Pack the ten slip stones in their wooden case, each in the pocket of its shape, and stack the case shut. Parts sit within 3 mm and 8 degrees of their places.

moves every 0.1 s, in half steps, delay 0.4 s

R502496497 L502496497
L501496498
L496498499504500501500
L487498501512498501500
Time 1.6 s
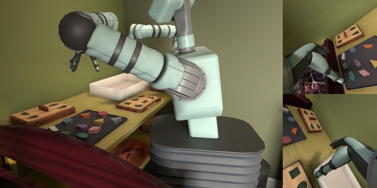C518 R470552552500600500401500515081t513490603i518589604m503590605e560510581 L444543461500600500599500485081t513510603i518411604m503410605e463505383

L476496500521498502500e498516477
L466494501527498504500e500518468
L457490500533498505500e499528463
L446486497539498510500e501532455
L433482491543500515500e503540449
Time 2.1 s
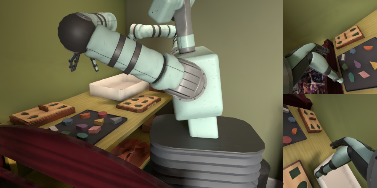C518 R470552552500600499401500515081t513490603i518589604m503590605e560510581 L441543462499600506599501486081t513510603i518411604m503410605e462507380

L426470481544502520500e508540442
Re493506503 L422466469544504527500e515542438
L421460456541508535500e522542435
L426456438536512544500e530544431
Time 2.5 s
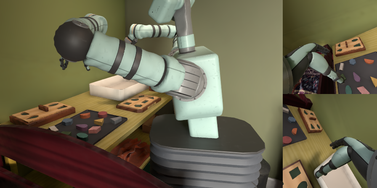C518 R470552552500600499401500515081t513490603i518589604m503590605e560510581 L430541463494595532599510488081t513510603i518411604m503410605e463514370

L438458424527514552500e538540429
L453464413516516559500e545538429
R503498499 L473476404503520560500e552532434
L494492402490526561500e561524435
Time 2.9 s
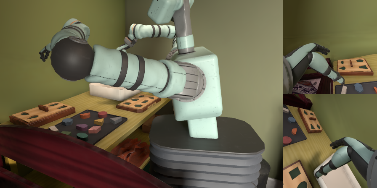C518 R469552552500600499401500515081t513490603i518589604m503590605e560511581 L412533457478577560593535490081t513510603i518411604m503410605e468522356

L517510403477530559500
L537538409464534550500
L551556411454538544500e565494457
L563576410446540533500e565490464
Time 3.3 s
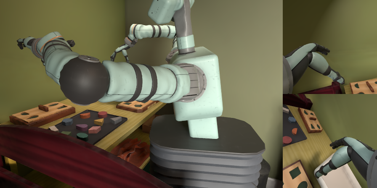C518 R469551552500600500401500515081t513490603i518589604m503590605e560510581 L402526438458557570567572482081t513510603i518411604m503410605e480528341

L572592408441540520500e563486470
L578596403438540509500e558478479
L582594396437540496500e553472485
L583584395440536488500e543472493
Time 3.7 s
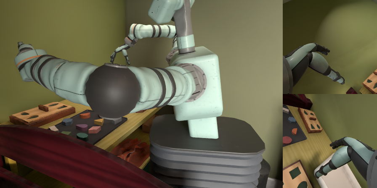C518 R470552551500600500401500515081t513490603i518589604m503590605e560511581 L410536417454561565528579445081t513510603i518411604m503410605e495527330

L582572396445530482500
L579556401450526478500
L573540410456520475500
L565528421464516475500
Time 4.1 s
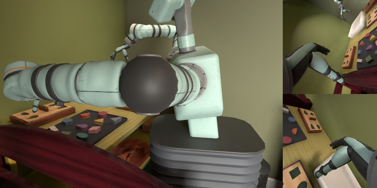C518 R470552551500600500401500515081t513490603i518589604m503590605e560510581 L428558395467584543503546411081t513510603i518411604m503410605e508521327

L553516437470512480500
L539508454477508484500
L526502472486504488500e502490504
L513498487493502493500e498492503
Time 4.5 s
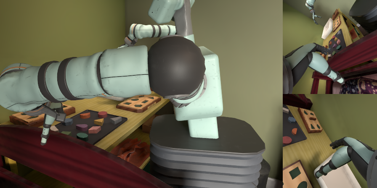C518 R470552551500600500401500515081t513490603i518589604m503590605e560511581 L445570373487598515490513401081t513510603i518411604m503410605e515515327

L505498496
hold
hold
hold
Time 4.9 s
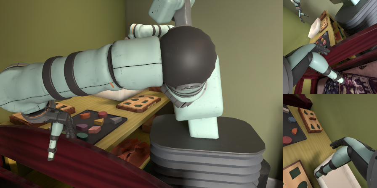C518 R470551551500600500401500515081t513490603i518589604m503590605e560511581 L453573363498600501486500401081t513510603i518411604m503410605e517512328

hold
hold
L504494501
hold
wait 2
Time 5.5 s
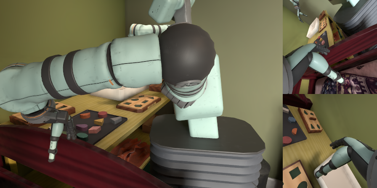C518 R470552551500600500401500515081t513490603i518589604m503590605e560510581 L453573363498600500486500401081t513510603i518411604m503410605e517513328

B500499498
B501496490
B502492477
B502488465
B502484454
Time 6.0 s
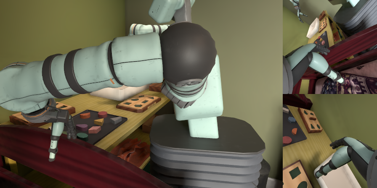C518 R470552552500600500401500515081t513490603i518589604m503590605e560510581 L453572363498600500486500401081t513510603i518411604m503410605e517512328

B503481444
B503478436
B503476431
B504475427
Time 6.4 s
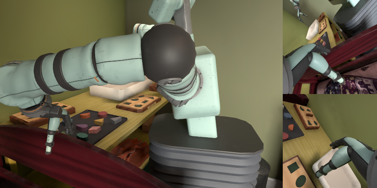C518 R478551562500600500403500523081t513490603i518589604m503590605e573510586 L446573376499600501477500403081t513510603i518411604m503410605e504512338

B504474426
B504474427
L504496501 B503476430
B503478435
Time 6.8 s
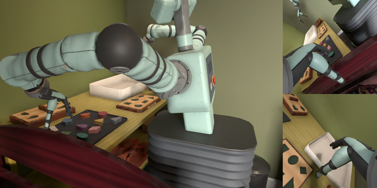C518 R502552587500600500409500542081t513490603i518589604m503590605e602510590 L433572411499600501458500409081t513510603i518411604m503410605e482512363

B503480443
B503483452
B502487463
B501492475
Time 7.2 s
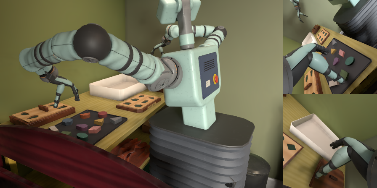C518 R535552608500600499421500561081t513490603i518589604m503590605e631510589 L428572451499600501439500421081t513510603i518411604m503410605e466512393

B501496487
hold
hold
hold
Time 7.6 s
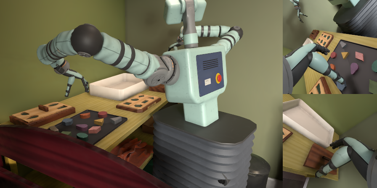C518 R557552617500600499430500571081t513490603i518589604m503590605e647510586 L430572476499600501429500430081t513510603i518411604m503410605e460512410

hold
hold
L500506493500494500500t500497501i500503501m500503500
L493518481500486500500t500492501i500509501m500509500
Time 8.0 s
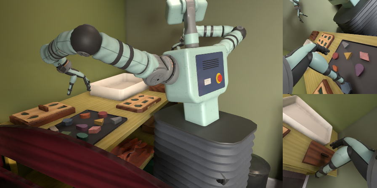C518 R558551617500600500431500572081t513490603i518589604m503590605e648510585 L430572478499600501428500431081t513510603i518411604m503410605e459512412

L490532469500478500500t500488501i500511501m500512500
L487542462500472500500t500488500i500512500m500512500
L484548456500466500500t500496500i500501500m500501500
L484550453500464500500t500483500i500510500m500506500
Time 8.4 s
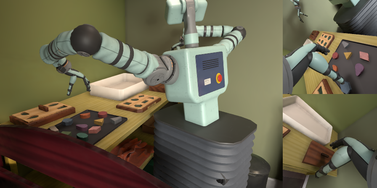C518 R558552617500600500431500572081t513490603i518589604m503590605e648510586 L429574477499600501430500428081t513509604i518413605m503412605e460511411

L482552452498464499500t500497500i500503500m500504500
L481554453497464501500t501486499i500508500m500506500
L481554453499464502500t500504500i500499500m500501500
L483552454500464500500
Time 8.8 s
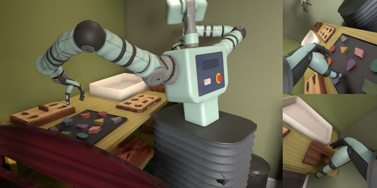C518 R558552617500600500431500572081t513490603i518589604m503590605e648510586 L426584468499600501449501414061t513497605i518423606m504423605e463508410

L486550459500470500500
L490546469499478502500
L495534482499486502500
L500520493
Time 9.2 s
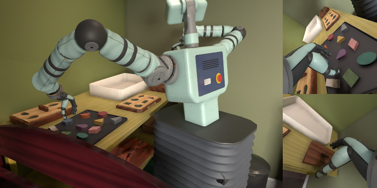C518 R558552617500600500431500572081t513490603i518589604m503590605e648510586 L421597458500600500475500403047t513489605i518430606m504428605e463509409

L501508498500498500500
hold
hold
hold
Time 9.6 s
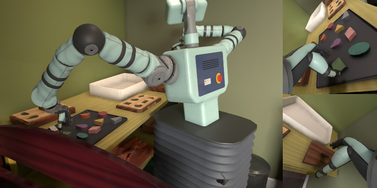C518 R558551617500600500431500572081t513490603i518589604m503590605e648510586 L419606453500600500489500401053t513493605i518428606m504427605e461512409

hold
L502510497t500497500i500503500m500505500
L503520495
L502520497i500503500m500505500
L503516499t500497500i500504500m500505500
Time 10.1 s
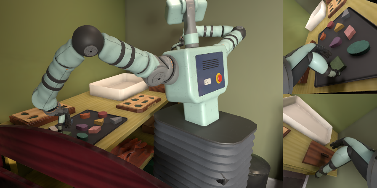C518 R558552617500600500431500572081t513490603i518589604m503590605e648510586 L419607453500600500490500401053t513493605i518428606m504427605e461512409

L503508499i500504500m500505500
Lt500497500i500505500m500505500
Lt500496500i500506500m500505500
Li500506500m500505500
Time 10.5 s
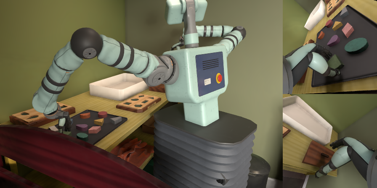C518 R558552617500600500431500572081t513490603i518589604m503590605e648510586 L419611452500600500490500401046t513491605i518431606m504432605e459515409

Lt500500499i500507500m500501500
Lt500496499i500503499m500501499
Lt500490499i500505499m500502499
Lt501483498i500507498m500504499
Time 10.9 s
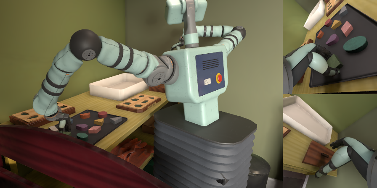C518 R558552617500600500431500572081t513490603i518589604m503590605e648510586 L419612452500600500490500401038t513488605i518437606m504438606e459515409

Li500508498
Li500510498m500506499
hold
Lt501485497
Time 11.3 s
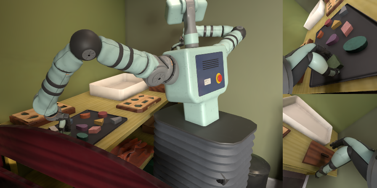C518 R558552617500600500431500572081t513490603i518589604m503590605e648510586 L419612452500600500490500401036t513488605i518439606m504439605e459515409

L501494498i499510498
L503476499
L507454504500504500500
L524448533500520500500
L542452562500538500500
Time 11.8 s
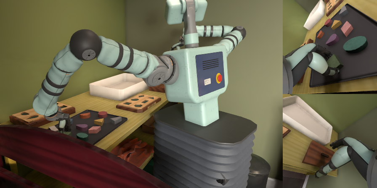C518 R558552617500600500431500572081t513490603i518589604m503590605e648510586 L419612452500600500490500401035t513487605i518439606m504439605e459515409

L554470585500550500500
L560486596500558500500
L565494600501560498500
L565496600501560498500
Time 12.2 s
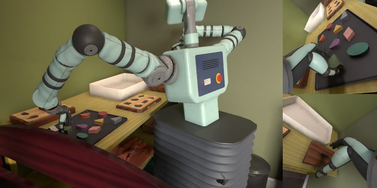C518 R558551617500600500431500572081t513490603i518589604m503590605e648510586 L422604457500600500479500402035t513487605i518439606m503439606e462511410

L565494600503562499500
L567494601502562501500e441586552
L567494601500560500500e439582579
L564494601500560500500
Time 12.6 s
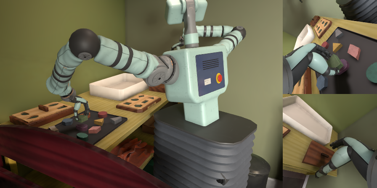C518 R558552617500600500431500572081t513490603i518589604m503590605e648510586 L436601478500600499439500420035t513487604i518439606m503439606e454521413

L564494601503560499500
L567494601503560499500
L568494599500560500500
L566494598500560500500
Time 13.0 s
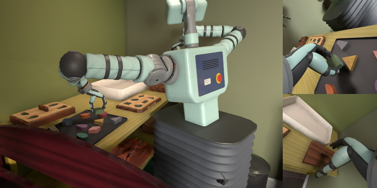C518 R558551617500600500431500572081t513490603i518589604m503590605e648510586 L450600501500600499410500457035t513487604i518439606m503439606e441539429

L561494592503556499500
L554494580503550499500
L546496567502542501500
L540496556502534501500
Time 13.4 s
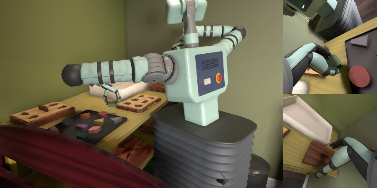C518 R558552617500600500431500572081t513490603i518589604m503590605e648510585 L464600524500600499400500503035t513487604i518439606m503439606e436548460

L530500542503526499500
L521504529501518498500
L512508518500512500500
L506510509502508501500
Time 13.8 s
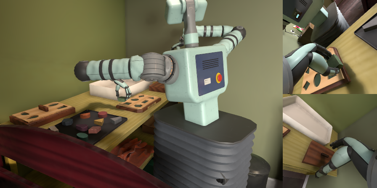C518 R558552618500600500431500572081t513490603i518589604m503590605e648510585 L476600541500600500408500539035t513487604i518439606m503439606e440548485

L503508502
L501504498
hold
hold
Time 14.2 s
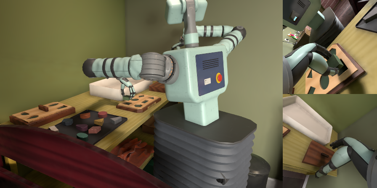C518 R558552618500600500431500572081t513490603i518589604m503590605e648510585 L480601548500600499414500551035t513487604i518439606m503439606e444548493

hold
hold
hold
L499498494
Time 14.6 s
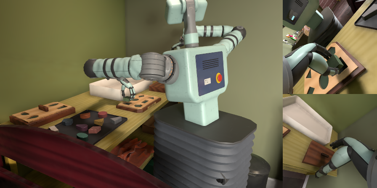C518 R558552618500600500431500572081t513490603i518589604m503590605e648510585 L480603548500600500414500551035t513487604i518439606m503439606e444549493

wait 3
L499500494505500496500
L499506494509500494500
L498510496t502485498m500506498
L498512496
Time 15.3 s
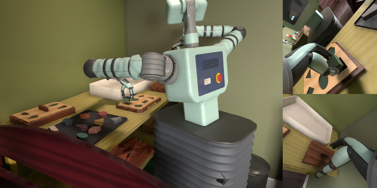C518 R558552617500600500431500572081t513490603i518589604m503590605e648510585 L480603548500600500414500551035t513487604i518439606m503439606e444549493

L499514497
L501512498
L501508498
L501506496
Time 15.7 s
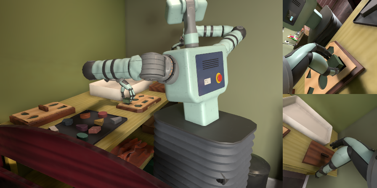C518 R558552617500600500431500572081t513490603i518589604m503590605e648510585 L480606548503600504414500551035t513487605i518439606m503439605e443551491

L501504496
hold
hold
L499498497t500492499i500505499m500503499
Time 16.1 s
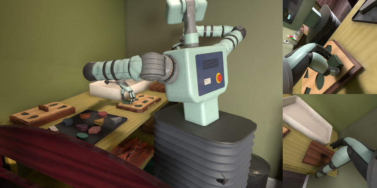C518 R558552618500600500431500572081t513490603i518589604m503590605e648510585 L480608548503600504414500551035t514487605i518440606m503440605e444552491

Lt500499500i500499500m500500501
L499496497t500501500m500499500
Lt500501500i500498500m500498500
Lt500502500i500498500m500498499
L501492498t500503500i500497500m500497500
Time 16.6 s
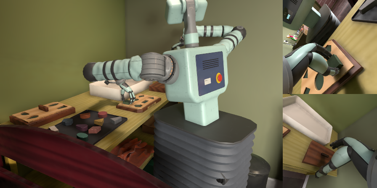C518 R558552618500600500431500572081t513490603i518589604m503590605e648510585 L480609548503600504414500551036t513488605i518439606m503439605e444552491

L501476496t500507500i500490500m500491500
L493462488500502500500t500511500i500486500m500486500
L469462464500504500500t500513500i500485500m500484500
L445470439500506500500t500507500
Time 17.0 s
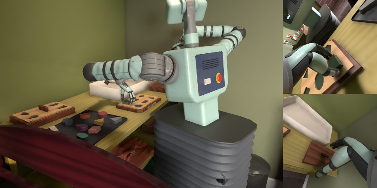C518 R558552617500600500431500572081t513490603i518589604m503590605e648510585 L480608548503600504414500551040t513490605i518437606m503437605e444552491

L428484420500510500500
L421496410497512501500
L419502409497510501500
L418502411497510501500
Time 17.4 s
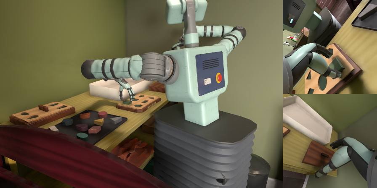C518 R559552618500600499431500572081t513490603i518589604m503590605e648510585 L475602543502600504415500553069t513503605i518421606m503421606e440546484

L417502408497512501500
L417502408498512503500
L417502408498510503500
L417502408496510502500
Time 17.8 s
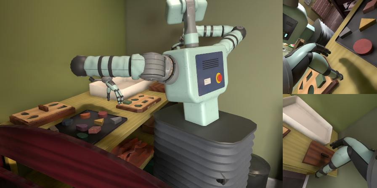C518 R558552617500600500431500572081t513490603i518589604m503590605e648510585 L457601524503600504420500559072t513503605i518419606m503418605e435540466

L417502408498510503500
L417502408499512502500
L417502408497512501500
L419502409498510503500
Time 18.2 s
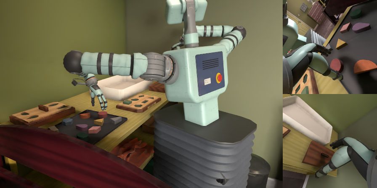C518 R558552617500600500431500572081t513490603i518589604m503590605e648510585 L439602504502600502425500566072t513503605i518419606m503418605e436534452

L419502409498510503500
L418502411498512503500
L431504424498510503500
L448510441498508503500
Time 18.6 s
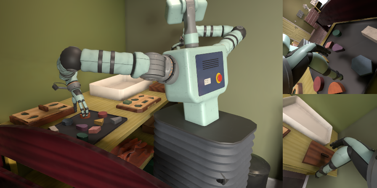C518 R558552617500600500431500572081t513490603i518589604m503590605e648510585 L421603484502600501430501572072t513503605i518419606m503418605e437530443

L468514462
L485514483
L497508493
L501502498
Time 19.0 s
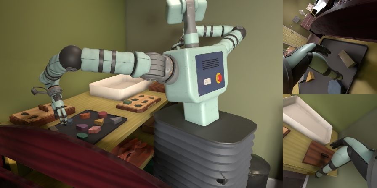C518 R558551617500600500431500572081t513490603i518589604m503590605e648510585 L404604466501600501435500576072t513503605i518419606m503418605e438530440

hold
hold
hold
hold
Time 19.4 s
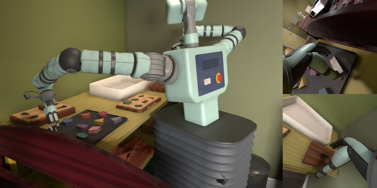C518 R558552617500600500431500572081t513490603i518589604m503590605e648510585 L401607463500600500436500577072t513503605i518419606m503418605e438532441

L502496501
hold
L502496501
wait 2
L504508501500502500500t500499500i500501500m500502500
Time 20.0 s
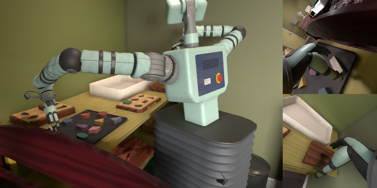C518 R558552617500600500431500572081t513490603i518589604m503590605e648510585 L401607463500600500436500577072t513503605i518419606m503418605e438532441

L504520501t500497500i500503500m500504500
L506522499m500504500
L503516499t500497500i500503500m500505500
L501508498t500497500i500503500m500505500
Lm500505500
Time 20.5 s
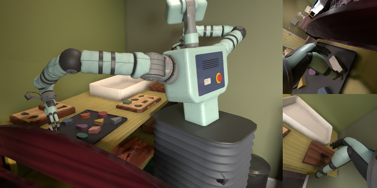C518 R558552617500600500431500572081t513490603i518589604m503590605e648510585 L401610464500600500437500578069t513502605i518420606m503420605e437533442

Lt500497500i500503500m500505500
Lm500505500
Lt500497500i500503500m500505500
Lt500496500i500503500m500505500
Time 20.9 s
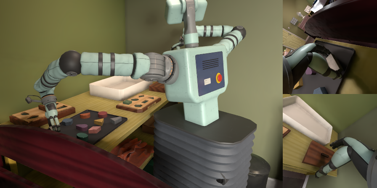C518 R558552617500600500431500572081t513490603i518589604m503590605e648510585 L402612464500600500437500578062t513499605i518424606m503426605e437534442

L503498499t500501500m500500499
Li500503500m500499500
hold
Li500503500
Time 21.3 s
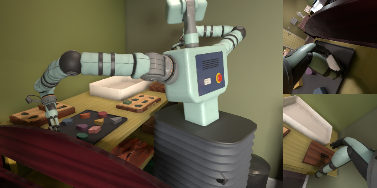C518 R558552617500600500431500572081t513490603i518589604m503590605e648510585 L402612464500600500437500578057t513499605i518427606m503431606e437534442

Li500503500
Li500504500
L501494498t500497500i500501499m500501499
L501476498t500491500i500503499m500503499
L505458503500502500500t500486500i500506499m500505499
L529448522500510500500t500487500i500508499
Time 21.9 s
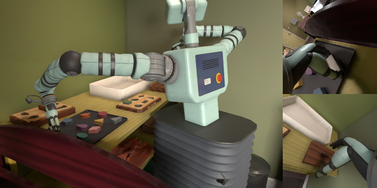C518 R558552617500600500431500572081t513490603i518589604m503590605e648510585 L402612464500600500437500578057t513500605i518431606m503430606e437534442

L553448543500516500500t500486500i500511499m500507499
L573464564500522500500
L587484575500528500500
L592494579501530498500i499509499
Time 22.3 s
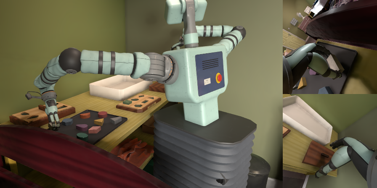C518 R558551617500600500431500572081t513490603i518589604m503590605e648510585 L404605466500600500440500580054t513497605i518431605m503431605e438530440

L592496582501530498500
L592496582499530497500
L592496582499530497500
L593496580501530498500
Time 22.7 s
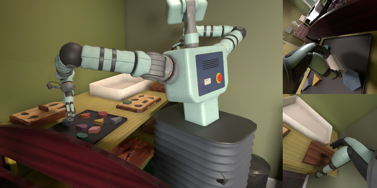C518 R558552617500600500431500572081t513490603i518589604m503590605e648510585 L421601481499600500457500590053t513498605i518432605m503432605e438527442

L595494581501530498500
L595494581501530498500
L593496580501530498500
L593496580501530498500
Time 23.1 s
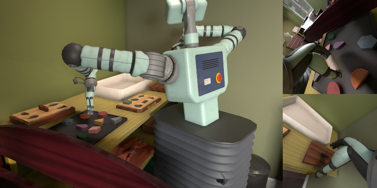C518 R558552617500600500431500572081t513490603i518589604m503590605e648510585 L441600499500600500479500598053t513498605i517432605m503432605e436529457

L592496582501530498500
L593496580501530498500
L593496580501530498500
L592496579501530498500
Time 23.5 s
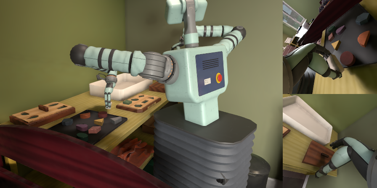C518 R558552617500600500431500572081t513490603i518589604m503590605e648510585 L462600517499600500502500600053t513498605i517432605m503432605e438531479

L592496579501530498500
L584496572501528498500
L577496564501526498500
L564496555503522499500
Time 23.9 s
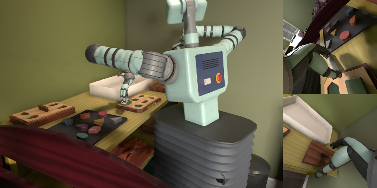C518 R558552618500600500431500572081t513490603i518589604m503590605e648510585 L482599535500600499526501597053t513498605i517432605m503432605e450532503

L552498545503518499500
L541504532501514498500e545510530
L529508522501510498500
L517510514
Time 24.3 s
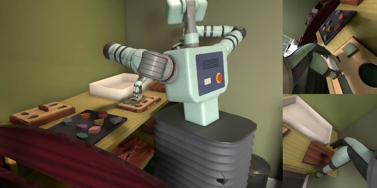C518 R559552618500600500431500572081t513490603i518589604m503590605e648510585 L498599550499600499544501590053t513498605i517432605m503432605e467530520

L508510506503502499500
L504508501
L502504497
hold
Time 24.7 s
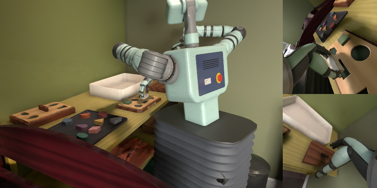C518 R558552618500600500431500572081t513490603i518589604m503590605e648510585 L505601556500600499551501586053t513498605i517432605m503432605e475532525

L499498497
hold
hold
hold
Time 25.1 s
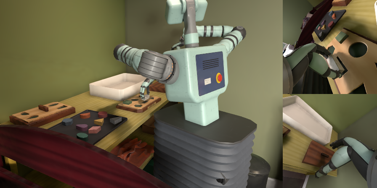C518 R558552617500600500431500572081t513490603i518589604m503590605e648510585 L506603557500600500551500586053t513498605i517432605m503432605e475534525

hold
L501496496
L499496494
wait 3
L499502497496502492500
L497506498492502487500
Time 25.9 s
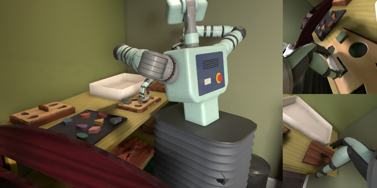C518 R558552617500600500431500572081t513490603i518589604m503590605e648510585 L505603556500600500551500586053t513498605i517432605m503432605e475534525

L497510498
L499512497499500497500
L501512496
L499512497
L499510497
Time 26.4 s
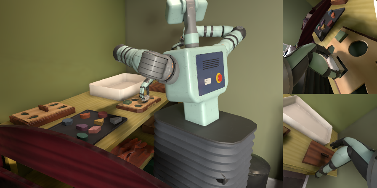C518 R558552618500600500431500572081t513490603i518589604m503590605e648510585 L505604556505600496552501586053t513498605i517432605m503432605e474535525

L499508497
hold
hold
hold
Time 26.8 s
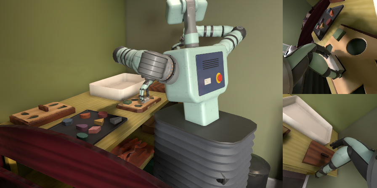C518 R558552617500600500431500572081t513490603i518589604m503590605e648510585 L505608556506600496552500586053t513498605i517432605m503432605e474537525

Lt500493500i500504500m500503500
Lt499500500i500501500m500501500
L502496497t500501500i500499500m500499500
Lt500501500i500498500m500498500
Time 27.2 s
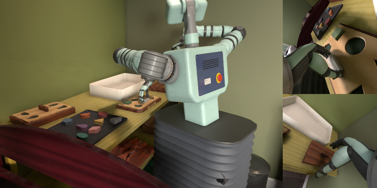C518 R558552617500600500431500572081t513490603i518589604m503590605e648510585 L505608556506600496552500586053t513498605i517432605m503432605e474538525

Lt500501500i500498500m500497500
L499492497t500502500i500497500m500497500
L496476495t500505500i500491500m500491500
L491462489t500503500
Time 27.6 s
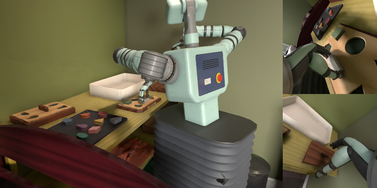C518 R558552617500600500431500572081t513490603i518589604m503590605e648510585 L505608556506600496552500586056t513500604i517431605m503431605e474538525

L465462469500504500500t500499500
L437468447502506501500t500497500
L418482432501506503500t500497500e425478440
L407494423501506503500
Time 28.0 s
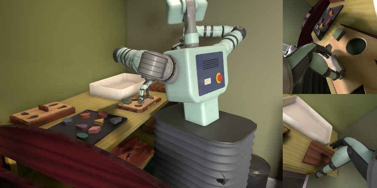C518 R559552618500600500431500572081t513490603i518589604m503590605e648510585 L505605556506600496552500586066t513503604i517424605m503424605e473534524

L405500419502506504500
L405500419502506504500
L404500421499506504500
L402500419499506504500
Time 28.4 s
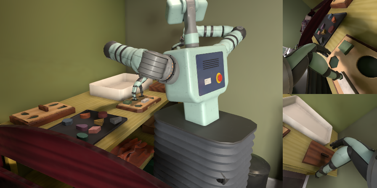C518 R558552617500600499431500572081t513490603i518589604m503590605e648510585 L490600544505600497555500583067t513501604i517421605m503421605e457529511

L402500419501506503500
L408502421501506503500e467486403
L424512434501504503500
L443524452501504503500
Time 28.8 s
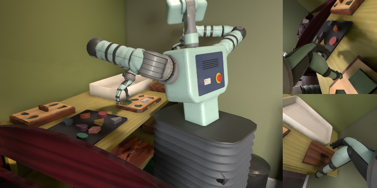C518 R558552617500600499431500572081t513490603i518589604m503590605e648510585 L469600527502600499559500581067t513500604i517421605m503421605e444523491

L469526474
L491522489
L499512497
hold
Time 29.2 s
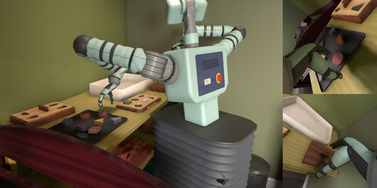C518 R558552617500600500431500572081t513490603i518589604m503590605e648510585 L450603512501600500562499578067t513500604i517421605m503421605e439522473

hold
hold
L502508497501500503500t500495500i500506500m500505500
L503520499
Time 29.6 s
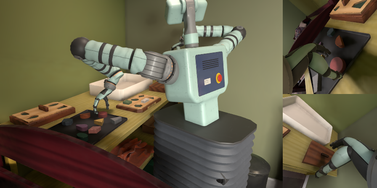C518 R558552618500600500431500572081t513490603i518589604m503590605e648510585 L448607510501600500563500578067t513500604i517421605m503421605e438524473

L503522499t500495500i500506500m500505500
L501516498t499495500i500506500m500505500
Lt499495500i500505500m500505500
L499500497t500495500i500505500m500505500
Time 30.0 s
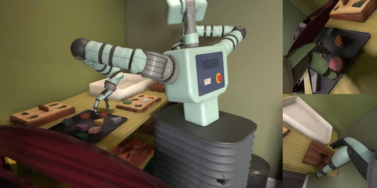C518 R558552617500600500431500572081t513490603i518589604m503590605e648510585 L448610510499600500563501578059t513497605i517425605m503425605e438525474

Lt500496500i500505500m500505500
Lt500501500i500502500m500505500
Lt500501500i501500500m500505500
Lt500499500i500501500m501500500
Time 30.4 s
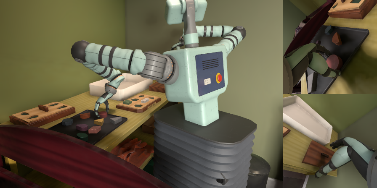C518 R558552617500600500431500572081t513490603i518589604m503590605e648510585 L448612510499600500563501578049t513492605i517431605m503430605e438527475

Lt500492500i500504500
Lt501486499i500507499m500501499
Lt501484498i500509499m500504499
L501498498t501486498
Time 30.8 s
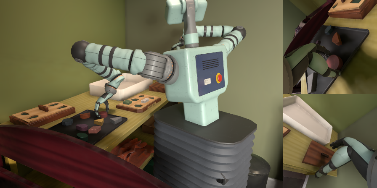C518 R558552617500600500431500572081t513490603i518589604m503590605e648510585 L448612510499600500563501578047t513493604i518433605m503434605e438527475

Li499510499m500506500
Lt501486499
hold
hold
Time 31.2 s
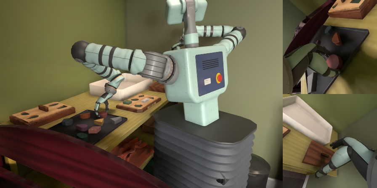C518 R558552617500600500431500572081t513490603i518589604m503590605e648510585 L448612510499600500563501578044t513490604i518433605m503434605e438527475

hold
hold
L500498500
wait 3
L501478498
L503456502
L518444520500498500500
L534442542500496500500
L552460569500494500500
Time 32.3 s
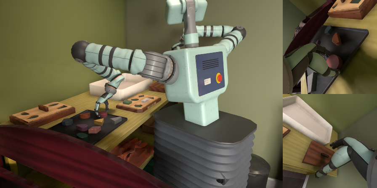C518 R558552617500600500431500572081t513490603i518589604m503590605e648510585 L448612511499600500563501578044t513490605i517433605m503434606e438526475

L566482588500492500500
L571494594500492500500
L571496594500492500500
L570494593503492499500e557524594
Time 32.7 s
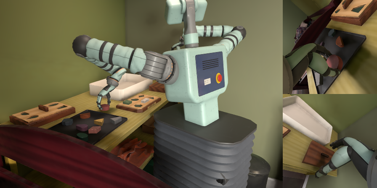C518 R558551617500600500431500572081t513490603i518589604m503590605e648510585 L453600518499600500561500579044t513490605i517433605m503434606e441521483

L570494593503492499500e563524586
L564496584501494498500e565520575
L558496575502494501500e566518566
L548498564502494501500e562516554
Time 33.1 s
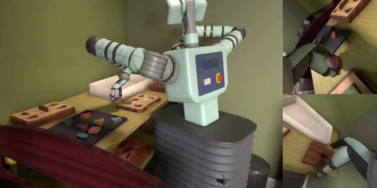C518 R558552618500600500431500572081t513490603i518589604m503590605e648510585 L469599539499600499556502583044t513491605i517434605m503434606e452524505

L539498553
L529502539503498499500
L519508525503498499500
L512512515
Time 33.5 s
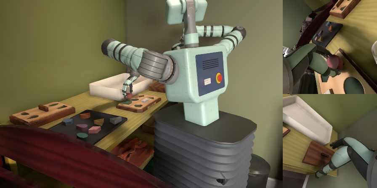C518 R559552618500600500431500572081t513490603i518589604m503590605e648511585 L483599557499600499551502586044t513491605i517434605m503434606e467528520

L506512506
L502506501
L501502498
hold
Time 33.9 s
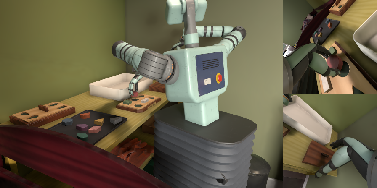C518 R559552617500600500431500572081t513490603i518589604m503590605e648510585 L489600566499600499550501587044t513491605i517434605m503434606e475531525

hold
hold
L499498497t500485498i501510499m500505498
hold
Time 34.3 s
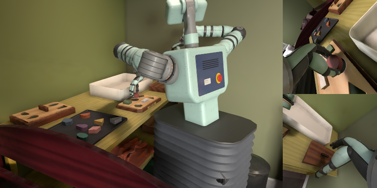C518 R558552618500600500431500572081t513490603i518589604m503590605e648510585 L489603567499600500550501587044t513491605i517434605m503434606e475532525

L498506496499498497500
L499514494
L499518494499500497500
L499516497
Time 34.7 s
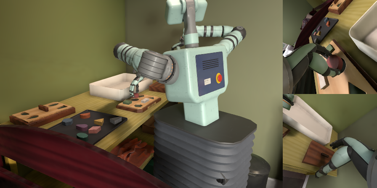C518 R558552618500600500431500572081t513490603i518589604m503590605e648510585 L489603567499600500550501587044t513491605i519434606m503434605e475532525

L499512497
L499508497
L499504497
hold
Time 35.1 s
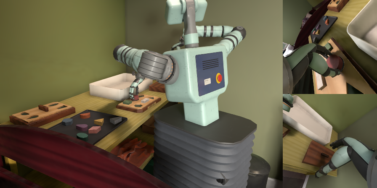C518 R558552617500600500431500572081t513490603i518589604m503590605e648510585 L489607567501600499549500587044t512490605i519434606m503434605e475535526

hold
hold
Lt501490499i499507499m500504499
L501496496t500497500i500502500m500501500
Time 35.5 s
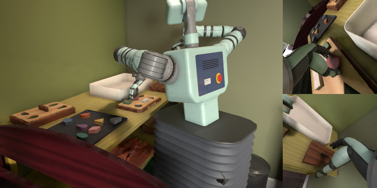C518 R558552617500600500431500572081t513490603i518589604m503590605e648510585 L489608567501600499549500587044t512491605i519434606m503434605e475536526

Lt500501500i500499500m500499500
L499496497t500501500i500498500m500498500
L499494497t500501500i500498500m500498500
L499492497t500502500i500498500m500497500
L498478496t500506500i500493500m500493500
L494462491t500504500
L472460467i499495500
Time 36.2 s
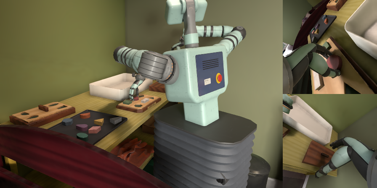C518 R558552617500600500431500572081t513490603i518589604m503590605e648510585 L489608566501600499549500587048t512493605i519432606m503432605e475536526

L445466441
L426482424500502500500t501500500i499500500e422480437
L417496415
L414502413
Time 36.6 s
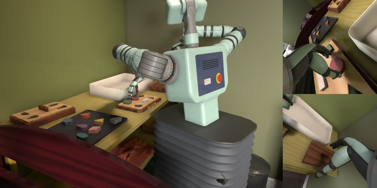C518 R559552618500600499431500572081t513490603i518589604m503590605e648510585 L486602564501600499549500587059t512497605i519425606m503426605e471531523

L414502413499500502500
L415502411
L414502410
L412502412e458490409
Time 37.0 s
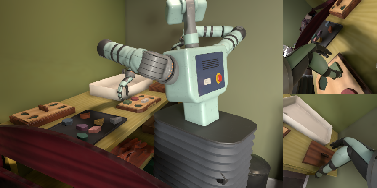C518 R558552617500600500431500572081t513490603i518589604m503590605e648510585 L469600546501600500550499587059t513497605i518425606m503425605e453526507

L412502412499502502500e467490410
L414502413e474492410
L417500412
L415502411
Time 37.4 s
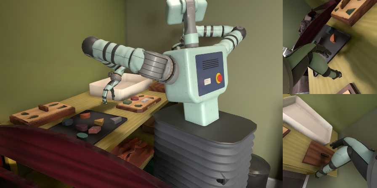C518 R558552617500600499431500572081t513490603i518589604m503590605e648510585 L450601527501600500550500586059t513497605i518425606m503425605e442523486

L414502413
L416502414499502502500
L419502416
L430506429
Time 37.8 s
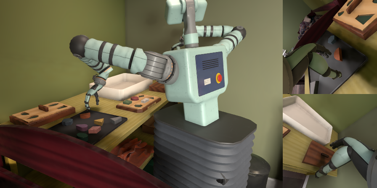C518 R558552617500600500431500572081t513490603i518589604m503590605e648510585 L430602508501600500551500586059t513497605i518425606m503425605e438521466

L446512444
L469516467
L488516485502500501500
L496508495
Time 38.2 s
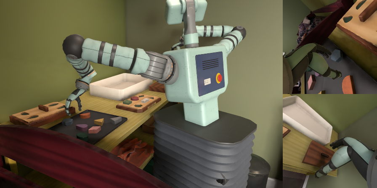C518 R558551617500600500431500572081t513490603i518589604m503590605e648510585 L413604491501600499552500586059t513497605i518425606m503425605e438521450

hold
hold
hold
hold
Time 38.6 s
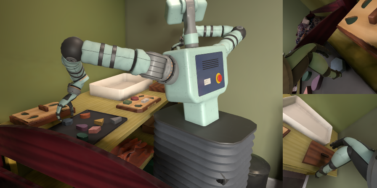C518 R558552617500600500431500572081t513490603i518589604m503590605e648510585 L408607486500600500552500586059t513497605i518425606m503425605e438522447

L502496501
hold
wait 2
L506510499t500496500i500504500m501505500
L507520500
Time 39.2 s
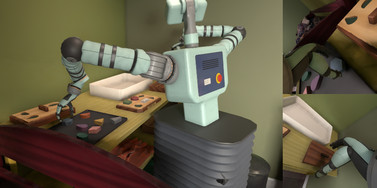C518 R558552617500600500431500572081t513490603i518589604m503590605e648510585 L408607487500600500552500586059t513497605i518425606m503425605e438522447

L504520501t500496500i500504500m500505500
L503516499t500496500i500504500m500505500
L501508498t500496500i500504500m500505500
Lt500496500i500504500m500505500
L501498498t500496500i500505500m500505500
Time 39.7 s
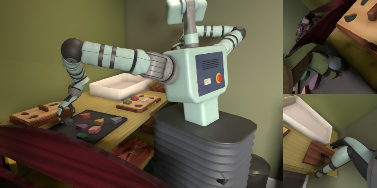C518 R558552617500600500431500572081t513490603i518589604m503590605e648510585 L409610487500600500552500586052t513494605i518428606m504429605e437524448

Lt500501500i500505500m499500500
Li500505500m500499500
Lt500497500i500502500m500501500
Lt500490499i500504499m500504499
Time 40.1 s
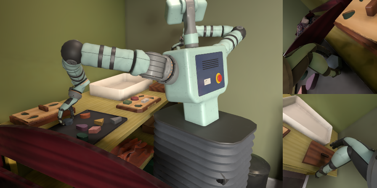C518 R558552617500600500431500572081t513490603i518589604m503590605e648510585 L409612487500600500552500586044t513490605i518433606m503434605e437525449

Lt500485498i500507498m500505499
Lt501485498i500508498m500505499
Lt501485498i500510498m500506499
hold
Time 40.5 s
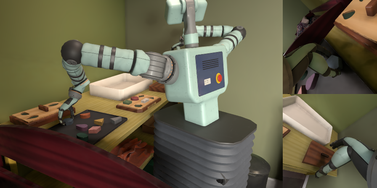C518 R558552617500600500431500572081t513490603i518589604m503590605e648510585 L409612487500600500552500586041t513490605i518436605m503436605e437525449

hold
L503476499
L506454502
L532446517500496500500
L560448536500490500500
L585466550500484500500
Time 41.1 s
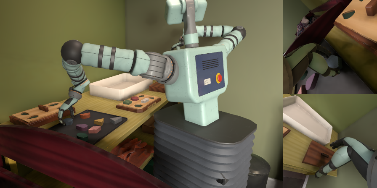C518 R558552617500600500431500572081t513490603i518589604m503590605e648510585 L409611487500600500552500586040t513489605i518436605m503436605e438524448

L601486561498482499500
L606494565498482499500
L609494564500480500500
L610496562501480498500
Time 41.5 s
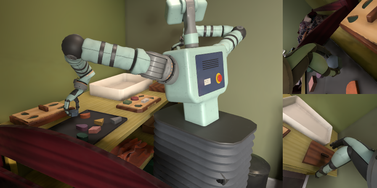C518 R558551617500600500431500572081t513490603i518589604m503590605e648510585 L421601494500600501546500589040t513489605i518436605m503436605e438520452

L608496561499482497500
L610494562499482497500
L607496563501480498500
L607496563501480498500
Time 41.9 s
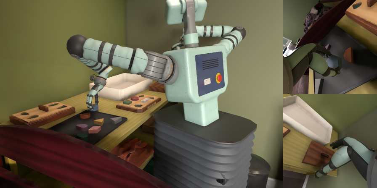C518 R558552617500600500431500572081t513490603i518589604m503590605e648510585 L444600508499600500532500595040t513489605i518436605m503436605e438522468

L607496560501482498500
L600496556501482498500
L591496552501484498500
L576496542501486498500
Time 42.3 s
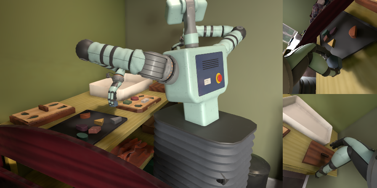C518 R558552617500600500431500572081t513490603i518589604m503590605e648510585 L468599522499600500519500598040t513489605i518436605m503436605e442528488

L561498534501488498500
L548504525501492498500
L534510518501494498500
L520512509501496498500
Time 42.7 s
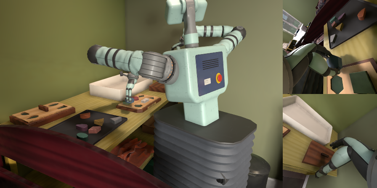C518 R559552618500600500431500572081t513490603i518589604m503590605e648510585 L487599534499600500507500600040t513489605i518436605m503436605e449535503

L511510502
L504508501
L501504498
L499500497
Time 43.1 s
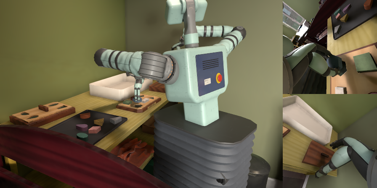C518 R558552618500600500431500572081t513490603i518589604m503590605e648510585 L495601539500600500502500600040t513489605i518436605m503436605e454539509

hold
hold
hold
hold
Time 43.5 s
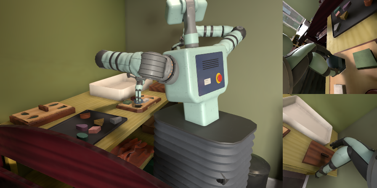C518 R558552617500600500431500572081t513490603i518589604m503590605e648510585 L496603539500600500502500600040t513489605i518436605m503436605e454540509

L499498494
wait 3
L499506497500498500500
L499514497501496503500
L499516497e502522501
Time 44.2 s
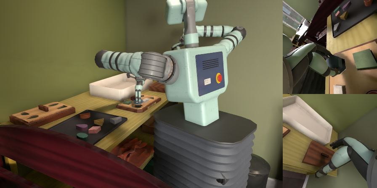C518 R558552617500600500431500572081t513490603i518589604m503590605e648510585 L495603539500600500502500600040t513489605i518436605m503436605e454540509

L499514497e502520501
L501512498
L501510498
hold
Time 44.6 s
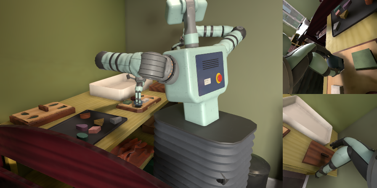C518 R558552618500600500431500572081t513490603i518589604m503590605e648510585 L495606539499600500500500600040t513489605i518436605m503436605e454543509

L501500496
hold
L499498497
Lt501489499i499507499m501504499
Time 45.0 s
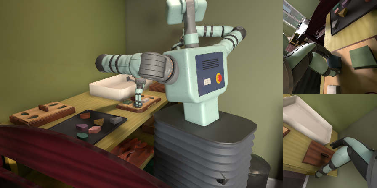C518 R558552617500600500431500572081t513490603i518589604m503590605e648510585 L495609539499600500500500600040t513489605i518436605m503436605e455545509

Lt500496500i500502500m500501500
L499496497t500501500i500499500m500499500
Lt500501500i500499500
Lt500502500i500498500m500498500
L501496498t500502500i500498500m500498500
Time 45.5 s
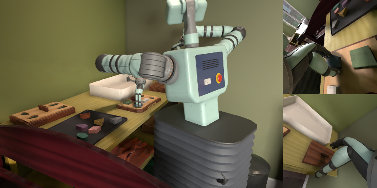C518 R558552617500600500431500572081t513490603i518589604m503590605e648510585 L495609539499600500500500600040t513489605i518436605m503436605e454545509

L499492497t500505500i500493500m500493500
L499478494500498500500t500503500
L495464489500496500500t499501500
L477462463500482500500
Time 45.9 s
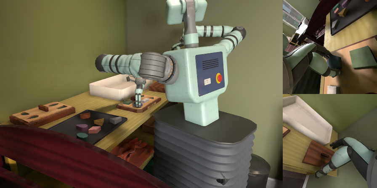C518 R558552618500600500431500572081t513490603i518589604m503590605e648510585 L495609539499600500500500600045t513492605i518434605m503434605e454545509

L457468432500468500500
L442484410500460500500
L434498397498454499500
L434502395498450499500
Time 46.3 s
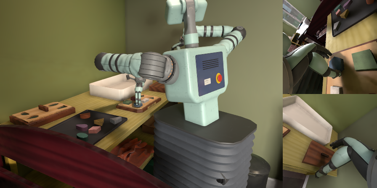C518 R559552618500600499431500572081t513490603i518589604m503590605e648510585 L494603537499600500497500600054t513495605i518428605m503428605e450542505

L435502396498450499500
L435504396498450499500
L434504395499452502500
L434504395499452502500
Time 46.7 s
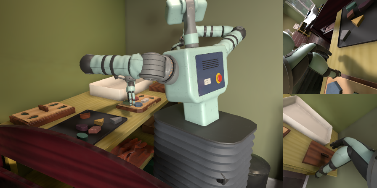C518 R558552617500600499431500572081t513490603i518589604m503590605e648510585 L481601518499600501465499594054t513494605i518428605m503428605e437544476

L435504396498452499500
L434502397498452499500
L436502401499452502500
L448506416499460502500
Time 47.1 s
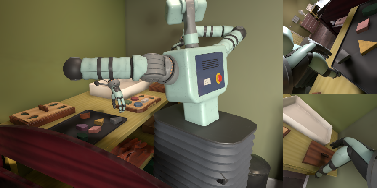C518 R558552617500600499431500572081t513490603i518589604m503590605e648510585 L467602495500600501433499574054t513494605i518428605m503428605e437539442

L460510434499470502500
L474514460499482502500
L490516483499492502500
L499510494
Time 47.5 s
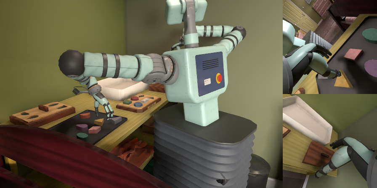C518 R558551617500600500431500572081t513490603i518589604m503590605e648510585 L452603473500600501411500545054t513494605i518428605m503428605e446528421

L501500498500500500500
hold
hold
hold
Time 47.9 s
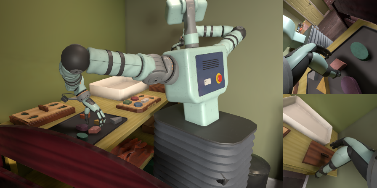C518 R558552617500600500431500572081t513490603i518589604m503590605e648511586 L447607466500600500406500534054t512494605i518428605m503428605e448527418

hold
L502498501
L503498502
hold
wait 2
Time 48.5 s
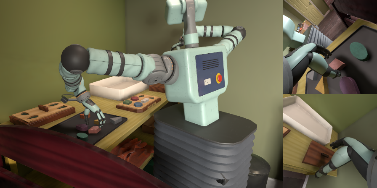C518 R558552617500600500431500572081t513490603i518589604m503590605e648511585 L447607466500600500406500534054t512494605i518428605m503428605e448527418

L501506498t500495500i500505500m500505500
L501514498
L501514498i500505500m500505500
L501512498t500496500i500505500m500505500
L501510498t500496500i500505500m500505500
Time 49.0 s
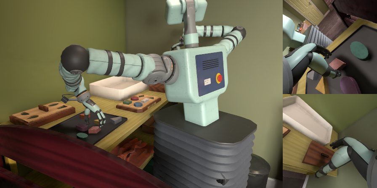C518 R558552617500600500431500572081t513490603i518589604m503590605e648510585 L448607466500600500406500534054t512494605i518428605m503428605e448528418

L501508498t500496500i500505500m500505500
L501504498t500496500i500505500m500505500
Lt500496500i500505500m500505500
Lt500495500i500505500m500505500
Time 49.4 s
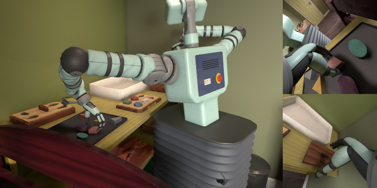C518 R558552617500600500431500572081t513490603i518589604m503590605e648511585 L447611466500600500406500534041t513489605i518435605m503435605e447529419

Lt500498500i500505500m500505500
Lt500496499i500502499m500501499
Lt500490498i500504499m500502499
Lt501484497i500506498m500503499
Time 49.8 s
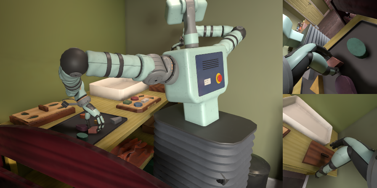C518 R558552617500600500431500572081t513490603i518589604m503590605e648510585 L447612466500600500406500534031t513485605i518441605m503440605e447530419

Li500508498m500504499
Lt501485497i500509498m501506498
Lt501486497
hold
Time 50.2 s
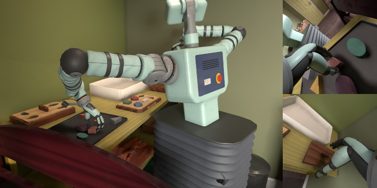C518 R558552617500600500431500572081t513490603i518589604m503590605e648511585 L447612466500600500406500534029t513484604i518442605m503441605e447530419

Li499509498
hold
hold
L503474499
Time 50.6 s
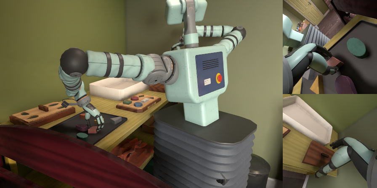C518 R558552617500600500431500572081t513490603i518589604m503590605e648510585 L447612466500600500406500534028t513483605i518442605m504441605e447530419

L505452503500502500500
L513440523500516500500
L522440549500532500500
L533462573500548500500
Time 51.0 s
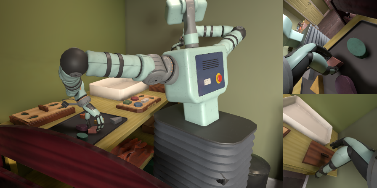C518 R558552617500600500431500572081t513490603i518589604m503590605e648511585 L447611466500600500406500534028t513483605i518442605m504441605e448529419

L540486587498558499500
L541496593499560497500
L543498594501562498500
L544498592502562501500
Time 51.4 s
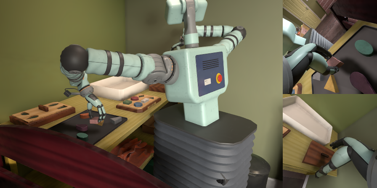C518 R558551617500600500431500572081t513490603i518589604m503590605e648511586 L451600473499600500413499550028t513483605i518442605m504441605e444530425

L544496592502560501500
L542496591501560498500
L542498591501562498500
L542498591503562499500
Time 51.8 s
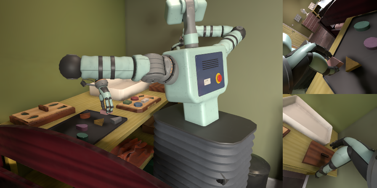C518 R558552617500600500431500572081t513490603i518589604m503590605e648510585 L460599495500600500446500584028t513483605i518442605m504441605e435540451

L542498591503560499500
L542496591502560501500
L542496591502562501500
L542496591501562498500
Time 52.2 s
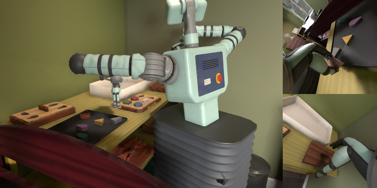C518 R558552617500600500431500572081t513490603i518589604m503590605e648510585 L469599515500600499491501600028t513483605i518442605m504441605e438538481

L540498590501562498500
L540498590504562498500
L540498590504560498500
L539496592503562499500
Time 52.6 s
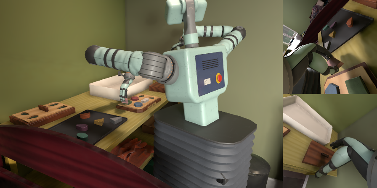C518 R558552618500600500431500572081t513490603i518589604m503590605e648510585 L478599537499600499537501593028t513483605i518442605m504441605e452531506

L540496590503562499500
L536498582504556498500
L532498575504550498500e545510526
L527498564502544497500t502486497
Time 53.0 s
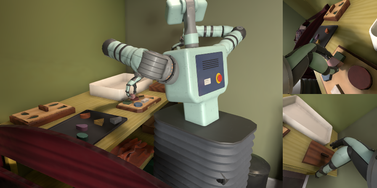C518 R558552618500600500431500572081t513490603i518589604m503590605e648510585 L487599557499600499576501565028t513483605i518442605m504441605e469525521

L521498551502536497500
L517502538503528499500
L513506528503520499500
L507508519501514498500
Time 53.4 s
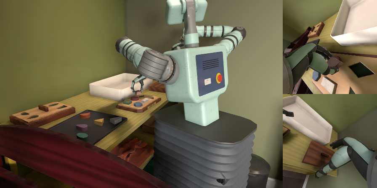C518 R559552618500600500431500572081t513490603i518589604m503590605e648510585 L495599576499600499596501529028t513483605i518442605m504441605e481526527

L503510509501508498500
L501508503
L501504498
hold
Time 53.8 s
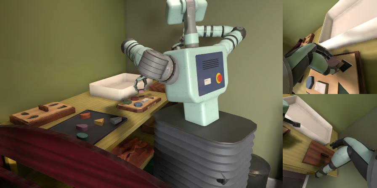C518 R559552618500600500431500572081t513490603i518589604m503590605e648510585 L499601584499600499600501510028t514483605i518442605m504442605e485528530

L499498497
hold
hold
hold
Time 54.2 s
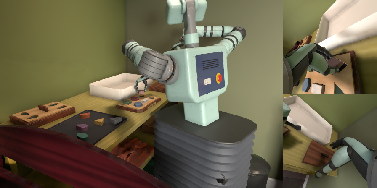C518 R558552618500600500431500572081t513490603i518589604m503590605e648510585 L500603585500600499600500507028t514483605i518442605m504442605e486529530

hold
L501496496
L499496494
L499496494
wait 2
L499506497500502500500
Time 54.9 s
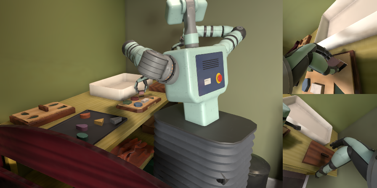C518 R558552618500600500431500572081t513490603i518589604m503590605e648510585 L499603585500600500600500508028t514483605i518442605m504442605e485529530

L499516497498504499500
L499516497
L499514497
L499512497
L499510497
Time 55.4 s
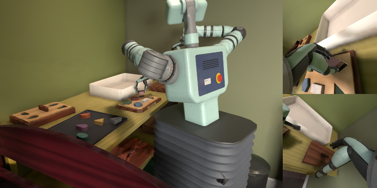C518 R559552617500600500431500572081t513490603i518589604m503590605e648510585 L499604585500600499600500507028t514483605i518442605m504442605e485530530

hold
Lt500486497m499505499
hold
hold
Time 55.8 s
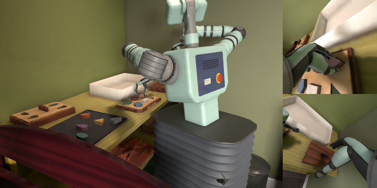C518 R558552618500600500431500572081t513490603i518589604m503590605e648510585 L499608585500600499600500506028t514483605i518442605m504442605e486533530

Lt500493499i500505499m500503499
Lt501500500i501500500m501500500
L499496497t500501500i500499500m501499500
Lt500501500i500498500m501498500
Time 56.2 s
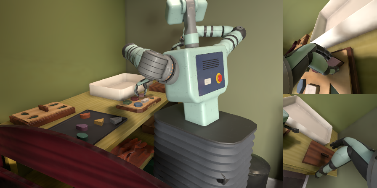C518 R559552617500600500431500572081t513490603i518589604m503590605e648510585 L499608585500600499600500506028t513483605i518442605m503442605e486533530

Lt500501500i500498500m500497500
L501492496t500502500i500497500m500497500
L499474494500498500500t500507500i500491500m500491500
L495460487500494500500t499507500i500490500m500491500
L479460457500476500500t499505500
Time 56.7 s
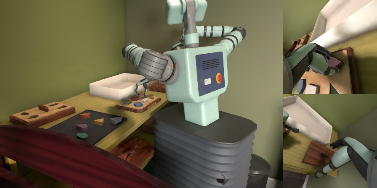C518 R558552618500600500431500572081t513490603i518589604m503590605e648510585 L499608585500600499600500506033t514485605i518440605m504440605e486533530

L464468425500458500500e449478475
L453482405500446500500
L447494396500438500500
L446500391499436502500
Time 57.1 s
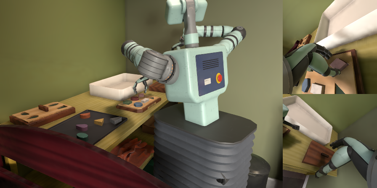C518 R559552618500600499431500572081t513490603i518589604m503590605e648510585 L497602581500600499599500514049t513492605i518430605m504431606e482527528

L447500392497438501500
L447498392498438499500e421520432
L446500391497436501500
L446500391497436501500
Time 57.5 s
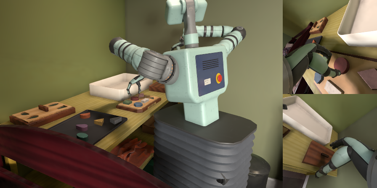C518 R558552617500600499431500572081t513490603i518589604m503590605e648511585 L486600559500600501583499555050t513493605i518429605m504430605e466525519

L446500391497438501500
L446500391497436501500
L446500391497436501500
L446500391497438501500e458522370
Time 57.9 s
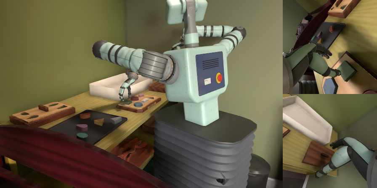C518 R558552617500600499431500572081t513490603i518589604m503590605e648510585 L474600536501600501549499587050t513493605i518429605m504430605e449529501

L447500392499438502500e472518367
L446502391499436502500
L448502395498440499500
L457510413498450499500
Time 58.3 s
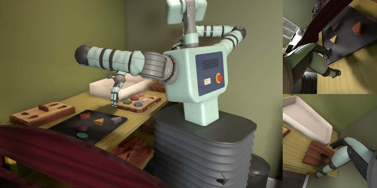C518 R558552617500600499431500572081t513490603i518589604m503590605e648510585 L462600513500600501504499600050t513493605i518429605m504430605e437533474

L469520435497462501500
L483524464499478502500
L495522487
L501512498
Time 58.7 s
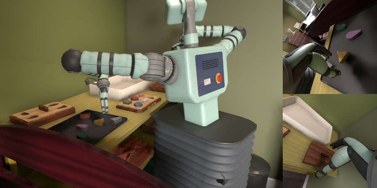C518 R558551617500600500431500572081t513490603i518589604m503590605e648510585 L451602491500600501460499592050t513493605i518429605m504430605e436534446

L503502499
hold
hold
hold
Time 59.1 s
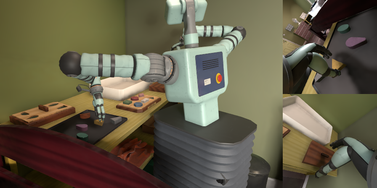C518 R558552617500600500431500572081t513490603i518589604m503590605e648511585 L449607486500600500451499587050t513493605i518429605m504430605e437535442

hold
L502498501
hold
hold
hold
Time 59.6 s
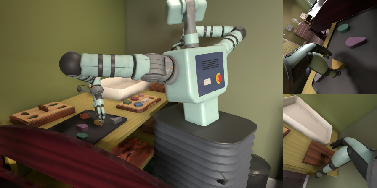C518 R558552617500600500431500572081t513490603i518589604m503590605e648510585 L449607486500600500451499587050t513493605i518429605m504430605e437535442

L501508498498498499500t500496500i500505500m500505500
L503520499
L503522499500498500500t500496500i500505500m500505500
L501516498t500496500i500505500m500505500
L501508498t500496500i500505500m500506500
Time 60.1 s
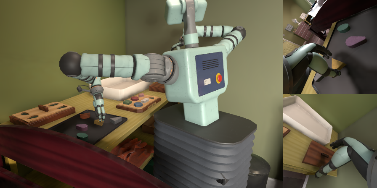C518 R558552617500600500431500572081t513490603i518589604m503590605e648510585 L449607487500600500451500587050t513492605i518429605m504430605e437536442

Lt500496500i500505500m500506500
Lt500496500i500505500m500506500
Lt500500499i500505500m500501500
Li500506500
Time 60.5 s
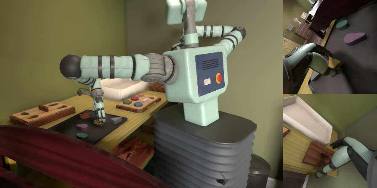C518 R558552617500600500431500572081t513490603i518589604m503590605e648510585 L449612487500600500450500587039t513488605i518436605m504437606e437538443

Li500506500
Lt500499500i499507499
Lt500496500i499503499m500502499
Lt500490500i499504499m500504499
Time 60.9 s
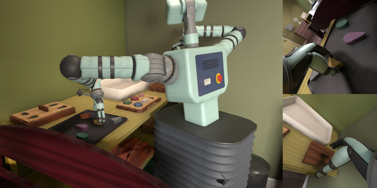C518 R558552617500600500431500572081t513490603i518589604m503590605e648510585 L449612487500600500450500587034t513487605i518441606m504441606e437538443

Lt501485498i500507498m500505499
hold
Lt500490498i500506498
hold
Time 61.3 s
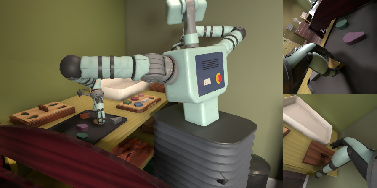C518 R558552617500600500431500572081t513490603i518589604m503590605e648510585 L449612487500600500450500587033t513488604i518444606m503441605e437538443

hold
L501476498
L503454502
L517442521
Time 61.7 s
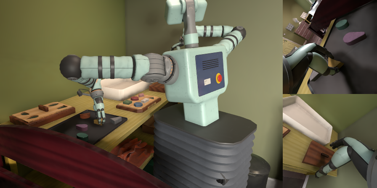C518 R558552617500600500431500572081t513490603i518589604m503590605e648510585 L449612487500600500450500587030t513485604i518445605m503441606e437538443

L532438541
L553460565t501489499m501505498
L568486585500502500500t501488498i499506498m501506498
L574496594t501486498i499507498
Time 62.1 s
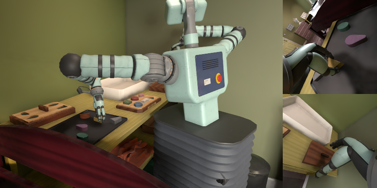C518 R558552617500600500431500572081t513490603i518589604m503590605e648510585 L450606488500600500450500587030t513486604i518445605m503441606e437535444

L576498595501502498500
L576498595
L574498594501500498500
L574498594501502498500
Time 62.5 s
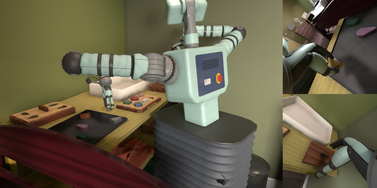C518 R558552617500600500431500572081t513490603i518589604m503590605e648511585 L462599504499600500451500587030t513486604i518445605m503441605e435539461

L574498594
L576498595
L576498595
L574498594503502499500
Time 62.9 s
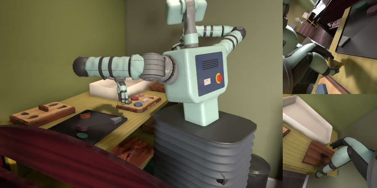C518 R558552617500600500431500572081t513490603i518589604m503590605e648510585 L478599525500600499452501588029t513485604i518445605m503441605e440545486

L573498593
L568500585
L561500575
L551498564503502499500
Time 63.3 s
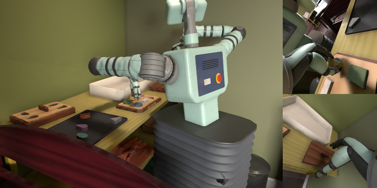C518 R558552618500600500431500572081t513490603i518589604m503590605e648510585 L495599546500600499453501588029t513485604i518445605m503441605e454547509

L542500552
L531504540
L521506529
L513510516
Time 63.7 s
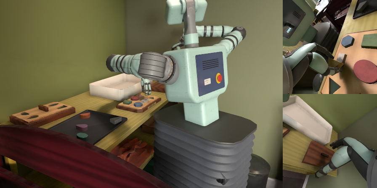C518 R559552618500600500431500572081t513490603i518589604m503590605e648510585 L509599565500600498454502589029t513485604i518445605m503441605e473545524

L507510507
L502508501t502491498i499504499m500505498
L499504497
hold
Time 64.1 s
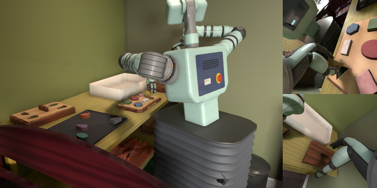C518 R559552618500600500431500572081t513490603i518589604m503590605e648511585 L516601573500600499455501589029t513485604i518445605m503441605e483545529

Lt500490499m501504499
hold
hold
hold
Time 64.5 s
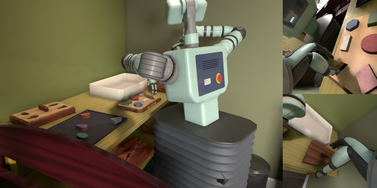C518 R558552617500600500431500572081t513490603i518589604m503590605e648511585 L516603574500600500455501589030t514486604i518445605m503441605e484546530

hold
L499496494
hold
hold
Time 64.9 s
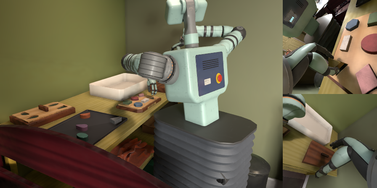C518 R558552618500600500431500572081t513490603i518589604m503590605e648510585 L516603574500600500455500589030t513486605i518445605m503441605e484546530

L501498496
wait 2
L501500496500496500500
L499506494500492500500
L498510496503494499500
L499512497
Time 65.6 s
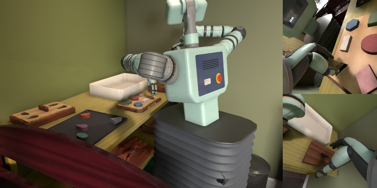C518 R558552618500600500431500572081t513490603i518589604m503590605e648510585 L516603574500600500455500589030t513486605i518445605m503441605e484547529

L501512496
L501512496
L501510496
L499506497
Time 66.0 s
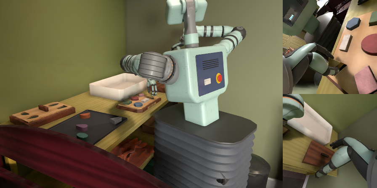C518 R558552617500600500431500572081t513490603i518589604m503590605e648511585 L516605574500600500451500587030t513486605i518445605m503441605e483549529

L499504497
hold
L501498496
Lt500488498m500505498
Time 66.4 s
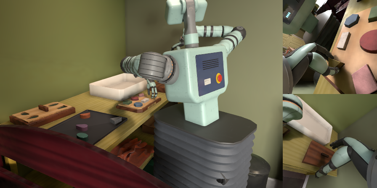C518 R559552618500600500431500572081t513490603i518589604m503590605e648510585 L516608574500600500451500587030t513486605i518445605m503441605e483550529

Lt500489498
hold
Lt500493499i500503499m501503499
Lt500499500i500501500m500501500
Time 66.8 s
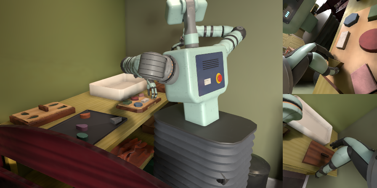C518 R558552617500600500431500572081t513490603i518589604m503590605e648511585 L516609574500600501451500587030t513485604i518445605m503441605e483551529

L499496497t500501500i500499500m500499500
Lt500502500i500498500m500499500
L501496496t500502500i500498500m500498500
L501494496t500503500i500497500m500497500
L501488496t500506500i500490500m500492500
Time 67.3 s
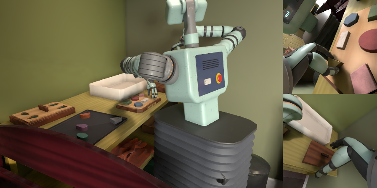C518 R558552617500600500431500572081t513490603i518589604m503590605e648511585 L516609574500600501451500587031t512486604i518444605m503440605e483551529

L497472493t500503500i499489500m501493500e496494499
L488460482t501500500i499493500m501496500
L465460455t500498500
L441466426
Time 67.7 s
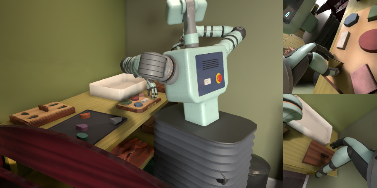C518 R558552618500600500431500572081t513490603i518589604m503590605e648510585 L516608574500600501451500587037t512489604i518441605m503437605e483550529

L425480411t500499500
L416490402
L415492401
L412494405e425494411
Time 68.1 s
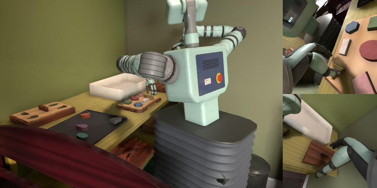C518 R559552618500600499431500572081t513490603i518589604m503590605e648510585 L511601567500600501451499587045t513490604i518432605m503432606e469548521

L410494408e435488407
L405494412e445478407
L400494416497500501500
L396492422
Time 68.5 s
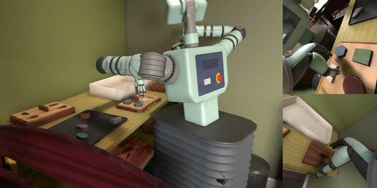C518 R558552617500600499431500572081t513490603i518589604m503590605e648510585 L493598547500600502451499587045t513490604i517432605m504432606e449547502

L392492427
L391494436497506501500
L396494447499518502500
L401494457499528502500
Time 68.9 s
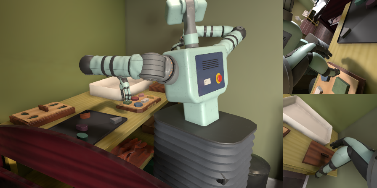C518 R558552617500600499431500572081t513490603i518589604m503590605e648510585 L471598529501600501451499587045t513490604i517432605m504432606e438540480

L403494466499534502500
L404494471499538502500
L403494475501540503500
L401492479501538503500
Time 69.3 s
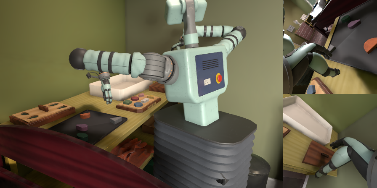C518 R558552617500600500431500572081t513490603i518589604m503590605e648510585 L448597516501600501459500591045t513490604i517432605m504432606e436531469

L400492483499538502500
L400494488499540502500
L400494490501540503500
L401494493501538503500
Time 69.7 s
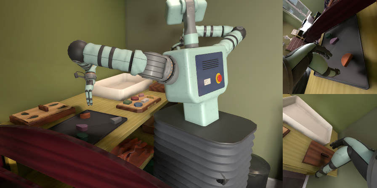C518 R558552617500600500431500572081t513490603i518589604m503590605e648510585 L427596510501600500486500599045t513490604i517432605m504432606e437525468

L400494495501538503500
L400494498501538503500
L400494498501540503500
L405496498501538503500
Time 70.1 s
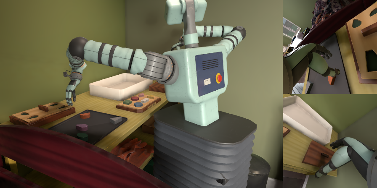C518 R558552617500600500431500572081t513490603i518589604m503590605e648510585 L404595508501600500515500599045t513490604i517432605m504432606e438524470

L419500498501532503500
L440506500501524503500
L464512500501514503500
L484514499501508503500
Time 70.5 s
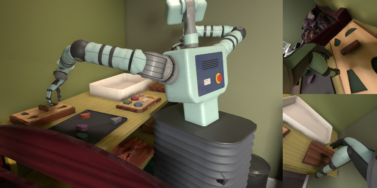C518 R558552617500600500431500572081t513490603i518589604m503590605e648510585 L382594508501600500542500591045t513490604i517432605m504432606e438528475

hold
L499500497
hold
hold
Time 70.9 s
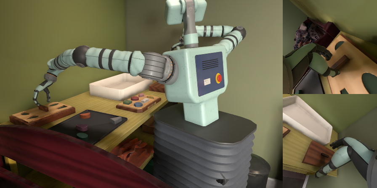C518 R558552617500600500431500572081t513490603i518589604m503590605e648510585 L371597508501600500555500584045t513490604i517432605m504432606e438534479

hold
hold
L503496499
L503496502
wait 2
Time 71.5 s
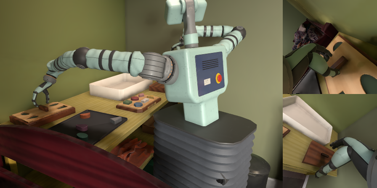C518 R558552617500600500431500572081t513490603i518589604m503590605e648510585 L370598508500600500556500583045t513490604i517432605m504432606e438534479

L505504496t500499500i500501500m500501500
L506508494t500493500i500507500m500507500
L503510495t500488500i500512500m500512500
L502510497t500495500i500503500m500502500
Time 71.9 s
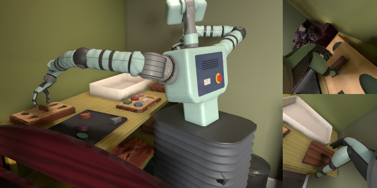C518 R558552617500600500431500572081t513490603i518589604m503590605e648510585 L371597509500600500556500583045t513490604i517432605m504432606e438534479

L503508499t501500500i500501500m500502500
L503508499t500497500i500503500m500504500
L501508498
L502506497t500495500
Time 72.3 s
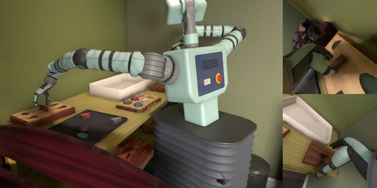C518 R558552617500600500431500572081t513490603i518589604m503590605e648510585 L371600508500600500556500583028t513481605i517441605m504440606e438535479

L502506497t500494499i500505499m500503499
L501504498t500498500i500501500m500501500
L503500499
Lm500499500
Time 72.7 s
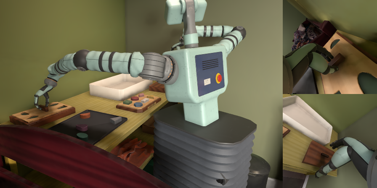C518 R558552617500600500431500572081t513490603i518589604m503590605e648510585 L371603509500600500556500583023t513479605i517443605m504444606e438537479

hold
hold
Lt501491499i501506499m500506499
Lt502485496i501509497m500509496
Lt502485496i500509497m500509496
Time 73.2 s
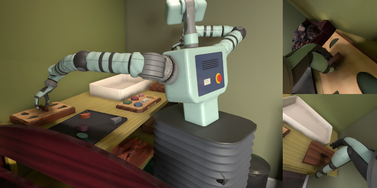C518 R558552617500600500431500572081t513490603i518589604m503590605e648510585 L371604509500600500556500583020t513477605i517445605m504444605e438538480

Lt502483494i499509497m500509496
Lt501482494i499509497m500509496
hold
hold
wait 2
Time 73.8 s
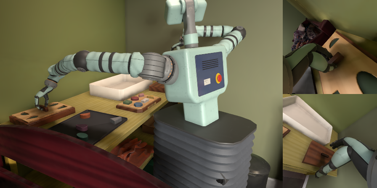C518 R558552617500600500431500572081t513490603i518589604m503590605e648510585 L371604509500600500556500583011t513472604i518449604m503449604e438538479

L502478497
L502456497
L504428498
L506406499
L510394500501496498500
L519398503501488498500
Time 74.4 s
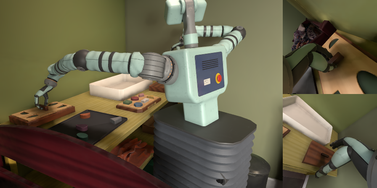C518 R558552617500600500431500572081t513490603i518589604m503590605e648510585 L371600509500600500556500583011t513472604i518449604m503449604e438535479

L544428510500472500500
L567464519500456500500
L578486524498448499500
L579494522498446499500
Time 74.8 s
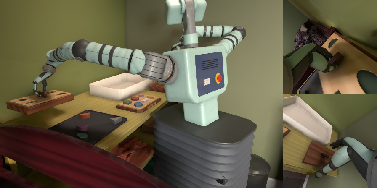C518 R558551617500600500431500572081t513490603i518589604m503590605e648510585 L373579509500600501552499585011t514472604i518449604m503449604e439523477

L580496521498446499500
L580496521499444497500
L581496523499446497500
L579498522498446499500e500512510
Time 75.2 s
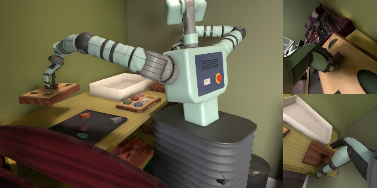C518 R558552617500600500431500572081t513490603i518589604m503590605e648510585 L388575514500600501519500598011t514472604i518449604m503449604e442518481

L579498522500446500500e496512502
L579498522501444498500e496510499
L580496525501444498500e495512497
L580498525499446497500e490524493
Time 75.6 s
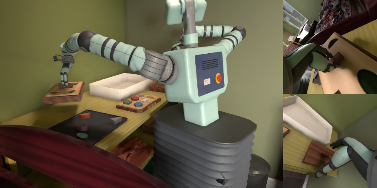C518 R558552617500600500431500572081t513490603i518589604m503590605e648510585 L405575519500600500478500598011t514472604i518449604m503449604e443518483

L578498524499446497500e486532488
L577498525499446497500e485542483
L577496528501446498500e486550478
L576496527501446498500
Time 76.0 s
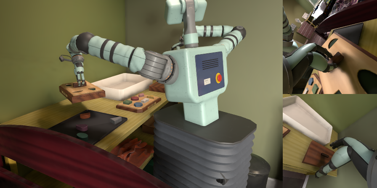C518 R558552617500600500431500572081t513490603i518589604m503590605e648510585 L422575525499600501441499580011t514472604i518449604m503449604e441520481

L576496527499446497500
L577498528499444497500
L576496530501444498500
L574496530501446498500
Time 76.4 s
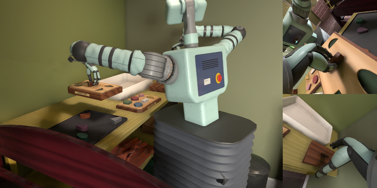C518 R558552617500600500431500572081t513490603i518589604m503590605e648510585 L438575532499600501414498551011t514472604i518449605m503449604e438530476

L574496533502446497500
L574496533502446497500
L574496533499444497500
L574496533499444497500
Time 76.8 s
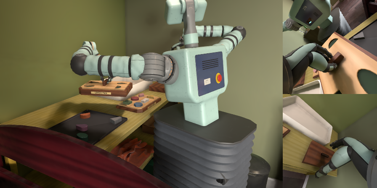C518 R558552617500600500431500572081t513490603i518589604m503590605e648510585 L454575539498600500401498512011t514472604i518449605m503449604e436544473

L573496535501446498500
L573496535501446498500
L574496538502444497500e520546531
L572496537504446498500
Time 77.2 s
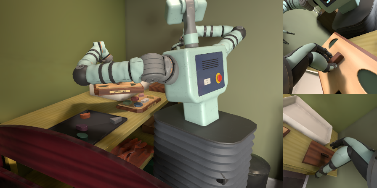C518 R558552617500600500431500572081t513490603i518589604m503590605e648510585 L470575546498600500404498471011t514472604i518449604m503449604e438555475

L572496537501446498500
L570500535501448498500
L557522526501458498500
L541544518504470498500
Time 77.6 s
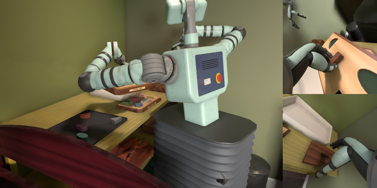C518 R558552617500600500431500572081t513490603i518589604m503590605e648510585 L485575555498600500424498435011t514472605i518449604m503450604e442563481

L520554509504484498500
L506554499
L501544496
L502530497500500500500
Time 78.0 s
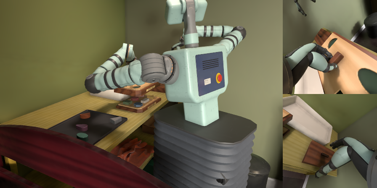C518 R559552618500600499431500572081t513490603i518589604m503590605e648510585 L498581562498600500448499415011t514472605i518449605m503450604e447568488

L502520497
L501512498
L499504497
L499500497
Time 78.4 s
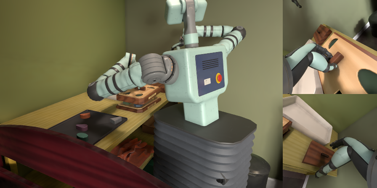C518 R558552617500600500431500572081t513490603i518589604m503590605e648510585 L498592562499600500450500414011t514472605i518449605m503450604e449575486

hold
hold
hold
hold
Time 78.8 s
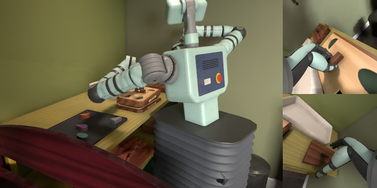C518 R558552618500600500431500572081t513490603i518589604m503590605e648510585 L498594562499600500450500414011t514472605i518449605m503450604e449577485

hold
L501494496
hold
hold
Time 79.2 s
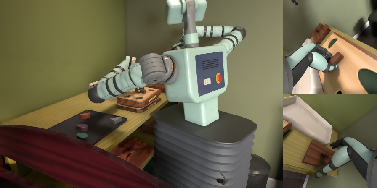C518 R558552618500600500431500572081t513490603i518589604m503590605e648510585 L498594562499600500450500414011t514472605i518449605m503450604e449577485

hold
L499496497500502500500
L498496496498504499500
L497496498498504499500
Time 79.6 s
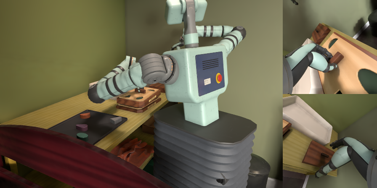C518 R558552618500600500431500572081t513490603i518589604m503590605e648510585 L498594562499600500450500414011t514472605i518449605m503450604e449577485

L498498499500506500500
L498498499500506500500
L499498497498504499500
L499500497
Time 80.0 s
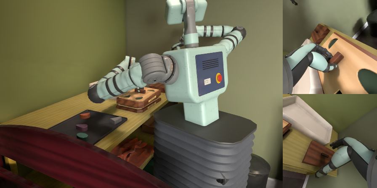C518 R558552618500600500431500572081t513490603i518589604m503590605e648510585 L498595562499600499448499415011t514472605i518449605m503450604e449577485

L499502497500502500500
L499506497
L499508497
L502508497
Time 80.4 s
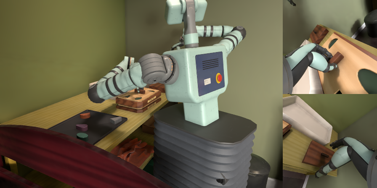C518 R558552618500600500431500572081t513490603i518589604m503590605e648510585 L498596562500600498445499417011t514472605i518449605m503450604e449577485

L502508497
L499504497
hold
hold
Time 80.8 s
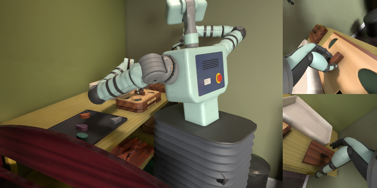C518 R558552618500600500431500572081t513490603i518589604m503590605e648510585 L498598562500600498444498417011t514472605i518449605m503450604e450578484

hold
L499498497t500491497i500505498m500504498
Lt500501500i500501500m500501500
Li500499500m500499500
Lt500501500i500498500m500498500
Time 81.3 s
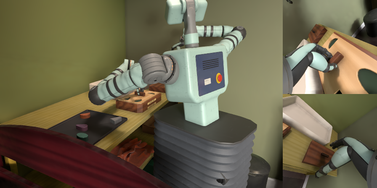C518 R559552617500600500431500572081t513490603i518589604m503590605e648510585 L498599562500600499444499417012t514473605i519448605m502449604e450579484

L499496497t500502500i500498500m500498500
L499492497t500503500i500497500m500497500
L499476497t499509500i500491501m500491501
L498460492t499514500i500486501m500486501
L485454466t499514500i499486500m501485501
L467458434i499492500
L453480408m501496500
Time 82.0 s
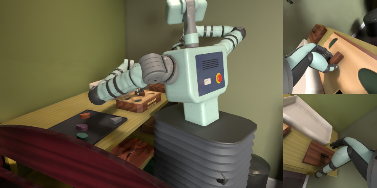C518 R558552617500600500431500572081t513490603i518589604m503590605e648510585 L498598562500600499444499417019t514476605i519445605m502446604e450578484

L446502394i500499500m500499500
L443510389500498500500
L444512387
L444514387
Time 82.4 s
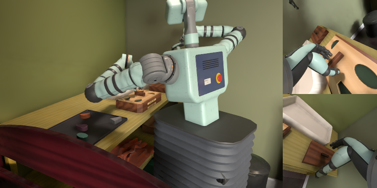C518 R559552618500600499431500572081t513490603i518589604m503590605e648510585 L493590553499600499444499417048t513491605i518430605m503430605e444574473

L444514387
L444514387
L443512389
L443512389498498499500e559462381
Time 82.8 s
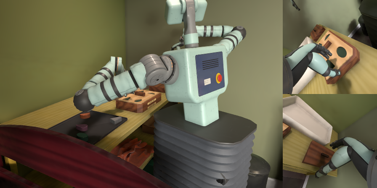C518 R558552617500600499431500572081t513490603i518589604m503590605e648510585 L480593529500600500445500416049t513492605i518430605m503430605e444573442

L443514389e567468393
L444514387e571472410
L444512387499500502500e570478424
L444512390e565484440
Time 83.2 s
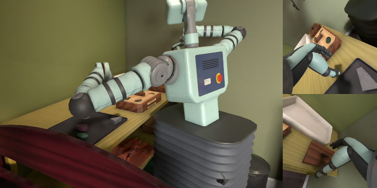C518 R558552617500600500431500572081t513490603i518589604m503590605e648510585 L467596504500600500445500416049t513492605i518430605m503430605e454566412

L444512390e558482450
L443512389
L444514390497498501500
L455516407
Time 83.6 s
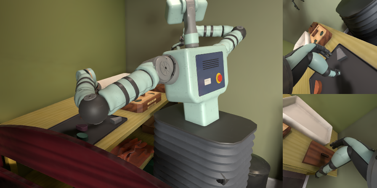C518 R558552617500600500431500572081t513490603i518589604m503590605e648510586 L455599480501600501446501416049t513492605i518430605m503430605e470562394

L466518429
L479520457499500502500
L490520479
L498512492
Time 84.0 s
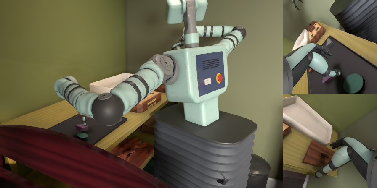C518 R558552617500600500431500572081t513490603i518589604m503590605e648510586 L442602457501600501447501415049t513492605i518430605m503430605e479557387

hold
hold
hold
hold
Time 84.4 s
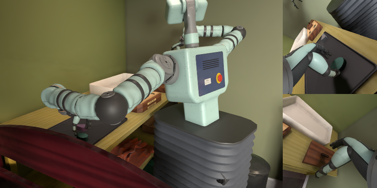C518 R558552617500600500431500572081t513490603i518589604m503590605e648510586 L438607449500600501447501415049t513492605i518430605m503430605e480557387

L500496500
L501496503
hold
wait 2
L504510498500498500500t500495500i500505500m500505500
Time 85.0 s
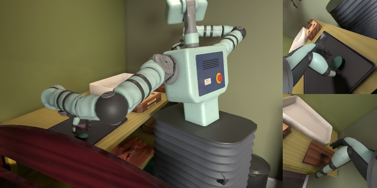C518 R558552617500600500431500572081t513490603i518589604m503590605e648510586 L438607449500600500447500415049t513492605i518430605m503430605e480557387

L506520499500496500500
L503520499i500505500m500505500
L503516499t500496500i500505500m500505500
Lt500496500i500505500m500505500
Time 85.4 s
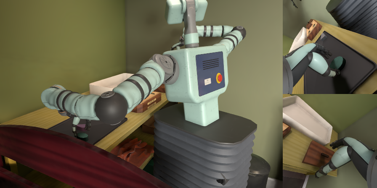C518 R558552617500600500431500572081t513490603i518589604m503590605e648510586 L438608449500600500447500415048t513491605i518431605m503431605e480557387

L501500498t500496500i500505500m500505500
Lt500495500i500505500m500505500
Lt500499500i500501500m500501500
Lt500494499i500503499m500501499
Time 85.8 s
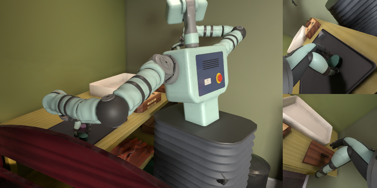C518 R558552617500600500431500572081t513490603i518589604m503590605e648510586 L439612449500600500448500414035t513486605i518437605m503438605e481559387

Lt501488498i500506499m500502499
Lt501485497i500509498m500504499
hold
Lt501485497i499510498m500506499
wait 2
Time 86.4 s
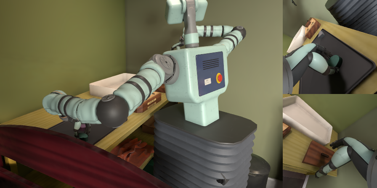C518 R558552617500600500431500572081t513490603i518589604m503590605e648510586 L438612449500600500448500414031t513483605i518440605m503439605e481559387

L502474501
L506452506499502502500
L523446530500516500500
L541446561500532500500
L557460587500544500500
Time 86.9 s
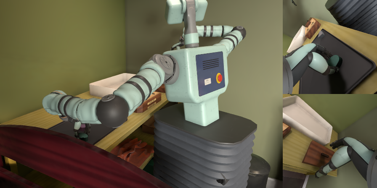C518 R558552617500600500431500572081t513490603i518589604m503590605e648510586 L438612449500600500448500414030t513483605i518440605m503440605e481558387

L568478604501550498500
L569484609501554498500e411484570
L571486609501554498500
L568486599503550499500e414500594
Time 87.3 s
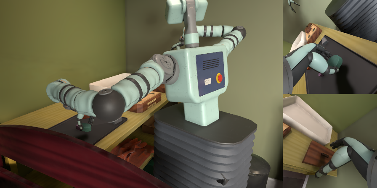C518 R558551617500600500431500572081t513490603i518589604m503590605e648510586 L445601459499600500435499424030t513483605i518440606m503440605e473553390

L563484593503548499500e425540604
L564484599503550499500e430566629
L569484605501552498500e439566654
L571484609501554498500e453554673
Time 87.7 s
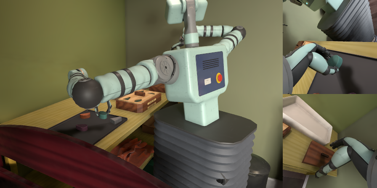C518 R558552617500600500431500572081t513490603i518589604m503590605e648510586 L460598482500600499410499456030t513483605i518440606m503440606e454550408

L573484610503554499500
L569486605503552499500
L563486593503548499500
L554488577503540499500
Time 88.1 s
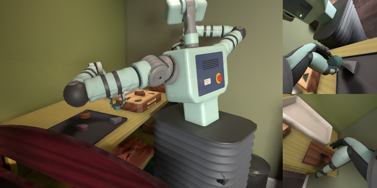C518 R558551617500600500431500572081t513490603i518589604m503590605e648510586 L474595504500600499400500494030t513483605i518440606m503440606e440563440

L546490565503532499500
L536494551503526499500
L527500538501520498500
L516504526501512498500
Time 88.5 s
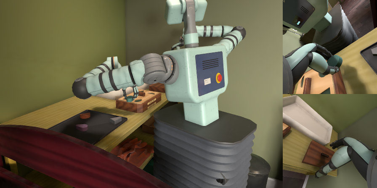C518 R558552618500600500431500572081t513490603i518589604m503590605e648510585 L488593526500600499405500531030t513483605i518440606m503440606e440563474

L508508513502508501500
L504508505t500485497m501506498
L503506499
hold
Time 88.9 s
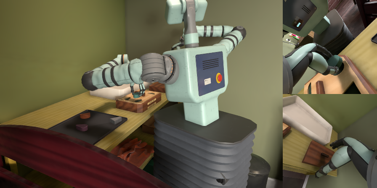C518 R559552618500600500431500572081t513490603i518589604m503590605e648510585 L495593537500600499412501548030t513483605i518440606m503440606e444561488

hold
hold
hold
hold
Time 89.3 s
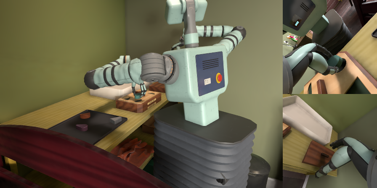C518 R558552617500600500431500572081t513490603i518589604m503590605e648510585 L496595539500600500414500550030t513483605i518441606m503440605e445561489

hold
L499498494
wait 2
L501506498
L500514500501502498500
L500516500
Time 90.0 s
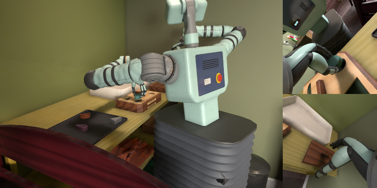C518 R558552617500600500431500572081t513490603i518589604m503590605e648510585 L496595538500600500414500550030t512483605i518441606m504440605e445561489

L499514497
L501512496
L499510497
L501506498
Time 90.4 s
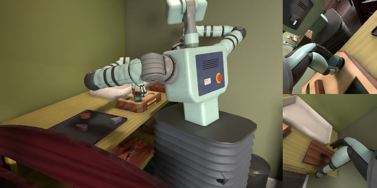C518 R558552618500600500431500572081t513490603i518589604m503590605e648510585 L496598539500600500414500551030t512483605i518441606m504440605e445563489

hold
hold
hold
L498496496500498500500
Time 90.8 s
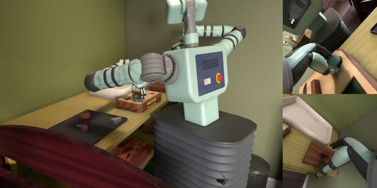C518 R558552617500600500431500572081t513490603i518589604m503590605e648510585 L496600538501600500414500551030t513484605i518441605m504441605e445564489

L497492493500496500500
hold
L499498497
L499504497
L499506497t502485497m500505499
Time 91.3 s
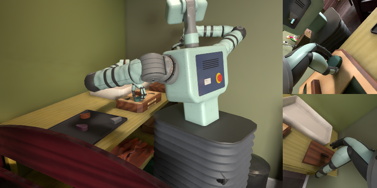C518 R558552618500600499431500572081t513490603i518589604m503590605e648510585 L496600538501600500413501550030t512484605i518441605m504440605e445564488

hold
hold
Lt501492499i500504499m500503499
L499498497t499500500i500501500m500500499
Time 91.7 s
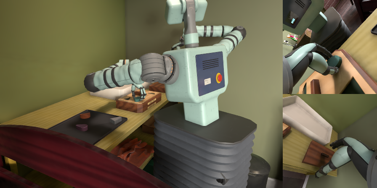C518 R559552617500600500431500572081t513490603i518589604m503590605e648510585 L495600538501600500413501550030t512484605i518441605m504440605e445564488

Lt500501500i500499500m500499500
Lt500502500i500499500m500499500
L499496497t500502500i500498500m500498500
L499492497t500503500i500497500m500497500
L501480496t501506500i500493500m500493500
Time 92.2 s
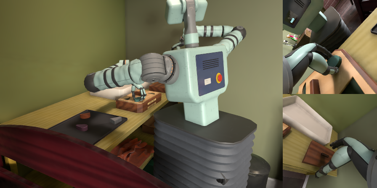C518 R558552617500600500431500572081t513490603i518589604m503590605e648510585 L495601538500600500413500550032t512485605i518440606m503439605e445564488

L498468492t501504500m500495500
L484462470500502500500t501502500e486486478
L469464443e476484453
L458480423500504500500e472484428
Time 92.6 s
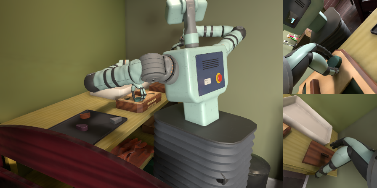C518 R558552618500600500431500572081t513490603i518589604m503590605e648510585 L495600538501600500413501549038t512487605i518437606m503436605e445563488

L448494412500506500500
L446502408498506499500
L448504409498506499500t500499500
L449504408499506502500
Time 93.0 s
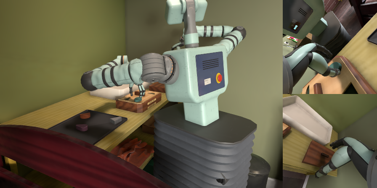C518 R558552618500600499431500572081t513490603i518589604m503590605e648510585 L491592530500600500414500550045t513490605i518432606m503432605e440560477

L448506409499506502500
L450514413
L456528422500504500500
L475546452
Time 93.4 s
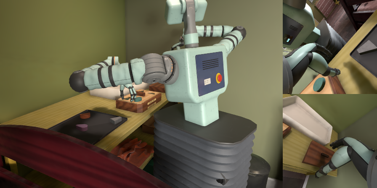C518 R558552617500600500431500572081t513490603i518589604m503590605e648510585 L479593510501600501416500554045t513490605i518432606m503432605e436554455

L491554482
L499542497
L502524501
L501510498
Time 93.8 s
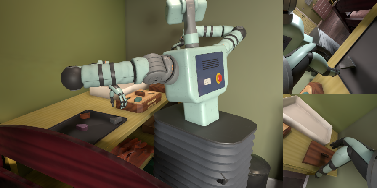C518 R558551617500600500431500572081t513490603i518589604m503590605e648510585 L469598493501600501418500557044t513489605i518432606m503432605e438548438

hold
hold
hold
hold
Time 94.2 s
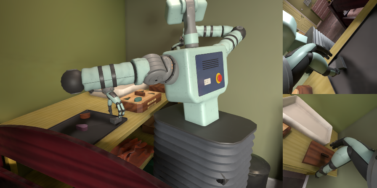C518 R558552618500600500431500572081t513490603i518589604m503590605e648510585 L468607492501600500418500557044t513489605i518432606m503432605e438551438

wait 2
L502496501
hold
L501498498
hold
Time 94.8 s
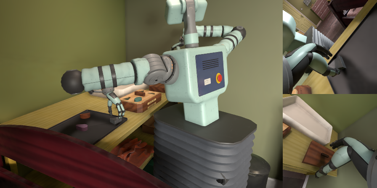C518 R558552617500600500431500572081t513490603i518589604m503590605e648510585 L468607492500600501418500557044t513489605i518432606m503432605e438551438

hold
L502510497t500495500i500505500m500505500
L501520496497500501500
L501520496t500495500i500505500m500505500
L502516497t500495500i500506500m500505500
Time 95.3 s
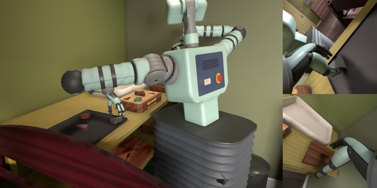C518 R558552617500600500431500572081t513490603i518589604m503590605e648510585 L468607492500600501418500557044t513489605i518432606m503432605e438551438

L501508498t500495500i500506500m500505500
Lt500495500i500506500m500506500
Lt500499500i500501500m500506500
L501498498t500494499i500505499m500501499
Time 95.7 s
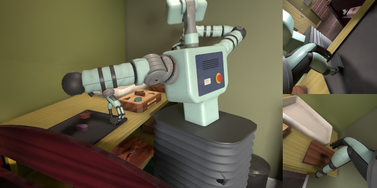C518 R558552617500600500431500572081t513490603i518589604m503590605e648510585 L468612492500600499418501557033t513484605i518438606m503438605e439553439

Lt501488497i500507498m500502498
Lt501483496i500510497m500503498
Lt501485496
Lt501485496i499511497m500505499
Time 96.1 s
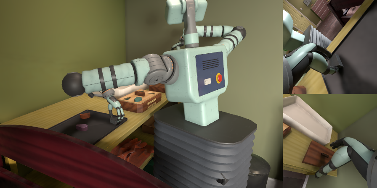C518 R558552617500600500431500572081t513490603i518589604m503590605e648510585 L468612492500600499418501557029t513483605i518441606m503442606e439554439

hold
hold
hold
L501480498
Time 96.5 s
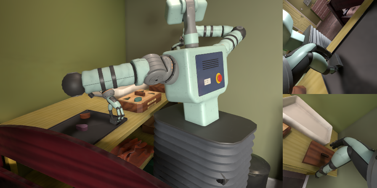C518 R558552617500600500431500572081t513490603i518589604m503590605e648510585 L468612492500600499418501557026t513481605i518442605m503442605e439554439

L502460501
L505444521502498501500
L510436543500494500500
L515446568500492500500
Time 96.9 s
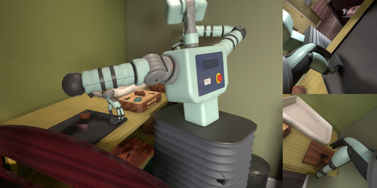C518 R558552617500600500431500572081t513490603i518589604m503590605e648510585 L468611492500600499418501557026t513481604i517442605m503442605e438553438

L517464589500490500500
L519472597500488500500
L520472598500486500500
L520472598500486500500
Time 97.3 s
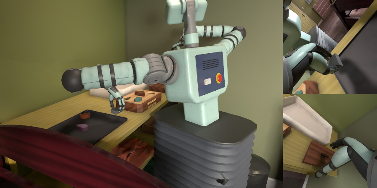C518 R558551617500600500431500572081t513490603i518589604m503590605e648510585 L470599501500600500416500554026t513481604i517442605m503442605e437551446

L522474597501488498500
L519476590503490499500
L516478581502490501500e520504574
L513488567502490501500
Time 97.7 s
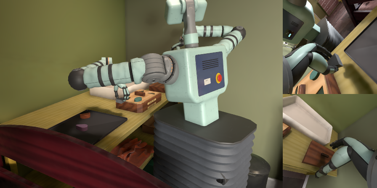C518 R558552617500600500431500572081t513490603i518589604m503590605e648510585 L474593524500600498411501545026t513481604i517442605m503442605e437555468

L512498554503492499500
L506512533
L502522516502498501500
L501520503
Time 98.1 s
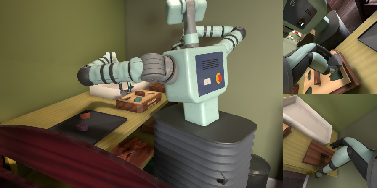C518 R558552618500600500431500572081t513490603i518589604m503590605e648510585 L478589542500600498408501539026t513481604i517442605m503442605e441555485

L499514497
L499508497
L499504497
hold
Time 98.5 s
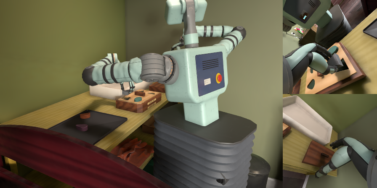C518 R558552617500600500431500572081t513490603i518589604m503590605e648510585 L479593547500600499407501537026t513481604i517442605m503442605e443557489

hold
L502496497
hold
L499498497
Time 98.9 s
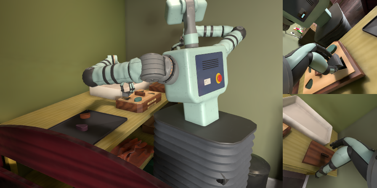C518 R558552617500600500431500572081t513490603i518589604m503590605e648510585 L479595547500600499407501537026t513481604i517442605m503442605e443558489

L499506497
L501516496
L501518496503502499500
L499514497
L499512497500500500500
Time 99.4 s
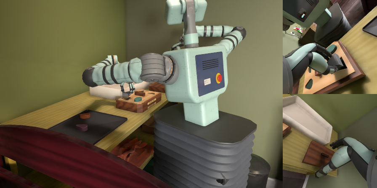C518 R558552617500600500431500572081t513490603i518589604m503590605e648510585 L479595547500600499407501537026t513481604i517442605m503442605e443558489

L499510497
hold
L501500498
hold
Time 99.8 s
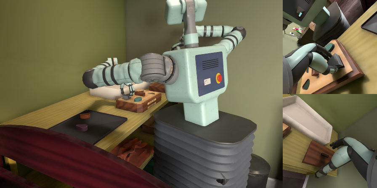C518 R558552617500600500431500572081t513490603i518589604m503590605e648510585 L479599547501600500407501538026t513481604i517442605m503442605e444560488

hold
hold
hold
Lt500493499i500505499m500502499
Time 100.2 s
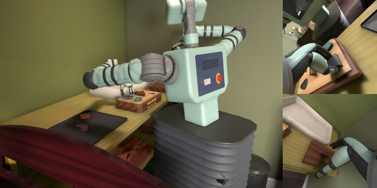C518 R558552617500600500431500572081t513490603i518589604m503590605e648510585 L479601547500600500407501538026t513481604i517442605m503442605e444561488

L499496497t500501500i500501500m500501500
Li500499500m500499500
Lt500501500i500498500m500498500
L501496496t500501500i500498500m500497500
L501490496t500502500i500497500m500497500
L499476497t500508500i500492500m500491500
L496462492500502500500t500508500i500491500m500490500
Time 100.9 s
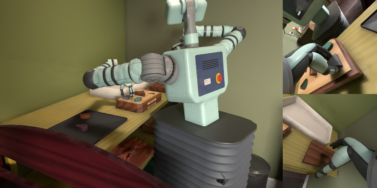C518 R558552617500600500431500572081t513490603i518589604m503590605e648510585 L479600547501600500407501538030t513483605i517440606m503441605e444561488

L480458465500514500500
L463464434500528500500
L448486409500538500500
L441506395500542500500
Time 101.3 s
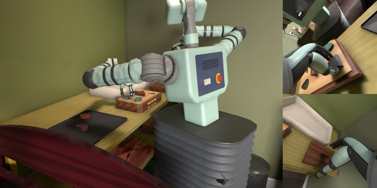C518 R558552617500600500431500572081t513490603i518589604m503590605e648510585 L478597547500600500407501538040t513487605i517434606m503435606e443558488

L437516390500544500500
L437518390500546500500
L437518390500546500500
L437516390497546501500
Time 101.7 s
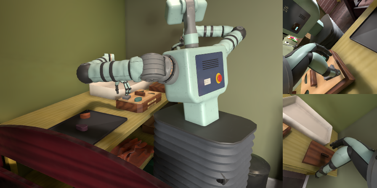C518 R558552617500600499431500572081t513490603i518589604m503590605e648510585 L469593532500600500418500557049t513492605i517430606m503429605e437548474

L437516390497546501500
L437516390500546500500
L437518390500546500500
L437518393499546502500
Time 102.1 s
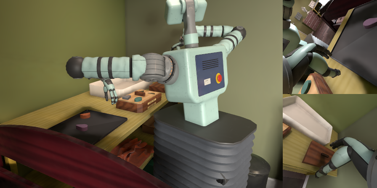C518 R558552617500600500431500572081t513490603i518589604m503590605e648510585 L455597508500600501442500582049t513492605i517430606m503429605e435538456

L449518408499538502500
L462520428499530502500
L476522457499518502500
L489518481499508502500
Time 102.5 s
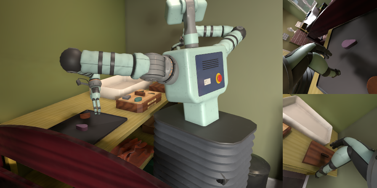C518 R558552617500600500431500572081t513490603i518589604m503590605e648510585 L441601484501600501473499596049t513492605i517430606m503429605e439530438

L497510493
hold
hold
hold
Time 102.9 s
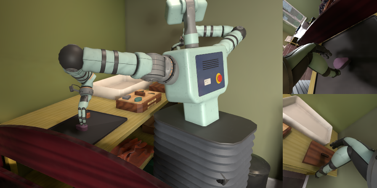C518 R558551617500600500431500572081t513490603i518589604m503590605e648511585 L434606471501600500492500600049t513492605i517430606m503429605e441529432

L500508500t500495500i500504500m501505500
L502520501
L502520501t500495500i500504500m500505500
L501516498t500496500i500505500m500505500
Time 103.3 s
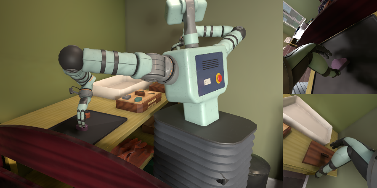C518 R558552617500600500431500572081t513490603i518589604m503590605e648511585 L433607471500600500492500600049t513492605i517430606m503429605e441529432

Lt500496500i500505500m500505500
L501500498t500496500i500506500m500505500
Lt500496500i500506500m500505500
Lt500500499i500504500m500505500
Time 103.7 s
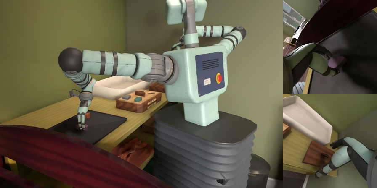C518 R558552617500600500431500572081t513490603i518589604m503590605e648511585 L433612471500600500492500600039t513486605i517435606m503435605e440531433

Lt500497499m500501499
Lt500491499i500505499m500501499
Lt501485498i500507498m500502499
Lt501484497i500509498m500504499
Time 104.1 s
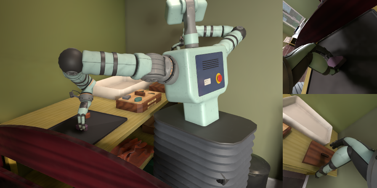C518 R558552617500600500431500572081t513490603i518589604m503590605e648511585 L433612471500600500492500600032t513485605i518440606m503440606e440531433

Li500510498m500506499
hold
Li499510497
hold
L501494498
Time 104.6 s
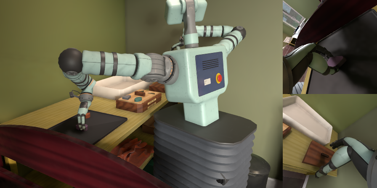C518 R558552617500600500431500572081t513490603i518589604m503590605e648511585 L433612471500600500492500600029t513483604i518441606m503440605e440531433

L501476498
L503456502500502500500
L514438519500510500500
L525430541500520500500
L541448569500532500500
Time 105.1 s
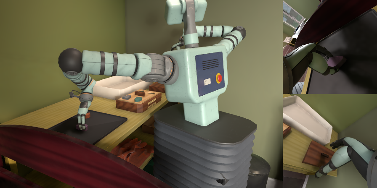C518 R558552617500600500431500572081t513490603i518589604m503590605e648511585 L433611471500600500492500600029t513483605i518441605m503441606e440530433

L554472592500544500500
L560482601500548500500
L561484602500548500500
L563486600501550498500
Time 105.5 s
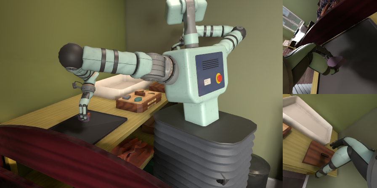C518 R558551617500600500431500572081t513490603i518589604m503590605e648511585 L437598478500600500504500600029t513483605i518441605m503441606e439526437

L563486600501550498500
L563484600501550498500e522480621
L563484600501550498500e532478616
L561484602501550498500e541484610
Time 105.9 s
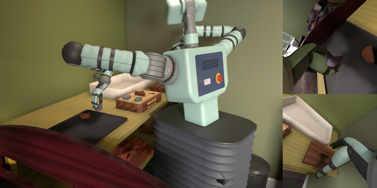C518 R558552618500600500431500572081t513490603i518589604m503590605e648511585 L450595500500600500540501592029t513483605i518441605m503441606e436526462

L560486601501548498500e545488598
L560486601503548499500
L560484601503550499500
L560484601501550498500
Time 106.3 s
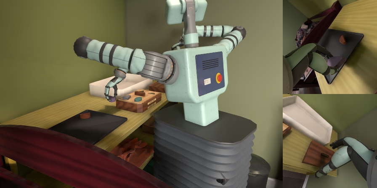C518 R558552617500600500431500572081t513490603i518589604m503590605e648510585 L464592523500600499571501570029t513483605i518441605m503441606e443522488

L560484601501550498500
L560484601504550498500e557502558
L558486600504550498500
L552486591503546499500
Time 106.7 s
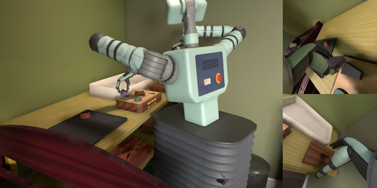C518 R558552618500600500431500572081t513490603i518589604m503590605e648510585 L477589546499600499592501539029t513483605i518441605m503441606e456518507

L547488580503542499500
L539500567504534498500
L529514551504526498500
L515526527501514498500
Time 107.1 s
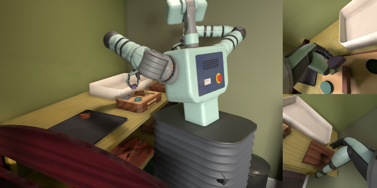C518 R558552618500600500431500572081t513490603i518589604m503590605e648511585 L491587568499600499600501502029t513483605i518441605m503441606e469517519

L503530509501504498500
L497524501
L497516498
L499510497
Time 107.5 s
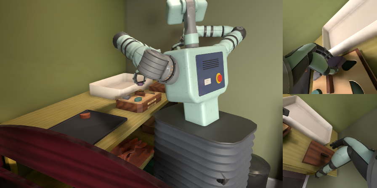C518 R559552618500600500431500572081t513490603i518589604m503590605e648511585 L499588582499600499598501479029t513483605i518441605m503441606e476521524

L499504497
L499500497
Le497510501
hold
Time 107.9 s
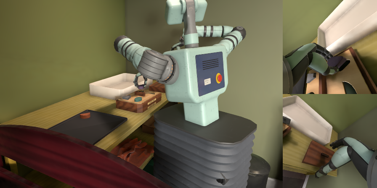C518 R558552617500600500431500572081t513490603i518589604m503590605e648511585 L499594583500600499598500478029t513483605i518441605m503441606e476524525

hold
hold
hold
L501496496
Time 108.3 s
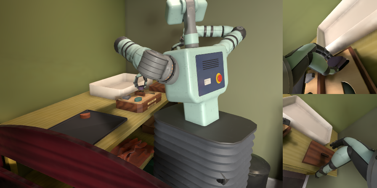C518 R559552618500600500431500572081t513490603i518589604m503590605e648511585 L499595583500600499598500478029t513483605i518441605m503441606e476525525

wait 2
L498506496
L498516496502502501500
L498518496
L499514497
L499512497
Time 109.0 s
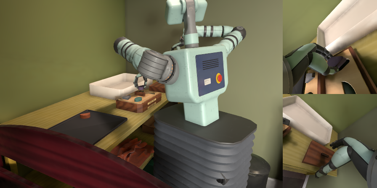C518 R558552617500600500431500572081t513490603i518589604m503590605e648511585 L499595583500600500598500478029t513483605i518441605m503441606e475526525

L499510497
L499506497
hold
hold
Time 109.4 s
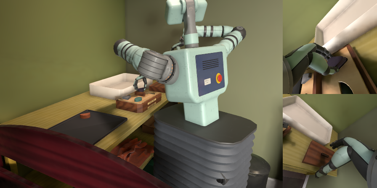C518 R558552618500600500431500572081t513490603i518589604m503590605e648511585 L499599583499600500597501477029t513483605i518441605m503441605e476528525

hold
Lt500489498i499507499m501504499
L499496497t500496500i500502500m500501500
Lt500501500i500499500m500499500
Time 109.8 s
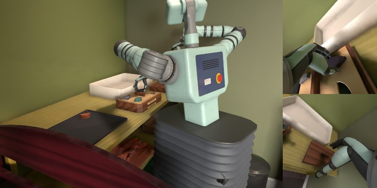C518 R558552617500600500431500572081t513490603i518589604m503590605e648511585 L498601583499600500597501478029t513483605i518441605m503441605e476529525

L499496497t500501500m500499500
Lt500501500i500498500m500498500
L499490497t500502500i500498500m500497500
L499474497t500505500i500494500m500492500
L499458494500496500500t500505500i500494500
L485444480500484500500t500503500
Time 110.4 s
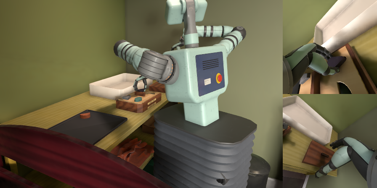C518 R558552618500600500431500572081t513490603i518589604m503590605e648511585 L498600583499600500597501477033t513485605i518439605m503440606e475529525

L468440462500472500500
L450464445500456500500i500499500e469476474
L439492432498444499500e462498474
L436504427498438499500e457508471
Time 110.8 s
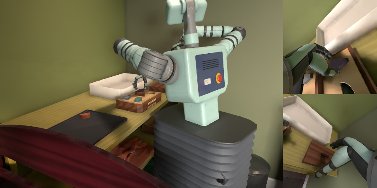C518 R558552618500600500431500572081t513490603i518589604m503590605e648511585 L498594582499600500598501480044t513490605i518434605m503433606e475523524

L434508426497438501500t500499500e455510467
L434508426499438502500e453514463
L434508426499438502500
L432508425497438501500
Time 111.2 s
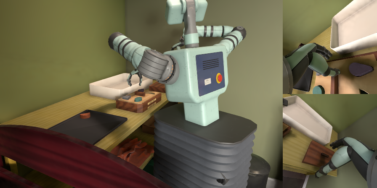C518 R558552617500600500431500572081t513490603i518589604m503590605e648510585 L487588570500600501599500516045t513490605i518432605m503432606e466520517

L433508424497438501500
L433508424498438499500
L434508426500438500500
L434508426499440502500
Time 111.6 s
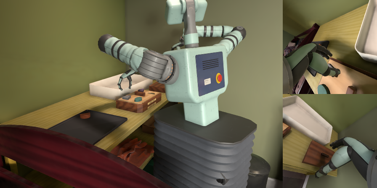C518 R558552618500600499431500572081t513490603i518589604m503590605e648510585 L472590554500600501581500559045t513489605i518432605m503432606e455522507

L434508426497440501500e462524431
L436506427498440499500e466526429
L436506427500440500500e472522428
L436508427499440502500e478518429
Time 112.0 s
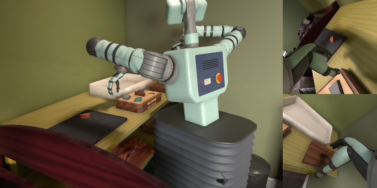C518 R558552617500600500431500572081t513490603i518589604m503590605e648510585 L457592538500600501545500589045t513489605i518432605m503432606e444526492

L436508427499440502500e482518430
L436508427499440502500e487520431
L438514431500442500500
L456534451500460500500
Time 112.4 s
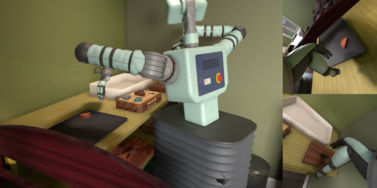C518 R558552617500600500431500572081t513490603i518589604m503590605e648510585 L442595523500600500500500600045t513489605i518432605m503432606e437531475

L475550469499476502500
L490544486
L499528497500498500500
L503512499
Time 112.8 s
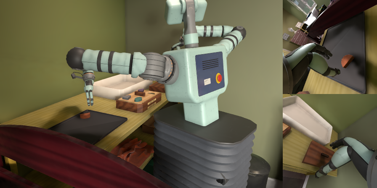C518 R558551617500600500431500572081t513490603i518589604m503590605e648510585 L429598508500600500457500590045t513489605i518432605m503432606e435536462

hold
hold
hold
hold
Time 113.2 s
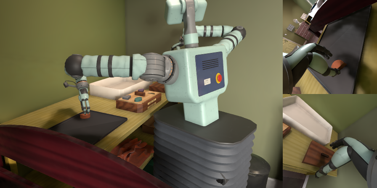C518 R558552617500600500431500572081t513490603i518589604m503590605e648510585 L426607505500600500450501587045t513489605i518432605m503432606e435540461

hold
hold
L502498501
hold
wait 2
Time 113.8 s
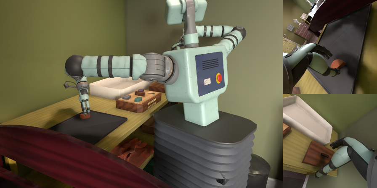C518 R558552617500600500431500572081t513490603i518589604m503590605e648510585 L426607505500600500451500587045t513489605i518432605m503432606e435540461

L502508497t500495500i500505500m500506500
L503518495502498501500
L502520497t500495500i500505500m500506500
L501516498t500495500i500505500m500506500
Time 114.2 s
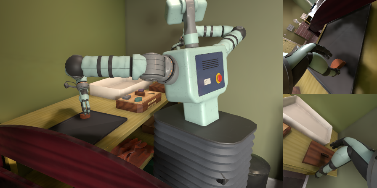C518 R558552617500600500431500572081t513490603i518589604m503590605e648510585 L426607506500600500451500587045t513489605i518432605m503432606e435541462

Lt500495500i500505500m500506500
Lt500495500i500506500m500506500
Lt499495500i500506500m500506500
L501498498t499494500i500506500m500506500
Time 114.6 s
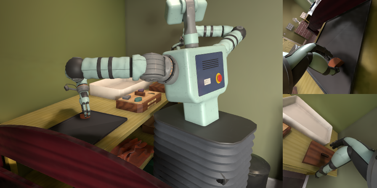C518 R558552617500600500431500572081t513490603i518589604m503590605e648510585 L427612505500600500450500587032t513484605i518438605m503439606e435543461

Lt500499499i500504500m500501499
Lt500493498i500503499m501503498
Lt501487497i500506498m501504498
Lt501483496i500508497m500505498
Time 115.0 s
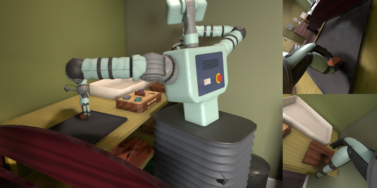C518 R558552617500600500431500572081t513490603i518589604m503590605e648510585 L427612505500600500450500587023t513480605i518445606m503445606e435544461

hold
Lt501485496
Lm500506498
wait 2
L501474498
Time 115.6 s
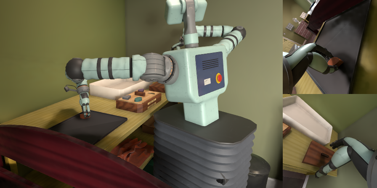C518 R558552617500600500431500572081t513490603i518589604m503590605e648510585 L427612505500600500450500587021t513479605i518445605m503445605e435544461

L501448498
L504420498
L504402501500504500500
L520416513498526499500
L537442527498548499500
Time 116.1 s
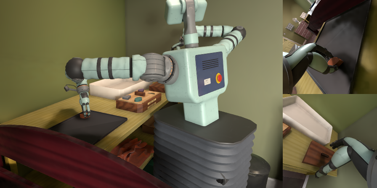C518 R558552617500600500431500572081t513490603i518589604m503590605e648510585 L427609505500600500450500587021t513479605i518445605m503445605e435540461

L545468533500558500500
L547488534500560500500
L547496534500560500500
L548496532501562498500
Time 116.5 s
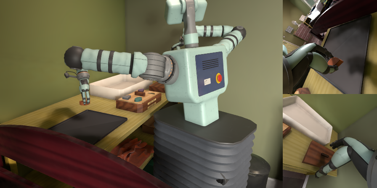C518 R558551617500600500431500572081t513490603i518589604m503590605e648510585 L430591507500600500463500593021t513479605i518445605m503445605e436528463

L546496531501562498500
L545498533500560500500e509494540
L547498534500560500500
L548498532501560498500
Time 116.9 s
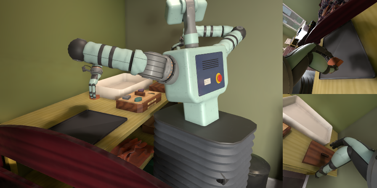C518 R558552617500600500431500572081t513490603i518589604m503590605e648510585 L440589516500600500509500600021t513479605i518445605m503445605e438523471

L546496531501560498500
L545496533501560498500
L545496533501560498500
L545496533502562501500
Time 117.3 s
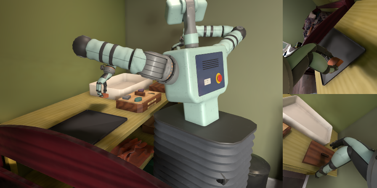C518 R558552617500600500431500572081t513490603i518589604m503590605e648510585 L450588523500600500553500585021t513479605i518445605m503445605e440521479

L546498531500562500500
L545498533501560498500e510502524
L545498533501560498500
L544498532501560498500
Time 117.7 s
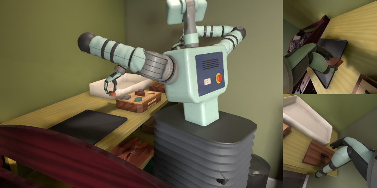C518 R558552617500600500431500572081t513490603i518589604m503590605e648510585 L460588531500600500586500551021t513479605i518445605m503445605e444517487

L544496532503560499500
L546496531503562499500t502486496i499509497
L546496531501562498500
L545496533501560498500
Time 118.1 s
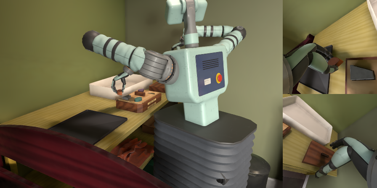C518 R558552618500600500431500572081t513490603i518589604m503590605e648510585 L471589539500600499600500505021t513479605i518445605m503445605e447517492

L542496534501560498500
L544498532501562498500
L545498533501560498500e494516501
L545496533501560498500e495524504
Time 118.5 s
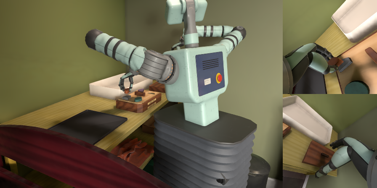C518 R559552617500600500431500572081t513490603i518589604m503590605e648510585 L481588547500600499591500459021t514479605i518445605m503445605e449516495

L544496532501562498500e496522502
L544500532501562498500
L542494534501560498500
L544498532501560498500
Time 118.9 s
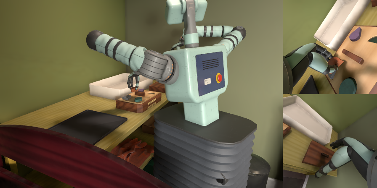C518 R558551618500600500431500572081t513490603i518589604m503590605e648510585 L491588555500600499562499422021t514479605i518445605m503446605e449518497

L545496533501560498500
L544496535501560498500
L539498531502556497500
L535498526502550497500
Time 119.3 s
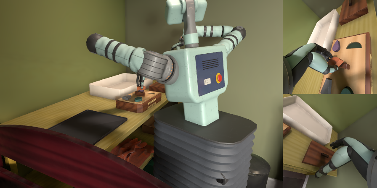C518 R558552617500600500431500572081t513490603i518589604m503590605e648510585 L501588563499600499519499402021t514479605i518445605m503446605e449521498

L530500523501542498500
L525504520501534498500
L520510513501526498500
L513516509501520498500t500485496m501505498
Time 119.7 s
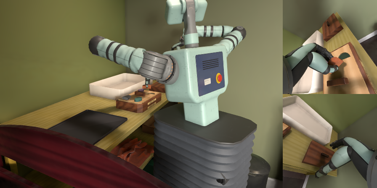C518 R558552618500600500431500572081t513490603i518589604m503590605e648510585 L511589570500600499475499403021t514479605i518445605m503446605e451524502

L508518503500512500500
L501514498
L499508497
L502504497
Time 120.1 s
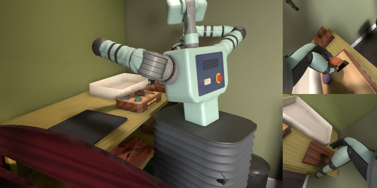C518 R559552618500600500431500572081t513490603i518589604m503590605e648510585 L517591575500600500452500412021t514479605i518445605m503446605e453527506

L502502497
hold
L499496497500502500500
L499496497
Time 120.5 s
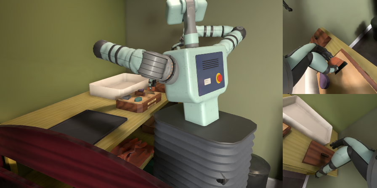C518 R558552617500600500431500572081t513490603i518589604m503590605e648510585 L517594575500600499449499414021t513479605i518445605m503445605e453528507

hold
hold
hold
L501496496
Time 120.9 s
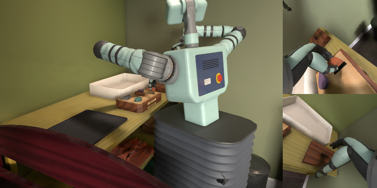C518 R558552618500600500431500572081t513490603i518589604m503590605e648510585 L517595575500600499448499414021t513479605i518445605m503445605e453528507

L499496494
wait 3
L499508497
L498518499502502501500
L500518500
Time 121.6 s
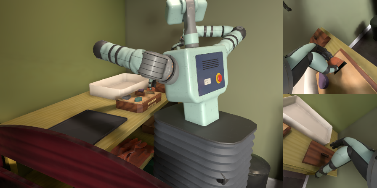C518 R558552617500600500431500572081t513490603i518589604m503590605e648510585 L517595575500600499448499414021t513479605i518445605m503445605e453528507

L501516498
L499514497
L499510497
L499504497
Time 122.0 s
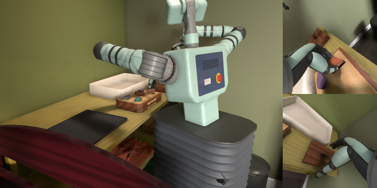C518 R558552618500600500431500572081t513490603i518589604m503590605e648510585 L517598575499600500448500415021t513479605i518445605m503445605e453531508

hold
hold
Lt500493498i500504499m500502499
Lt500499500i500500501m500501500
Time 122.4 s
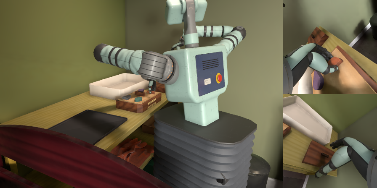C518 R558552617500600500431500572081t513490603i518589604m503590605e648510585 L517601575499600500448500415021t513479605i518445605m503445605e453533508

Lt500501500i500499500m500499500
L499496497t500501500i500498500m500498500
Lt500501500i500497500m500497500
L501492498t500502500i500497500m500497500
L502480497t500505500i500493500m500493500
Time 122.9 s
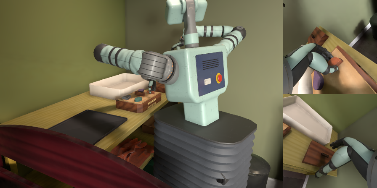C518 R558552617500600500431500572081t513490603i518589604m503590605e648510585 L517601575499600500448500415023t513481605i518445606m503445605e453532508

L501466496
L499450497t500502500
L499442497
L501452496
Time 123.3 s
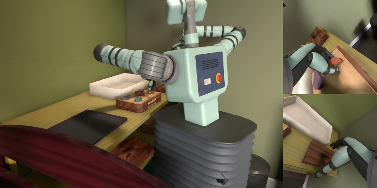C518 R558552618500600499431500572081t513490603i518589604m503590605e648510585 L517600575499600500448500415028t513482605i518442605m503442605e453531508

L501470496t499500500
L501486498
L501494498501502498500
hold
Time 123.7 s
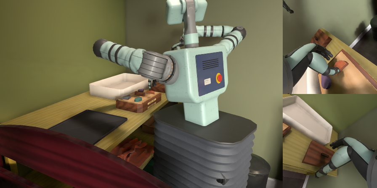C518 R558552617500600500431500572081t513490603i518589604m503590605e648510585 L517589575499600500448500415036t513485605i518436605m503436605e453524506

L499498497500500500500
B500499499
B503492489
B507481472
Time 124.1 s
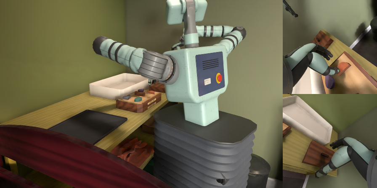C518 R558552618500600500431500572081t513490603i518589604m503590605e648510585 L517587575500600500447500415037t512486605i518436605m503436605e453524506

B510470456
B512464449
B512465450
B509473460
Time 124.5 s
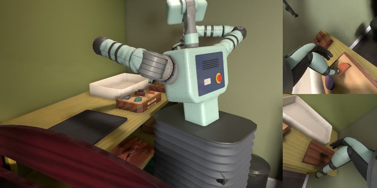C518 R562551618500600500433500574081t513490603i518589604m503590605e654510586 L520587577500600501445501416037t512486605i518436605m503436605e456524514

B505486478
B503493488
B507488480
B513477464
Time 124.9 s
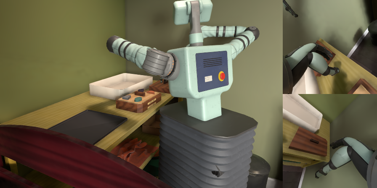C518 R592553635499600499444501583081t513490603i518589604m503590605e675510585 L544588600499600499433499426037t512486605i518436605m503436605e469524543

B518469451
B519467449
B517471456
B511482471
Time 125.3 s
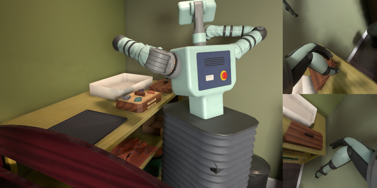C518 R601550634501600501450500587081t513490603i518589604m503590605e685510585 L551586604501600501429501430037t512486605i518436605m503436605e476524557

hold
hold
hold
hold
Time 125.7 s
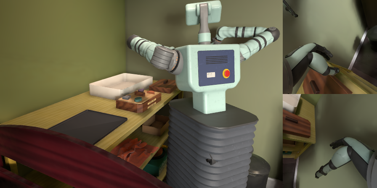C518 R632553648499600499463501593081t513490603i518589604m503590605e702510582 L577588624499600499419499441037t512486605i518436605m503436605e491524582

hold
hold
hold
L496494492
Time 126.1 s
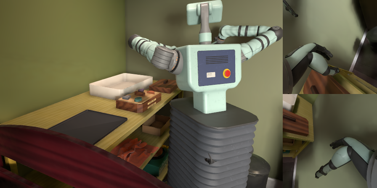C518 R630551644500600500463500593081t513490603i518589604m503590605e701510582 L575587621500600501419501441037t512486605i518436605m503436605e491524582

hold
hold
L497498505500490500500t500495500i500504500m500504500
L489500512500478500500t500495499i500503499m500502499
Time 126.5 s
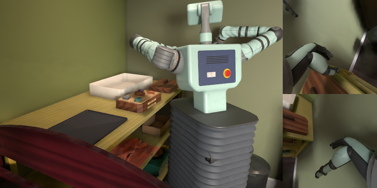C518 R631552646500600499464500593081t513490603i518589604m503590605e702510582 L577587623500600500419500442037t512486605i518436605m503436605e491524582

L482500519500464500500t500498500i500502500m500502500
L476502525500454500500t500497500i500502500m500501500
L474504528500448500500t501493499i500505500m500503500
L473504533502442501500t500498500i500501500m500501500
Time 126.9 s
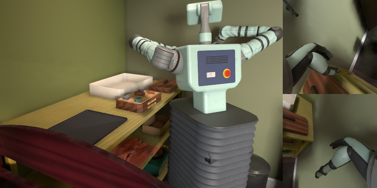C518 R631552646500600500463500593081t513490603i518589604m503590605e701510582 L576587623500600500422500437033t512483605i518438605m503438605e491523582

L472504534502440501500t500502500
L472504534500440500500
L471504531500442500500t500502500
L471504531502442501500
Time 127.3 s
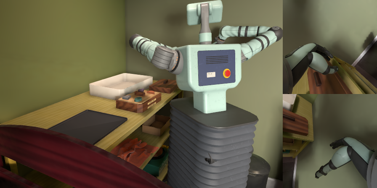C518 R631552646500600500463500593081t513490603i518589604m503590605e701510582 L571588630500600499450500414024t513478604i518442605m503440605e493523583

L470506533502440501500
L470506533501440503500
L473504533499440502500
L473504533500440500500
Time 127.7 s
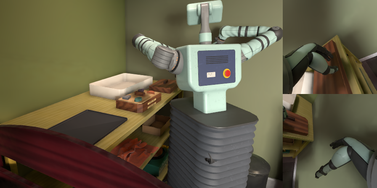C518 R631552646500600500464500593081t513490603i518589604m503590605e701510582 L565590638501600500493500400028t513481604i518441605m503440605e498522586

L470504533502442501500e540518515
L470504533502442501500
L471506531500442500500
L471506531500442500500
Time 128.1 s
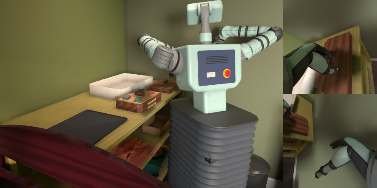C518 R631552646500600500464500593081t513490603i518589604m503590605e701510582 L559592646500600499539499408028t513481604i518441605m503440605e507522589

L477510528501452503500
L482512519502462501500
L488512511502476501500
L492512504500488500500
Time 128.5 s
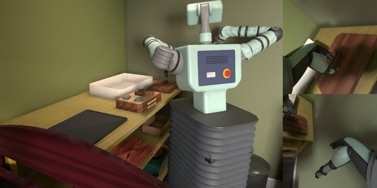C518 R631552646500600500463500593081t513490603i518589604m503590605e701511582 L552593654501600500575499434028t513481604i518441605m503440605e517527592

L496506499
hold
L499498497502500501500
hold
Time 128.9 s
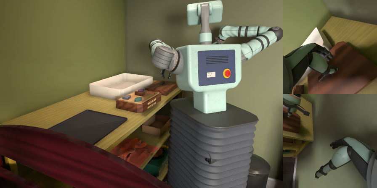C518 R631552646500600500464500593081t513490603i518589604m503590605e701510582 L549597659500600500589500455028t513481604i518441605m503440605e524531593

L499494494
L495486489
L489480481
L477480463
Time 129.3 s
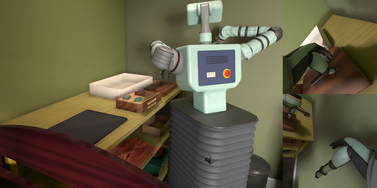C518 R631552646500600500463500593081t513490603i518589604m503590605e701510582 L549598659500600500590500456028t513481604i518441605m503440605e524531593

L468486447
L462492435498502499500
L460496434
L464504442e448494484
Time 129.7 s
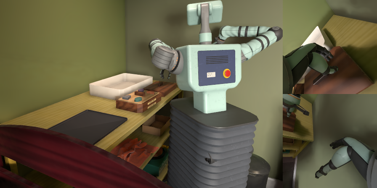C518 R631552646500600500463500593081t513490603i518589604m503590605e701510582 L547595656500600500590501456028t513481604i518441605m503440605e518527592

L473510455
L485512473
L495512487
L496506495
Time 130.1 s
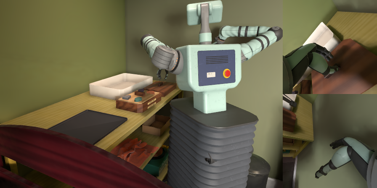C518 R631552646500600500463500593081t513490603i518589604m503590605e701510582 L539594643500600501589500455028t513481604i518441605m503440605e505522588

hold
hold
L499496497
L499498497t500498500i500502500m500503500
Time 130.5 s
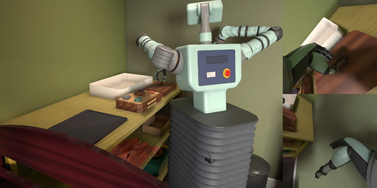C518 R631552646500600500463500593081t513490603i518589604m503590605e701510582 L536597638500600500590500455028t513481604i518441605m503440605e502523587

L499510497502502501500i500501500m500501500
L499522497t500492498i500505499m500502499
L499524497t500499500i500501500m500501500
L498520496t500495499i500504499m500502499
L498510496t500502501i500500501m500501501
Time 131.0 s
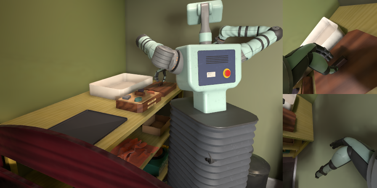C518 R631552646500600500463500593081t513490603i518589604m503590605e701510582 L536598638500600500589500455026t513480604i518441605m503441605e502524587

L499500497t500498500i500501500m500501500
Lt501492498i499505498m500503499
Lt500501501i500499500m500501500
Li500504500m500505501
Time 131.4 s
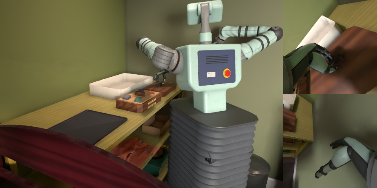C518 R631552646500600500463500593081t513490603i518589604m503590605e701510582 L536603638500600500589500455019t513475603i518445605m503443605e502527588

Lt500497501i500509497m500509496
Lt500492500i500509497m500509496
Lt502484496i500504500m500503501
Lt502482494i500509496m501508495
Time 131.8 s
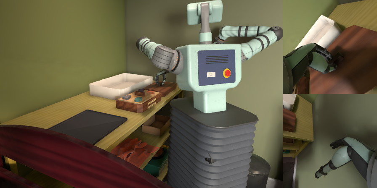C518 R631552646500600500463500593081t513490603i518589604m503590605e701510582 L536603638500600500589500455017t513475604i518446605m503445605e502527588

Li500509496m501509495
Lt502485495
hold
hold
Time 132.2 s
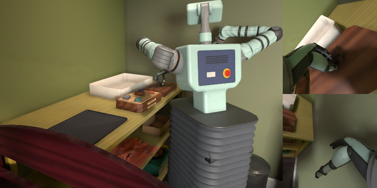C518 R631552646500600500463500593081t513490603i518589604m503590605e701510582 L536603638500600500589500455012t513474605i518449605m503449605e502527588

hold
L499478497
L499456497
L499430497
L499410497
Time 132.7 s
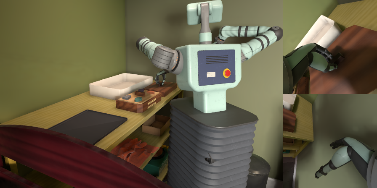C518 R631552646500600500463500593081t513490603i518589604m503590605e701510582 L536603638500600500589500455011t514474605i519451603m504450603e502527588

L497396493500496500500e497446483
L496398488500490500500e498446482
L486426474500474500500
L479458459500456500500
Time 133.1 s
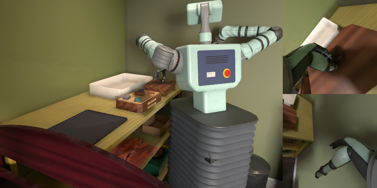C518 R631552646500600500463500593081t513490603i518589604m503590605e702510582 L536593638500600500589500455011t514475605i519451603m504451603e502517586

L478482454499448502500
L478492454499446502500
L476496453500446500500
L476498450498448499500
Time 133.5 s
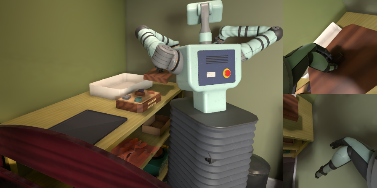C518 R631552646500600500463500593081t513490603i518589604m503590605e702510582 L534575634500600501595500468011t514475605i519451603m504451603e501508582

L476498450498448499500
L476498453499446502500
L476498453499446502500
L478498451500446500500e465520491
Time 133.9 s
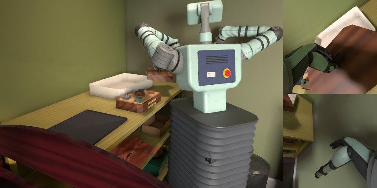C518 R631552646500600500463500593081t513490603i518589604m503590605e701510582 L529574624500600501600500508011t515475605i519451603m504452603e499507580

L478496451500446500500e461528490
L475498452497446501500e460528488
L475498452497446501500e456528483
L475496452500446500500e458516476
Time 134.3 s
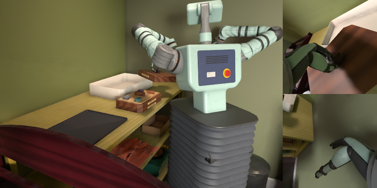C518 R631552646500600500463500593081t513490603i518589604m503590605e702510582 L524574614500600501588500547011t515475605i519451603m504452603e492509578

L475498452500448500500e455514470
L478498451498448499500e452524468
L478498451498446499500
L476498453499446502500
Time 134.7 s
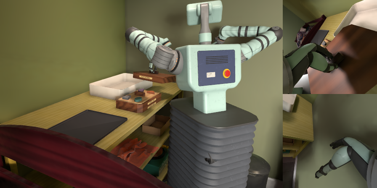C518 R631552646500600500463500593081t513490603i518589604m503590605e701511582 L519574604500600500563500578011t515475605i519451603m504452603e482514573

L476498453499448502500
L478496451498448499500
L478496451498448499500
L476496453500448500500
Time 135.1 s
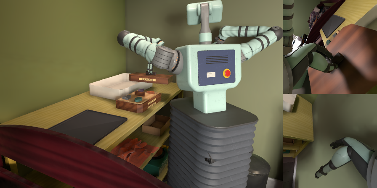C518 R631552646500600500463500593081t513490603i518589604m503590605e701510582 L514574594500600501526500596011t515475605i519451603m504452603e471521565

L476496453500448500500
L478496454498448499500
L478496454497448501500
L479496452499448502500e474516417
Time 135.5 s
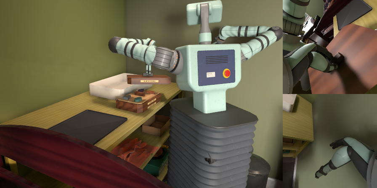C518 R631552646500600500463500593081t513490603i518589604m503590605e701510582 L509574584500600500487500599011t515475605i519451603m504452603e460529552

L479496452500448500500e481512414
L478498454500448500500e486494406
L480500458500452500500e496480413
L484506463500460500500e502474422
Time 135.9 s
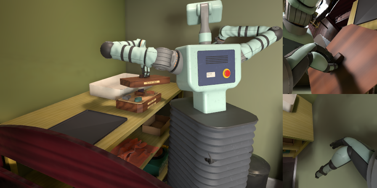C518 R631552646500600500463500593081t513490603i518589604m503590605e701510582 L504574574500600500448500586011t515475605i519451603m504452603e453533534

L489524473498472499500e504480447
L494538484498484499500e502496475
L497538493500492500500
L499528497
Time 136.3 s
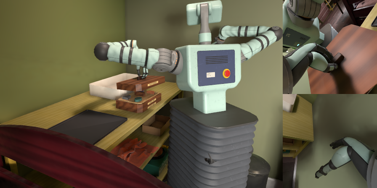C518 R631551646500600500463500593081t513490603i518589604m503590605e701510582 L500575564500600501420499560011t515475605i519451603m504452602e452529514

L499518497
L501512498
L502506497
L501502498
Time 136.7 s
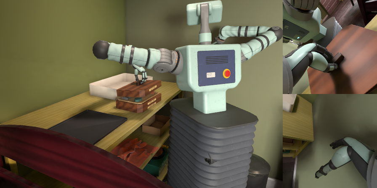C518 R631552646500600500463500593081t513490603i518589604m503590605e701511582 L498583562500600500414500550011t515475605i519451603m504452602e452529510

hold
hold
hold
hold
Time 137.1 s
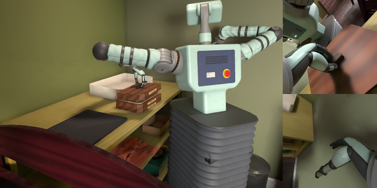C518 R631552646500600500463500593081t513490603i518589604m503590605e701511582 L498587561500600500414500550011t515475605i519451603m504452602e452531510

hold
L504494498
hold
hold
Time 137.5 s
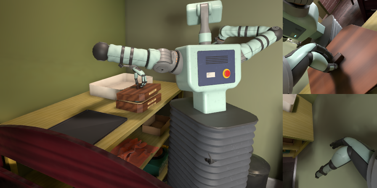C518 R631552646500600500463500593081t513490603i518589604m503590605e701511582 L498587562500600500414500551011t515475605i519451603m504452602e452531510

hold
L501496498501502503500
L501496498502504504500
L501498498504506505500
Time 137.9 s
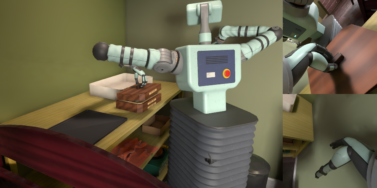C518 R631552646500600500463500593081t513490603i518589604m503590605e701511582 L498587562500600500414500551011t515475605i519451603m504452602e452531511

L501498498503506507500
L501498498503506507500
L501498498502506504500
L501500498501504503500
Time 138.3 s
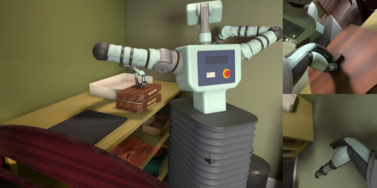C518 R631552646500600500463500593081t513490603i518589604m503590605e701511582 L498587562498600502415497553011t515475605i519451603m504452602e452531511

L501502498
L502504497502500501500
L502506497
L499508497
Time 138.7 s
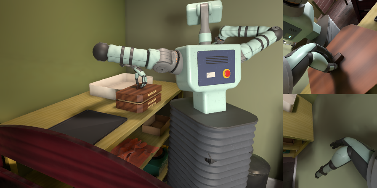C518 R631552646500600500463500593081t513490603i518589604m503590605e701511582 L498588562494600503418494556011t515475605i519451603m504452602e451532512

L499508497
L501504498
hold
hold
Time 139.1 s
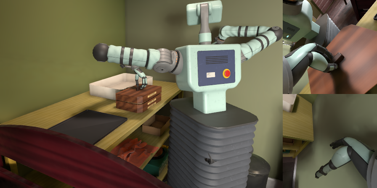C518 R631552646500600500463500593081t513490603i518589604m503590605e701511582 L498591562494600503418493556011t515475605i519451603m504452602e451532512

Lt500492498i500504499m500504499
Lt501500500i500501500m500501500
Lt500501500i500499500m500499500
Lt500501500i500498500m500498500
L498496499t500501500i500498500m500497500
L501492498t500502500i500497500m500497500
L501484498t499507499i500492501m500493501
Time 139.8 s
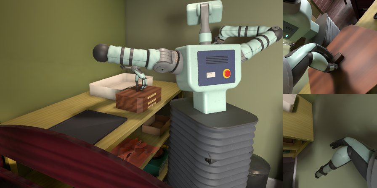C518 R631552646500600500463500593081t513490603i518589604m503590605e701511582 L498591562494600503418493556013t515477606i519450604m504451603e451533513

L501472498t498505499i499492501m500493501
L504452498i499494501m499494501
L509436497i499498501m499496502
L522430493t499500500m500498501
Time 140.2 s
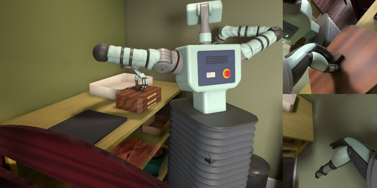C518 R631552646500600500463500593081t513490603i518589604m503590605e701511582 L498590562494600504418493556020t515479605i519446604m504447603e451532512

L534430492
L536442493
L533456494t500499500
L523470494
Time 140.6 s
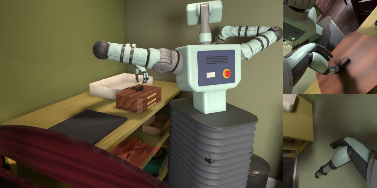C518 R631552646500600500463500593081t513490603i518589604m503590605e701511582 L501577561493600504418492556029t513482605i518440605m503440605e452528512

L512482496
L507490497
hold
hold
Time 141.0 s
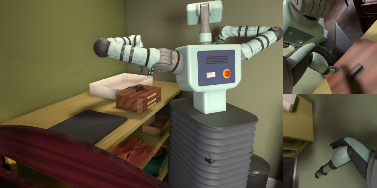C518 R631552646500600500463500593081t513490603i518589604m503590605e701511582 L507567560493600504418492556029t513482605i518440605m504440605e452527515

hold
hold
hold
hold
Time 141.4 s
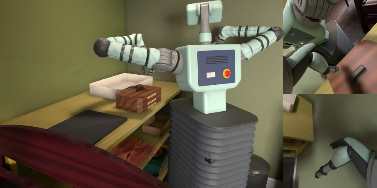C518 R631552646500600500463500593081t513490603i518589604m503590605e701511582 L508566560494600503418493556028t513481605i518440605m504440605e452527516

hold
hold
hold
hold
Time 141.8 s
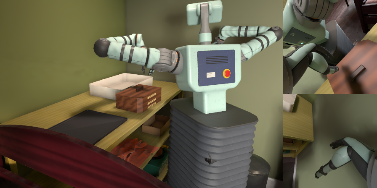C518 R631552646500600500463500593081t513490603i518589604m503590605e701511582 L508567560494600503418493556028t513481605i518440605m504440605e452527516

hold
hold
hold
hold
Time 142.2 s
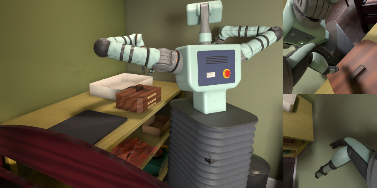C518 R631552646500600500463500593081t513490603i518589604m503590605e701511582 L508567560494600503418493556028t513481605i518440605m504440605e452527516

done
